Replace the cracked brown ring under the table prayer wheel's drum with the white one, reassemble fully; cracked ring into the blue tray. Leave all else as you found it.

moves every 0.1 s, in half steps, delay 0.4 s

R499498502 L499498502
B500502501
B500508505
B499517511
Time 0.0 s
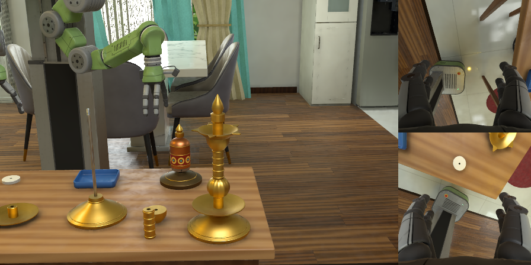C516 R344586610500600500407500462126t518426647i518574647m482574647r482426647e317539681 L461600669503600495484496401126t518574647i518426647m482426647r482574647e394562706

B499526516
B499534520
B498541524
B497547528
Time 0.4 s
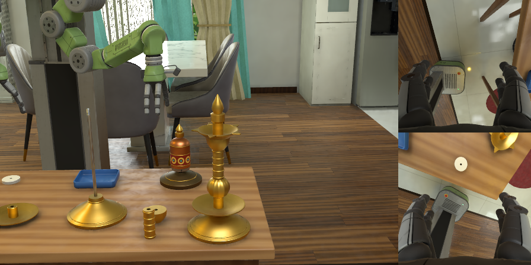C516 R347585610500600500408500461126t518426647i518574647m482574647r482426647e319539680 L462600669504600496485496401126t518574647i518426647m482426647r482574647e395562706

B497552531
B497555534
B497558536
B497560536
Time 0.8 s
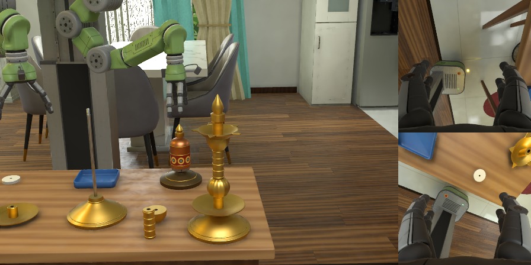C516 R371586607500600500411500455126t518426647i518574647m482574647r482426647e336539676 L483600675504600496492496400126t518574647i518426647m482426647r482574647e411562706

B497561536
B496560536
B496558535
B497554533
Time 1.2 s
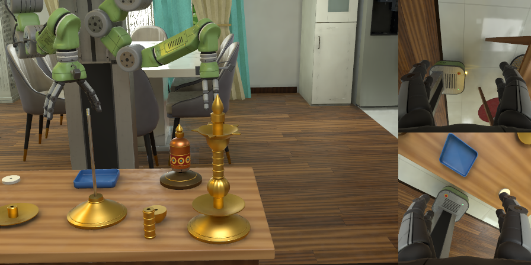C516 R409585607500600500416500446126t518426647i518574647m482574647r482426647e366539672 L513600686504600496503496400126t518574647i518426647m482426647r482574647e437562709

B498550531
B498544527
B498538523
B499531519
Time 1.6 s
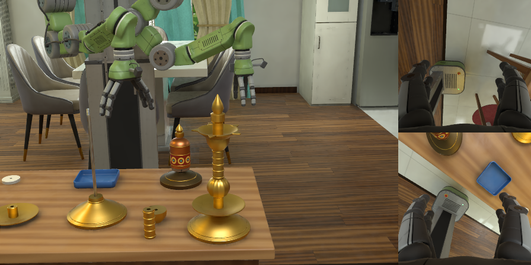C516 R449585611500600500422500437126t518426647i518574647m482574647r482426647e398539671 L543600700504600497513496401126t518574647i518426647m482426647r482574647e465562716

B499523514
B499514509
B500506504
hold
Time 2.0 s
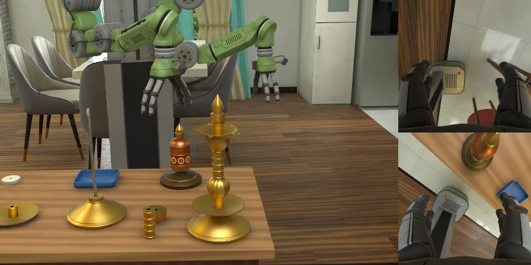C516 R476586616500600500427500431126t518426647i518574647m482574647r482426647e423539672 L563600713504600497521496402126t518574647i518426647m482426647r482574647e486562723

hold
hold
hold
hold
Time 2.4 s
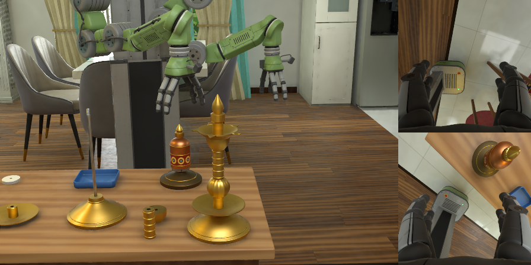C516 R484585619500600500429500430126t518426647i518574647m482574647r482426647e432539673 L569600717505600497523496403126t518574647i518426647m482426647r482574647e493562726

hold
hold
hold
R496496499500516500500t500502500i500498500m500498500r500502500 L502496493498488499500t500498500i500502500m500502500r500498500
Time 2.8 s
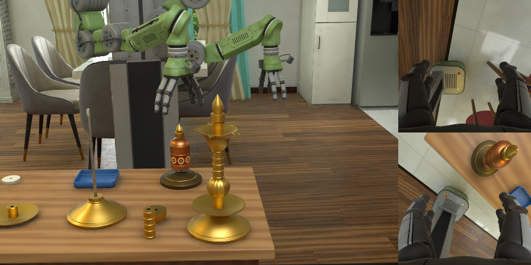C516 R483585618500600500429500430126t518426647i518574647m482574647r482426647e432539673 L569600717505600497523496403126t518574647i518426647m482426647r482574647e493562725

R497494495500534500500t500508500i500492500m500492500r500508500 L512496483497470497500t500492500i500508500m500508500r500492500
R499490488500562500500t500512500i500488500m500488500r500512500 L527496467493446496500t500488500i500512500m500512500r500488500
R500486484500588500500t500511500i500489500m500489500r500511500 L539494451488426495500t500489500i500511500m500511500r500489500
R501484477500604500500t500508499i500489499m500489499r500511499e506502490 L545492439484410494500t500491500i500504500m500504500r500496500e541526492
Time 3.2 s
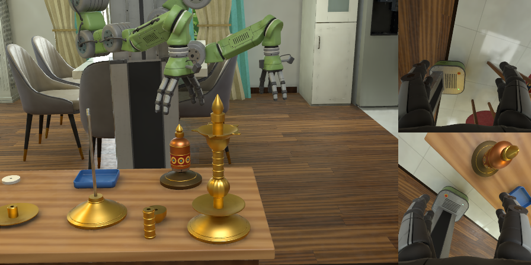C516 R484585618500600500428500431126t518426647i518574647m482574647r482426647e432539673 L569600716505600497524496403126t518574647i518426647m482426647r482574647e493562725

R500486473498610500500t500506500i500489500m500489500r500511500 L548492435482402492500i500504500m500504500r500496500
R501486469500612500500t500505500i500491500m500491500r500509500 L548492435478400493500t500503501i500507501m500507501r500493501
R501486465500614500500t500506500i500495500m500495500r500505500 L548490437474400496500t500490502i500528501m500528501r500472501
R503490462500614500500t500505500i500500499m500500499r500500499e515492469 L548490437472400497500t500501500i500501500m500501500r500499500e528516489
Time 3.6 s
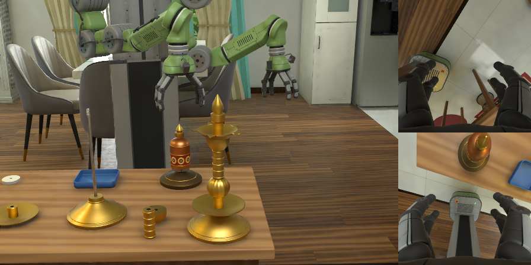C516 R484583615500600500403500477106t518439647i518561647m482561647r482439647e433540671 L576599708510599494564489424107t518561647i518438647m482438647r482562647e499566725

R503492462498612500500t500506501i500484500m500484500r500516500 L550490434470400497500t500492500i500509500m500509500r500491500
R501492461498612500500t500498500i500499500m500499500r500501500 L548490435467402500500t500504498i500487498m500487498r500513498
R498494459498612500500t500501500i500499500m500499500r500501500 L548492435465404500500
R496494458500612498500i500506500m500507500r500494500 L545492439465408500500
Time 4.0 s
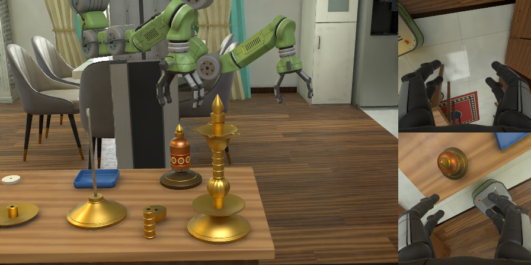C516 R485581608500600500419499559090t518446647i518551647m482551647r482449647e436540665 L587598693520597490597479491087t518556648i518453648m482453648r482547648e509573721

R493496456500614498500i500504500m500504500r500496500 L540492447466418502500
R492498459498614500500e505484470 L528492462474442502500
R488498462498612500500t500501500 L517494475484464500500
R487500466498612499500 L506496490492482500500
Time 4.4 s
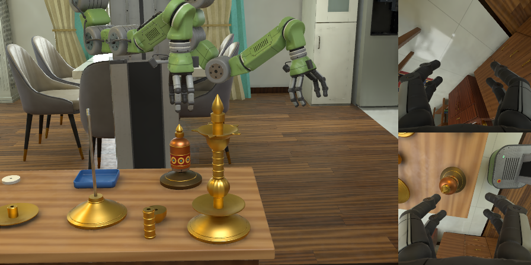C516 R485579598499600500491500600084t518448647i518548647m482548647r482452647e440540657 L599596678530594485576486563097t518557647i518444647m482444647r482556647e518575716

R485504467500612498500
R486504470500610498500 Le508518498
R488504476500600500500e501504487 Le507518496
R490502486500574500500e501502487 Le507508496
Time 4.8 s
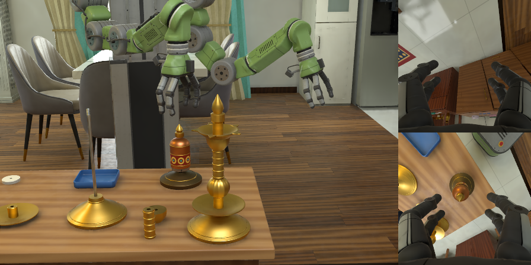C516 R484579589499600500569500572085t518449647i518550647m482550647r482450647e441538650 L605595670535592483546499589099t518558647i518442646m482442646r482558646e524576712

R492500492500546500500
R495496497498522500500
hold
hold
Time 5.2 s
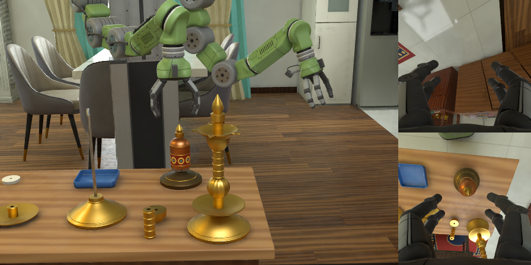C516 R482581583500600501599500510085t518449647i518550647m482550647r482450647e441540645 L605595670535592482546500589099t518558647i518442646m482442646r482558646e525578711

R497498503500500498500
hold
hold
hold
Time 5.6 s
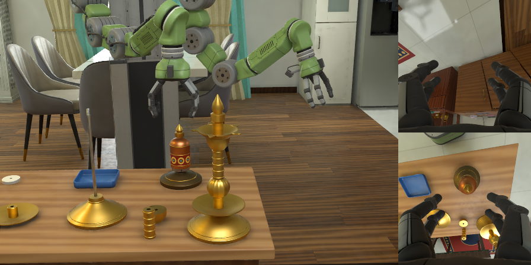C516 R481581582499600500599501488085t518449647i518550647m482550647r482450647e441540644 L605595670535592482546500589099t518558647i518442646m482442646r482558646e525578711

hold
hold
R495498505 L497496503
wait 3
R500506502t500505500i500496500m500496500r500504500
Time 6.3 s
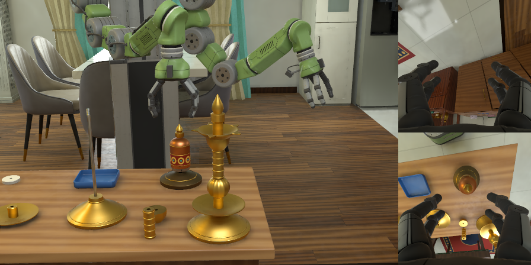C516 R481581582500600500599500488085t518449647i518550647m482550647r482450647e441540644 L605595670535592482546500589099t518558647i518442646m482442646r482558646e525578711

R504516501t500511500i500490500m500490500r500510500
R508528500t500512500i500489500m500489500r500511500
R508538498i500488500m500488500r500512500
R504538499t500504500i500488500m500488500r500512500
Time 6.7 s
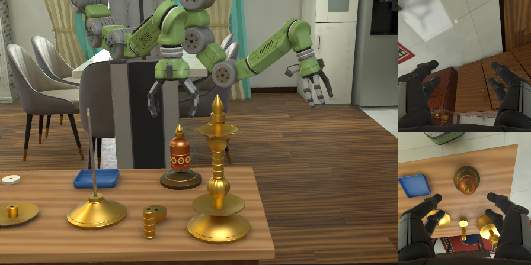C516 R481581582500600500599500488085t518450647i518550647m482550647r482450647e440541644 L605595670535592482546500589099t518558647i518442646m482442646r482558646e525578711

R500534502t500507500i500488500m500488500r500512500
R499532502t500512500i500488500m500488500r500512500
R499532502t500512500i500494500m500494500r500506500
R498526500t500506500i500494500m500494500r500506500
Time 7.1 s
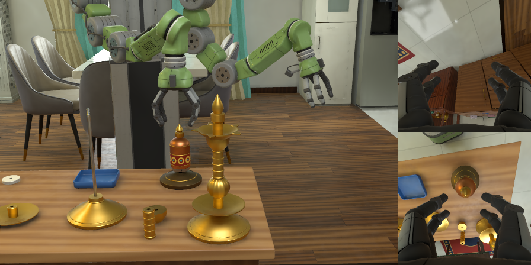C516 R483588582500600500599500488061t518462647i518538647m482538647r482462647e441543644 L605595670535592482546500589099t518558647i518442646m482442646r482558646e525578711

R496518501t500503499i500495499m500495499r500505499
R497508503t500510497i500484495m500484495r500516495
R497502503t500502500i500499500m500499500r500501500
hold
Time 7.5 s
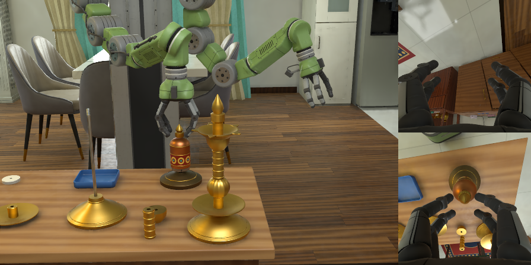C516 R483596582500600500599500488037t518473647i518527647m482527647r482473647e441546645 L605595670535592482546500589099t518558647i518442646m482442646r482558646e525578711

Ri500506501
Ri500503501
Ri500501500
Rt500503500i500497500m500497500r500503500
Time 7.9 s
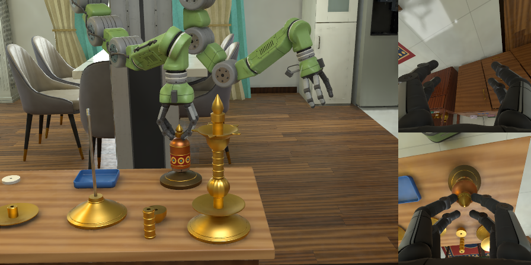C516 R483598582500600500599500488025t518479646i518520646m482518645r482482645e441547645 L605595670535592482546500589099t518558647i518442646m482442646r482558646e525578711

Rt500509500i500491500m500491500r500509500 L499498502
R499498502500498500500t500512500i500488500m500488500r500512500
Rt500503499i500495499m500495499r500505499
R499500502t500512494i500482492m500484492r500516492
R498502500500498500500t500523487i500467481m500472482r500528482
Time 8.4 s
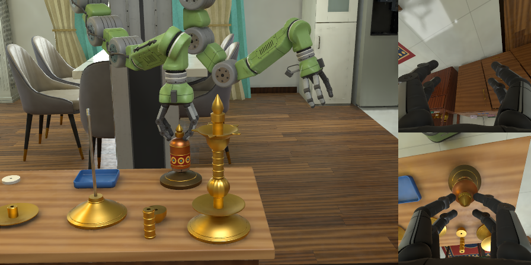C516 R483598581500600500599500488031t518477647i518524647m482523647r482477647e441547645 L605595670535592482546500589099t518558647i518442646m482442646r482558646e525578711

R498500500500496500500t500530483i500459474m500465476r500535476
R499498502500484500500t500529484i500461476m500473483r500527483
R502496501500470500500t500530484i500459475m500473483r500527483
R505496503500458500500
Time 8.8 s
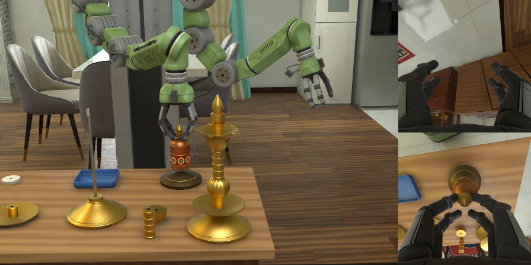C516 R483597582500600500599500489022t518482647i518519647m482514646r482486646e441547645 L605595670535592482546500589099t518558647i518442646m482442646r482558646e525578711

R505496503500452500500
R505496505500448500500
R505498505500446498500
R506498507500448498500
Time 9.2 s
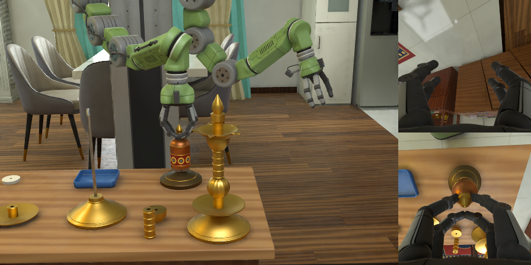C516 R484598581500600501600500502017t519484645i518517646m482505641r482495641e441546645 L605595670535592482546500589099t518558647i518442646m482442646r482558646e525578711

R504496507500452500500
R501498506500468500500
hold
hold
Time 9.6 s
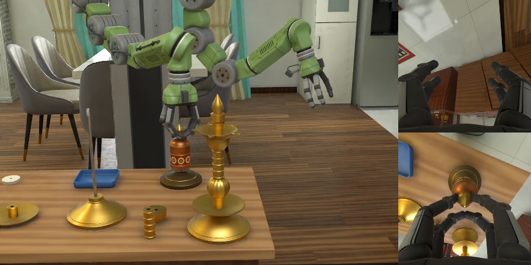C516 R485598582500600500592500539017t519484645i518517646m482505641r482495641e442545645 L605595670535592482546500589099t518558647i518442646m482442646r482558646e525578711

R501496506500474500500t500527486i500461477m500474484r500526484
R504496509500444500500t500525488i500464480m500477487r500523487
R505496513500420500500t500523489i500466482m500479488r500521488
R504496517500404500500t500522489i500468483m500481489r500519489
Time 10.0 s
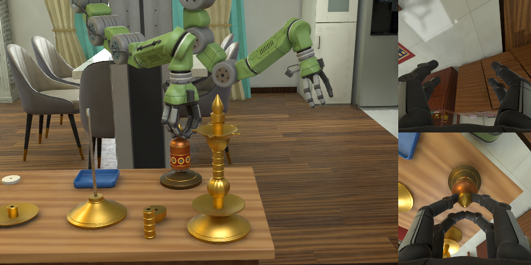C516 R486598582500600500580500560017t519484645i518517646m482505641r482495641e443545645 L605595670535592482546500589099t518558647i518442646m482442646r482558646e525578711

R503496520500396500500t500522490i500469484m500482489r500518489
R499496521500394500500t499521490i501470485m500482490r500518490
R495496520500394500500t499521491m500483491r500517491
R493496520500392500500i501471486
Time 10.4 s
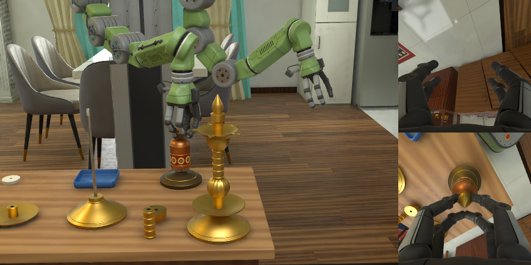C516 R488598583500600500553500585017t519484646i518517646m482505642r482495642e443544646 L605595670535592482546500589099t518558647i518442646m482442646r482558646e525578711

R490496519500394500500t500520491r500516491
R488496517500394500500i501472487m500484491
R485496514500394500500
R482496511500394500500
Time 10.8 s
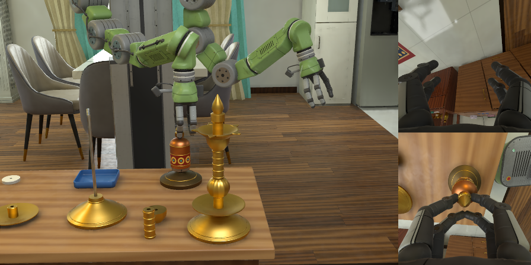C516 R488598587500600500477500597018t518483646i518517646m482505642r482495642e443545649 L605595670535592482546500589099t518558647i518442646m482442646r482558646e525578711

R482496509500394500500
R481496505500394500500
R480496501500394502500
R481496499500394500500
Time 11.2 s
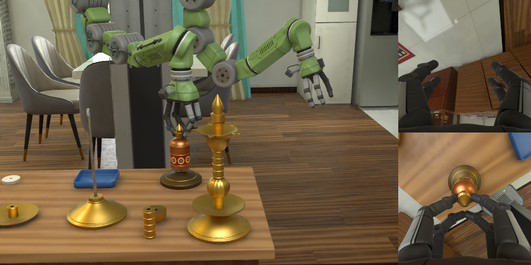C516 R486598590500600499414500551018t519483646i518517646m482505642r482495642e440546652 L605595670535592482546500589099t518558647i518442646m482442646r482558646e525578711

R483496496500394500500
R484496494500398500500
R486496493500416500500
R490496494500438500500
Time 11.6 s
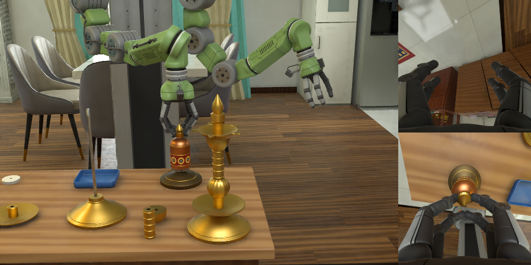C516 R483598590500600500404500473018t519483646i518517646m482505642r482495642e438543653 L605595670535592482546500589099t518558647i518442646m482442646r482558646e525578711

R493496498500466500500
R494496501
hold
hold
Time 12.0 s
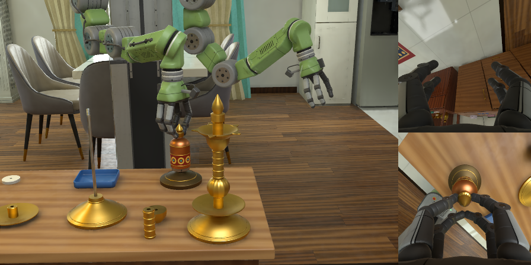C516 R480598588500600500446500416018t519483646i518517646m482505642r482495642e437540652 L605595670535592482546500589099t518558647i518442646m482442646r482558646e525578711

R497498503500500500500
hold
hold
hold
R497496503500504498500t500512495i501482493m500490495r500510495
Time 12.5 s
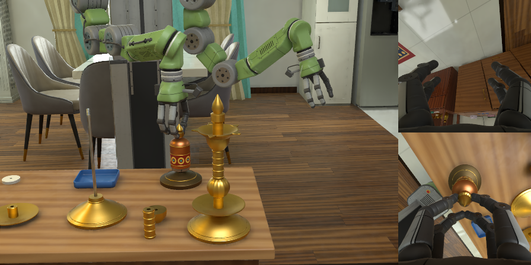C516 R480597588500600501460500408018t519484646i518517646m482505642r482495642e437539652 L605595670535592482546500589099t518558647i518442646m482442646r482558646e525578711

R495496505500510498500t500502499i500497499m500498499r500502499
R498496507500528500500t500499500i500501500m500501500r500499500
R500498508500552500500t500498500i500501500m500502500r500498500
R503498512500580500500t500498500i500501500m500502500r500498500
R507498513500600500500t500498500i500501500m500503500r500497500
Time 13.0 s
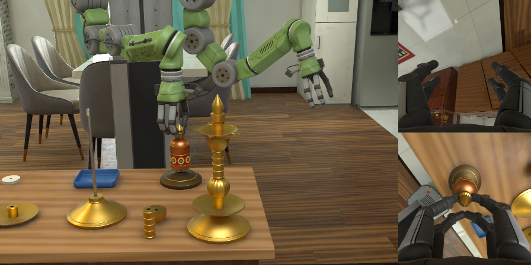C516 R480597588500600500459501409018t519483646i518518647m482505642r482495642e437539652 L605595670535592482546500589099t518558647i518442646m482442646r482558646e525578711

R513498509500610500500t500496500i500504500m500509502r500491502
R516500504500612500500t500495500i500503500m500511503r500489503
R515500502500610500500t500497500m500511503r500489503
R515498501500610500500t499500500m500508502r500492502
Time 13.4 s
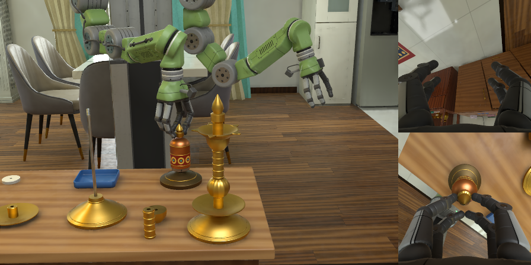C516 R480597589500600500429500430024t519480647i518520647m482508643r482492643e437541653 L605595670535592482546500589099t518558647i518442646m482442646r482558646e525578711

R514496497500612500500t500501500
R513498495500612500500t500501500m500503501r500497501
R510498491500610500500
R507498488500610500500
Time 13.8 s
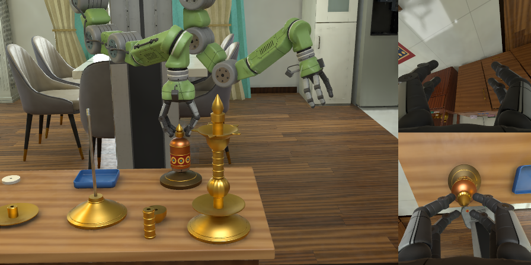C516 R484597590500600500401500515031t519476647i518523647m482519645r482481645e439545653 L605595670535592482546500589099t518558647i518442646m482442646r482558646e525578711

R503498487500612500500
R501498485498612500500
R499498486498612500500
R495498487500612500500
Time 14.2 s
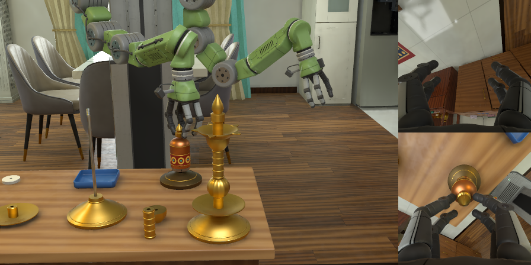C516 R488597588500600500445500584030t519477647i518523647m482522646r482478646e442545650 L605595670535592482546500589099t518558647i518442646m482442646r482558646e525578711

R490498486500610498500
R486498487500610498500
R483498490500612500500
R482498494500612500500
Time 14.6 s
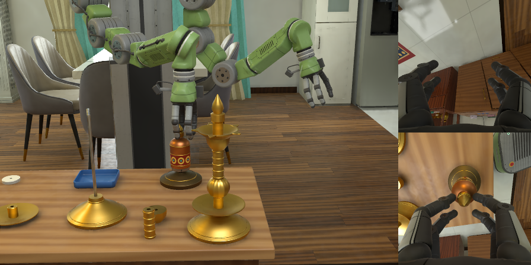C516 R488597585499600500527500596030t519477647i518523647m482523646r482477646e443545647 L605595670535592482546500589099t518558647i518442646m482442646r482558646e525578711

R483498498500612500500
R480500501500610500500
R480498503500610500500
R481500507500612500500
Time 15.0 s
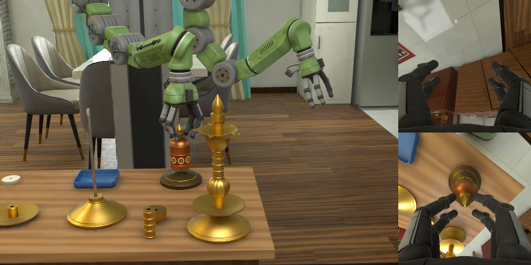C516 R486597582500600500590500545030t519477647i518523647m482523646r482477646e443545645 L605595670535592482546500589099t518558647i518442646m482442646r482558646e525578711

R482498511500612500500
R485498514500606500500
R489498513500586500500
R492498510500562500500
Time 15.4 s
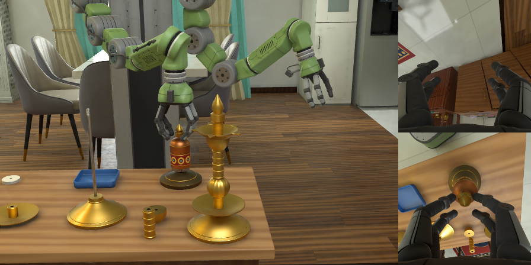C516 R482597582500600500593500463030t519477647i518523647m482523646r482477646e441548645 L605595670535592482546500589099t518558647i518442646m482442646r482558646e525578711

R496498507500534500500
R497498503500512500500
hold
hold
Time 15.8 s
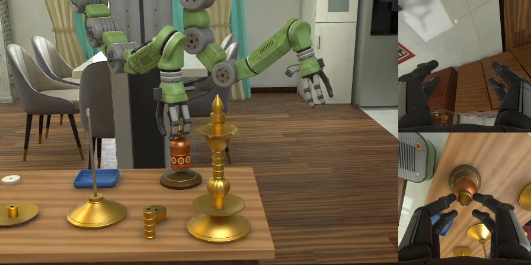C516 R480597584500600500546500411030t519477647i518523647m482523647r482477646e439552647 L605595670535592482546500589099t518558647i518442646m482442646r482558646e525578711

R499498502500498500500t500503500i500496500m500497500r500503500
Rt500508500i500491500m500492500r500508500
R499498502500498500500t500507500i500494500m500494500r500506500
R498498500500494500500t500506498i500491497m500491497r500509497
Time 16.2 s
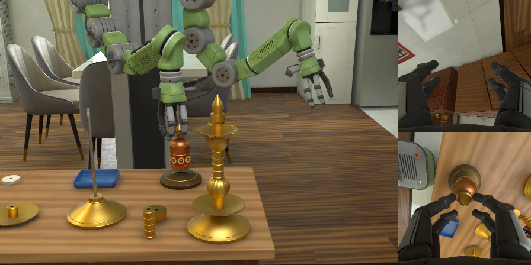C516 R479597584500600500537500407030t519477647i518523647m482523647r482477646e439553647 L605595670535592482546500589099t518558647i518442646m482442646r482558646e525578711

R498500499500478500500t500511495i500481492m500484493r500516493
R501500496500458500500t500518491i500472486m500476488r500524488
R504498493500428500500t500518491i500472485m500479489r500521489
R508496492500402498500t500520491i500470486m500484492r500516492
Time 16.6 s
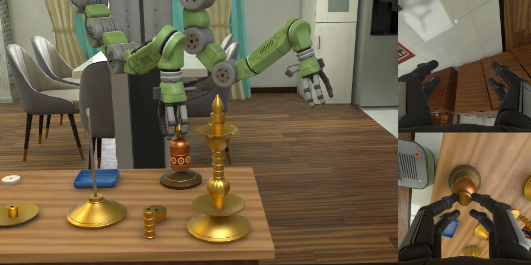C516 R480597584500600500538500408021t519482647i518519648m482517647r482483647e439553647 L605595670535592482546500589099t518558647i518442646m482442646r482558646e525578711

R513496493500390498500
R514496497500388500500
R515496501500388500500
R515496502500388500500
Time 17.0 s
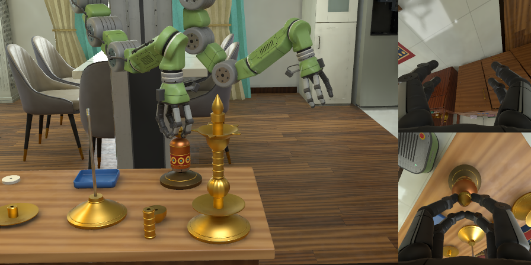C516 R481597582500600500573501431018t519483646i518517646m482505641r482495641e439551646 L605595670535592482546500589099t518558647i518442646m482442646r482558646e525578711

R514496507500388498500
R513496511500388498500
R510496514500388500500
R508496517500388500500
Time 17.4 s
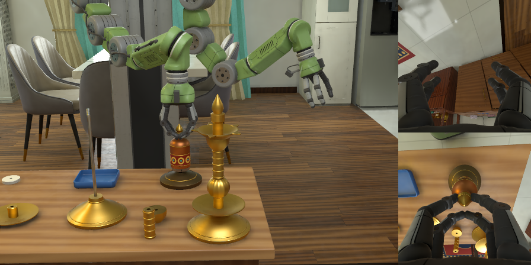C516 R484597581500600501600500508018t519483646i518517646m482505642r482495642e441546645 L605595670535592482546500589099t518558647i518442646m482442646r482558646e525578711

R504496517500388500500
R501496520500388500500
R497496519500388500500
R495498520500388500500
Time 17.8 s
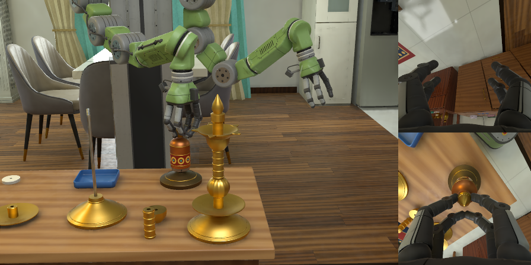C516 R488597583500600500560500580018t519483646i518517646m482505642r482495642e443544646 L605595670535592482546500589099t518558647i518442646m482442646r482558646e525578711

R490498519500388500500
R488496517500388500500
R485496514500388500500
R482498511500386500500
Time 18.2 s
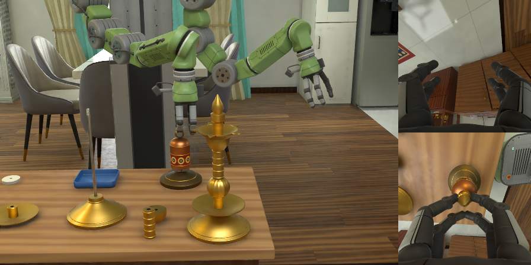C516 R488597587500600500480500598018t519483646i518517646m482505642r482495642e443545648 L605595670534592482546500589099t518558647i518442646m482442646r482558646e525578711

R481498507500386500500
R481496505500388500500
R480496501500388500500
R481498497500388500500
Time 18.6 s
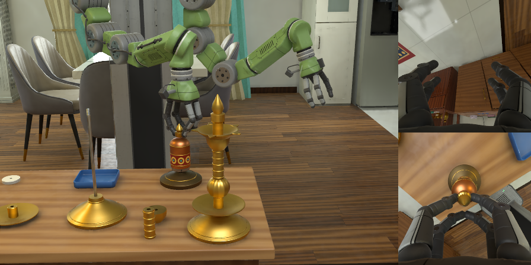C516 R486597590500600500413500549018t519483646i518517646m482505642r482495642e441546651 L605595670535592482546500589099t518558647i518442646m482442646r482558646e525578711

R482496494500388500500
R484496492500392500500
R487498491500410500500
R492498494500436498500
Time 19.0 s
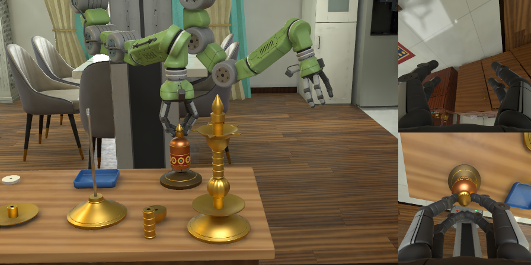C516 R483597590500600500403500477018t519483646i518517646m482505642r482495642e438544653 L605595670535592482546500589099t518558647i518442646m482442646r482558646e525578711

R495498497500466498500
hold
hold
R499496502500502500500t500515494i500477490m500488494r500512494
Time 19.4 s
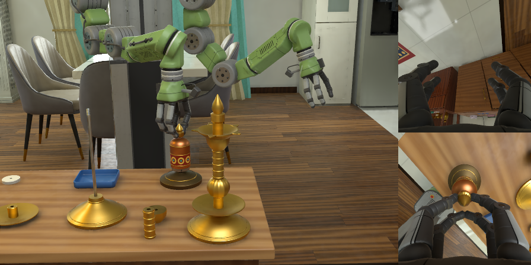C516 R480597588500600500451500413018t519483646i518517646m482505642r482495642e437540652 L605595670535592482546500589099t518558647i518442646m482442646r482558646e525578711

R499496504500508500500t500505498i500492497m500496498r500504498
R500498506500526500500t500499500i500501500m500501500r500499500
R502498510500548500500t500499500i500501500m500501500r500499500
R505498511500578500500t500498500i500501500m500502500r500498500
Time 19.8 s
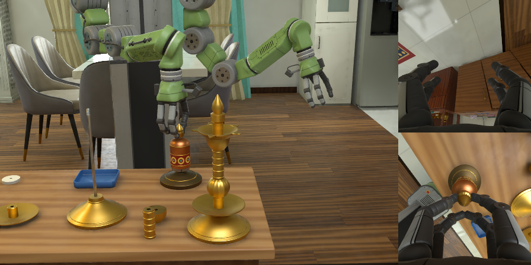C516 R480597588500600500460500409018t519483646i518517646m482505642r482495642e437539652 L605595670535592482546500589099t518558647i518442646m482442646r482558646e525578711

R509498512500600500500t500498500i500502500m500502500r500498500
R513498511500608500500t500496500i500503500m500503500r500497500
R515500509500610500500i500503499m500503500r500497500
R513500503500612500500t500499500m500504501r500496501
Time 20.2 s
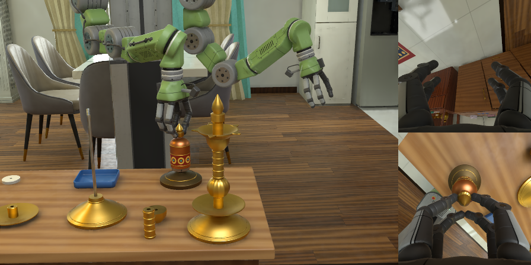C516 R480597589500600500436500423022t519481646i518519647m482507642r482493642e437540652 L605595670535592482546500589099t518558647i518442646m482442646r482558646e525578711

R514498499500612500500i500501500m500509503r500491503
R514498497500610500500m500510503r500490503
R513498495498610500500m500509503r500491503
R510498491498612500500m500506502r500494502
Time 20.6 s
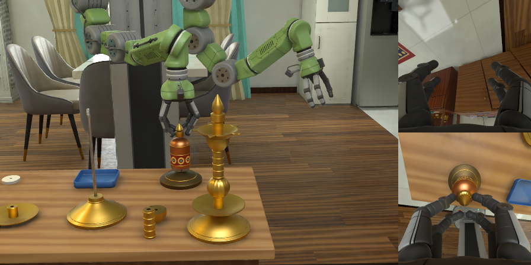C516 R484597590500600500400500494029t519477646i518522647m482510642r482490642e439544653 L605595670535592482546500589099t518558647i518442646m482442646r482558646e525578711

R508498490500612498500t500499500
R505498486500610498500
R500498484500610500500m500501500r500499500
R496498484500612500500
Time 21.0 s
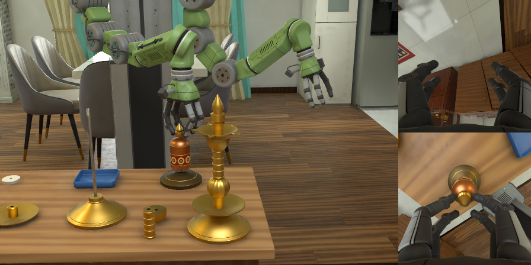C516 R487597589499600500429500570029t519478646i518523647m482520646r482480646e441546651 L605595670535592482546500589099t518558647i518442646m482442646r482558646e525578711

R495498487500612500500m500501500r500499500
R491496488500610500500
R488496486500610500500
R485498489500612500500
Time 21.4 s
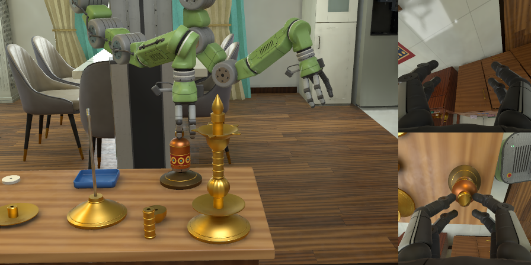C516 R488597585500600500505500600030t519477646i518523647m482522646r482478646e443545648 L605595670535592482546500589099t518558647i518442646m482442646r482558646e525578711

R482498494498612500500
R481498499498610500500
R480498501500610500500
R480500503500612498500
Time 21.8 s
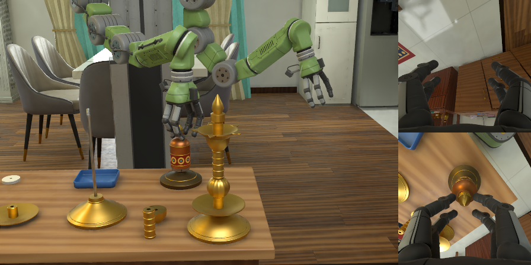C516 R487597582500600501577500563030t519477646i518523647m482523646r482477646e443544645 L605595670535592482546500589099t518558647i518442646m482442646r482558646e525578711

R481500507500612500500
R482498511500610500500
R484498512500606500500
R489500513500588500500
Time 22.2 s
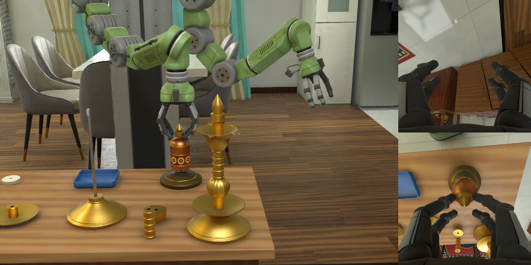C516 R484597581500600500600500495030t519477646i518523647m482523646r482477646e441547645 L605595670535592482546500589099t518558647i518442646m482442646r482558646e525578711

R492498510500562500500
R496496507500532500500
R497498503500512500500
hold
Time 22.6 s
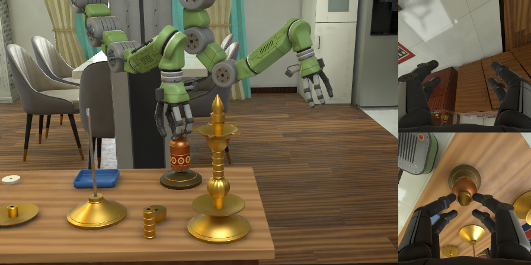C516 R480597583500600500557500418030t519477646i518523647m482523646r482477646e439551646 L605595670535592482546500589099t518558647i518442646m482442646r482558646e525578711

hold
R497498503500498500500t500502500i500497500m500498500r500502500
R497498503500496500500t500508500i500491500m500492500r500508500
Rt500511500i500489500m500489500r500511500
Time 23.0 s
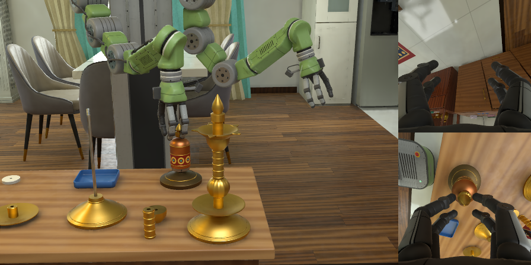C516 R480597584500600500538500407030t519477646i518523647m482523646r482477646e439553647 L605595670535592482546500589099t518558647i518442646m482442646r482558646e525578711

R498498500500494500500t500502500i500496499m500497500r500503500
R500500500500480500500t500506497i500487494m500491496r500509496
R501500498500460500500t500514493i500477489m500483491r500517491
R505498495500428500500t500519491i500471485m500477487r500523487
R508498492500402498500t500517492i500472486m500483491r500517491
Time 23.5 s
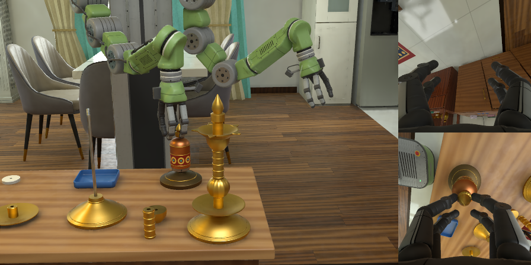C516 R480597584500600500539500408022t519481646i518519647m482519646r482481647e439553647 L605595670535592482546500589099t518558647i518442646m482442646r482558646e525578711

R513496493500390498500t500520492i500469486m500484493r500516493
R514496497500388500500i500470486m500485493r500515493
R515496501500388500500
R515496502500388500500
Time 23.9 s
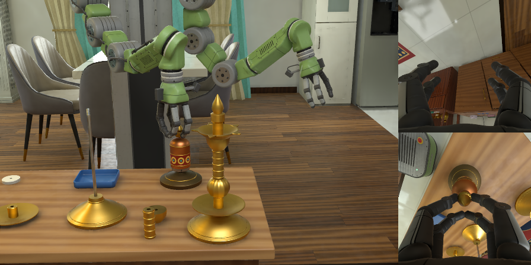C516 R480597583500600500566500425019t519483646i518517646m482506641r482494641e439551646 L605595670535592482546500589099t518558647i518442646m482442646r482558646e525578711

R514498507500388500500
R513498511500388498500
R510496514500388498500
R508498517500388500500
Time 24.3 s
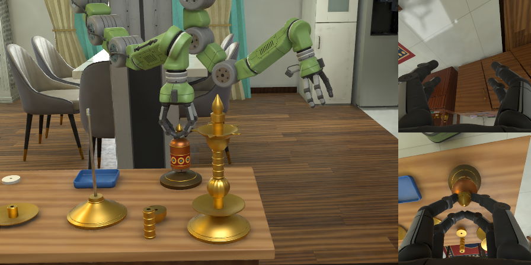C516 R484597581500600500600500499018t519483646i518517646m482505642r482495642e441547645 L605595670535592482546500589099t518558647i518442646m482442646r482558646e525578711

R505498519500386500500
R501498520500388500500
R497498519500388500500
R495498520500388500500
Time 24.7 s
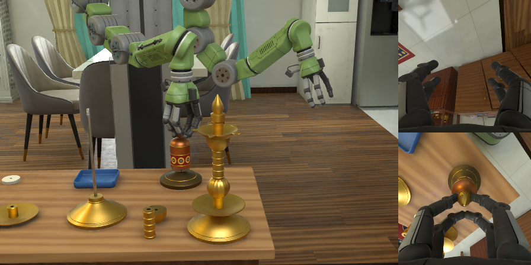C516 R487597583500600500567500574018t519483646i518517646m482505642r482495642e443545646 L605595670535592482546500589099t518558647i518442646m482442646r482558646e525578711

R490498519500388500500
R487498516500388500500
R485498514500388500500
R482498511500386500500
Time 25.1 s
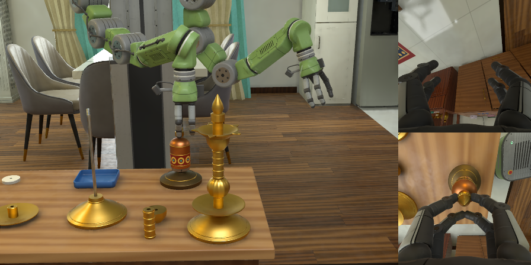C516 R489597586500600500489500599018t519483646i518517646m482505642r482495642e443545648 L605595670535592482546500589099t518558647i518442646m482442646r482558646e525578711

R481498507500386500500
R480498503500388500500
R479498499500388500500
R481498497500388500500
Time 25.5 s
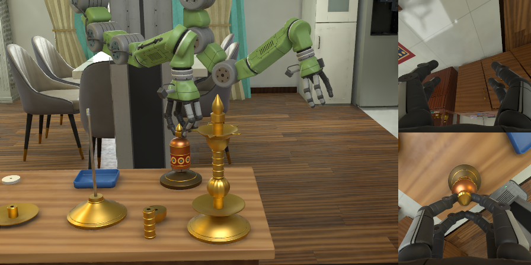C516 R487597590500600500418500558018t519483646i518517646m482505642r482495642e441546651 L605595670535592482546500589099t518558647i518442646m482442646r482558646e525578711

R482498492500388500500
R485498491500392500500
R490498492500410500500
R492498494500436500500
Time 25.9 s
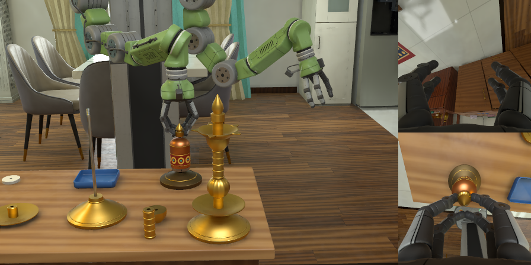C516 R483597590500600500403500476018t519483646i518517646m482505642r482495642e438544653 L605595670535592482546500589099t518558647i518442646m482442646r482558646e525578711

R495498497500466500500
hold
hold
Rt500516493i500477490m500488494r500512494
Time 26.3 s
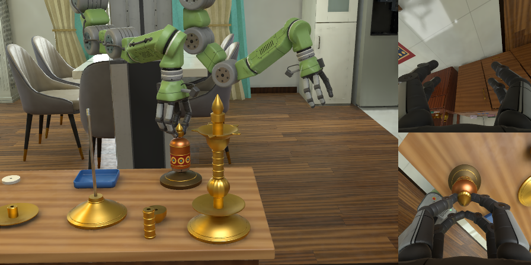C516 R480597588500600500447500415018t519483646i518517646m482505642r482495642e437541652 L605595670535592482546500589099t518558647i518442646m482442646r482558646e525578711

R499498502500508500500t500505498i500492497m500496498r500504498
R500498506500528500500t500499500i500501500m500501500r500499500
R502498510498550500500t500499500i500501500m500501500r500499500
R507498511498576500500t500498500i500501500m500502500r500498500
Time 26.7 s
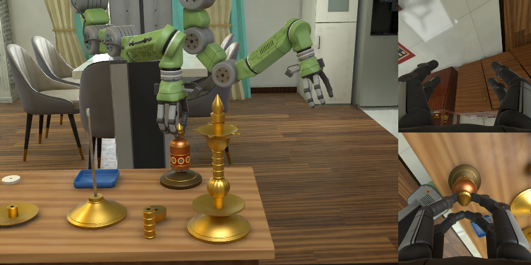C516 R480597588500600500460500408018t519483646i518517646m482505642r482495642e437540652 L605595670535592482546500589099t518558647i518442646m482442646r482558646e525578711

R509498512500600498500t500498500i500502500m500502500r500498500
R511498512500608498500t500495500i500504500m500507501r500493501
R513500509500610500500i500504500m500511503r500489503
R515498502500612500500t500498500m500511503r500489503
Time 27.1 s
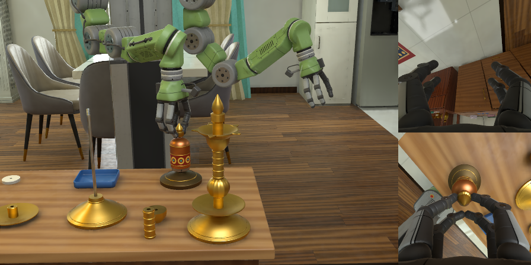C516 R480597588500600500443500418022t519481647i518519647m482507642r482493642e437541652 L605595670535592482546500589099t518558647i518442646m482442646r482558646e525578711

R515498501500612500500i500501500m500509503r500491503
R514498499500612500500m500506502
R513498495500610500500r500496501
R512498489500610498500
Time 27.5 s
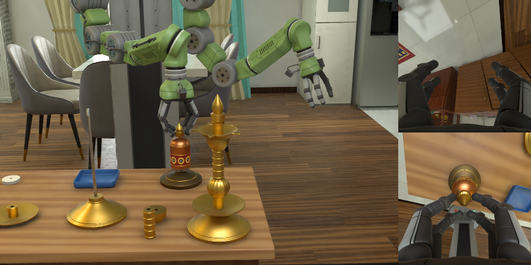C516 R483597590500600500402500482030t519477647i518522647m482513643r482487643e438545653 L605595670535592482546500589099t518558647i518442646m482442646r482558646e525578711

R507498488500612498500
R503498487500612500500
R501498485500610500500
R498498484500610500500
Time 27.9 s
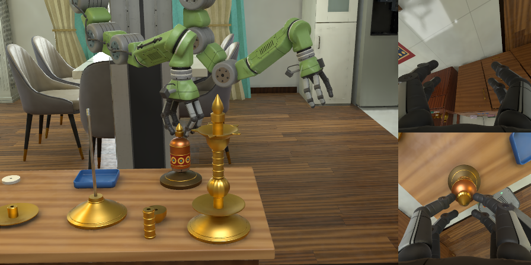C516 R486597590499600500416500554031t519476647i518524647m482521646r482479646e441546651 L605595670535592482546500589099t518558647i518442646m482442646r482558646e525578711

R494498485500612500500
R490498486498612500500
R489498488498610500500
R485498491500610498500
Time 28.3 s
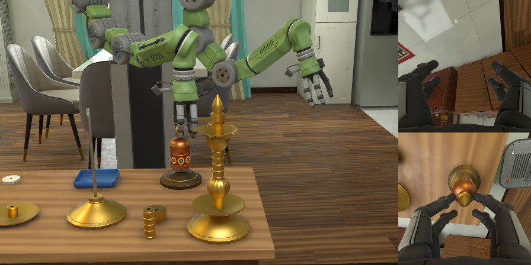C516 R488597586500600500493500600031t519476647i518524647m482522647r482477646e443545648 L605595670535592482546500589099t518558647i518442646m482442646r482558646e525578711

R482498494500612498500
R481498497500612500500
R481498499500610500500
R481498505500610500500
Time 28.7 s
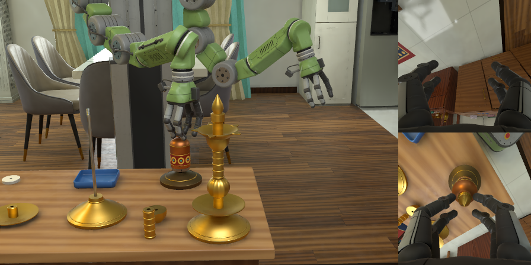C516 R487597583499600500562500578031t519476647i518524647m482522647r482477646e443545645 L605595670535592482546500589099t518558647i518442646m482442646r482558646e525578711

R481498507500610500500
R482498511500610500500
R483498513500608500500
R489498513500588500500
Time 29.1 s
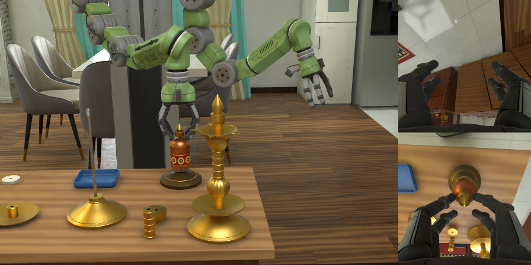C516 R484597581500600500600500496031t519476647i518524647m482522647r482477646e441547645 L605595670535592482546500589099t518558647i518442646m482442646r482558646e525578711

R492500510500562500500
R496498507500532500500
hold
R499498502500502500500
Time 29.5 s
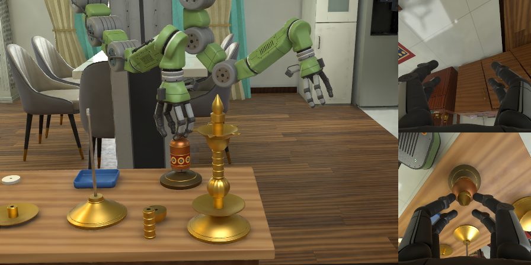C516 R480597583500600500564500423031t519476647i518524647m482522647r482477646e439551646 L605595670535592482546500589099t518558647i518442646m482442646r482558646e525578711

hold
hold
R498498500500498498500t500503500i500496499m500497500r500502500
Rt500509500i500491499m500492500r500508500
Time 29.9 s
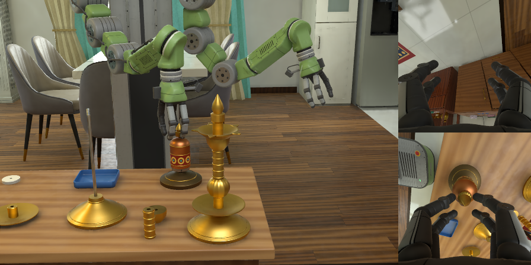C516 R480597584500600500539500408031t519476647i518524647m482522647r482477646e439553647 L605595670535592482546500589099t518558647i518442646m482442646r482558646e525578711

R496498501500498500500t500512500i500488500m500489500r500511500
R496498501500494500500t500503499i500496499m500496499r500504499
R500498498500480500500t500508495i500486494m500489494r500511495
R501500496500460500500t499516491i500476487m500481489r500519490
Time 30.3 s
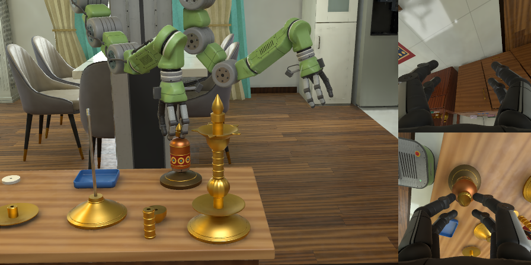C516 R480597584500600500539500408031t519476647i518523647m482522647r482477646e439553647 L605595670535592482546500589099t518558647i518442646m482442646r482558646e525578711

R504498493500428500500t499519491i500472486m500478488r500522489
R508496492500402500500t500521492i500472487m500483492r500517492
R511496493500390500500t500521491
R513494495500388498500
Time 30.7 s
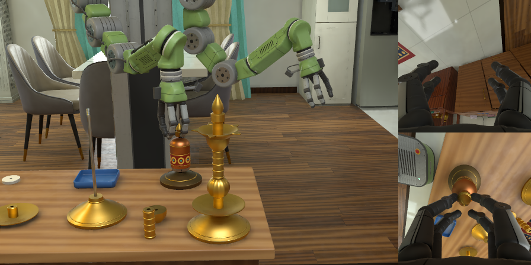C516 R480597584500600500543500410022t519481647i518519647m482514646r482485646e439552647 L605595670535592482546500589099t518558647i518442646m482442646r482558646e525578711

R514496499500388498500t500520491
R515496502500388500500
R514496507500388500500
R513496509500388498500
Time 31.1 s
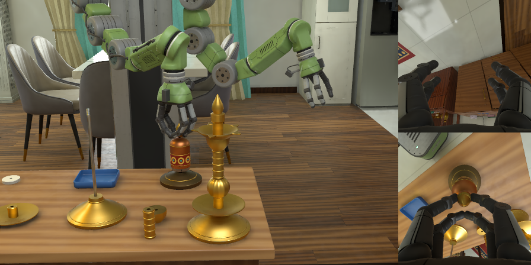C516 R482597582499600501591501458018t519483646i518517646m482505641r482494642e441548645 L605595670535592482546500589099t518558647i518442646m482442646r482558646e525578711

R511496512500388498500
R508496515500388500500
R504496517500388500500i500471486
R502496518500388500500
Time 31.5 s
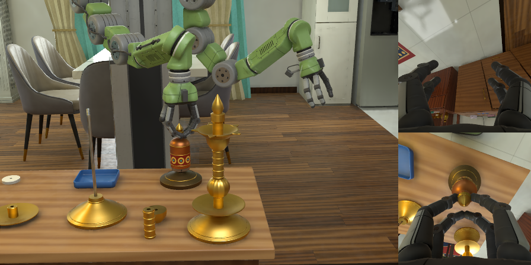C516 R486597582499600501591500540018t519483646i518517646m482505641r482494642e443545645 L605595670535592482546500589099t518558647i518442646m482442646r482558646e525578711

R499496519500388500500
R495496520500388500500
R492496518500388500500
R487496516500388500500
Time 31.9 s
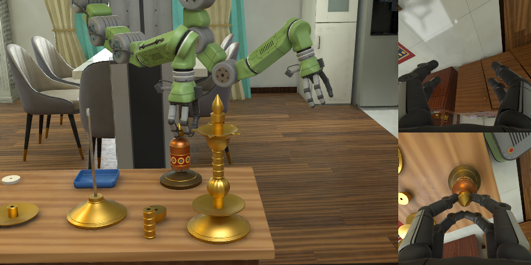C516 R488597584500600500530500595018t519483646i518518646m482505641r482494642e443544646 L605595670535592482546500589099t518558647i518442646m482442646r482558646e525578711

R485496514500388500500
R482496511500388500500
R481496507500388500500
R481496505500388500500
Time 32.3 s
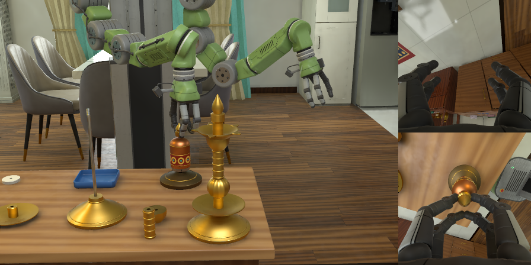C516 R488597588500600500458500591018t519483646i518517646m482505641r482494642e442545650 L605595670535592482546500589099t518558647i518442646m482442646r482558646e525578711

R480496501500388498500
R481496497500388498500
R482496492500388500500
R485496491498392500500
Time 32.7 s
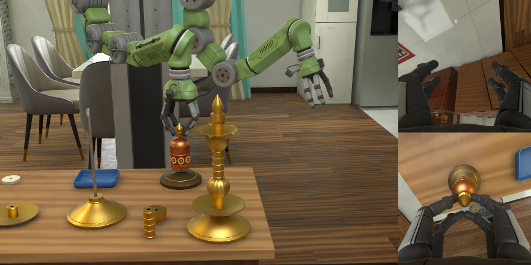C516 R485597590500600500404500529018t519483646i518517646m482505641r482494642e440545652 L605595670535592482546500589099t518558647i518442646m482442646r482558646e525578711

R489496490498410500500
R492496494500436500500
R495496497500466500500
hold
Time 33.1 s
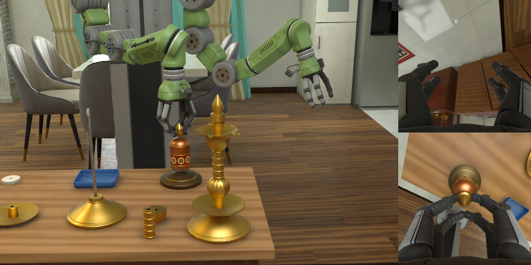C516 R481597589500600500421500439018t519483646i518517646m482505641r482494642e437542653 L605595670535592482546500589099t518558647i518442646m482442646r482558646e525578711

hold
R499496502500502498500t500515494i500477490m500489494r500512494
R499496502500508498500t500505498i500492497m500496498r500504498
R499496504500528500500t500499500i500501500m500501500r500499500
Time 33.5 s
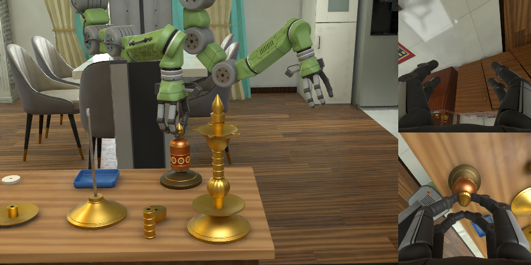C516 R480597588500600500460500409018t519483646i518517646m482505641r482494642e437539652 L605595670535592482546500589099t518558647i518442646m482442646r482558646e525578711

R502496508500550500500t500499500m500501500r500499500
R507496511500576500500t500499500i500502500m500502500r500498500
R510498514500598500500t500498500i500502500m500502500r500498500
R511500512500608500500t500496500i500504500m500503500r500497500
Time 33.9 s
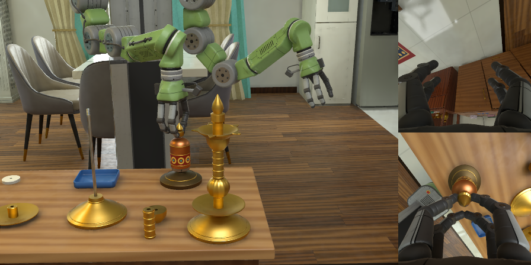C516 R480597588500600500458500409019t519482646i518517646m482505642r482494642e437540652 L605595670535592482546500589099t518558647i518442646m482442646r482558646e525578711

R513500509500610500500r500497500
R514498505500612500500t500500499m500503501r500497501
R515498501500612498500t500501500m500509503r500492502
R514500497500610500500m500511503r500491503
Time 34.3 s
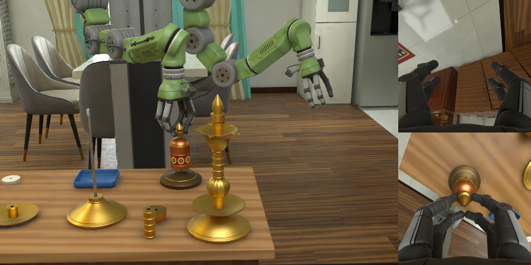C516 R481596589500600500423500436024t519480647i518519646m482507642r482492643e438542653 L605595670535592482546500589099t518558647i518442646m482442646r482558646e525578711

R513500493500610500500t500500501m500510503r500491503
R510498491500610500500t500499500m500507502r500494502
R508498490500610500500
R505498486498612500500r500498501
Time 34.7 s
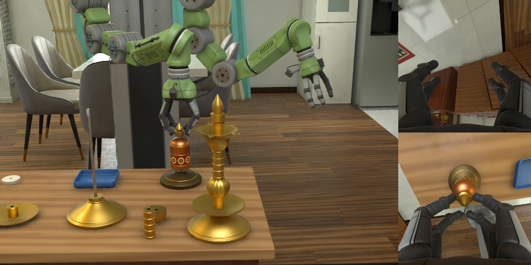C516 R485596590500600500403500525029t519478646i518523646m482511643r482487643e440545652 L605595670535592482546500589099t518558647i518442646m482442646r482558646e525578711

R502498485498612500500
R499498486500610500500
R494496485500610498500m500501500
R490498486500610498500
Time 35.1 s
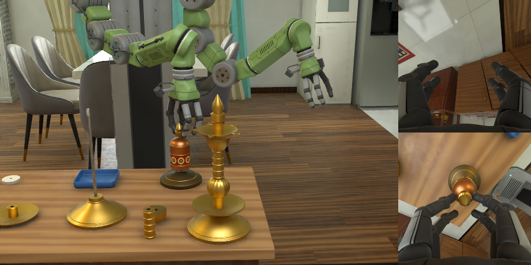C516 R488597588500600501453499588030t519477647i518523646m482521646r482479646e443545649 L605595670535592482546500589099t518558647i518442646m482442646r482558646e525578711

R487498489500610500500
R484498492500612500500
R482498492500612500500
R483498496500610500500
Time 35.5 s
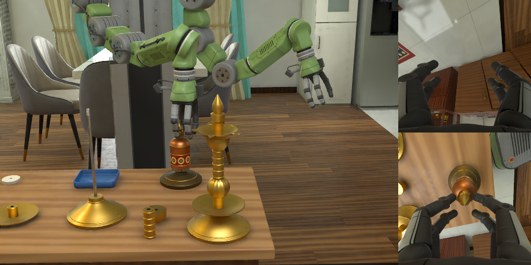C516 R488596584500600500534500594030t519477646i518523646m482522646r482477647e444545646 L605595670535592482546500589099t518558647i518442646m482442646r482558646e525578711

R482496500500610500500
R481500505500610500500
R481498505500610500500
R482498509500610500500
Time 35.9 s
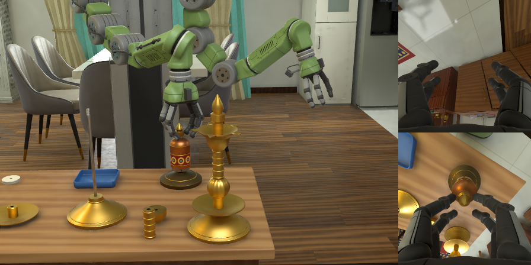C516 R486597581500600501593500537030t519477646i518523646m482523646r482477647e442545645 L605595670535592482546500589099t518558647i518442646m482442646r482558646e525578711

R483498515500608500500
R487500514500588500500
R492498510500562500500
R496498507500534500500
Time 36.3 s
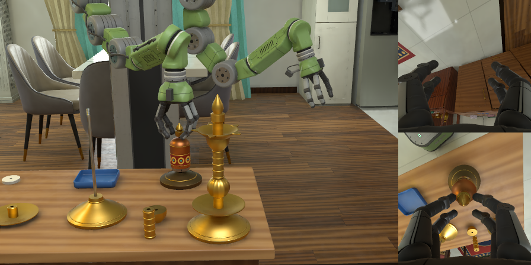C516 R483596581500600500594500466030t519477646i518523646m482523646r482477647e440548645 L605595670535592482546500589099t518558647i518442646m482442646r482558646e525578711

hold
hold
R498498500t500502500i500498500m500498500r500504499
R498498500500498500500t500508500i500492500m500493500r500509499
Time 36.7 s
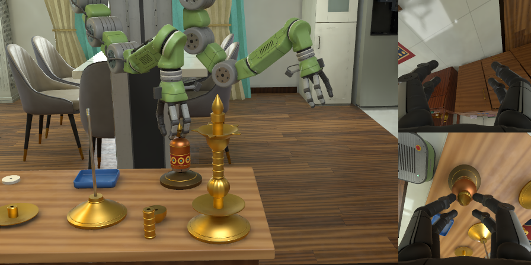C516 R480596584500600500545500410030t519477646i518523646m482523646r482477647e439552647 L605595670535592482546500589099t518558647i518442646m482442646r482558646e525578711

R498498500500496500500t500511500i500488500m500489500r500511499
R499498502500494500500t500501499i500497499m500498499r500503499
R500498500500480500500t500507496i500490495m500491496r500509496
R501500496500460500500t500514492i500479489m500483491r500517491
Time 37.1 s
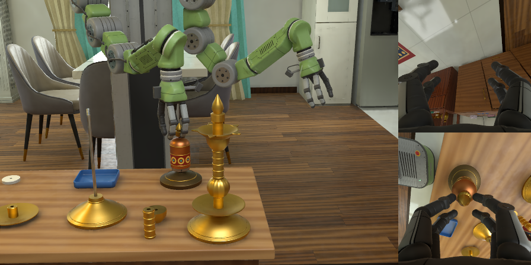C516 R480597584500600500540500408030t519477646i518523646m482523646r482478647e439552647 L605595670535592482546500589099t518558647i518442646m482442646r482558646e525578711

R504498493500428500500t500519491i500473486m500477488r500523488
R508496492500402498500t500518492i500475488m500483492r500517491
R513494493500392498500t500520492i500473488m500486493r500515493
R513494495500390500500r500514493
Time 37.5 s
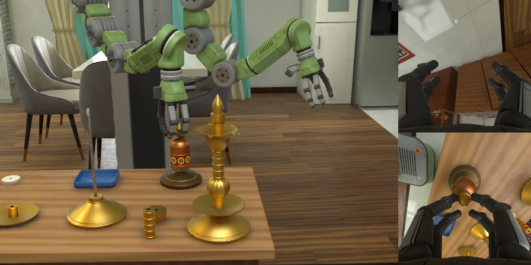C516 R480597584500600500547500412022t519481646i518519647m482515645r482486645e439552647 L605595670535592482546500589099t518558647i518442646m482442646r482558646e525578711

R514496499500388500500
R515496502500388498500
R514496507500388498500
R513496509500390500500
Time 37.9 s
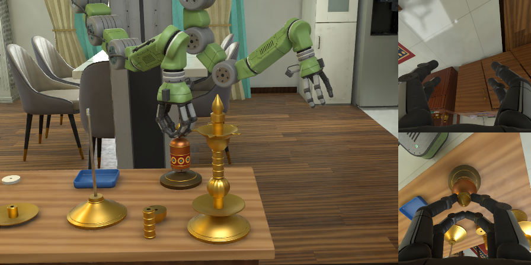C516 R482597582500600501591500459019t519482645i518517645m482506641r482495641e441548645 L605595670535592482546500589099t518558647i518442646m482442646r482558646e525578711

R511496512500390500500
R510496514500388498500
R506496517500388498500
R502496518500388500500
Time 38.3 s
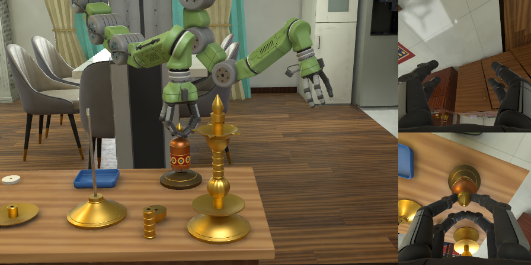C516 R486597582500600500591500541019t519483646i518517646m482506641r482496641e443545645 L605595670535592482546500589099t518558647i518442646m482442646r482558646e525578711

R499496519500388500500
R497496519500388500500t499518492i500471486
R492496518500388500500
R487496516500388500500
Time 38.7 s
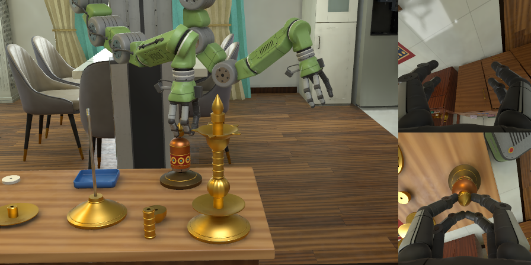C516 R488597584500600500530500595019t519483646i518518646m482506641r482496641e443545646 L605595670535592482546500589099t518558647i518442646m482442646r482558646e525578711

R485496514500390500500
R484496510500388500500
R482496509500388500500
R481496505500388498500
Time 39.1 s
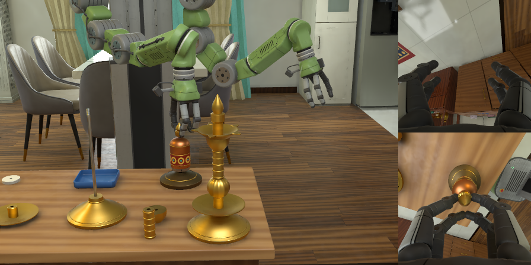C516 R488597588500600500449500586019t518483646i518518646m482506641r482496641e442545649 L605595670535592482546500589099t518558647i518442646m482442646r482558646e525578711

R482496500500388498500
R481496497498388500500
R484494494498388500500
R485492491500392500500
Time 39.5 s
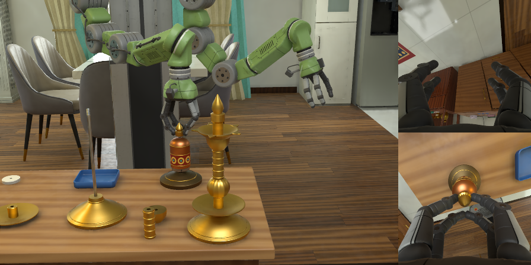C516 R485596590500600500404500529019t518483646i518518646m482506641r482496641e440545652 L605595670535592482546500589099t518558647i518442646m482442646r482558646e525578711

R487492491500412500500
R490490494500438500500
R495492497500466500500
hold
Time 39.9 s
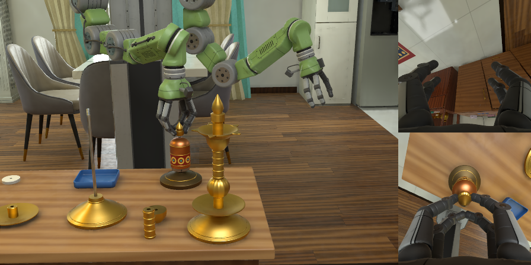C516 R481596589500600500421500439019t518483646i518518646m482506641r482496641e438542653 L605595670535592482546500589099t518558647i518442646m482442646r482558646e525578711

hold
R497498503
hold
hold
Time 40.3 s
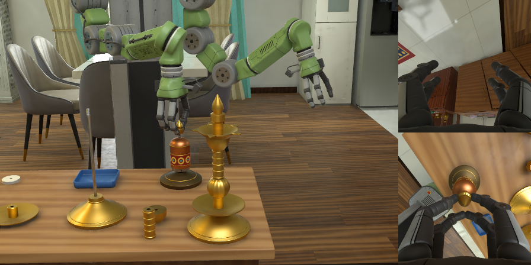C516 R480595587500600500459500409018t518483646i518518646m482506641r482496641e437538652 L605595670535592482546500589099t518558647i518442646m482442646r482558646e525578711

hold
R497482503
R496464507500504498500
R484444527499526496500
R471432548499552494500
R460434562500572492500e461494551 Le502502500
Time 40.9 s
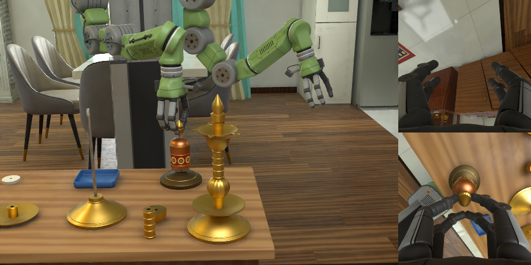C516 R480594588500600500459500409018t518483646i518518646m482506641r482496641e437538652 L605595670535592482546500589099t518558647i518442646m482442646r482558646e525578711

R456448564502582491500e458490556 Le501504498
R456480554507586494500i499471486e462504547
R459514541510586498500i499471486e471522532
R459548527511586501500t501518493i499471486 Le498498500
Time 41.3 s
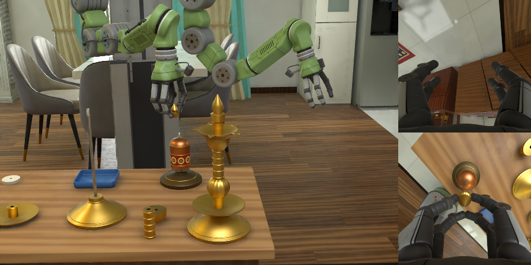C516 R476582594504600498437501423018t518483646i518518646m482506641r482496641e433538657 L605595670534592482546500589099t518558647i518442646m482442646r482558646e525578711

R461570516512586505500i498471486
R463582501510586506500i498471486
R468588487508584508500t500519492i498472486
R473586467504584507500i498472486
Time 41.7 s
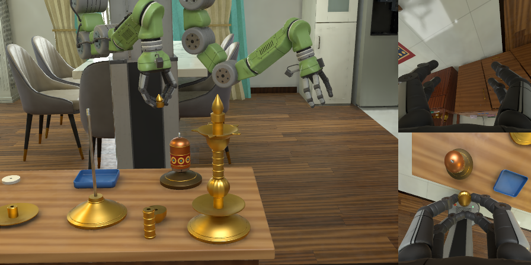C516 R467580605507600498403506476018t518483646i518518646m482506641r482496641e425539668 L605595670535592482546500589099t518558647i518442646m482442646r482558646e525579711

R481582447501584506500i498472486
R489578424499584504500i498472486
R496572408497582503500i498472486
R499568412494572501500i498472486
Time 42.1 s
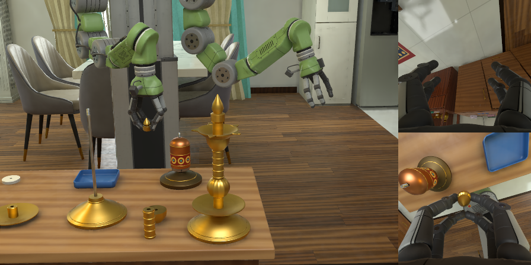C516 R460599603502600503408501539019t518482646i518517646m482506641r482496641e422551668 L605595670535592482546500589099t518558647i518442646m482442646r482558646e525578711

R498566426494558500500i498472486
R500562457494534500500i498473486
R498554484496514499500i498473486
R500538498i498473486
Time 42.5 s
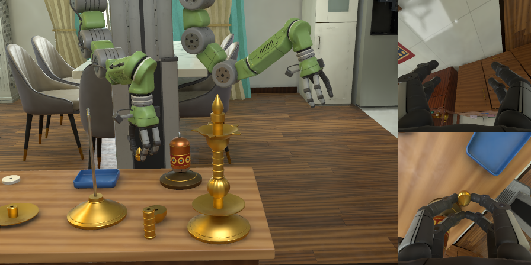C516 R458616586499600503448497585019t518482646i518517646m482506641r482496641e425558656 L605595670535592482546500589099t518558647i518442646m482442646r482558646e525578711

R500522500i498473486
Ri498473486
R499502502i498473486
Ri498473486
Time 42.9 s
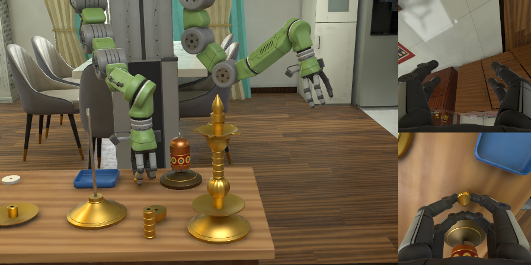C516 R458629578499600501469498595018t518482646i518517646m482506641r482496641e427557648 L605595670535592482546500589099t518558647i518442646m482442646r482558646e525578711

Ri498473486
Ri498473486
R499496502498500500500i498473487
Rt500510497i499486495m500493497r500507497 L489498497500502500500
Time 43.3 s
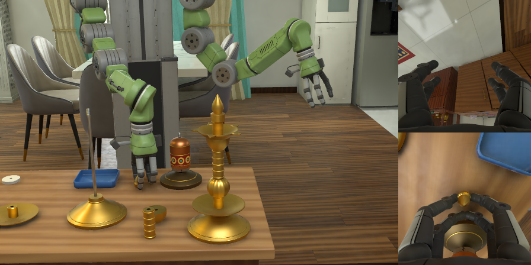C516 R458632578500600501468499595018t518482646i518517646m482506641r482496641e427558648 L605595670535592482546500589099t518558647i518442646m482442646r482558646e525578711

Rt500499500i500499500m500499500r500501500 L476500487501508504500
R496500501i500501500m500501500r500499500 L454500472502518510500
Rt500499500i500501500m500501500r500499500 L425502457504530516500
R496490501t500499499i500502499m500502499r500498499 L406506445505538519500
R499474502t500498500i500502500m500502500r500498500 L398506437503542520500
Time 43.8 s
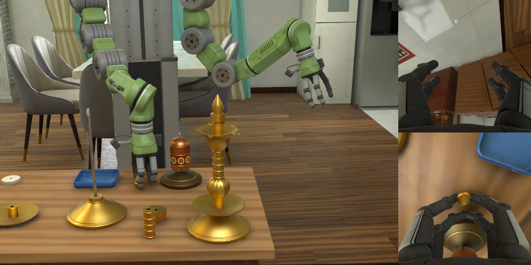C516 R459631578500600500468500595019t518482646i518517646m482507641r482496641e427558648 L604595670534592482546500589099t518558647i518442646m482442646r482558646e524578711

R499456502t500492500i500509500m500512503r500486503e502498500 L395502433500540518500e479482489
R497440503t500487500i500514500m500520504r500478504 L394496431498536515500
R481432507493500498500t500483500i500518500m500526504r500473504 L396492429496528509500
R454434515478500493500t500482500i500519500m500526502r500474502 L400488428497522505500
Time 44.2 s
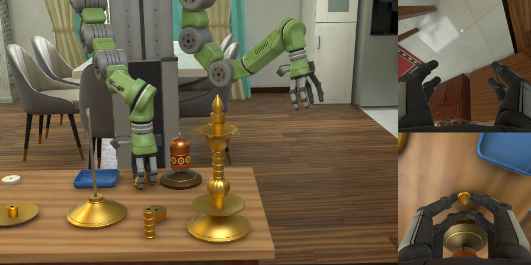C516 R458631578499600500468500595023t518480647i518519646m482508642r482494642e427558648 L592596663523595480560502580100t518558647i518442646m482442646r482558646e521577710

R430436526467500490500t500482500i500520500m500524501r500476501 L400480428498518500500
R411440532458500488500t500482500i500520500m500522500r500478500 L399476426497512497500
R415452529458500488500t500486500i500515500m500517500r500482500 L399474424496508493500
R438468524469500491500i500509500 L400472422496508493500
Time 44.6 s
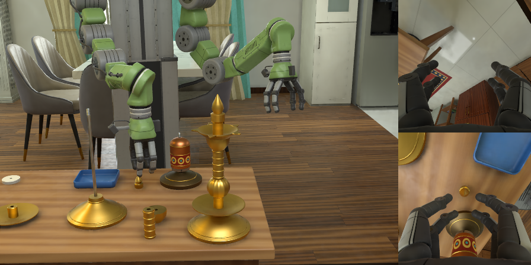C516 R457619578500600497468503595048t518467647i518531646m482526645r482475645e425559651 L567596645505597476580510559100t518558647i518442646m482442646r482558646e516575707

R466482513483500496500 L402474421496508493500
R486494503 L404476421496508493500
L401480424496512493500
L396488429496518493500
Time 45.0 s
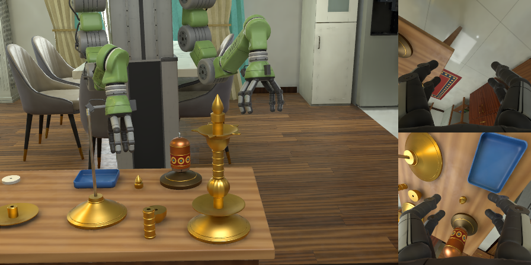C516 R441606583509594469470533590092t518446647i518554647m482553647r482448647e412572672 L545592629505596474586509550100t518558647i518442646m482442646r482558646e511574701

L392496438494528493500
L388508447491538496500
L390522457489546499500
L395532466487552499500
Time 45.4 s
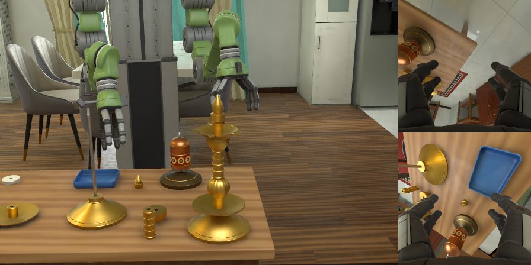C516 R437604584511592461470540587099t518442647i518557647m482557647r482443647e409575678 L526587613509596472589504545100t518558647i518442646m482442646r482558646e505571691

L412534477487550497500
L439524486489536499500
L466514494492522500500
L487506499
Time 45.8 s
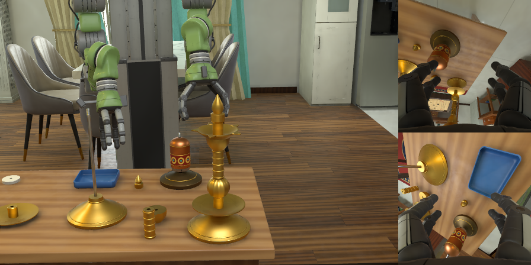C516 R436604584511592461470540587099t518442647i518557647m482557647r482443647e409575678 L499589599505594466598501519100t518558647i518442646m482442646r482558646e497572685

hold
hold
hold
hold
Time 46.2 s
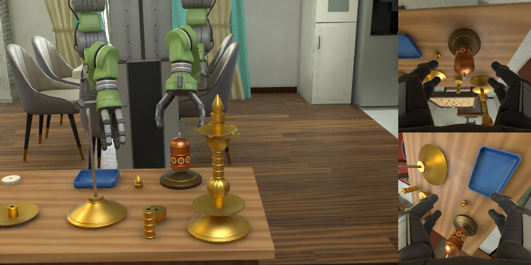C516 R436604584511592462470540587099t518442647i518557647m482557647r482443647e409575678 L484595594497591459600500491100t518558647i518442646m482442646r482558646e493576687

hold
hold
hold
R502498500 L502500501
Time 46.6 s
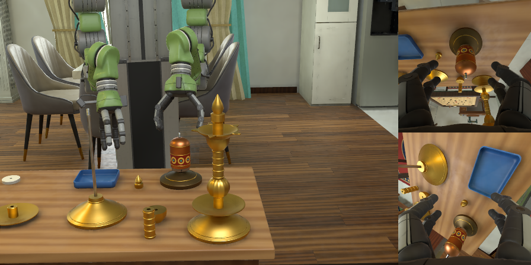C516 R436604584511592462470540587099t518442647i518557647m482557647r482443647e409575678 L484595594496591458600500490100t518558647i518442646m482442646r482558646e494576687

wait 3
L501510498t500492500i500506500m500506500r500494500
L504526491t500487500i500511500m500511500r500489500
R500500502 L504538484t500487500i500513500m500513500r500487500
L503546481i500513500m500513500r500487500
L501546479i500513500m500513500r500487500
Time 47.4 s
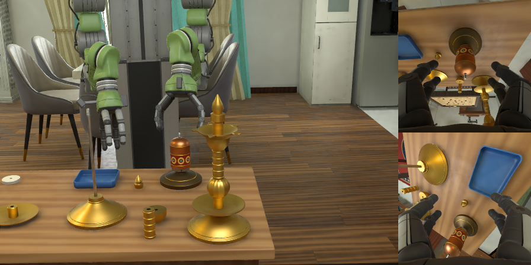C516 R437604584511592462470540587099t518442647i518557647m482557647r482443647e409575677 L484595594496591458600500490099t518558647i518442646m482442646r482558646e494576687

L500542482t500498500i500512500m500512500r500488500
L499536486t500496500i500512500m500512500r500488500
L498528490t500493500i500512500m500512500r500488500
L499516496t500489500i500512500m500499500r500488500
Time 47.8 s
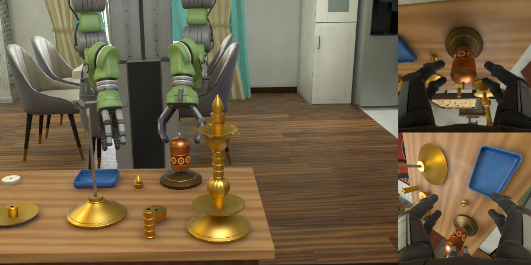C516 R437604584511592462470540587099t518442647i518557647m482557647r482443647e409575677 L485605590496591459600500490072t518544647i518456646m482456646r482544646e494577687

Lt500488500i500499500r500499500
L502500501t500488500r500501500
R500498502 Lt500500499i500504499m500504500r500496499
Lt500497498i500514497m500514498r500487497
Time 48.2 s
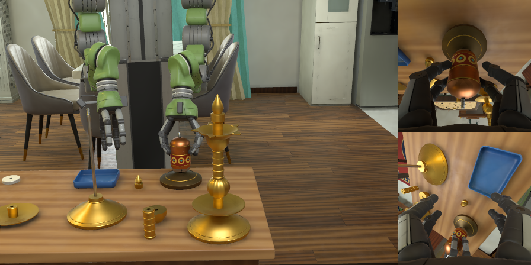C516 R437604584511592461470540587099t518442647i518557647m482557647r482443647e409575677 L485612587496591459600500490054t518539647i518469647m482468647r482531647e494578686

Lt500491497i500524494m500523495r500478494
Lt500485496i500528491m500527492r500473491
hold
L502494501i500526492m500524493r500473491
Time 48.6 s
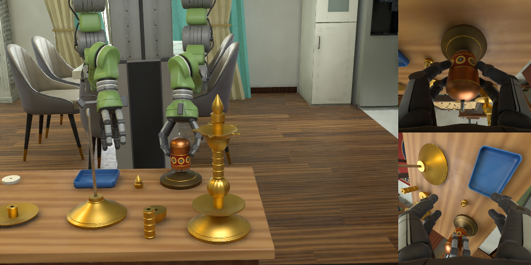C516 R437604584511592461470540587099t518442647i518557647m482557647r482443647e409575677 L485613587496591459600500490046t518530646i518468647m482466647r482530647e494578686

L502484501
L502470501
L500444502
R503498503500500498500 L500420502
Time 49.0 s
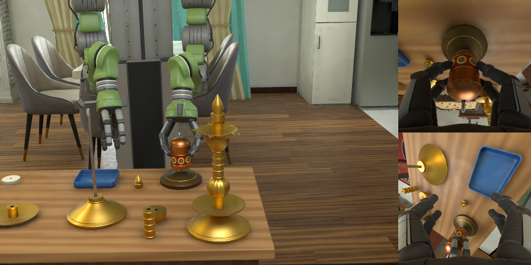C516 R437604584511592462470540587099t518442647i518557647m482557647r482443647e409575677 L485613587496591459600500490042t519528646i518471646m482470646r482529646e494578686

R514498505500508494500 L500408500
R526498506501520487500 L502404500
R552500510502536477500 L506398500
R573500513504550468500 L516398500502500501500
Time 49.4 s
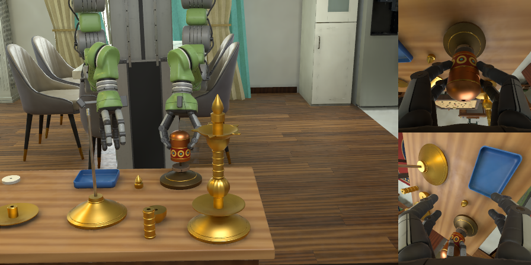C516 R437604584511592462470540587099t518442647i518557647m482557647r482443647e409575677 L485607587496591459600500490042t519528646i518470646m482470646r482529646e494577685

R588498515506560459500 L550404496509498502500
R595500516509566454500 L580424497513492503500
R595500516511568454500 L598472515502478500500
R591500517513566453500 L604518536490466494500
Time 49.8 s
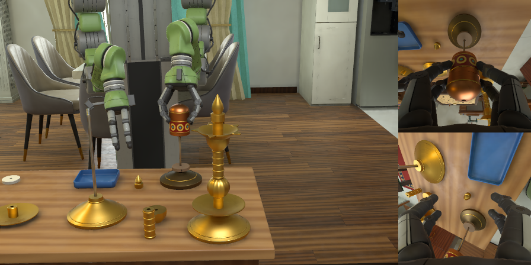C516 R445604585515591460494541591099t518442647i518557647m482557647r482442646e411575678 L485585587496591459600500490042t519528646i518471646m482470646r482529646e493570679

R583500519513562453500 L604532544490468494500
R573500519514556457500 L597524542495476497500
R551502514511540468500 L573516529498484500500
R531502507507524480500 L546510518500490500500
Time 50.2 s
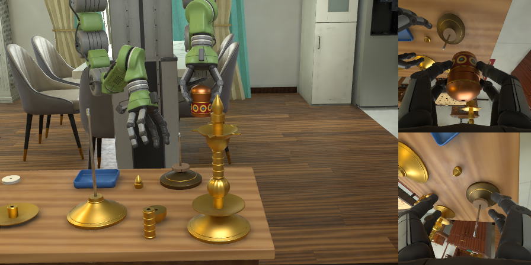C516 R463605588523588458543530585099t518442647i518557647m482557647r482442646e415577678 L500574587498593463600502498041t519528646i518471646m482470646r482529646e499562672

R513500503503510489500 L518502508
L503498503
hold
hold
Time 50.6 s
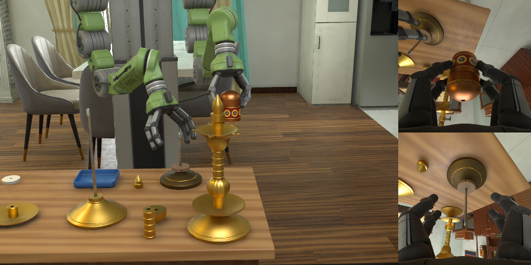C516 R480605591531584455580503560099t518442647i518557647m482557647r482442646e419578679 L522581595507591459598500518041t519528646i518471646m482470646r482529646e505570681

hold
hold
hold
hold
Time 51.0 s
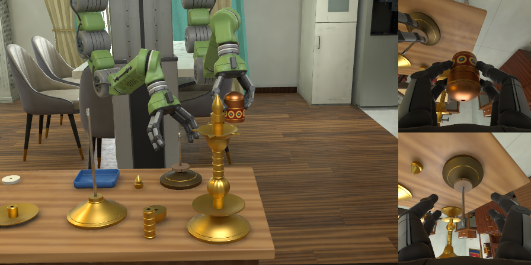C516 R481605591532583455581500558099t518442647i518557647m482557647r482442646e419579679 L524582595508591459598500519041t519528646i518471646m482470646r482529646e506570682

hold
R497498503 L497494503
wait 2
R498498500
hold
R500504498t500507500i500494500m500494500r500506500
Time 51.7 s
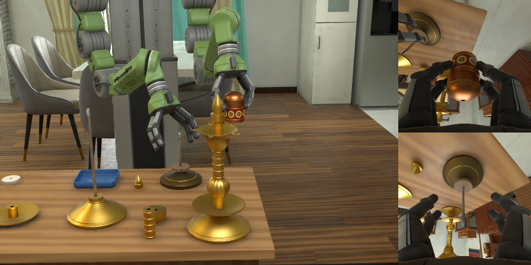C516 R481605591532583455581500558099t518442647i518557647m482557647r482442646e419579679 L524582595508591459598500519041t519528646i518471646m482470646r482529646e506570682

R500514494t500512500i500489500m500489500r500512500
R503526489t500512500i500488500m500488500r500512500
R508536484i500488500m500488500r500512500
R512538481t500504500i500488500m500488500r500512500
R514538480t500503500i500488500m500488500r500512500
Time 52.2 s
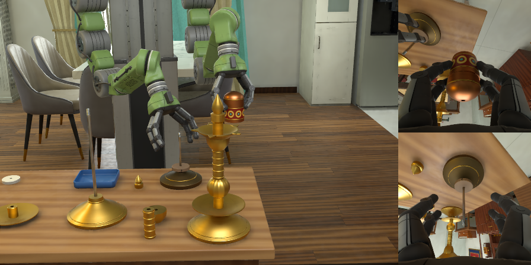C516 R481606591532583455581500558097t518443647i518557647m482557647r482443646e419579679 L524581595508591459598500519041t519528646i518471646m482470646r482529646e506570682

R512532483t500505500i500488500m500488500r500512500
R509526487t500507500i500488500m500488500r500512500
R504518493t500511500i500495500m500495500r500505500 L497496503
Rt500512500i500500499m500495500r500505500
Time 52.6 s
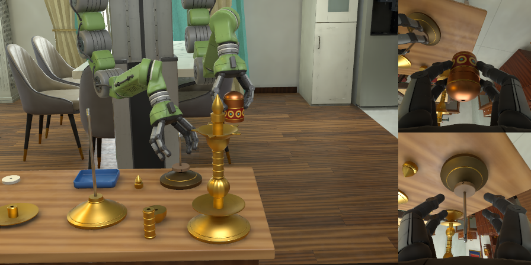C516 R483613587532583455581500558071t518455647i518542647m482542647r482458646e420579677 L524581595508591459598500519041t519528646i518471646m482470646r482529646e506570682

R498502500498502500500i500499500m500499500r500501500
Rt500501499i500492499m500493499r500506499
Rt500504498i500483497m500487497r500513497
Rt500510497i500476494m500480494r500520494
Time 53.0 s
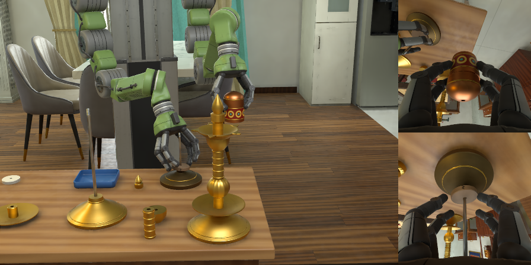C516 R485619584532583455581500558054t518461647i518531647m482530647r482470647e422578675 L524582595508591459598500519041t519528646i518471646m482470646r482529646e506570682

R496498501t500511497
Rt500515496i500475493m500487495r500513495
Rm500493498r500507498
Rm500497500r500503500
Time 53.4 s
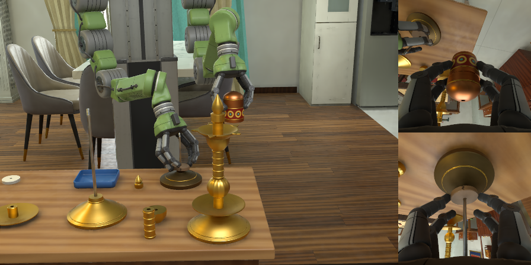C516 R486620583532583454582500557048t518468646i518532647m482523646r482476646e422578675 L523582595508591459598500519041t519528646i518471646m482470646r482529646e506570682

Rt500514497
hold
hold
Rt500513497i500476494m500499500r500501500
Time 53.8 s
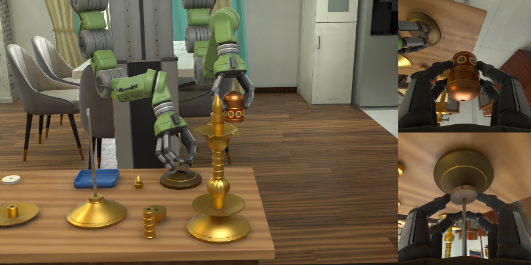C516 R486620583532583454582500557046t518468646i518530646m482507640r482493640e422578675 L524582596508591459598500519041t519528646i518471646m482470646r482529646e506570682

Rt500512497i500478494m500501500r500499500
Rt500511498i500478495
Ri500479495m500502501r500498501
R496492501t500510498
R496480501t500511497m500501500
R496458501i500480495
R498434500t500510498i500484496m500500501
R498416500t500498502i500504501m500517505r500483504
R498410500
R498426500
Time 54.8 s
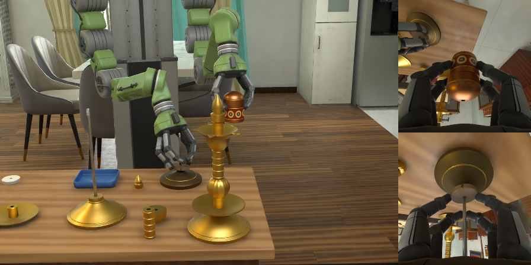C516 R485618583532583454582500557040t518470646i518526646m482509642r482491642e422578675 L523582595508591459598500519041t519528646i518471646m482470646r482529646e506570682

R499462502r500494501
Rm500502500
hold
R499498502t500499500i500502500m500502500r500498500
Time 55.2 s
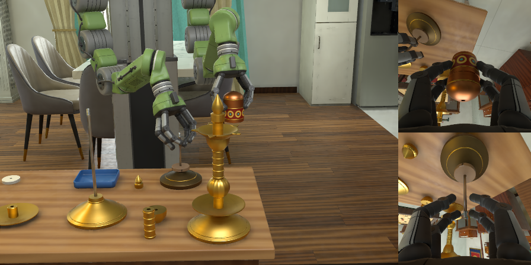C516 R485602583532583454582500557028t518476646i518520646m482519646r482480645e424575672 L523582595508591459598500519041t519528646i518471646m482470646r482529646e506570682

Rt500493500i500507500m500507500r500493500
Rt500488500i500513500m500512500r500488500
R499508502t500488500i500513500m500512500r500488500
R499520502i500509500m500509500r500491500
R499530502
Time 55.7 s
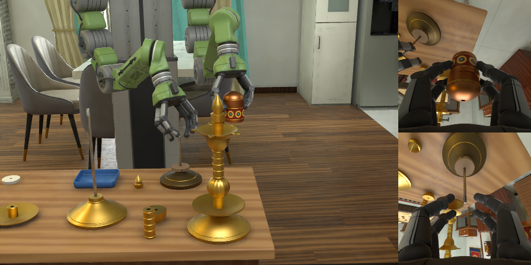C516 R485597583532583454582501557035t518474646i518525646m482526647r482475646e425573671 L523582595508591459598500519041t519528646i518471646m482470646r482529646e506570682

R499536502
R499538502
R497538503
R499538502
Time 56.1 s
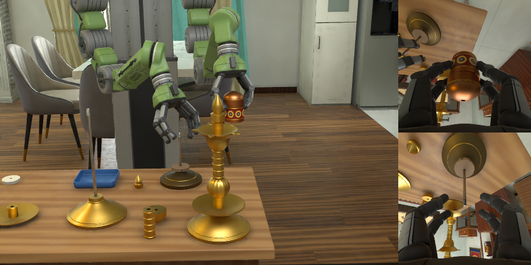C516 R485599583532583454582501557060t518462646i518538647m482537647r482463646e424574672 L523582595508591459598500519041t519528646i518471646m482470646r482529646e506570682

R499538502
R498536500
R498534500
R499528502
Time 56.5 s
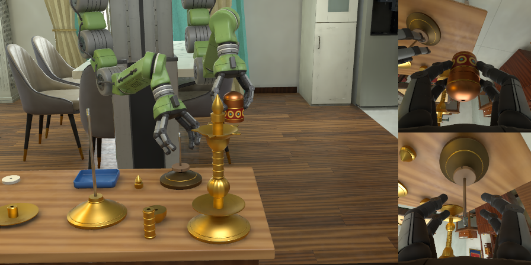C516 R485608583532583454582501557062t518461646i518539647m482539647r482461646e423576674 L523582595508591459598500519041t519528646i518471646m482470646r482529646e506570682

R499526502
R499516502
R499504502
hold
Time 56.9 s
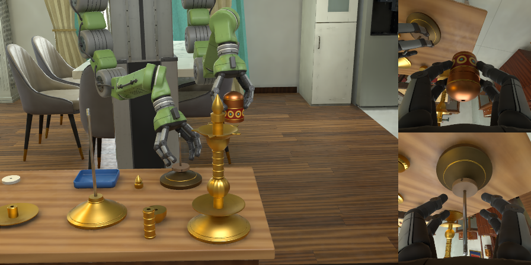C516 R485616583532583454582501557062t518461646i518539647m482539647r482461646e422578675 L523582595508591459598500519041t519528646i518471646m482470646r482529646e506570682

hold
Rt500501500i500499500m500499500r500501500
Rt500507500i500493500m500493500r500507500
Rt500512500i500488500m500488500r500512500
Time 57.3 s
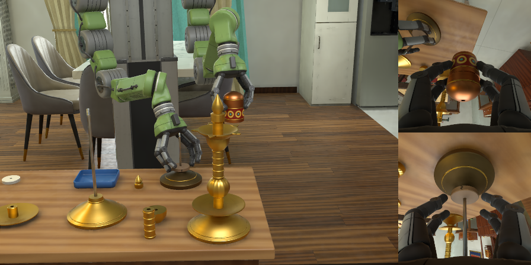C516 R486620583532583454582500557062t518461646i518539647m482539647r482461646e422578675 L523582595508591459598500519041t519528646i518471646m482470646r482529646e506570682

Rt500512500i500488500m500488500r500512500 Li501526492m501523493r501473491
Rt500503499i500496499m500496499r500504499
Rt500506498i500490497m500492497r500508498 Li501526492m501523493r501473491
Rt500511497i500482495m500486496r500514496 Li501526492m501523493r501473491
Rt500514497i500480495m500484496r500516496 Li501526492m501523493r501473491
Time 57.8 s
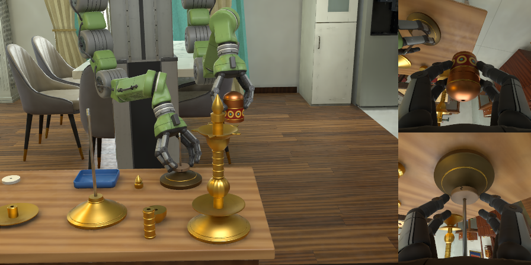C516 R486620583532583454582501557051t518467647i518534647m482534647r482466647e422578675 L523582595508591459598500519041t519528646i518471646m482470646r482529646e506570682

Rt500516496i500478495m500486496r500514496 Li501526492m501523493r501473491
Rt500517496i500477495m500491498r500509498 Li501526492m501523493r501473491
Li501526492m501523493r501473491
Ri500477494m500498500r500502500 Li501526492m501523493r501473491
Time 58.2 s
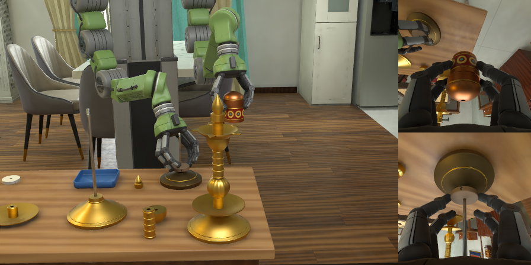C516 R485620583532583454582501557046t518469646i518531646m482523645r482476645e422578675 L523582595508591459598500519041t519528646i518471646m482470646r482529646e506570682

Rt500515496i500478494m500501500r500499500 Li501526492m501523493r501473491
Rt500513497i500481495m500504501r500495501 Li501526492m501523493r501473491
R498488500t500512497i500482496m500506502r500494502 Li501526492m501523493r501473491
R498474500i500483496 Li501526492m501523493r501473491
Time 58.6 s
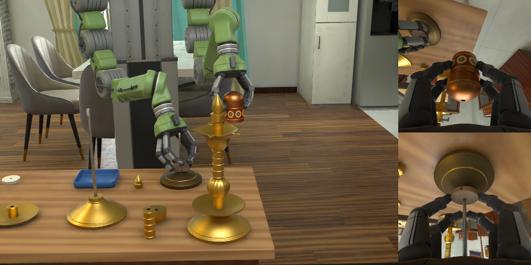C516 R486620583532583454582501557045t518470646i518531647m482510641r482490641e422578675 L523582595508591459598500519041t519528646i518471646m482470646r482529646e506570682

R499450502t500513497i500481495m500501501r500499501 Li501526492m501523493r501473491
R499426502t500516496i500477494m500496499r500504499 Li501526492m501523493r501473491
R499410502i500476493m500494498r500505498 Li501526492m501523493r501473491
R499406502i500477494m500496498 Li501526492m501523493r501473491
R496404501500502500500t500514497i500479495m500501500r500499500 Li501526492m501523493r501473491
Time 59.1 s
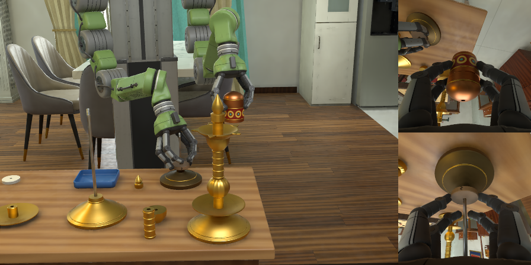C516 R485619583532583454582501557045t518470647i518531647m482513643r482486643e422578675 L523582595508591459598500519041t519528646i518471646m482470646r482529646e506570682

R491402498502506500500t500513497i500481495m500504501r500497501 Li501526492m502523493r501473491
R465402490503526495500t500512497i500482496m500505502r500495502 Li501526492m502523493r501473491
R431408478502552491500t500511497i500484496m500505502r500495502 Li502526492m502523493r501473491
R403432481504568493500i500483496m500503501r500497501 Li502526492m502523493r502473491
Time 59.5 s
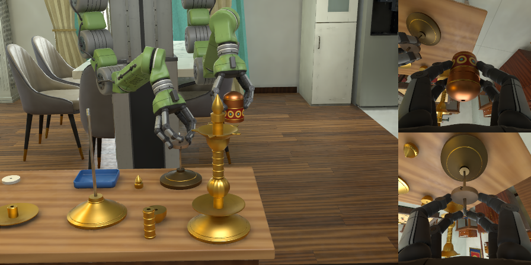C516 R485603584532583454582500557045t518470647i518531647m482510642r482489642e424574672 L523582595508591459598500519041t519528646i518471646m482470646r482529646e506570682

R383466494508572498500t500512497i500482495m500500499r500500499 Li502526492m502523493r502473491
R382510513512564507500t500514497i500480495m500497499r500503499 Li502526492m502523493r502473491
R389550528514550513500t500515496i500478494m500495498r500505498 Li502526492m502523493r502473491
R399574533512542516500 Li502526492m502523493r502473491
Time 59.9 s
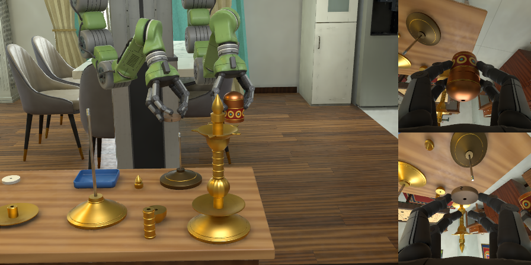C516 R480582582527583451589498545045t518470647i518531647m482514643r482486643e426569668 L524582595508591459598500519041t519528646i518471646m482470646r482529646e506570682

R403584532510542516500m500498499r500502499 Li502526492m502523493r502473491
R404590522503544512500t500514497i500480495m500501501r500499501 Li502526492m502523493r502473491
R406596511496548507500t500513496i500482495m500503501r500497501 Li502526492m502523493r502473491
R410594502488548501500t500512497i500483496m500504502r500496502 Li502526492m502523493r502473491
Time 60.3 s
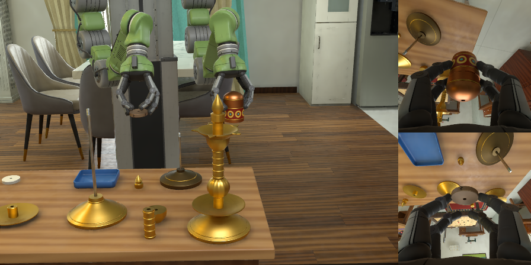C516 R453580582499586450600498495045t518470647i518531647m482513642r482487642e422569670 L523582595508591459598500519041t519528646i518471646m482470646r482529646e506570682

R419592497483546498500t500511497i500484496m500504501r500496501 Li502526492m502523493r502473491
R446576497485532498500i500483496m500502501r500498501 Li502526492m502523493r502473491
R473556499491516498500t500512497i500481496m500499500r500501500 Li502526492m502523493r502473491
R492530502t500514496i500479494m500496498r500504498 Li502526492m502523493r502473491
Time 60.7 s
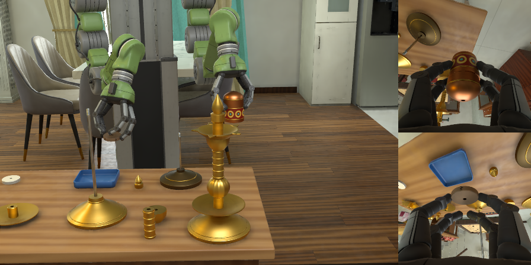C516 R432600587477587456593506463045t518470647i518531647m482512642r482488642e415577678 L523582596508591459598500519041t519528646i518471646m482470646r482529646e506570682

R499510502t500515496i500478494m500495498r500505498 Li502526492m502523493r502473491
Ri500479494m500497499r500503499 Li502526492m502523493r502473491
Rt500514496m500500501r500500501 Li502526492m502523493r502473491
Rt500513497i500481495m500502501r500498501 Li502526492m502523493r502473491
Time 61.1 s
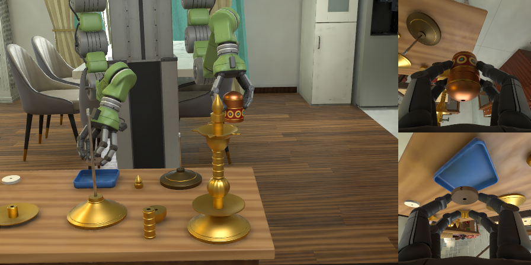C516 R419616586467583455581500441045t518470647i518531647m482515643r482485643e410582683 L523581595508591459598500519041t519528646i518471646m482470646r482529646e506570682

Rt500512497i500482496m500503501r500497501 Li502526492m502523493r502473491
Rt500511497i500484496m500504501r500496501 Li502526492m502523493r502473491
R501506498m500504501r500496501 Li502526492m502523493r502473491
R504520493i500483496m500502500r500498500 Li502526492m502523493r502473491
R504528493t500514497i500480495m500497499r500503499 Li502526492m502523494r502473491
R503532495t500516496i500477494m500494498r500506498 Li502526492m502523494r502473491
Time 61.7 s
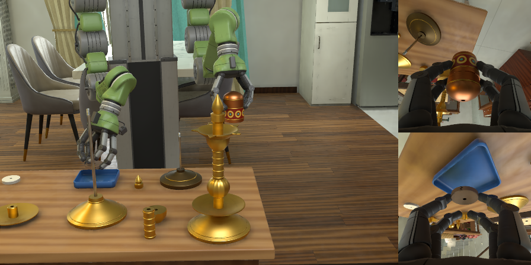C516 R419618586467583455581500441045t518470647i518531647m482513643r482487643e410583684 L523582595508591459598500519041t519528646i518471646m482470646r482529646e506570682

R502530500i500476493m500494498r500506498 Li502526492m502523493r502473491
R499526502i500478494m500497499r500503499 Li502526492m502523493r502473491
R499516502t500514496i500480494m500501500r500499500 Li502526492m502523493r502473491
Rt500512497i500482496m500504502r500496502 Li502526492m502523493r502473491
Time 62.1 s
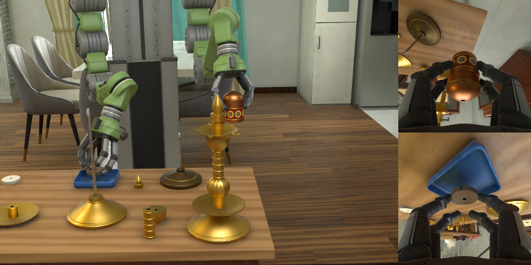C516 R420623584467583455581500441045t518470647i518531647m482514643r482486643e411583683 L523582595508591459598500519041t519528646i518471646m482470646r482529646e506570682

Rt500511497i500484496m500506502r500494502 Li502526492m502523493r502473491
Li502526492m502523493r502473491
Rt500510498i500486497 Li502526492m502523493r502473491
Rt500505499i500493499m500499500r500501500 Li502526492m502523493r502473491
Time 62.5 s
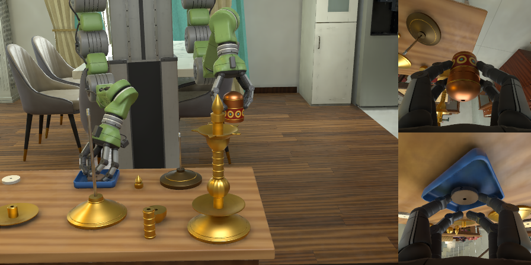C516 R420628584467583455581500441045t518470647i518531647m482511642r482489642e410584683 L523582595508591459598500519041t519528646i518471646m482470646r482529646e506570682

R499498502500502500500t500499500i500500501 Li502526492m502523493r502473491
Ri500501500 Li502526492m502523493r502473491
Rt500498500i500501500m500501500r500499500 Li502526492m502523493r502473491
R500488502t500498500i500502499m500502500r500498500 Li502526492m502523493r502473491
R500472502t500496500i500504500m500504500r500496500 Li502526492m502523493r502473491
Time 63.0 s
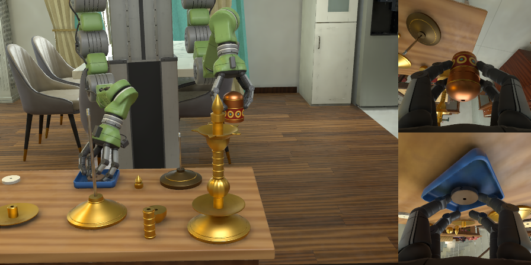C516 R420628584467583455581500441046t518470647i518531647m482516643r482484643e410584683 L523582595508591459598500519041t519528646i518471646m482470646r482529646e506570682

R497454503500498500500t500493500i500508500m500517502r500483502 Li502526492m502523493r502473491
R490442502502498500500t500495500i500505500m500519503r500482503 Li502526492m502523493r502473491
R458450506509500494500t500498500i500501500m500517503r500484503 Li502526492m502523493r502473491
R416468509517502487500r500491501 Li502526492m502523493r502473491
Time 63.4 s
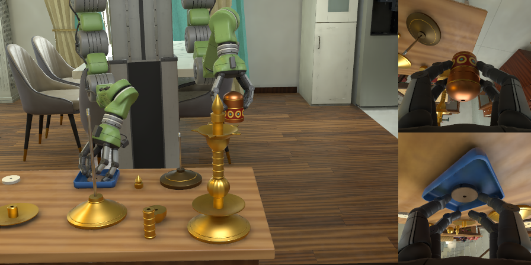C516 R420627584467583455580500440050t518468647i518533647m482515643r482485643e411583683 L523582595508591459598500519041t519528646i518471646m482470646r482529646e506570682

R387484512523500484500t500501500 Li502526492m502523493r502473491
R380492513524500482500m500502500r500497500 Li502526492m502523493r502473491
R378496514526500481500 Li502526492m502523493r502473491
R378496514527500483500 Li502526492m502523493r502473491
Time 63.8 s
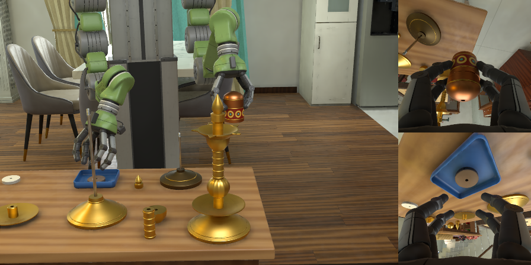C516 R416616584469585457581500441061t518462647i518539647m482532646r482468646e410582682 L523582595508591459598500519041t519528646i518471646m482470646r482529646e506570682

R380496513527500483500i500499499 Li502526492m502523493r502473491
R380498515527502483500 Li502526492m502523494r502473491
R386500514525502484500 Li502526492m502523494r502473491
R394504514521500485500 Li502526492m502523493r502473491
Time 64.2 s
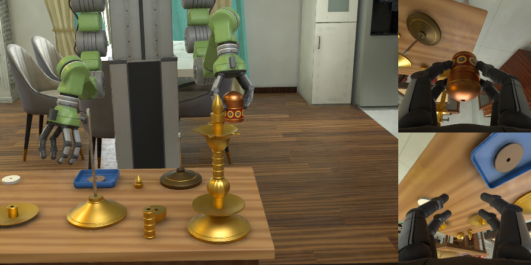C516 R391615587482595473581499441059t518463647i518538647m482536647r482464646e401580678 L523581595508591459598500519041t519528646i518471646m482470646r482529646e506570682

R426514510514500490500 Lt499487496i502526492m502523493r502473491
R465524507507500496500 Li502526492m502523493r502473491
R491520504 Li502526492m502523493r502473491
Li502526492m502523493r502473491
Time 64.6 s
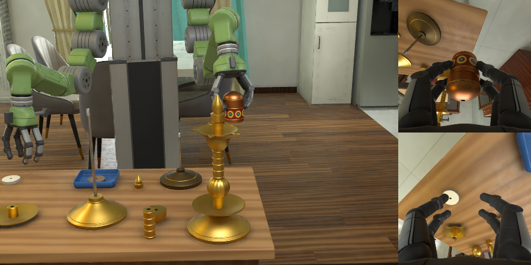C516 R366615591495600493581500441058t518463647i518537646m482536647r482463646e390573667 L523582595508591459598500519041t519528646i518471646m482470646r482529646e506570682

Li502526492m502523493r502473491
Li502526492m502523493r502473491
Li502526492m502523493r502473491
Li502526492m502523493r502473491
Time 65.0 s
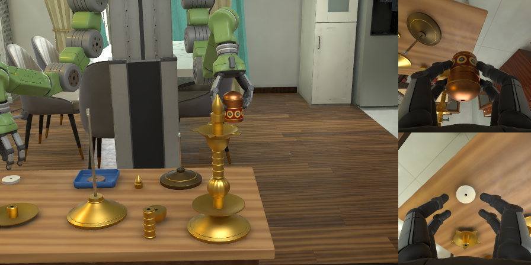C516 R355619592501600500581499441058t518463647i518537646m482536647r482463646e384570663 L523581595508591459598500519042t518528646i518471646m482470646r482529646e506570682

Li502526492m502523493r502473491
Li502526492m502523493r502473491
Li502526492m502523493r502473491
Li502526492m502523493r502473491
Li502526492m502523493r502473491
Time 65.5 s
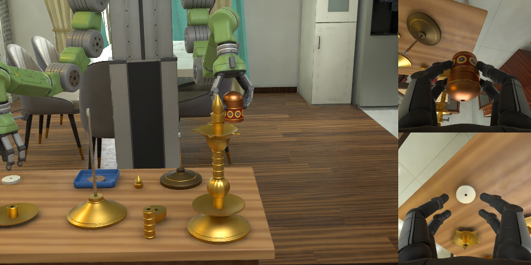C516 R356619592500600500581500441058t518463647i518537646m482536647r482463646e384570663 L523582595508591459598500519042t518529646i518471646m482470646r482529646e506570682

R503498503 Li502526492m502523493r502473491
Li502526492m502523493r502473491
Li502526492m502523493r502473491
Li502526492m502523493r502473491
Li502526492m502523493r502473491
R500502502 Li502526492m502523493r502473491
R503518503 Li502526492m502523493r502473491
R505532503 Li502526492m502523493r502473491
R507540502 Li502526492m502523493r502473491
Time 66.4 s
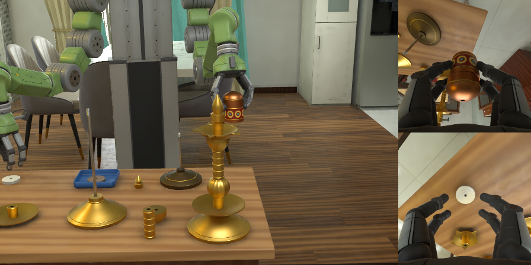C516 R356619592500600500581500441058t518463647i518537646m482536647r482463646e384570663 L523581595508591459598500519042t518529646i518471646m482470646r482529646e506570682

R504542501 Li502526492m502523493r502473491
R502538501 Li502526492m502523493r502473491
R500526502 Li502526492m502523493r502473491
Li502526492m502523493r502473491
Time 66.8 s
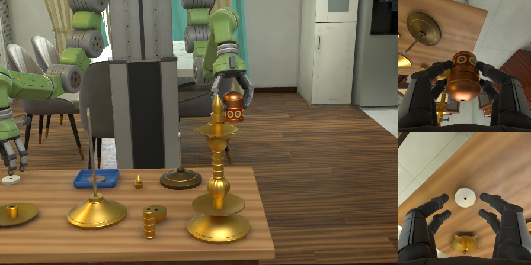C516 R357625592500600500581500441058t518463647i518537646m482537647r482463646e384572664 L523581595508591459598500519042t518529646i518471646m482470646r482529646e506570682

Li502526491m502523493r502473491
R501500504 Li502526491m502523493r502473491
Rm500501500 Li502526492m502523493r502473491
Rt500504499i500496500m500496500r500504500 Li502526492m502523493r502473491
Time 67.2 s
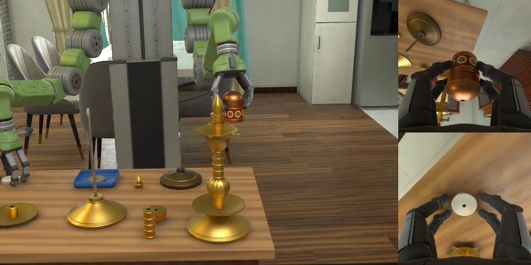C516 R357632592500600500581500441058t518463647i518537646m482536646r482463646e385574664 L523581595508591459598500519042t518529646i518471646m482470646r482529646e506570682

Rt500510499i500491500m500491500r500509500 Li502526492m502523493r502473491
Rt500512500i500488500m500488500r500512500 Li502526491m502523493r502473491
Rt500511500i500488500m500488500r500512500 Li502526491m502523493r502473491
Rt500501500i500498500m500498500r500502500 Li502526491m502523493r502473491
Rt500505498i500493498m500491497r500507498 Li502526492m502523493r502473491
Rt500510497i500486496m500483495r500514496 Li502526492m502523493r502473491
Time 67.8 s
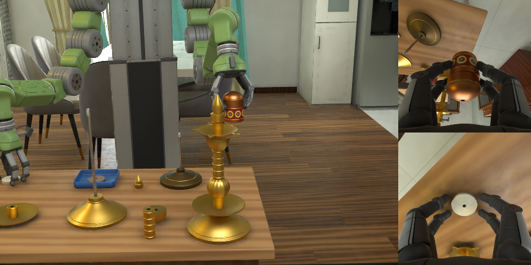C516 R357632592500600500581500441052t518467646i518534646m482534647r482465646e385574664 L523581595508591459598500519042t518529646i518471646m482470646r482529646e506570682

Rt500514496i500482494m500480494r500519494 Li502526491m502523493r502473491
Ri500484495 Li502526491m502523493r502473491
Rr500517495 Li502526491m502523493r502473491
Li502526492m502523493r502473491
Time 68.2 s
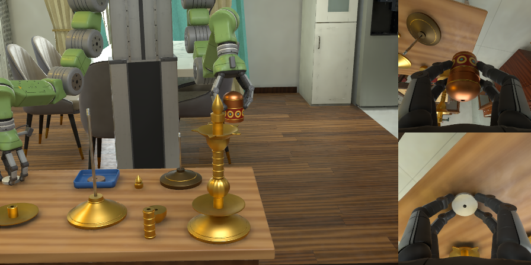C516 R357632592500600499581500441037t518473646i518526646m482527646r482473646e385574665 L523582595508591459598500519042t518529646i518471646m482470646r482529646e506570682

Li502526492m502523494r502473491
Li502526491m502523493r502473491
R500494502500500500500 Li502526491m502523493r502473491
R500480502 Li502526491m502523493r502473491
R509460502500500500500 Li502526492m502523494r502473491
R535440501502500500500 Li502526492m502523494r502473491
R565430502504502499500 Li501526491m502523493r501473491
R591428502506502499500 Li501526491m502523493r501473491
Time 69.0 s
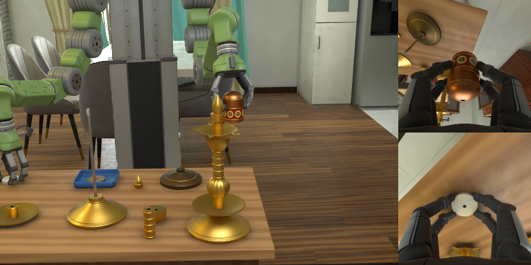C516 R357632592500600500581500441033t519475646i518524646m482525646r482475646e385574664 L523582595508591459598500519042t518529646i518471646m482470646r482529646e506570682

R606430503508502498500 Li501526491m501523493r501473491
R612432501507504496500 Li501526492m501523493r501473491
R612434501507504496500 Li501526492m501523493r501473491
R614436501507502496500 Li501526491m501523493r501473491
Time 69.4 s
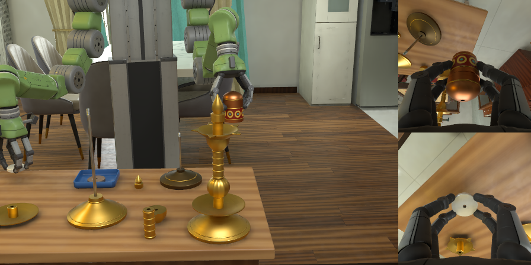C516 R364621592500600501580500440033t519475646i518524646m482525646r482475646e387572664 L523581595508591459598500519042t518529646i518471646m482470647r482529646e506570682

R615438500505502497500 Li501526491m501523493r501473491
R618442502505502497500 Li501526491m501523493r501473491
R620448501 Li501526492m501523493r501473491
R619454499 Li501526492m501523493r501473491
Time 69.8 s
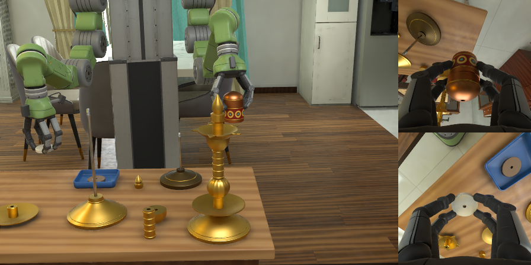C516 R388606592502600506579502439033t519475646i518524646m482525646r482475646e396566662 L523582595508591459598500519042t518529646i518471646m482470647r482529646e506570682

R621458497502502500500 Li501526491m501523493r501473491
R623460496 Li501526491m501523493r501473491
R623464496500500498500 Li501526491m501523493r501473491
R625470496498498499500 Li501526491m501523493r501473491
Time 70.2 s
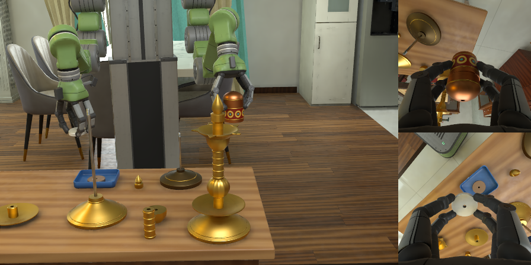C516 R413594592503600509578503438033t519475646i518524646m482525646r482475646e405553660 L523581595508591459598500519042t518529646i518471646m482470647r482529646e506570682

R624480494496498499500 Li501526491m501523493r501473491
R626492491492498500500 Li501526491m501523493r501473491
R625504489490496500500 Li501526491m501523493r501473491
R617514489488494501500 Li501526491m501523493r501473491
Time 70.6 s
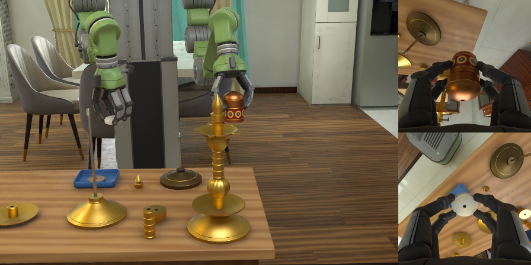C516 R440586591502599510578504437033t519475646i518524646m482525646r482475646e417545655 L523582595508591459598500519042t518529646i518471646m482470647r482529646e506570682

R600520489488496501500 Li501526491m501523493r501473491
R565526494492498500500
R529526499
R504514501497498497500
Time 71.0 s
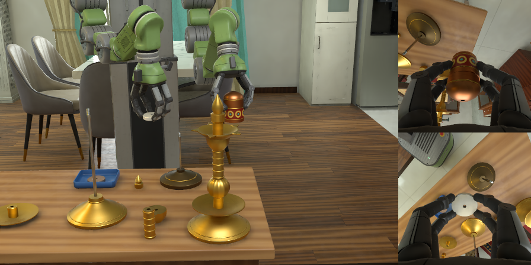C516 R468584588501600506579503439033t519475646i518524646m482525646r482475646e432545649 L523582595508591459598500519042t518529646i518471646m482470647r482529646e506570682

hold
R494498501498500499500
hold
hold
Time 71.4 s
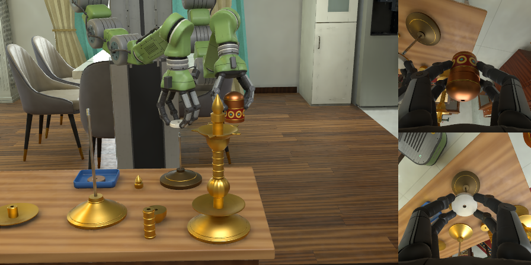C516 R484590586499600501580502441033t519475646i518524646m482525646r482475646e442546648 L524582595508591459598500519042t518529646i518471646m482470647r482529646e506570682

hold
hold
hold
hold
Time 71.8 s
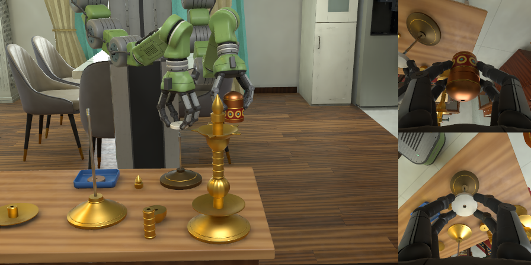C516 R484590586500600500581500441033t519475646i518524646m482525646r482475646e441547648 L523582595508591459598500519042t518529646i518471646m482470647r482529646e506570682

R495498503
R492498502
hold
hold
R497500503
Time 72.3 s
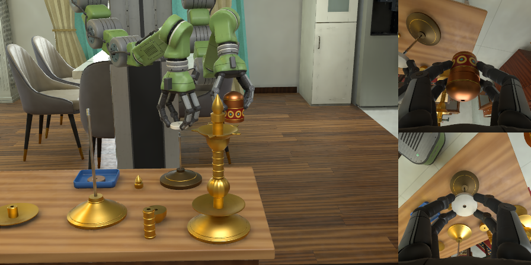C516 R484590586500600500581500441033t519475646i518524646m482525646r482475646e441547648 L523582595508591459598500519042t518529646i518471646m482470647r482529646e506570682

R497508503
R496516501
R498520500
R498522500
R497532503t499512496i501485496m501483495r501517495
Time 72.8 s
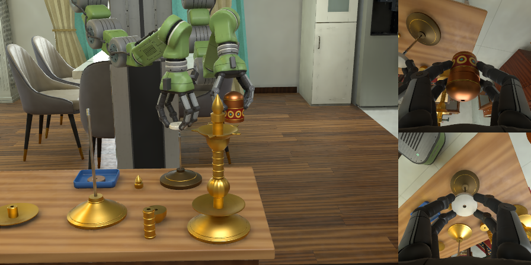C516 R483591586500600500581500441033t519475646i518524646m482525646r482475646e441547648 L523582595508591459598500519042t518529646i518471646m482470647r482529646e506570682

R497548503i501485496m501483495r501517495
R494574501i501485496m501483495r501517495
R494574500i501484495m501482494r501516495
R494572501i501484495m501482494r501516495
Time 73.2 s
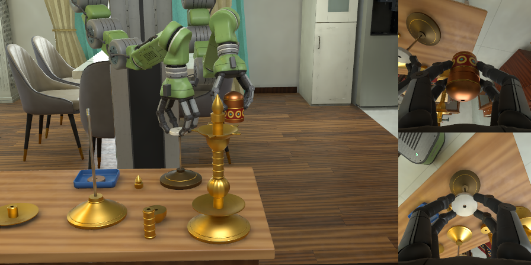C516 R483595586500600500581500441033t519475646i518524645m482525646r482475646e441549648 L523582595508591459598500519042t518529646i518471646m482470647r482529646e506570682

R494568501i501484495m501482494r501516495
R494552501i501484495m501482494r501516495
R494532501i501484495m501482494r501516495
R494516501i501484495m501482494r501516495
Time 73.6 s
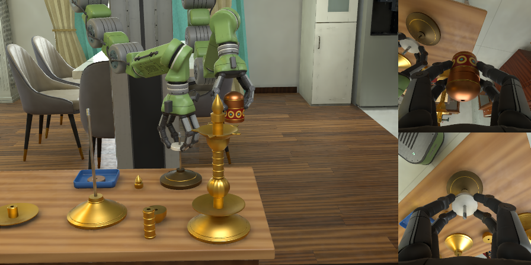C516 R484608586500600501581500441032t519476646i518524646m482525646r482476646e440553649 L524582595508591459598500519042t518529646i518471646m482470647r482529646e506570682

Ri501484495m501482494r501516495
Ri501484495m501482494r501516495
Ri501484495m501482494r501516495
R497498503i501484495m501482494r501516495
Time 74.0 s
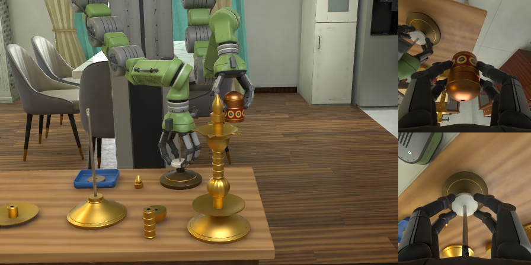C516 R484619586500600500581500441032t519476646i518524646m482525646r482476646e440555650 L524582596508591459598500519042t518529646i518471646m482470647r482529646e506570682

Ri501484495m501482494r501516495
Ri502484495m502482494r502516495
Ri502484495m502482494r502516495
Ri502484495m502482494r502516495
Ri502484495m502482494r502516495
Ri502484495m502482494r502516495
Ri502484495m502482494r502516495
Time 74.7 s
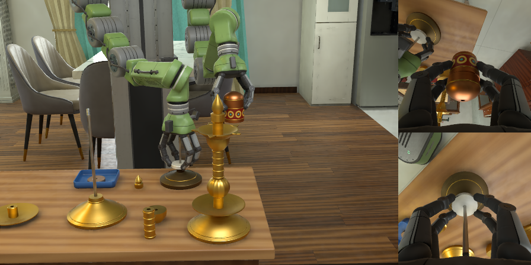C516 R484620586500600500581500441032t519476646i518524646m482525646r482476646e439556650 L524582595508591459598500519042t518529646i518471646m482470647r482529646e506570682

Ri502485496m502483495r502515496
Rt500505498i501493498m501492498r501507498
R494498501t500499500i500500501m500500501r500500501
R494498500i500501500m500501500r500499500
Rt500498500i500501500m500501500r500498500
R496490501t500498500i500501499m500501499r500498499
R496474501t500497500i500502500m500503500r500497500
R496446501t500490501i500509500m500509500r500491501
R497422503t500485501i500515501m500514501r500485501
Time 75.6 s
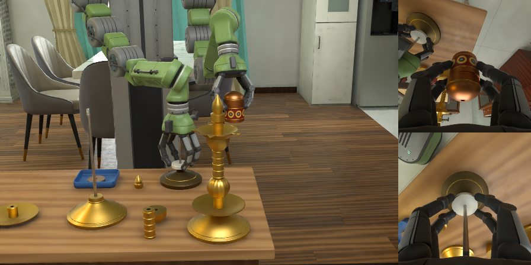C516 R484620586500600500581500441036t519474646i518526646m482528647r482474646e439556650 L524582596508591459598500519042t518529646i518471646m482470647r482529646e506570682

R499406504m500512500
R499402504m500508500r500491500
R482410500498500500500 L490494500500502500500
R451424496491500498500 L474490496500504500500
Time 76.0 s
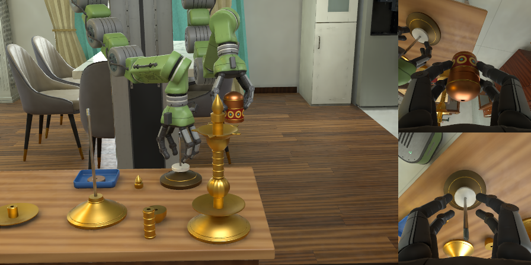C516 R483612585500600500581499441048t519468646i518532646m482533647r482469646e439555650 L523582595508591459598500519042t518529646i518471646m482470647r482529646e506570682

R419446489483500496500 L446484491502508500500
R391470484476500496500 L418478483502512500500
R376484483474500494500 L396478479502518500500
R374488482471500493500 L387482475502522500500
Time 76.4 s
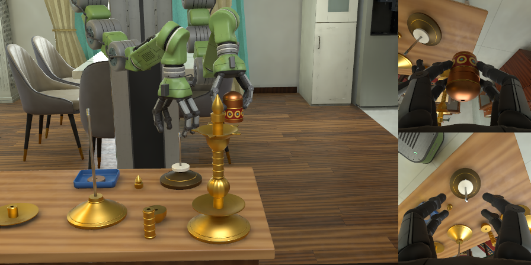C516 R481593585501600497581498441068t519458647i518542647m482542647r482458647e439551649 L522581595507591459598500518042t518529646i518471646m482470646r482529646e506570682

R380490482472500495500 L389496476502524501500
R387492483474500496500 L396510480502524501500
R410492487479500497500 L422518486502520501500
R440494492485500498500 L459524494500512502500
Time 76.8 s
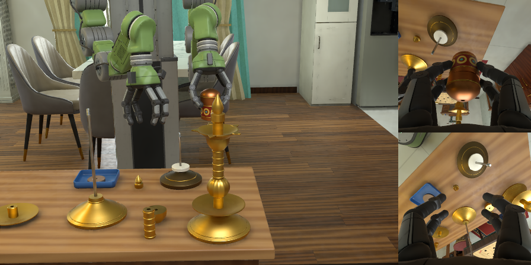C516 R461586581505598482580485442068t519458647i518542647m482543647r482458647e427560655 L507578591504592460600499509042t518529646i518471646m482470646r482529646e500567678

R470496497 L486518501
R490498500498502500500 L499506504
L503498503
hold
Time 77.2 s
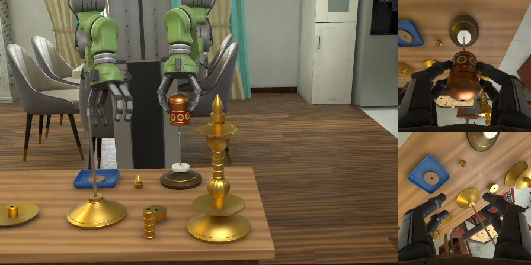C516 R436584577510592462579470447068t519458647i518542647m482543647r482458647e414569662 L484581586497593463600500492042t518529646i518471646m482470646r482529646e493565674

hold
hold
hold
hold
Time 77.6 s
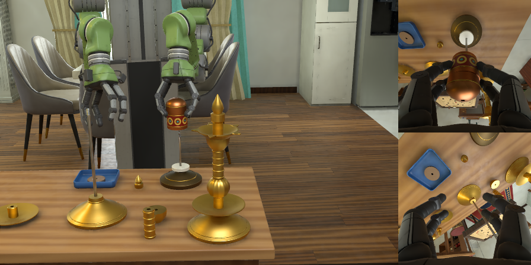C516 R434584576510591460579468447068t519458647i518542647m482543647r482458647e412571663 L483583586496593463600500491042t518529646i518471646m482470646r482529646e492567675

hold
R503498503
R505498503 L501496504
hold
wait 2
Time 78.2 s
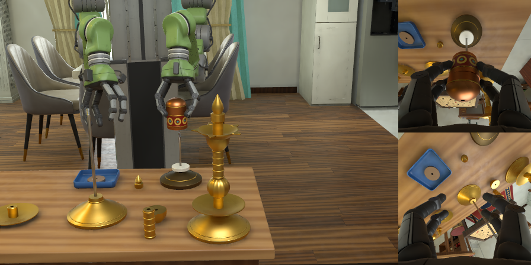C516 R434584576510591460579468447068t519458647i518542647m482543647r482458647e412571663 L483583586496593462600500491042t518529646i518471646m482470646r482529646e492567675

L505506505
L510514506502500500500
L508518506
L505518503
L503520503
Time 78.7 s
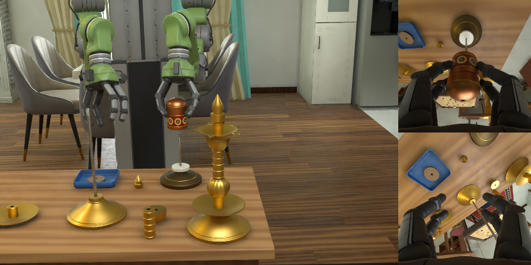C516 R434584576510591460579468447068t519458647i518542647m482543647r482458647e412571663 L483583586496593462600500491042t518529646i518471646m482470646r482529646e492567675

L501518504
L501514504500500500500
hold
hold
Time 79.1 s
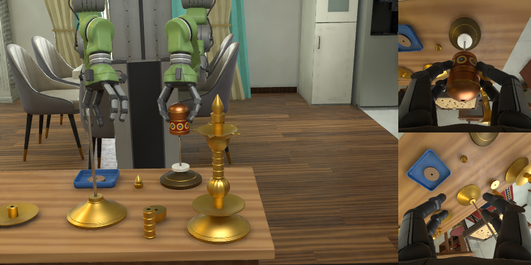C516 R434584576510591460579468447068t519458647i518542647m482543647r482458647e412571663 L485588587496593463600500491042t518529646i518471646m482470646r482529646e493568676

hold
L501508504502500500500
L500522502
L500540502502500500500
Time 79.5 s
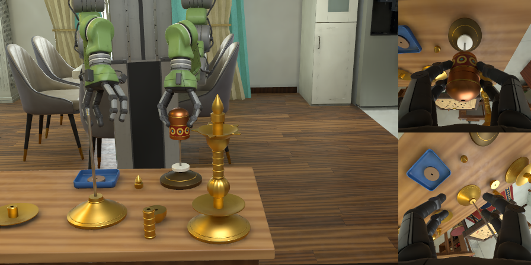C516 R434584576510591460579468447068t519458647i518542647m482543647r482458647e412571663 L485591587496593463600500491042t518529646i518471646m482470646r482529646e493570677

L501550504502500500500
L501556504
L501558504
L501548504
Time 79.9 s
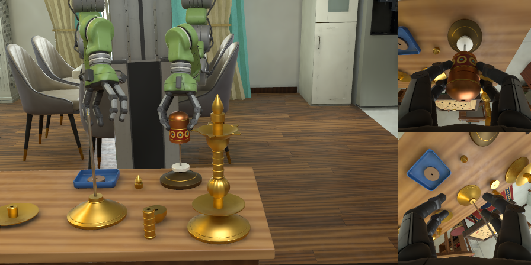C516 R434584576510591460579468447068t519458647i518542647m482543647r482458647e412571663 L484594587496593464600500491042t518529646i518471646m482470646r482529646e493570678

L501534504
L501526504
L501520504
L501510504
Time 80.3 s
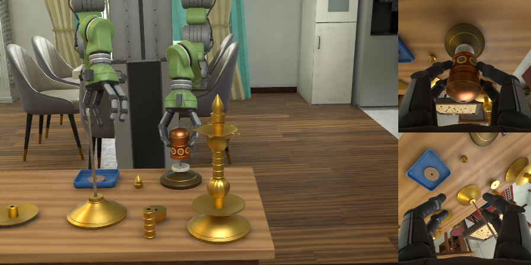C516 R434584576510591460579468447068t519458647i518542647m482543647r482458647e412571663 L484607586496593465600500491041t518529646i518471646m482470646r482529646e493574681

hold
hold
Rt499497500i500503500m500503500r500497500 L501502504t500493499i500513497m500512498r500486497
R502500501500498500500 Lt500501500i500501500m500501500r500499500
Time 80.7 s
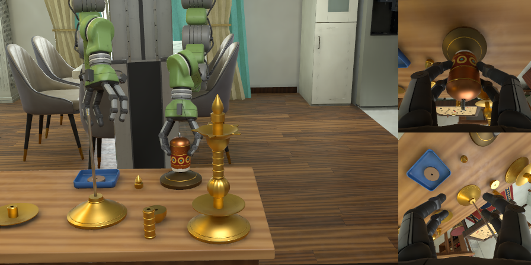C516 R434584576510591460579468447068t519458647i518542647m482543647r482458647e412571663 L484612587496593464600500491041t518529646i518471646m482470646r482529646e494576683

R508510500503492503500 Li500499500m500499500r500501500
R518524498509484510500 L501498504t500501500i500499500m500499500r500501500
R535546493516470517500 L502486508t500502500i500498500m500498500r500502500
R551566489524456521500 L503472512t500503500i500498500m500498500r500502500
R561580489530444521500 L502454518t500509500i500492500m500492500r500509500
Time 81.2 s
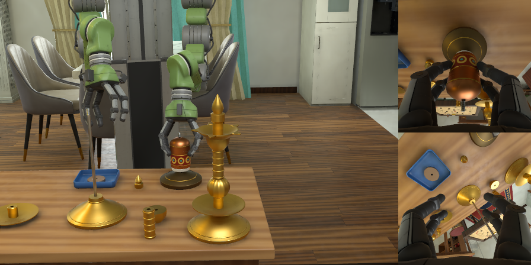C516 R435585576510591461580469448073t518456647i518544647m482545647r482456647e412571663 L484613587496593464600500491044t518530646i518470647m482469647r482530647e494576683

R565586488534440520500 L504440524t500514500i500487499m500486499r500516499
R557586488529448516500 L509434529t500516501i500483500m500481499r500520499
R543580491523458509500 L520432530m500488500r500513500
R524560498513476503500 L547438532501500496500t500506500m500495500r500505500
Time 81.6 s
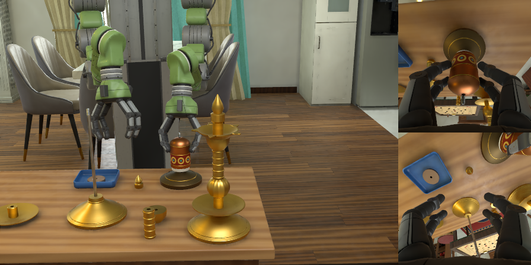C516 R443597574506597477594487468074t518455647i518545647m482545647r482455647e416567658 L485609588497593465600500491049t518532646i518467647m482464647r482533647e494576683

R511538501504490499500 L574444533500500494500m500501500
R500518502 L595458534498498492500
R499504502 L605470534498498490500
L610488528500498490500
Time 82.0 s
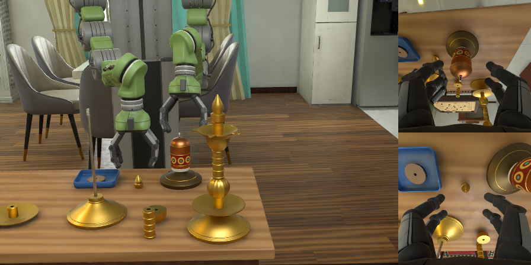C516 R453614572500600498600500500074t518455647i518545647m482545647r482455647e425557645 L487597593496593464600500491079t518548647i518452647m482448646r482551646e494574684

L611506522499498488500
L603522516499498488500
L589532511500498490500
L564528507498498492500
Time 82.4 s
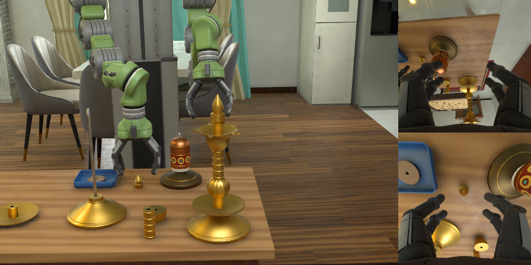C516 R455619572500600500600500505074t518455647i518545647m482545647r482455647e426556644 L509587601503593462599494492084t518550646i518450647m482449646r482551646e500573687

L536520503499498494500
L515508502499498496500
hold
L499498502
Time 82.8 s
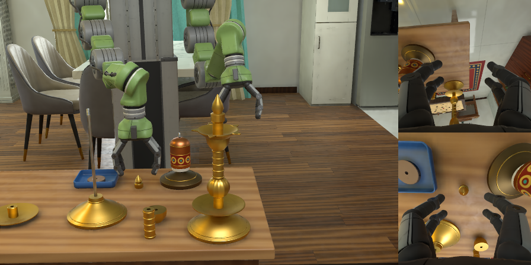C516 R455619572500600500600500505074t518455647i518545647m482545647r482455647e426556644 L531592604509592462599487493084t518550646i518450647m482449646r482551646e507575690

hold
hold
hold
hold
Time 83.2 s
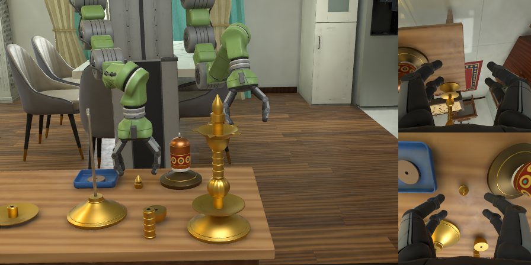C516 R455619572500600500600500505074t518455647i518545647m482545647r482455647e426556644 L534594604512592462599485494084t518550646i518450647m482449646r482551646e508576692

R497498503 L496498501
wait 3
R498514500t500505500i500495500m500495500r500506500
R496532499t500511500i500489500m500489500r500511500
R496540501t500512500i500488500m500488500r500512500
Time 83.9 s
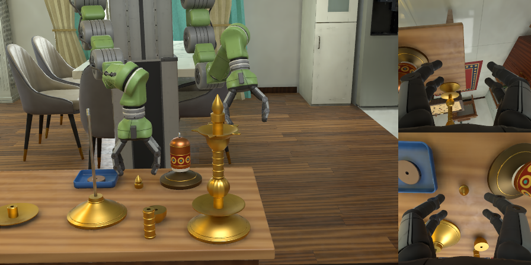C516 R454619572500600500600500505074t518455647i518545647m482545647r482455647e425556644 L534594604512592462599485494084t518550646i518450647m482449646r482551646e508576692

R498540500t500512500i500488500m500488500r500512500
R499536502t500512500i500488500m500488500r500512500
R499528502t500512500i500487500m500488500r500512500
R499516502t500513500i500487500m500488500r500512500
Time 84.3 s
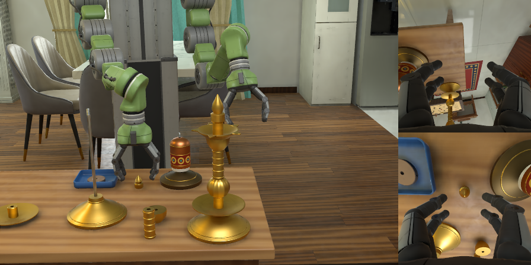C516 R454624572500600500600500505061t518462647i518539647m482539647r482462647e425556644 L534594604512592462599485494084t518550646i518450647m482449646r482551646e508576692

Rt500513500i500487500m500487500r500512500
Rt500506500i500488500m500487500r500512500
Rt500501500i500499500m500494500r500506500
Rt500500499m500495500r500505500
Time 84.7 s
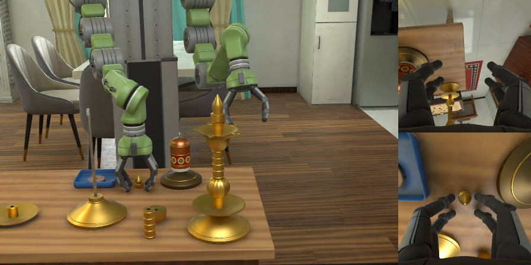C516 R454631572500600500600500505036t518475647i518527647m482527647r482474647e426556643 L534594604512592462599485494084t518550646i518450647m482449646r482551646e508576692

Rt500510497i500489496m500494497r500506497
Rt500515495i500481493m500487494r500513494
Rt500518493i500475490m500483491r500517491
hold
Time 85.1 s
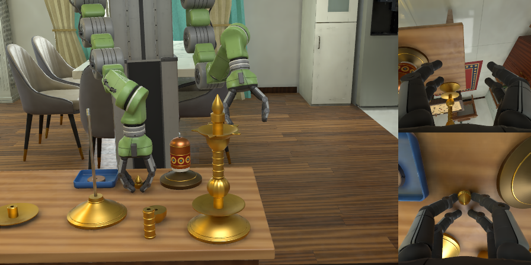C516 R454631572500600500600500505022t518482648i518519648m482513647r482486647e426556643 L534594604512592462599485494084t518550646i518450647m482449646r482551646e508576692

Rr500510495
Rm500490495
hold
hold
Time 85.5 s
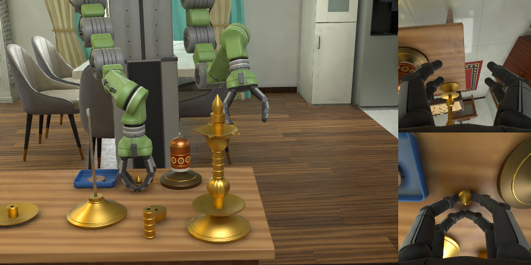C516 R454632572500600500600500505019t518484647i518519647m482506643r482494643e426556643 L534594604512592462599485494084t518550646i518450647m482449646r482551646e508576692

R499484502
R499466504500498500500
R499438504500482500500
R498416509500464502500
R497396513502442501500
R498386517504422499500
R500390516504414499500
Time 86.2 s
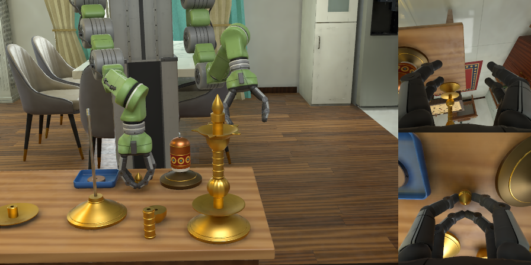C516 R454628572501600500600499505018t518484647i518519647m482506643r482494643e426557644 L534594604512592462599485494084t518550646i518450647m482449646r482551646e508576692

R504402516504412499500
R508418515502412500500
R511434510500412500500
R516452506500412500500
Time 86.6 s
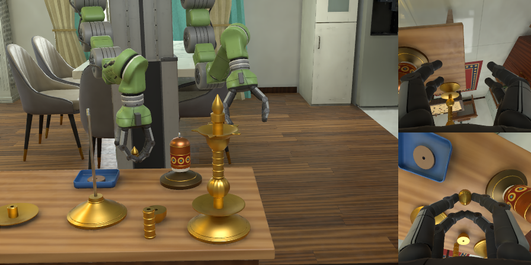C516 R454608574500600501589499545018t518484647i518519647m482506643r482494643e425555645 L534594604512592462599485494084t518550646i518450647m482449646r482551646e508576692

R519464501500414500500
R518474500498414500500
R519482501498414500500e511468501 Le501502498
R524486504498414500500e511474501
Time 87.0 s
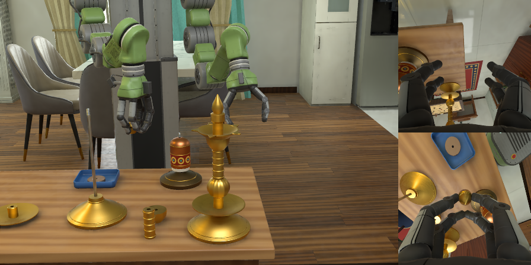C516 R456590576500600501543499590018t518484647i518519647m482506643r482494643e426546645 L534594604512592462599485494084t518550646i518450647m482449646r482551646e508576692

R527490510498414499500e514480505 Le501500498
R535496518498414500500e515484511 Le501502498
R542502529498414500500
R553508538500414500500
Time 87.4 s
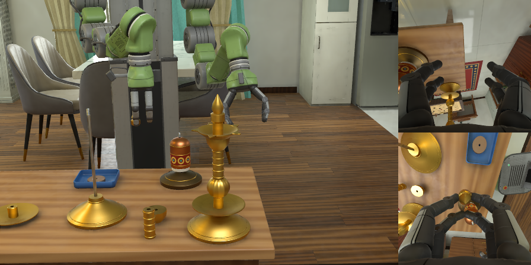C516 R460584576499600500479499598018t518484647i518519647m482506643r482494643e429538645 L534594604512592462599485494084t518550646i518450647m482449646r482551646e508576691

R561512545502414500500
R563514546502418500500
R559518545502428500500
R539522532500452498500
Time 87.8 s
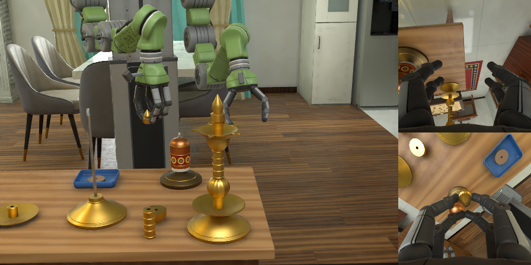C516 R468583579499600499424500565018t518484647i518519647m482506643r482494643e432535647 L534594604512592462599485494084t518550646i518450647m482449646r482551646e508577691

R518524516500476498500
R504514507500490500500
hold
hold
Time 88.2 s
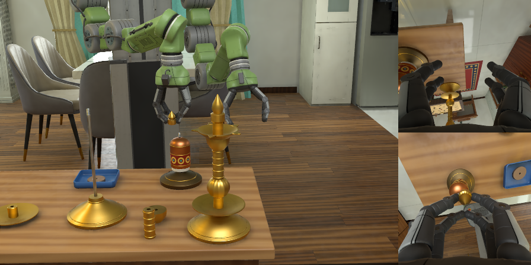C516 R480587588499600500401499516018t518484647i518519647m482506643r482494643e438534652 L534594604512592462599485494084t518550646i518450647m482449646r482551646e508577691

hold
hold
hold
hold
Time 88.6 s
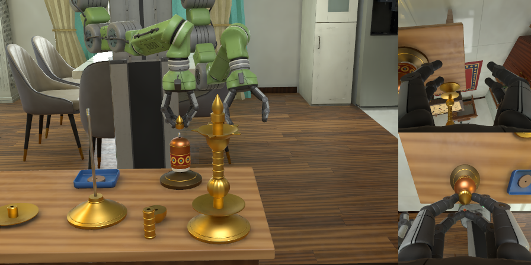C516 R484591591499600500400499498018t518484647i518519647m482506643r482494643e439536653 L534594604512592462599485494084t518550646i518450647m482449646r482551646e508577691

R497506503t500521490i500469485m500483491r500516491
R497512503t500522489i500467484m500482490r500518490
R497516503t500523489i500467483m500481489
R499514502
R499514502
R499514502500502498500
R499510502500518498500
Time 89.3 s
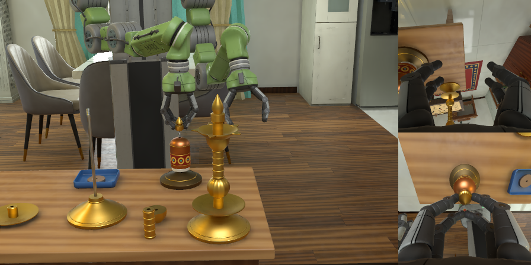C516 R484592591499600500400499498018t518485647i518519647m482505643r482494643e439537653 L534594604512592462599485494084t518550646i518450647m482449646r482551646e508577691

R502502501500540500500
R508500500500570500500
R512500497500596500500
R511500495500608500500
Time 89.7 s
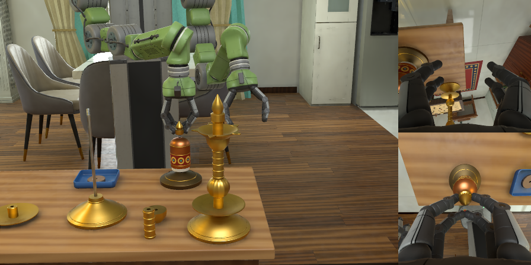C516 R484596591500600500400500499018t518485647i518519647m482505643r482495643e439539654 L534594604512592462599485494084t518550646i518450647m482449646r482551646e508577691

R508500492500610500500
R506498490500610498500
R501498489500610498500
R499500488501610498500
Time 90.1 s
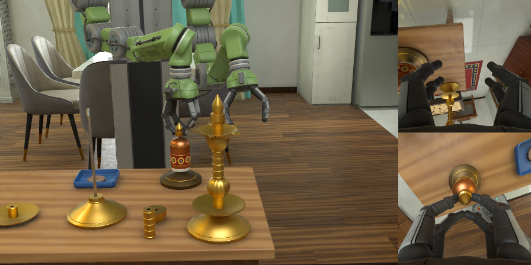C516 R486596590500600500411500546018t518485647i518518647m482505643r482495643e441541652 L534594604512592462599485494084t518550646i518450647m482449646r482551646e508577691

R497500488502610500500
R493500489500610500500
R489500490500610500500
R488500493502610500500
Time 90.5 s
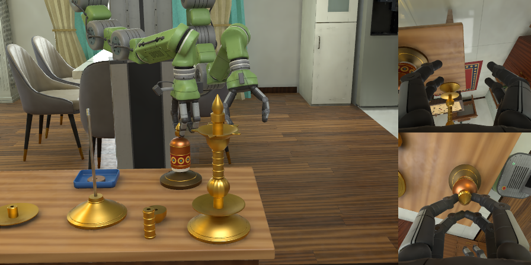C516 R489596587500600499474501596018t518484647i518518647m482505643r482495643e443542650 L534594604512592462599485494084t518550646i518450647m482449646r482551646e508577691

R484500496501610498500
R483500498500610498500i500469485 L499498502
R482500500500610500500
R483500504502610500500
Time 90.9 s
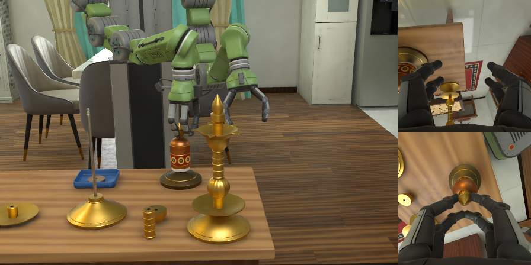C516 R488596583500600499553501585018t518484647i518517647m482505643r482495643e443542647 L534594604512592462599485494084t518550646i518450647m482449646r482551646e508577691

R482500509502610500500
R482500511500610500500
R485500514500610500500
R488500517500610500500
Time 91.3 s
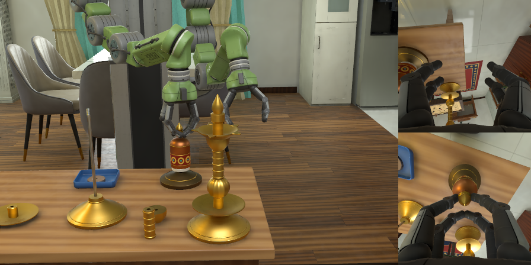C516 R485596581500600499598500519018t517484647i518518647m482505643r482495643e442544646 L534594604512592462599485494084t518550646i518450647m482449646r482551646e508577691

R490500517502606500500
R494500516502586500500
R495500514500562500500
R498500509500534500500
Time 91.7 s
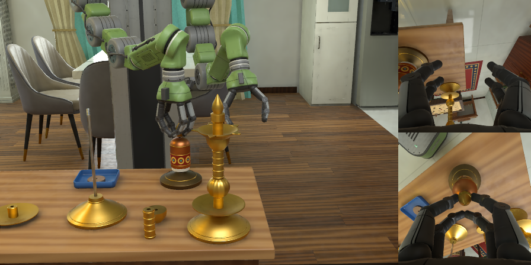C516 R481596582500600499580500440018t517484647i518518647m482505643r482495643e440548646 L534594604512592462599485494084t518550646i518450647m482449646r482551646e508577691

hold
hold
R499498502500500500500
hold
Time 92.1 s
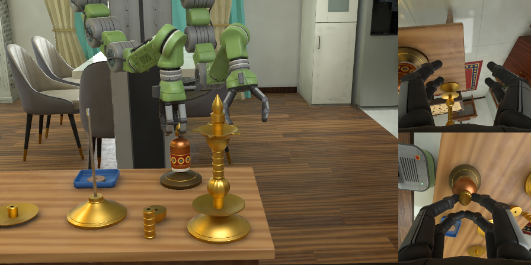C516 R479596585500600500528500404018t517484647i518518647m482505643r482495643e439552648 L534594604512592462599485494084t518550646i518450647m482449646r482551646e508577691

hold
Rt501523489i499468485
R499498502i499468485
Ri499468485
Ri500468484m500482490
Rm500483490r500517490
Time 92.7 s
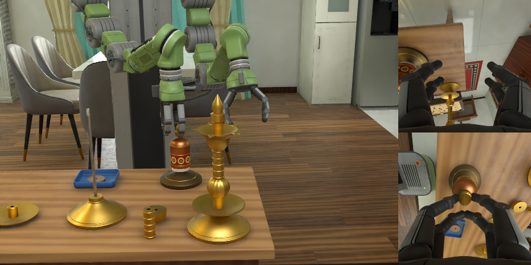C516 R479596585500600500522500403018t518484647i518518647m482505643r482495643e439552648 L534594604512592462599485494084t518550646i518450647m482449646r482551646e508577691

Rt500522489i500469485m500484490r500516490
R499498502500498500500t500511496i500484495m500493496r500507496
R500500502500496500500t500499500i500500501m500502500r500497500
R502502501500480500500i500501500m500504500r500496500
R501502498500460500500t500499499i500502499m500504500r500496500
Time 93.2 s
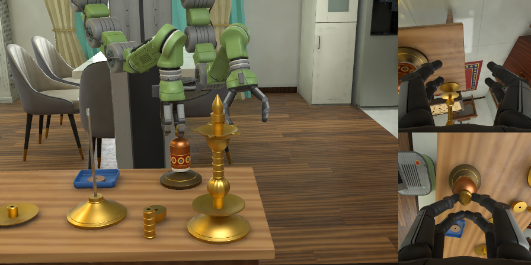C516 R479596585500600500523500403018t518484647i518518647m482505643r482495643e438552648 L534594604512592462599485494084t518550646i518450647m482449646r482551646e508577691

R502500493500434500500t500498500i500501499m500504500r500496500
R506500490500408498500t500497500i500502500m500504501r500496501
R510498491500392498500t500493500i500506499m500511502r500490502
R511498493500388500500t500493499i500505499m500512503r500489503
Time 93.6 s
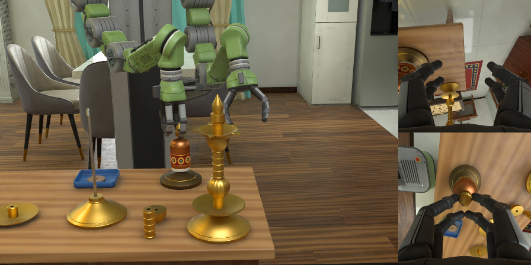C516 R480596585500600500529500404021t518483647i518520648m482507643r482492643e439551648 L534594604512592462599485494084t518550646i518450647m482449646r482551646e508577691

R513498495498388500500t500497500i500501500r500490503
R514498499498388500500t500501500i500498500m500506502
R515496502500388500500r500497501
R514498507500388500500
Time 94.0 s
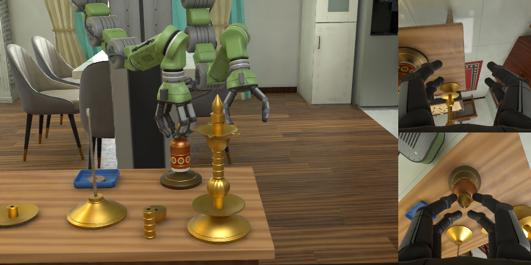C516 R482597582500600500586500450030t518477647i518524647m482515644r482485644e440548646 L534594604512592462599485494084t518550646i518450647m482449646r482551646e508577691

R513500511500388498500
R512498514500388500500
R508498517500388500500
R504498517500386500500
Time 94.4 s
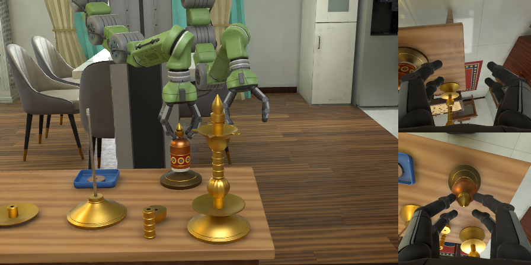C516 R485597582499600500598501521031t518477647i518524647m482523646r482478646e442544645 L534594604512592462599485494084t518550646i518450647m482449646r482551646e508577691

R500498518500386500500
R499498519500388500500
R495498520500388500500
R490498519500388500500
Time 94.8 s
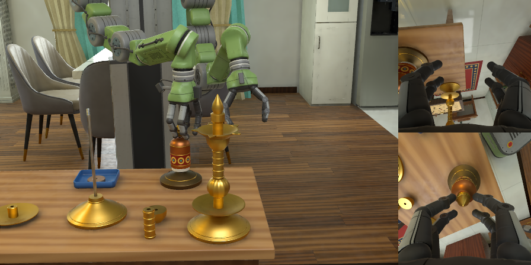C516 R488597584500600500539500592030t518477647i518523647m482523646r482477646e443543647 L534594604512592462599485494084t518550646i518450647m482449646r482551646e508577691

R488498517500388500500
R485500514500388500500
R482498511500388500500
R481498507500388500500
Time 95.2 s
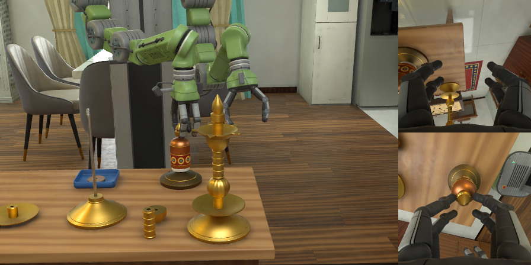C516 R488597588500600500456500590030t518477647i518523647m482523646r482477646e443543650 L534594604512592462599485494084t518550646i518450647m482449646r482551646e508577691

R481498505500388500500
R480500501500388500500
R481498497500388500500
R482498494500388500500e494472493 Le501502498
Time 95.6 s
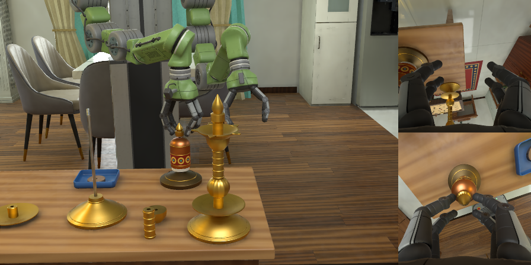C516 R485597591500600500404500527030t518477647i518523647m482523646r482477646e440543653 L534594604512592462599485494084t518550646i518450647m482449646r482551646e508577691

R486498493500402500500
R490498492500426500500e500488492
R495498495500454500500e502502491
hold
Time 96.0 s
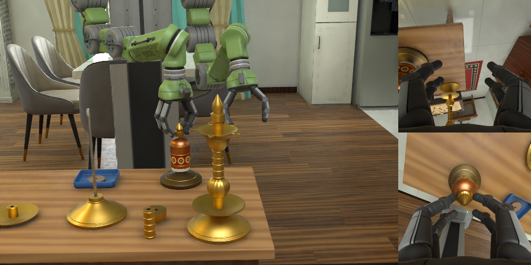C516 R481597590500600500416500445030t518477647i518523647m482523646r482477646e437540654 L534594604512592462599485494084t518550646i518450647m482449646r482551646e508577691

R499498502500496500500
R499498502
Rt500501500i500499500
Rt500507500i500493500m500494500r500505500
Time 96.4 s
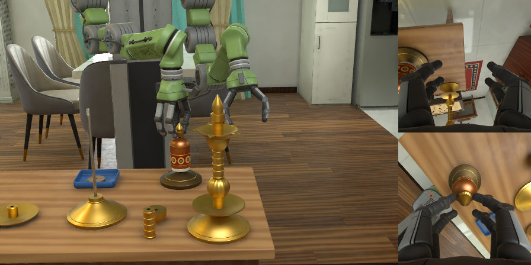C516 R480597588500600500451500413030t518477647i518523647m482523646r482477646e437537653 L534594604512592462599485494084t518550646i518450647m482449646r482551646e508577691

R499498502500502500500t500512500i500488500m500489500r500511500
Rt500508500m500489500r500511500
R499498502500504500500t500503498i500493497m500495498r500505498
R499500504500514500500t500510494i500481491m500488493r500512493
R501500506500532500500t500518490i500472484m500480488r500520488
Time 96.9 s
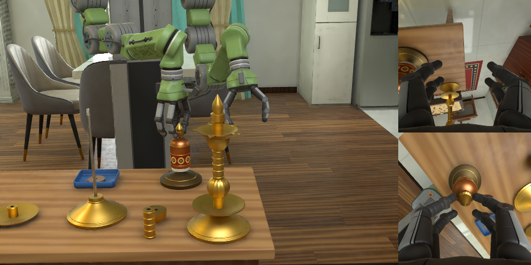C516 R480597588500600500451500413027t518479647i518522647m482522646r482478646e437538653 L534594604512592462599485494084t518550646i518450647m482449646r482551646e508577691

R504498509500560500500
R509496512500590500500t500521491i500470486m500484493r500515493
R513496511500608500500m500485493
R515496509500612498500
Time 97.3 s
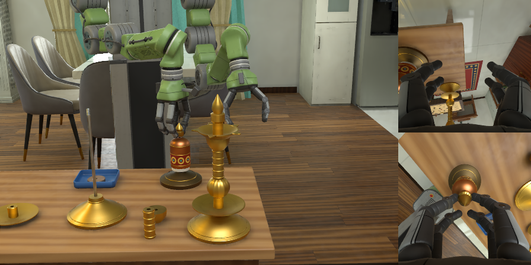C516 R480597588500600500447500415020t518483647i518518647m482511644r482488644e437538653 L534594604512592462599485494084t518550646i518450647m482449646r482551646e508577691

R514496505498612500500i500470485
R515498502500614500500
R514498499500614500500
R513496495500614500500
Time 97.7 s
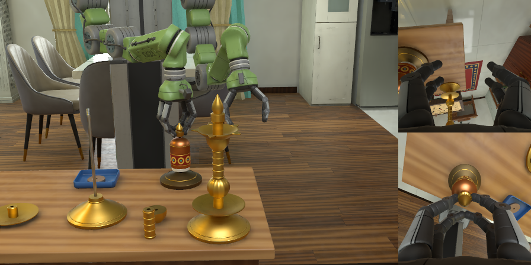C516 R482597590500600501408500462018t518484646i518518646m482505642r482494641e438541653 L534594604512592462599485494084t518550646i518450647m482449646r482551646e508577691

R510498491500614500500
R508498490498614500500
R503498489498614500500
R501498487500614500500
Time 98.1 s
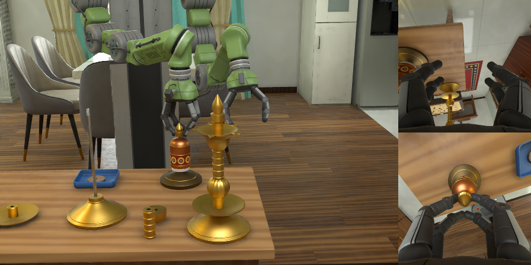C516 R486597590500600501406500535018t518484646i518517646m482505642r482494642e441544652 L534594604512592462599485494084t518550646i518450647m482449646r482551646e508577691

R497498486500614500500
R493498487500614500500
R491498488500614498500
R487496491500614498500
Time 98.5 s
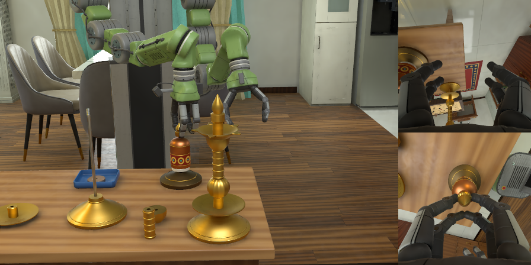C516 R488597587500600500475500597018t518483646i518517646m482505642r482494642e443544649 L534594604512592462599485494084t518550646i518450647m482449646r482551646e508577691

R484496494500614500500
R483498496500614500500
R482498500500614500500
R480498503502614500500
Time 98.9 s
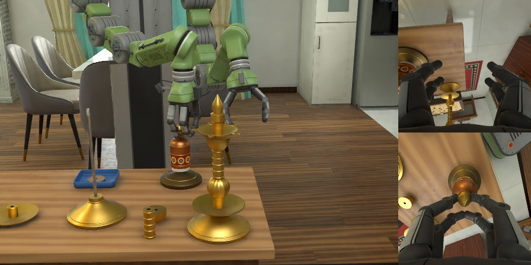C516 R488597584500600500548500588018t518483646i518517646m482505642r482494642e443544646 L534594604512592462599485494084t518550646i518450647m482449646r482551646e508577691

R481498507502614500500
R482496511500614500500
R483496515500614500500
R486498518500612498500
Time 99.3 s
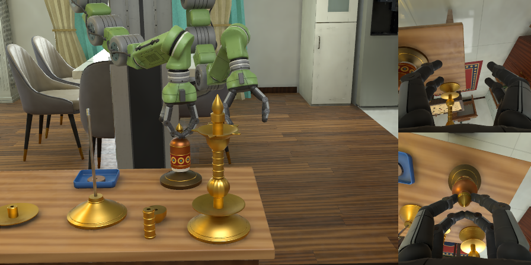C516 R484597581500600499599500511018t517483647i518517646m482505642r482494642e442546646 L534594604512592462599485494084t518550646i518450647m482449646r482551646e508577691

R490498517500598500500
R493498514500576500500
R496498509500546500500
R498496507500518500500
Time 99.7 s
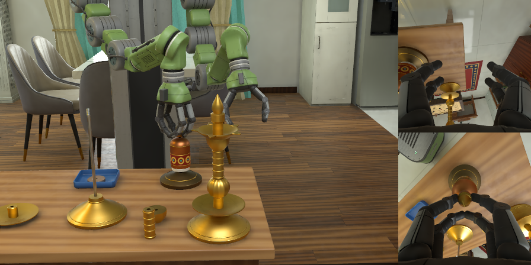C516 R481597583499600500573500432018t517484646i518517646m482505642r482494642e440550646 L534594604512592462599485494084t518550646i518450647m482449646r482551646e508577691

Rt501521490i499470485
Ri499470485
Rt501520491i499471487m500486493
Rt500510496i499486495m500493497r500507497
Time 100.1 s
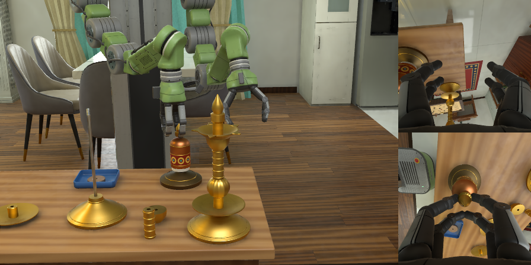C516 R479597585500600500524500403018t518484646i518517646m482505642r482494642e439553648 L534594604512592462599485494084t518550646i518450647m482449646r482551646e508577691

R499498502500496498500t499500500i500499500m500499500r500500501
R500498500500480498500t499499500i500501500m500501500r500499500
R501498496500458500500t500498500i500501500m500501500r500499500
R502498493500432500500t500498499i500501499m500502499r500498499
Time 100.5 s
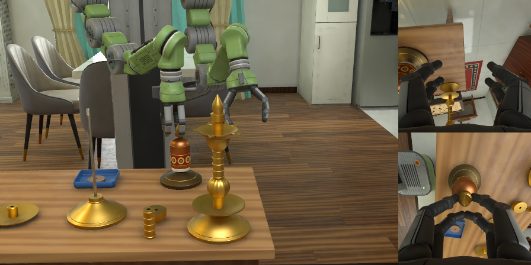C516 R479597585499600500522500403018t518484646i518518646m482505642r482494642e439553648 L534594604512592462599485494084t518550646i518450647m482449646r482551646e508577691

R506498490500408500500t500497500i500502500m500503500r500497500
R510498489500392500500t500495500i500504499m500510502r500491502
R510498491500388500500t501495500m500512503r500489503
R513498495500388500500t501498500i500501499m500511503r500489503
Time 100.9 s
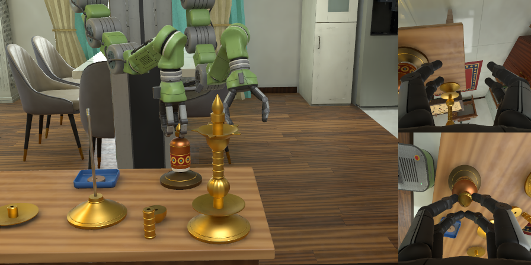C516 R480597585500600500532500405022t517482647i518520647m482507643r482493643e439553648 L534594604512592462599485494084t518550646i518450647m482449646r482551646e508577691

R515498501500388500500m500508502r500493502
R516496504498388499500i500499500m500505502r500495502
R514496507500388498500
R513498509500388500500
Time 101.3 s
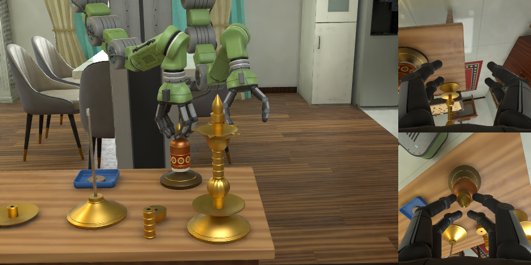C516 R482597582500600500591500459031t518477647i518523647m482514644r482485644e440548646 L534594604512592462599485494084t518550646i518450647m482449646r482551646e508577691

R512498514500390500500
R508498517500388500500
R504498517500388500500
R500498518500388500500
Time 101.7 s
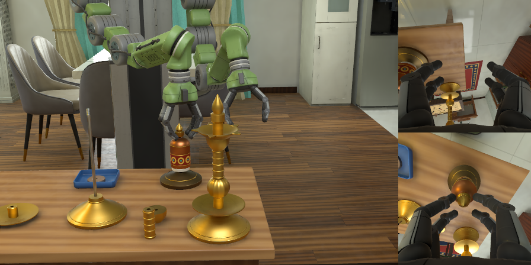C516 R486597582500600500591500541030t518477646i518523646m482522646r482478646e442545645 L534594604512592462599485494084t518550646i518450647m482449646r482551646e508577691

R497500519500388498500
R495498520500388498500
R492498518500388500500
R488498517500388500500
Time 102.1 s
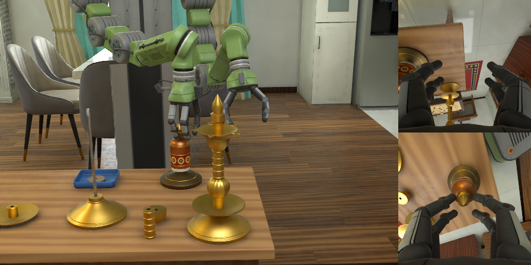C516 R488597585500600500530500595030t518477646i518523646m482523647r482477647e443544647 L534594604512592462599485494084t518550646i518450647m482449646r482551646e508577691

R485498514500388500500
R482498511500388500500
R481498507500388500500
R481500505500388500500
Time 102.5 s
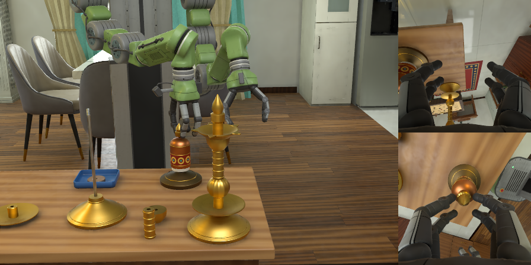C516 R488597588500600500448500586030t518477646i518523646m482523647r482477647e442545650 L534594604512592462599485494084t518550646i518450647m482449646r482551646e508577691

R482498500500388500500
R481498497500388500500
R482498494500388500500
R486500493500404500500
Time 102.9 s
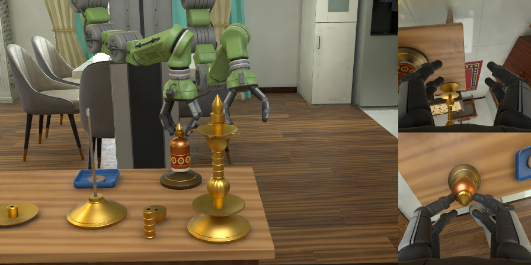C516 R485597591500600500402500518030t518477646i518523646m482523647r482477647e440544653 L534594604512592462599485494084t518550646i518450647m482449646r482551646e508577691

R490498492500426500500
R493498498500454500500
R496498501
R499498502500496500500
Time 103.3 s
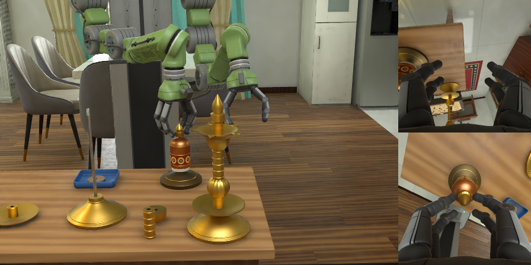C516 R481597590500600500422500438030t518477646i518523646m482523647r482477647e437541653 L534594604512592462599485494084t518550646i518450647m482449646r482551646e508577691

hold
Rm500499500r500501500
Rt500506500i500495500m500494500r500506500
R498498500500502498500t500511500i500489500m500488500r500511500
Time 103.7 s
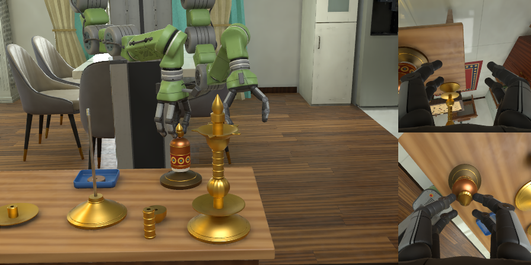C516 R480597588499600500449500414030t518477646i518523646m482523647r482477647e437539653 L534594604512592462599485494084t518550646i518450647m482449646r482551646e508577691

R498498500500504498500t500511500i500489500
Rt500501499i500496498m500496498r500504498
R499500504500514500500t500508495i500485493m500489494r500511494
R501502506500532500500t500516491i500475487m500481488r500520488
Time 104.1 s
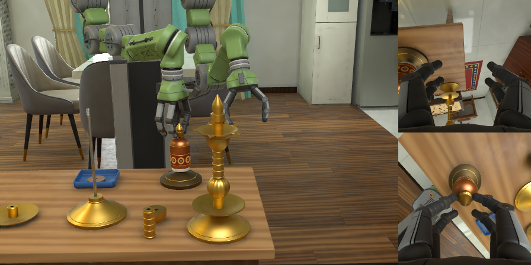C516 R480597588500600500450500414026t518480647i518521646m482520647r482480647e437539652 L534594604512592462599485494084t518550646i518450647m482449646r482551646e508577691

R504498509500560500500t500518491i500473487m500479489r500521489
R509498512500590500500t500520491i500472487m500483491r500517491
R513498511500606500500m500484492
R514496507500612500500t500519492r500516492
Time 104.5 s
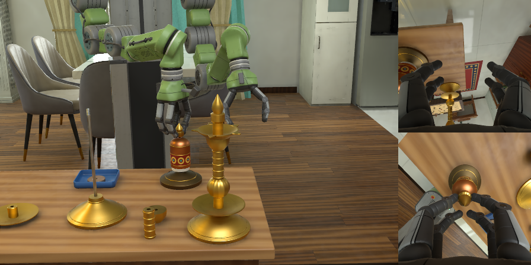C516 R480597589500600500442500418019t518483646i518518646m482508643r482491643e437539653 L534594604512592462599485494084t518550646i518450647m482449646r482551646e508577691

R516498504500614500500
R515498501500614500500
R514498497500612500500
R513498495500612500500
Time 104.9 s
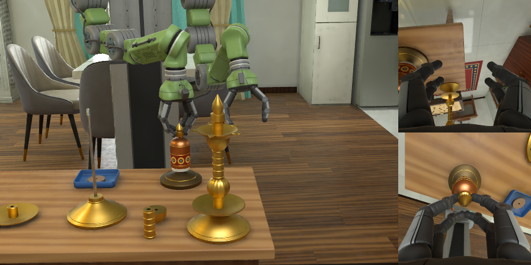C516 R483597590500600500404500473018t518484645i518518646m482505642r482495642e438543653 L534594604512592462599485494084t518550646i518450647m482449646r482551646e508577691

R510498491500614500500
R508498490500614500500
R505498486498614500500
R501498487498612500500
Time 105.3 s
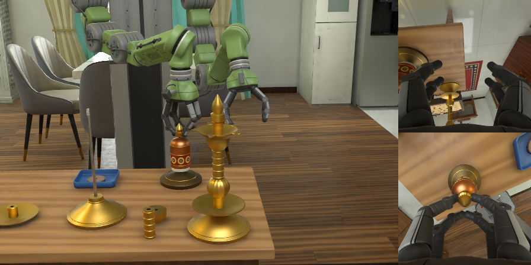C516 R486597590500600501411500545018t518484646i518518646m482505642r482495642e441545652 L534594604512592462599485494084t518550646i518450647m482449646r482551646e508577691

R497496486500612498500
R494498485500614498500
R491498488500614500500
R487498489500614500500
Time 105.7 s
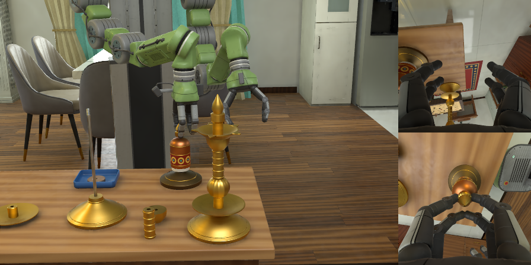C516 R488597586499600500486500599018t518483646i518517646m482505642r482495642e443545649 L534594604512592462599485494084t518550646i518450647m482449646r482551646e508577691

R485498491500614500500
R482498494500614500500
R481498499500614500500
R482498502500612500500
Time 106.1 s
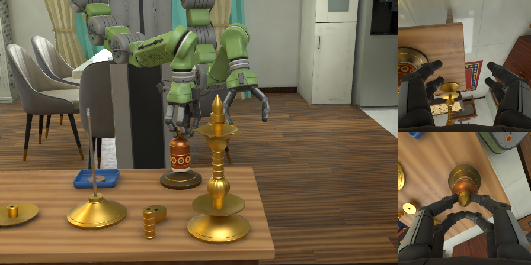C516 R487597583500600500566500575018t518483646i518517646m482505642r482495642e443544646 L534594604512592462599485494084t518550646i518450647m482449646r482551646e508577691

R481498505500612500500
R482498509500614500500
R484498512500614500500
R487498516500612500500
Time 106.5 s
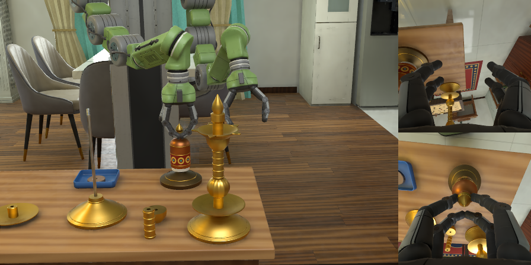C516 R484597581500600500600500500018t518483646i518517646m482505642r482495642e442546645 L534594604512592462599485494084t518550646i518450647m482449646r482551646e508577691

R489498515500598500500
R493498512500576500500
R496498509500546500500
R497498505500518500500
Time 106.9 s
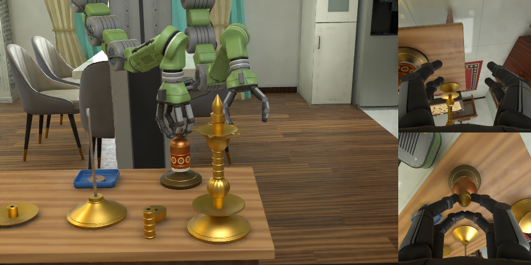C516 R480597583500600500566500425018t518483646i518517646m482505642r482495642e440550646 L534594604512592462599485494084t518550646i518450647m482449646r482551646e508577691

R499498502500504500500
hold
Ri499474488
Rt500509497i500487496m500492497r500508497
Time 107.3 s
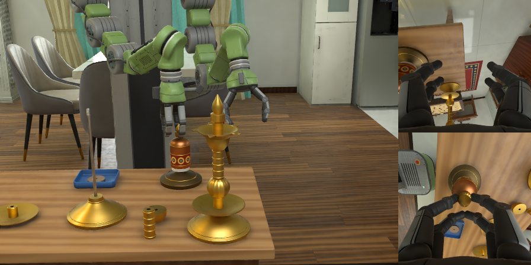C516 R480597585500600500524500403018t518483646i518517646m482505642r482495642e439553648 L534594604512592462599485494084t518550646i518450647m482449646r482551646e508577691

R499498502500496500500t500499500i500499500m500500501r500500501
R500498500500480500500i500501500m500501500r500499500
R499498496500460500500t500498500i500501500m500501500r500499500
R502498493500434498500t500498500i500502500m500502499r500498499
R506498490500408498500t500497500i500503500m500503500r500497500
R510498491498394500500t500496500i500504500m500503500r500497500
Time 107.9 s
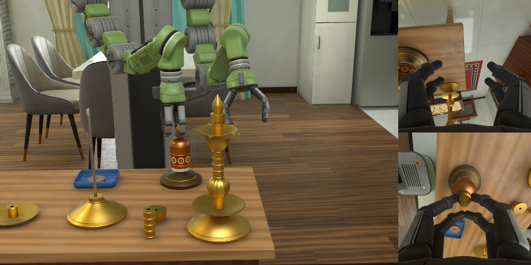C516 R480597585500600500523501403019t518483646i518518646m482506642r482494642e439553648 L534594604512592462599485494084t518550646i518450647m482449646r482551646e508577691

R513498493498390500500i500502499
R513498495500388500500t500499500m500508502r500492502
R514498499500388500500i500499500m500510503r500490503
R513496503500388498500i500500501m500510503r500490503
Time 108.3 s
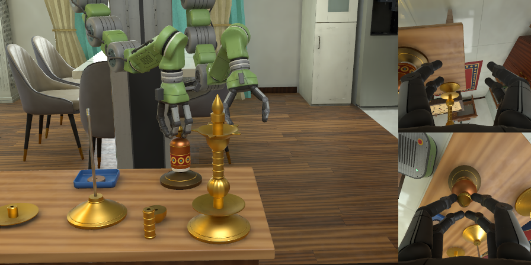C516 R481597583500600501566500425025t518479646i518521647m482508642r482492642e439550646 L534594604512592462599485494084t518550646i518450647m482449646r482551646e508577691

R512498507500390498500m500507502r500493502
R513498511500390500500m500504501r500496501
R512500514500388500500
R508498515500388500500
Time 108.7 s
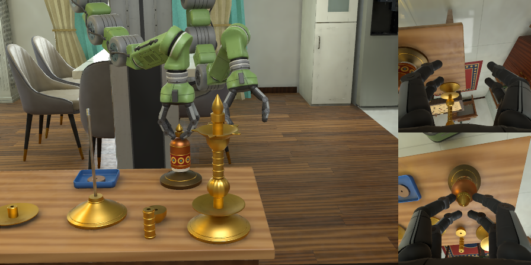C516 R484597581500600500600500499030t518477646i518522646m482515644r482485644e442546645 L534594604512592462599485494084t518550646i518450647m482449646r482551646e508577691

R504498517498388500500m500501500r500499500
R503498520500390498500
R499498519500390500500
R494496518500388500500
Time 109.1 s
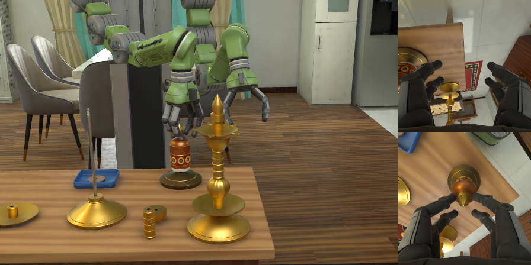C516 R487597583500600500567500574030t518477646i518523647m482522646r482478646e443544646 L534594604512592462599485494084t518550646i518450647m482449646r482551646e508577691

R492498518500388500500
R488498517500388500500
R485500516500388500500
R482498511500388500500e488488509 Le501498498
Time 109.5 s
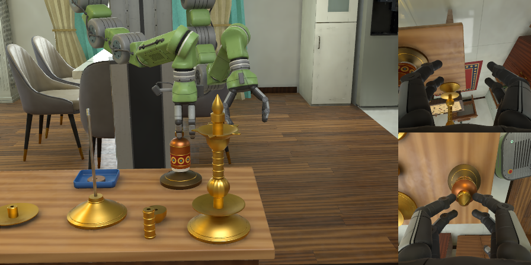C516 R489597586500600500490500599030t518477646i518523647m482522646r482478646e443545648 L534594604512592462599485494084t518550646i518450647m482449646r482551646e508577691

R481498507500388500500
R481498505500388500500
R480500503500390500500
R481498497500388500500
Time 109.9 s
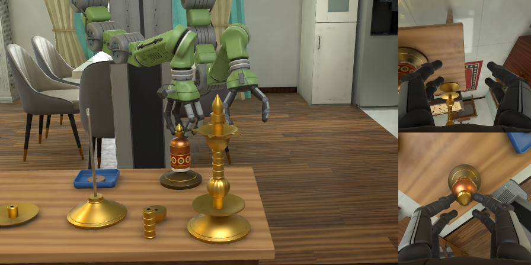C516 R487597590500600500419500558030t518477646i518523647m482523646r482477646e441545652 L534594604512592462599485494084t518550646i518450647m482449646r482551646e508577691

R482498494500388500500
R486498493500404500500
R490498494500426500500
R495498495500454500500
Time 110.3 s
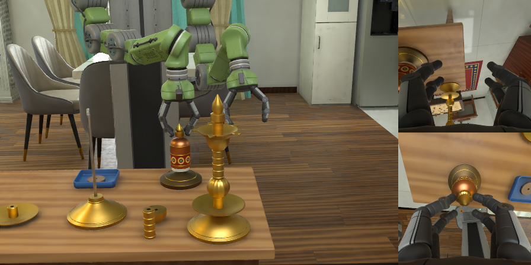C516 R483597590500600500402500478030t518477646i518523647m482523646r482477646e438543653 L534594604512592462599485494084t518550646i518450647m482449646r482551646e508577691

R496500499500482500500
hold
hold
Ri500499500
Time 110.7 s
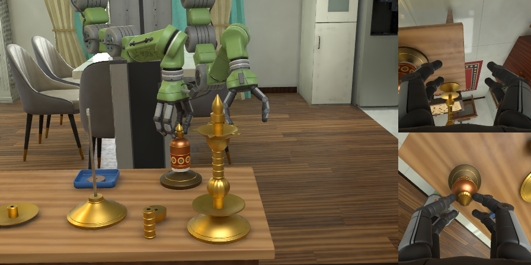C516 R480597589500600500441500419030t518477646i518523647m482523646r482477646e437539653 L534594604512592462599485494084t518550646i518450647m482449646r482551646e508577691

R499498502t500506500i500493500m500495500r500505500
R499498502500502500500t500511500i500489500m500489500r500511500
Rt500511500i500493500
R499498504500506500500t500504498i500492497m500494498r500506498
R499498504500520500500t500510494i500481490m500487493r500513493
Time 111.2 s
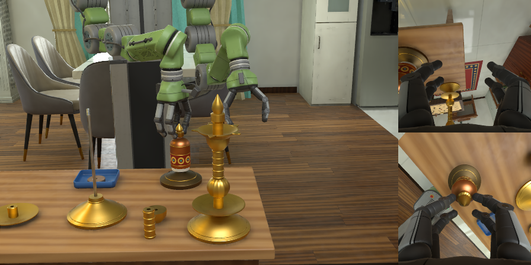C516 R480597588500600500447500415029t518477646i518522647m482522646r482477646e437539652 L534594604512592462599485494084t518550646i518450647m482449646r482551646e508577691

R501500506500542500500t500517490i500470484m500479488r500521488
R507498511500572500500
R511496512500598500500t500521491i500471486m500485492r500515492
R513496511500610500500r500515493
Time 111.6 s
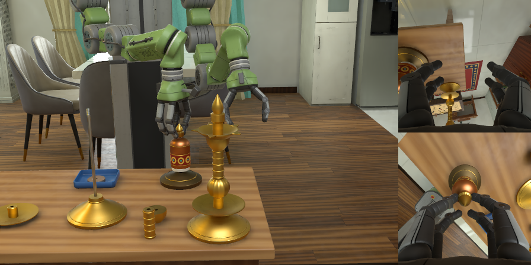C516 R480597589500600500444500417020t518483647i518519648m482512645r482488645e437539652 L534594604512592462599485494084t518550646i518450647m482449646r482551646e508577691

R514496507498612500500m500485493
R515496502498612499500i500470486
R515496501500612498500
R514496497500612500500
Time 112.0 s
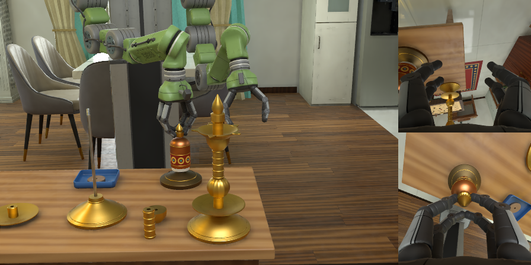C516 R482597590500600501407500463018t518483646i518517646m482505641r482495641e438542653 L534594604512592462599485494084t518550646i518450647m482449646r482551646e508577691

R513496493500614500500
R510496489500614500500
R507496488500612500500
R503496487498612500500
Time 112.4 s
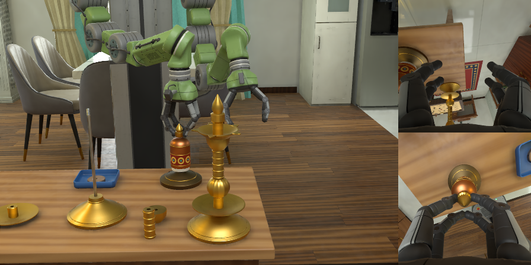C516 R486597590500600500411500545018t518483646i518517646m482505642r482495642e440545652 L534594604512592462599485494084t518550646i518450647m482449646r482551646e508577691

R501496485498612500500
R496496484500614498500
R492496485500614498500
R489496488500612500500
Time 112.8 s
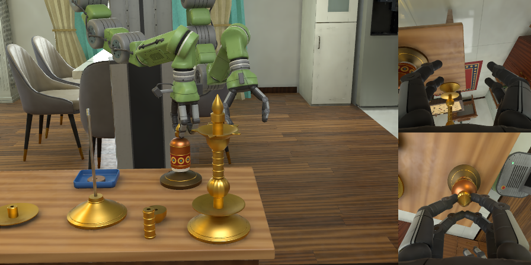C516 R488597587500600501475499597018t518483646i518517647m482505642r482495642e443544649 L534594604512592462599485494084t518550646i518450647m482449646r482551646e508577691

R487496489500612500500
R484496492500612500500
R481496497500612500500
R481498499500614500500
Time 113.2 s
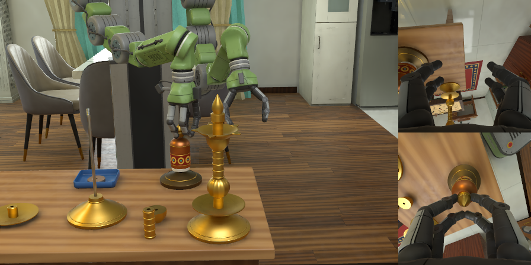C516 R488597583500600500557500582018t518483646i518517647m482505642r482495642e443544646 L534594604512592462599485494084t518550646i518450647m482449646r482551646e508577691

R480496503500614502500
R481496507500612502500
R482498511500612500500
R483496515500612500500
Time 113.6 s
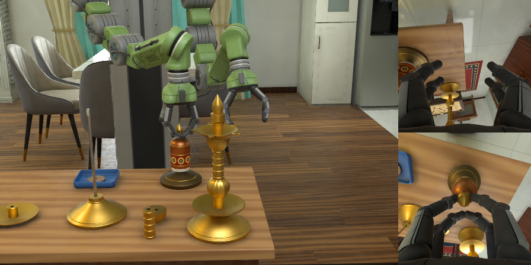C516 R485597581500600500599500512018t518483646i518517647m482505642r482495642e442546645 L534594604512592462599485494084t518550646i518450647m482449646r482551646e508577691

R485496516500608500500
R491498515500590500500
R493498512500564500500
R496496507500534500500
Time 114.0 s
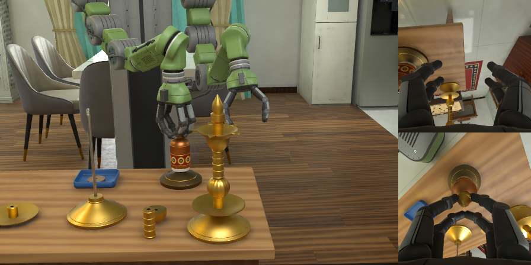C516 R481597582500600500581500442018t518483646i518517647m482505642r482495642e440549646 L534594604512592462599485494084t518550646i518450647m482449646r482551646e508577691

hold
hold
hold
hold
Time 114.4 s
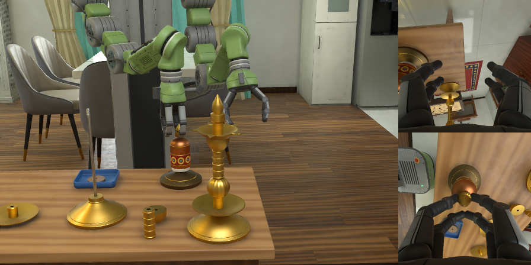C516 R480597585500600500524500403018t518483646i518517647m482505642r482495642e439553648 L534594604512592462599485494084t518550646i518450647m482449646r482551646e508577691

R497496503
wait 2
R497496503502498500500t500511496i499484494m500492496r500508496
R496496501502492500500t500501500i500499500m500499500r500501500
R498496499500474498500t500499500i500501500m500501500r500499500
R501496496500452498500t500499500i500501500m500501500r500499500
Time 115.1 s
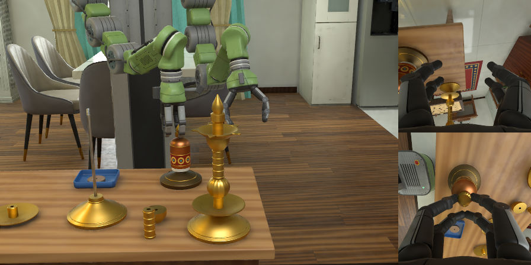C516 R480597585499600500523500403018t518483646i518517647m482505642r482495642e439553648 L534594604512592462599485494084t518550646i518450647m482449646r482551646e508577691

R504498493500422500500t500498500i500501500m500502500r500498500
R508498490500400500500t500498500i500502500m500502500r500498500
R510498491500392500500t500495500i500504499m500510502r500490502
R513498493500390500500i500504499m500512503r500488503
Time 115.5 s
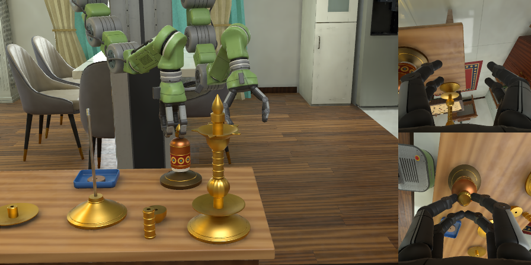C516 R480597584500600500536500407022t518481647i518519647m482507643r482493643e439552648 L534594604512592462599485494084t518550646i518450647m482449646r482551646e508577691

R514498499500390498500t500498500i500502499m500511503r500489503
R513498501500390498500m500508502r500492502
R514498505498390500500
R514496507498390500500
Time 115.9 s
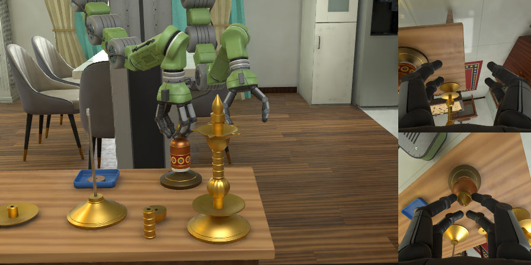C516 R482597582500600500590501456028t518477647i518522647m482512644r482488644e440548646 L534594604512592462599485494084t518550646i518450647m482449646r482551646e508577691

R514498513500388500500
R510498514500388500500
R506498517500390500500
R504498517500390500500
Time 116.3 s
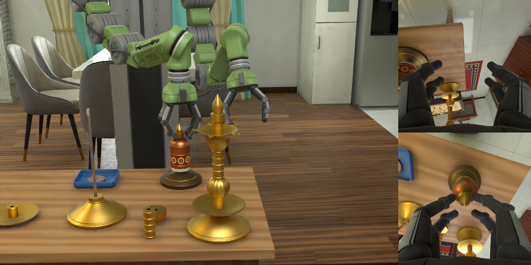C516 R486597582500600500593500537031t518476647i518523646m482522646r482478646e442545645 L534594604512592462599485494084t518550646i518450647m482449646r482551646e508577691

R500500518500390500500
R497498519500390500500
R495498520500390500500
R490498519500390500500
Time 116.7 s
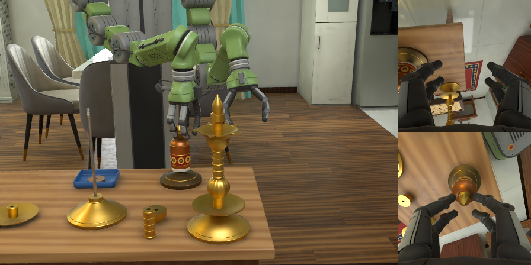C516 R488597584500600500535500594031t518476647i518523646m482522646r482478646e443544647 L534594604512592462599485494084t518550646i518450647m482449646r482551646e508577691

R487498516500390500500
R484498512500388500500
R482498511500388500500
R481500507500390500500
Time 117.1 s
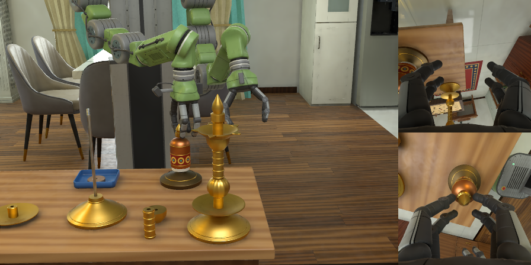C516 R488597588500600500454500589031t518476647i518523646m482522646r482478646e443545650 L534594604512592462599485494084t518550646i518450647m482449646r482551646e508577691

R482498502500390500500
R482498500500390500500
R481498499500390500500
R482498494500394500500
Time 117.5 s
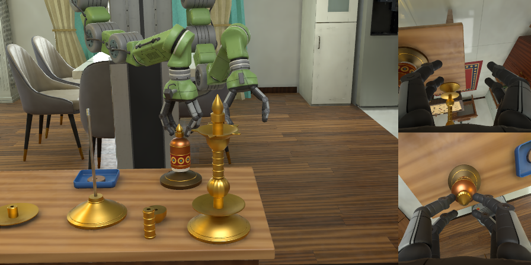C516 R485597590500600500403500525031t518476647i518523646m482522646r482478646e440545652 L534594604512592462599485494084t518550646i518450647m482449646r482551646e508577691

R486498493500412500500
R490498494500436500500
R496498499500466500500
R498498500
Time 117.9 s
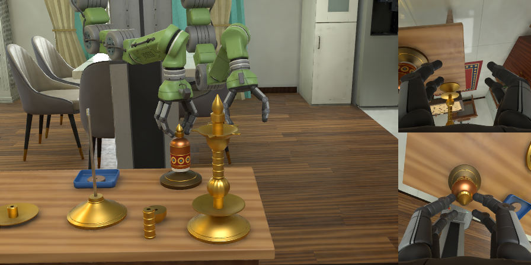C516 R481597590500600500416500446031t518476647i518523646m482522646r482478646e438543653 L534594604512592462599485494084t518550646i518450647m482449646r482551646e508577691

hold
hold
hold
hold
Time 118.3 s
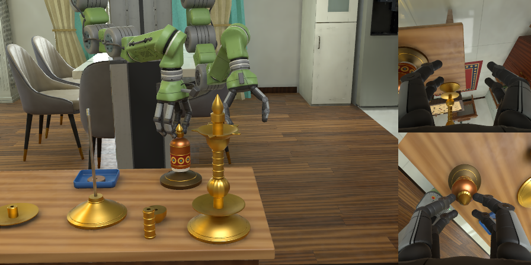C516 R480597589500600500444500417031t518476647i518523646m482522646r482478646e437540653 L534594604512592462599485494084t518550646i518450647m482449646r482551646e508577691

hold
R499500502
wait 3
Rt501506500i500495500m500496501r500504501
R498498500500502500500t501512500i500489500m500490501r500510501
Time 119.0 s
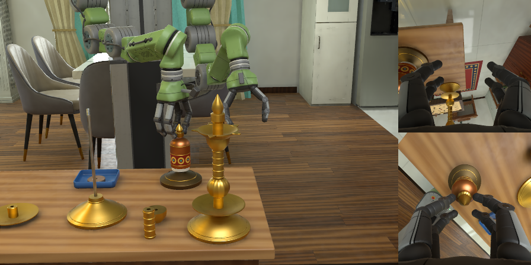C516 R480597589500600500443500418031t518476647i518523646m482522646r482478646e437540653 L534594604512592462599485494084t518550646i518450647m482449646r482551646e508577691

Rt500509500i500491500m500492500r500508500
R499500502500506500500t500506498i500491497m500491497r500509497
R499500504500520500500t500515492i500478489m500481490r500519490
R501500506500538500500t500524486i500466480m500471482r500529482
R506500509500566500500t500525486i500466480m500475484
R511498510500592500500t500527487i500464481m500477487r500523487
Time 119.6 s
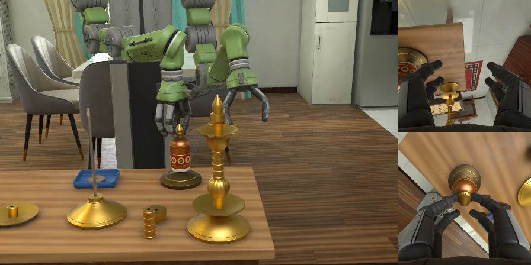C516 R480597588500600500443500418021t519482648i518519647m482516647r482484647e437540652 L534594604512592462599485494084t518550646i518450647m482449646r482551646e508577691

R512496507500604500500r500522488
R514496505500606500500
R513498503500604500500r500522487
R512498499500604500500
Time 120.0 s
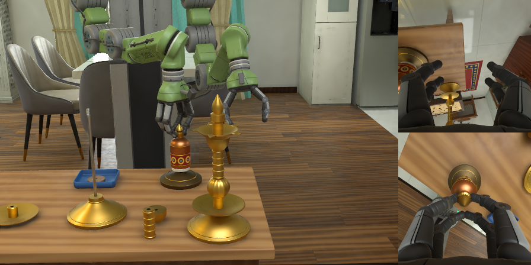C516 R481598589500600500421500439018t518483646i518517646m482505641r482495641e437542653 L534594604512592462599485494084t518550646i518450647m482449646r482551646e508577691

R513498495498606500500
R511498493498606500500
R508498492500606498500
R507498488500606498500
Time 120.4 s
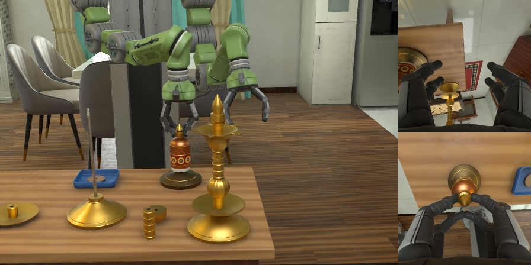C516 R485597590500600501401500512018t518484646i518517646m482505642r482495642e440544652 L534594604512592462599485494084t518550646i518450647m482449646r482551646e508577691

R503498487500606500500
R501498487500604500500
R497498486500604500500
R495498487500606500500
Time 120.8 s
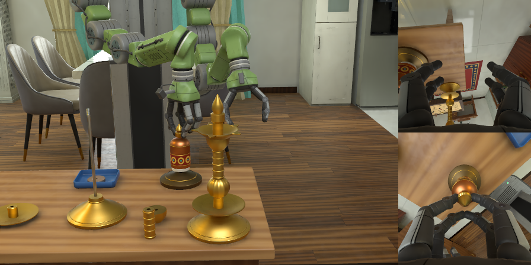C516 R488598588500600500439500580018t518484646i518517646m482505642r482495642e442545650 L534594604512592462599485494084t518550646i518450647m482449646r482551646e508577691

R491498488498606500500
R489498488498606500500
R487498491500606500500
R486498493500602498500t500525487i500463479
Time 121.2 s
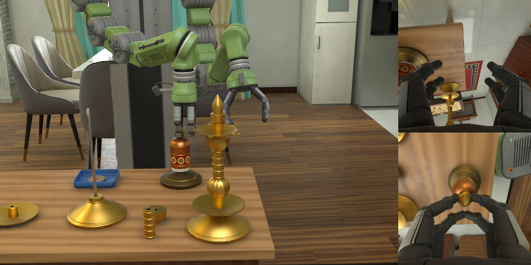C516 R488598585500600501514499599018t518484646i518517646m482505642r482495642e443544647 L534594604512592462599485494084t518550646i518450647m482449646r482551646e508577691

R487498497500582500500
R489498499500560500500
R494498501500532500500
R496498501498510500500
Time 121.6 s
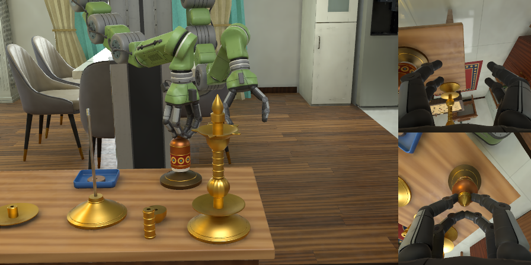C516 R486598582500600500581500559018t518484646i518517646m482505642r482495642e443544645 L534594604512592462599485494084t518550646i518450647m482449646r482551646e508577691

hold
R499498502
R499498502500502500500
R496498501500514500500
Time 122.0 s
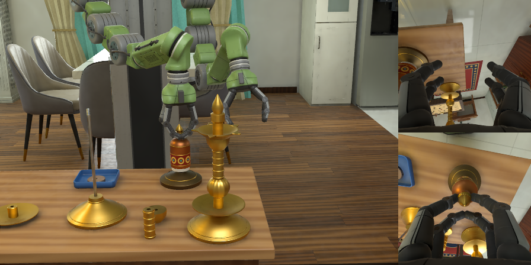C516 R485598581500600500599500517018t518484646i518517646m482505642r482495642e442545645 L534594604512592462599485494084t518550646i518450647m482449646r482551646e508577691

R494498501500526500500
R494498501500530500500
R494498501500530500500
R494498501500532500500
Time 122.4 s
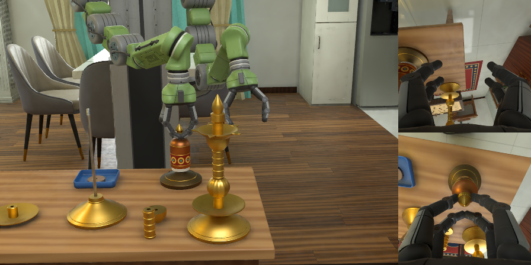C516 R485598581500600500599500516018t518484646i518517646m482505642r482495642e442546645 L534594604512592462599485494084t518550646i518450647m482449646r482551646e508577691

R492498502500532500500
R492498502500532500500
R494498501500530500500
R494498501500524500500i499464479
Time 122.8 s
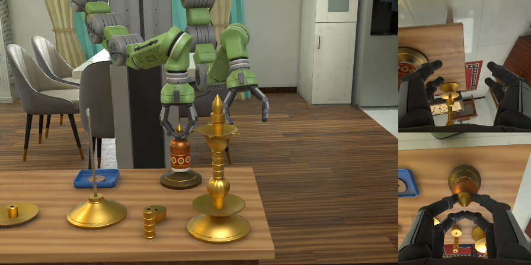C516 R484598581500600500600500498018t518483646i518517646m482505642r482495642e441546645 L534594604512592462599485494084t518550646i518450647m482449646r482551646e508577691

R494498501500518500500t502526487i499464479
R499498502500492500500i498463479
Ri498464479
Ri498464480
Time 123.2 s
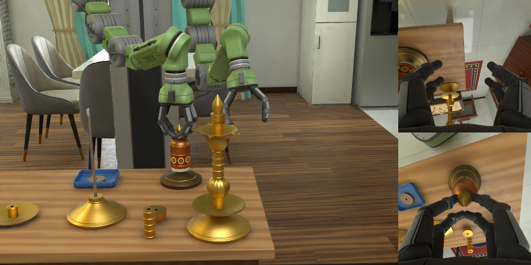C516 R483598581500600500596500473018t517483646i518517646m482505642r482495642e441547645 L534594604512592462599485494084t518550646i518450647m482449646r482551646e508577691

Ri498464480
Ri498464480
R498498509502506500500i498464480
R499498511502516500500i498464480
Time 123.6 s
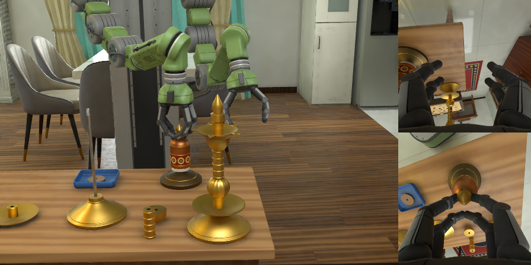C516 R482598581499600500596501473017t518484646i518517646m482505642r482495642e441547645 L534594603512592462599485494084t518550646i518450647m482449646r482551646e508577691

R497498513500522498500i498464480
R497498513500526498500i498464480
R499498513502520500500i498464480
Ri498464480
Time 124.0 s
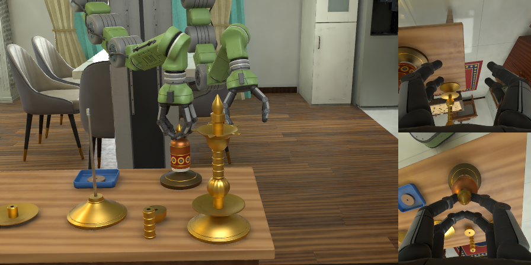C516 R482598581499600500596501471017t518484646i518517646m482505642r482495642e441547645 L534594604512592462599485494084t518550646i518450647m482449646r482551646e508577691

Ri498465480
Ri498465480
Ri498465480
R501498504500500500500i497466480
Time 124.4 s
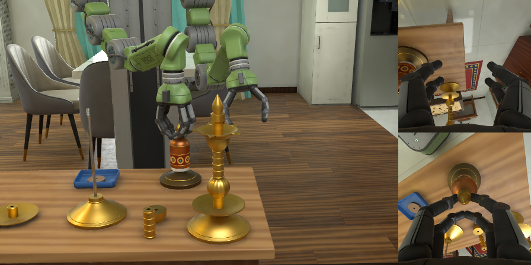C516 R481598581500600500589500455016t517483646i518516646m482505642r482495642e440548646 L534594604512592462599485494084t518550646i518450647m482449646r482551646e508577691

Ri497466480
R501498504i497466480
Rt501525488i497466481
R499498502500500500500i497466481
Ri497466481
hold
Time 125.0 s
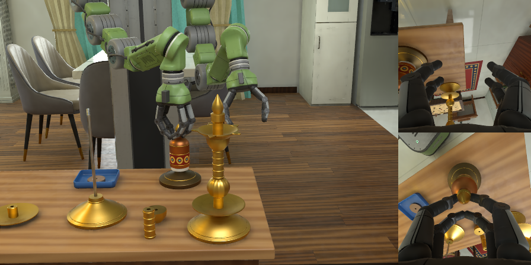C516 R481598581499600500589501455016t518484646i518515646m482505642r482495642e440548646 L534594604512592462599485494084t518550646i518450647m482449646r482551646e508577691

R501498506m500479487r500521487
R499498502
Rm500480487r500520487
R499498504m500481487
Rr500519487
Rt500520491i500473486m500486490r500514490
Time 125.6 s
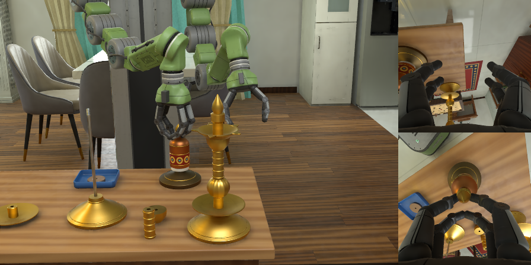C516 R481598581499600500589501455015t518484646i518515645m482505642r482495642e440548645 L534594604512592462599485494084t518550646i518450647m482449646r482551646e508577691

R505498511500498500500t500508497i500489496m500497497r500502497
R510498514501494498500t500499500i500500501m500505501r500495501
R514498513501474498500t500499500i500501500m500506501r500494501
R513500511501450498500t501499499i500502499m500506501r500494501
R516498508500422500500t501500499i500501499
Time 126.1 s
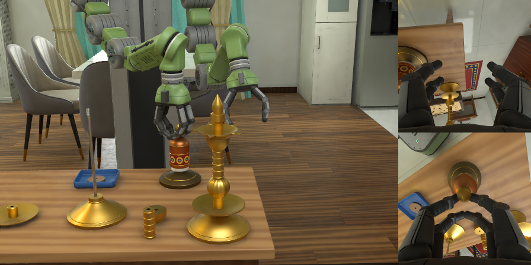C516 R480598581499600500589501455014t518485646i518515645m482505641r482495641e440548645 L534594604512592462599485494084t518550646i518450647m482449646r482551646e508577691

R518498506500400500500t501498499i500503499m500507501r500493501
R516498504500406500500t500497499i500505500m500510503r500491503
R509498504500430500500t500497500i500504501m500510504r500490504
R503498505500462500500i500503501m500508504
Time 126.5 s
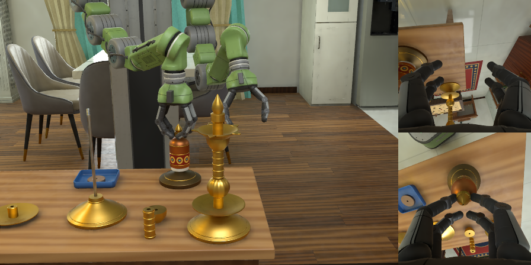C516 R482598582500600500596500472022t518480647i518518646m482510642r482489641e440548646 L534594604512592462599485494084t518550646i518450647m482449646r482551646e508577691

Rr500496502
R497500503500498500500t500501500r500498501
Rt500502500
Ri500498500m500499500r500500501
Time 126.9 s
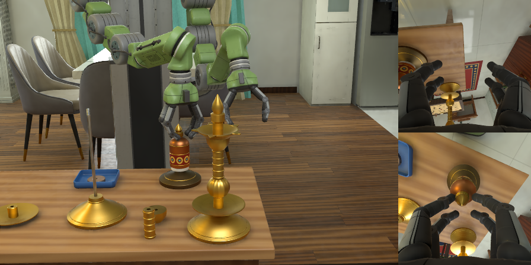C516 R486598582500600500592500539030t519476646i518522646m482521645r482479645e443545645 L534594604512592462599485494084t518550646i518450647m482449646r482551646e508577691

Rt500507500i500493500m500493500r500506500
Rt500512500i500489500m500488500r500511500
Rt500501500i500496500m500494500r500506500
Rt500505497i500493497m500493497r500507497
Rt500515492i500479489m500483490r500518490
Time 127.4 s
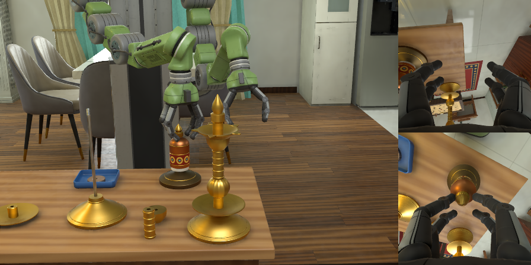C516 R486598582500600500591500541029t519477647i518522646m482523647r482477647e443545645 L534594604512592462599485494084t518550646i518450647m482449646r482551646e508577691

Rt500525488i500468482m500472483r500529483
Rt500525488i500469482r500524486
Rt500527488i500467482m500480489r500520489
hold
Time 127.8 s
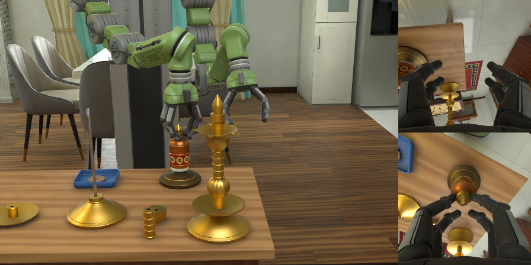C516 R486598582500600500591500541022t519479647i518517646m482513645r482486645e443545645 L534594604512592462599485494084t518550646i518450647m482449646r482551646e508577691

hold
Rm500480489
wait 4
R497496505500512500500
R495496503500522500500
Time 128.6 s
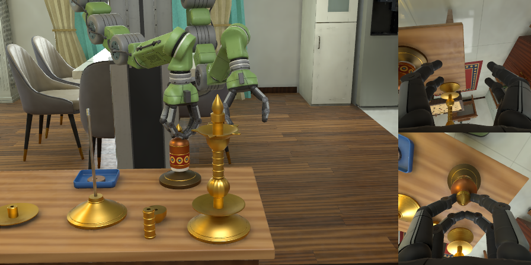C516 R486598582500600500591500541018t518482646i518516645m482505641r482495641e443545646 L534594604512592462599485494084t518550646i518450647m482449646r482551646e508577691

R493496504501526498500
R493494504501526498500
R493496506500516500500
hold
R498496507
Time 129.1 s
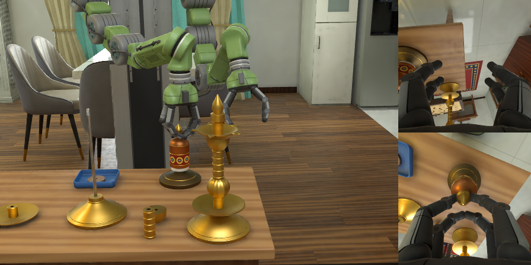C516 R485598582500600500595500532018t518482646i518515645m482505641r482495641e442545645 L534594604512592462599485494084t518550646i518450647m482449646r482551646e508577691

R498496507502502500500
hold
R498496507500504500500
R496496507500512500500i499466481
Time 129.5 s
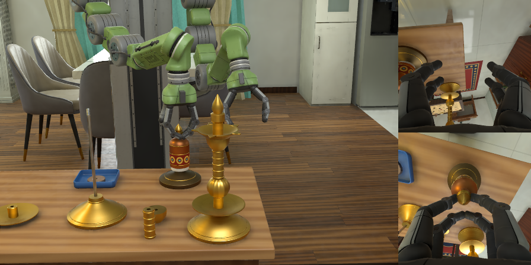C516 R485598581500600500597500523017t517483646i518516645m482505641r482495641e442546645 L534594604512592462599485494084t518550646i518450647m482449646r482551646e508577691

R493496506500522500500
R491496506502528500500t501524488i499467481
R494496508502528500500t502524489i499467482
R496496507500518500500i498466481
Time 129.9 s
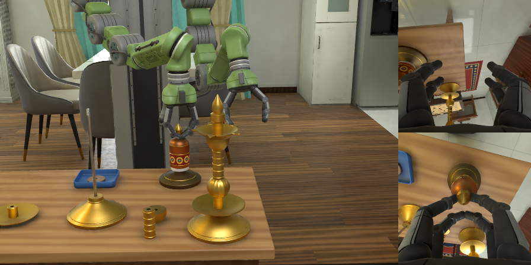C516 R485598581500600500598500521017t517483646i518515645m482505641r482495641e442546645 L534594604512592462599485494084t518550646i518450647m482449646r482551646e508577691

Ri498467481
Ri498467481
Ri498467481
R497496505i498467482
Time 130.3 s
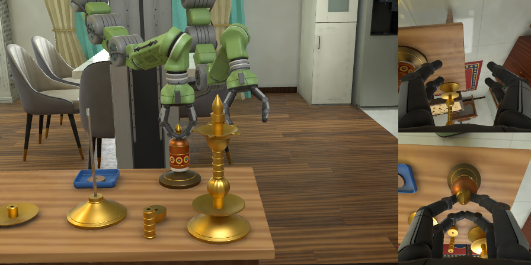C516 R484598581500600500600500504017t517482646i518515645m482505641r482495641e441546645 L534594604512592462599485494084t518550646i518450647m482449646r482551646e508577691

R497496505502512500500t500525488i498467482
R495496505502524500500i498467481
R493496506500528498500i498467482
R493496506500526498500i498467481
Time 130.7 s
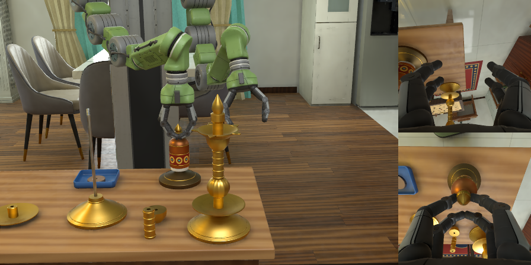C516 R484598581500600500600500503017t518482646i518515645m482505641r482495641e441546645 L534594604512592462599485494084t518550646i518450647m482449646r482551646e508577691

R495496503500516500500i498467481
Ri498466481
R499496502i498466481
Ri497466481
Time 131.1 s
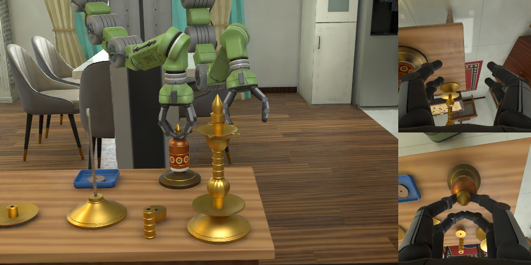C516 R483598582500600500599500488017t517482646i518516645m482505641r482495641e441547645 L534594604512592462599485494084t518550646i518450647m482449646r482551646e508577691

Ri497467481
Ri497467481
R499494502i497467481
Ri497467481
Rt502525488i497466481
Ri497467481
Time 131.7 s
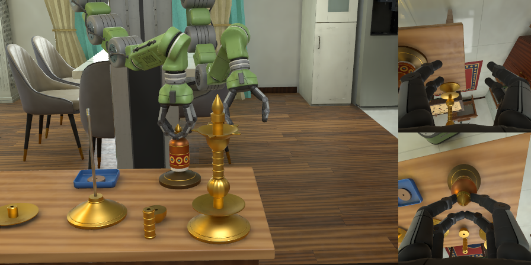C516 R483598582500600500599500484018t517482646i518516645m482505641r482495641e441547645 L534594604512592462599485494084t518550646i518450647m482449646r482551646e508577691

Ri497467481
Ri496467481
Rt501513495i498482493m500489495r500511495
R499494504500504500500t499500500i500499500m500499500r500501500
Rt500499500i500501500m500501500r500499500
Rt500499500i500501500m500501500r500499500
R497488503t500499499i500502499m500502499r500499499
R497472503t500499500i500503500m500502500r500498500
R495454505500500498500t500492499i500509500m500514502r500486502
R494436508498500499500t501486500i500515501m500522504r500478504
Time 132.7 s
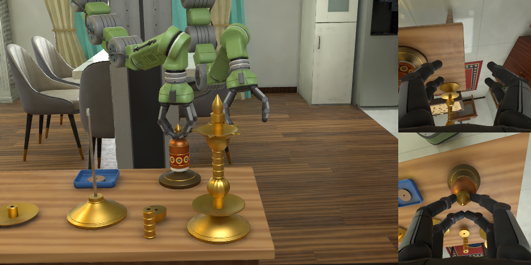C516 R483597582500600500598500483022t517479647i518517646m482507642r482493642e441547646 L534594604512592462599485494084t518550646i518450647m482449646r482551646e508577691

R482432525490500494500t501482500i500519501m500527504r500473504
R465436550483500488500t501484501i500518501m500524503r500476503
R451444570475500483500t500491500i500512500m500516501r500484501
R444446582470500481500
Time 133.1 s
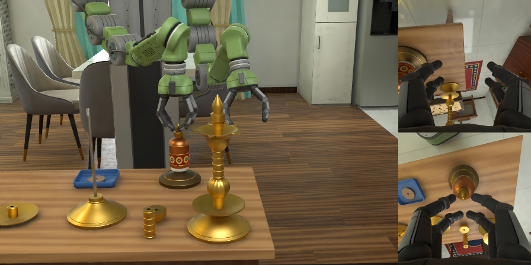C516 R483590582501600500598499482032t518474646i518522646m482513643r482486643e441546645 L534594604512592462599485494084t518550646i518450647m482449646r482551646e508577691

R441450587468500479500m500504500r500496500
R453460569475500483500
R470474545485498491500e467516549 Le500502498
R484490520493500498500m500501500e482502525
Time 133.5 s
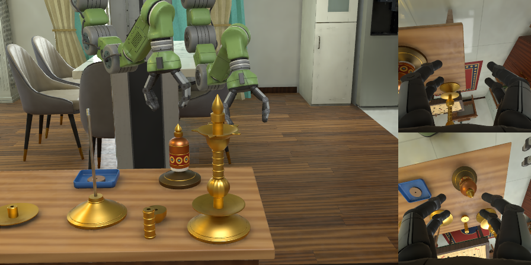C516 R476576593511598484598486484068t518457647i518541647m482540647r482460646e434554655 L534594604511592462599485494084t518550646i518450647m482449646r482551646e508577691

Re493500506
R500500502502500500500
hold
hold
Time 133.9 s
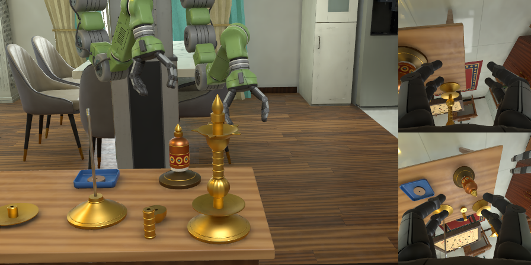C516 R467568605522592467595473488070t518457646i518542647m482542647r482458646e423563672 L534594604512592462599485494084t518550646i518450647m482449646r482551646e508577691

hold
hold
hold
hold
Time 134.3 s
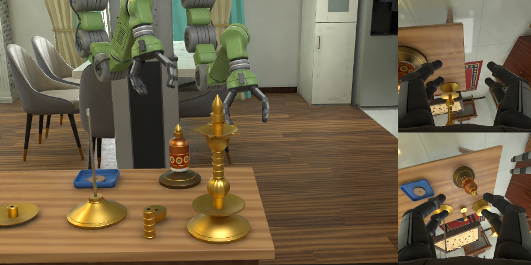C516 R467569605522592468595473487070t518457646i518543647m482543647r482458646e423563673 L534594604512592462599485494084t518550646i518450647m482449646r482551646e508577691

hold
hold
hold
hold
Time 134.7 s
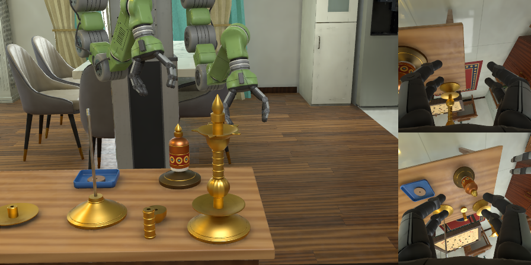C516 R467569605522592468595473487070t518457646i518543647m482543647r482458646e423563673 L534594604512592462599485494084t518550646i518450647m482449646r482551646e508577691

hold
hold
hold
hold
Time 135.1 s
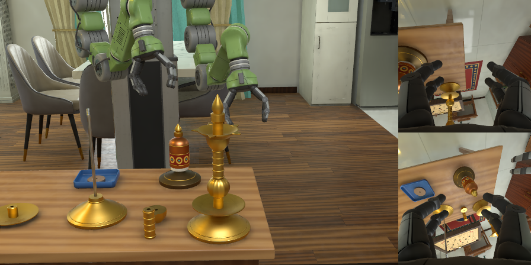C516 R467569605522592468595473487070t518457646i518543647m482543647r482458646e423563673 L534594604512592462599485494084t518550646i518450647m482449646r482551646e508577691

done
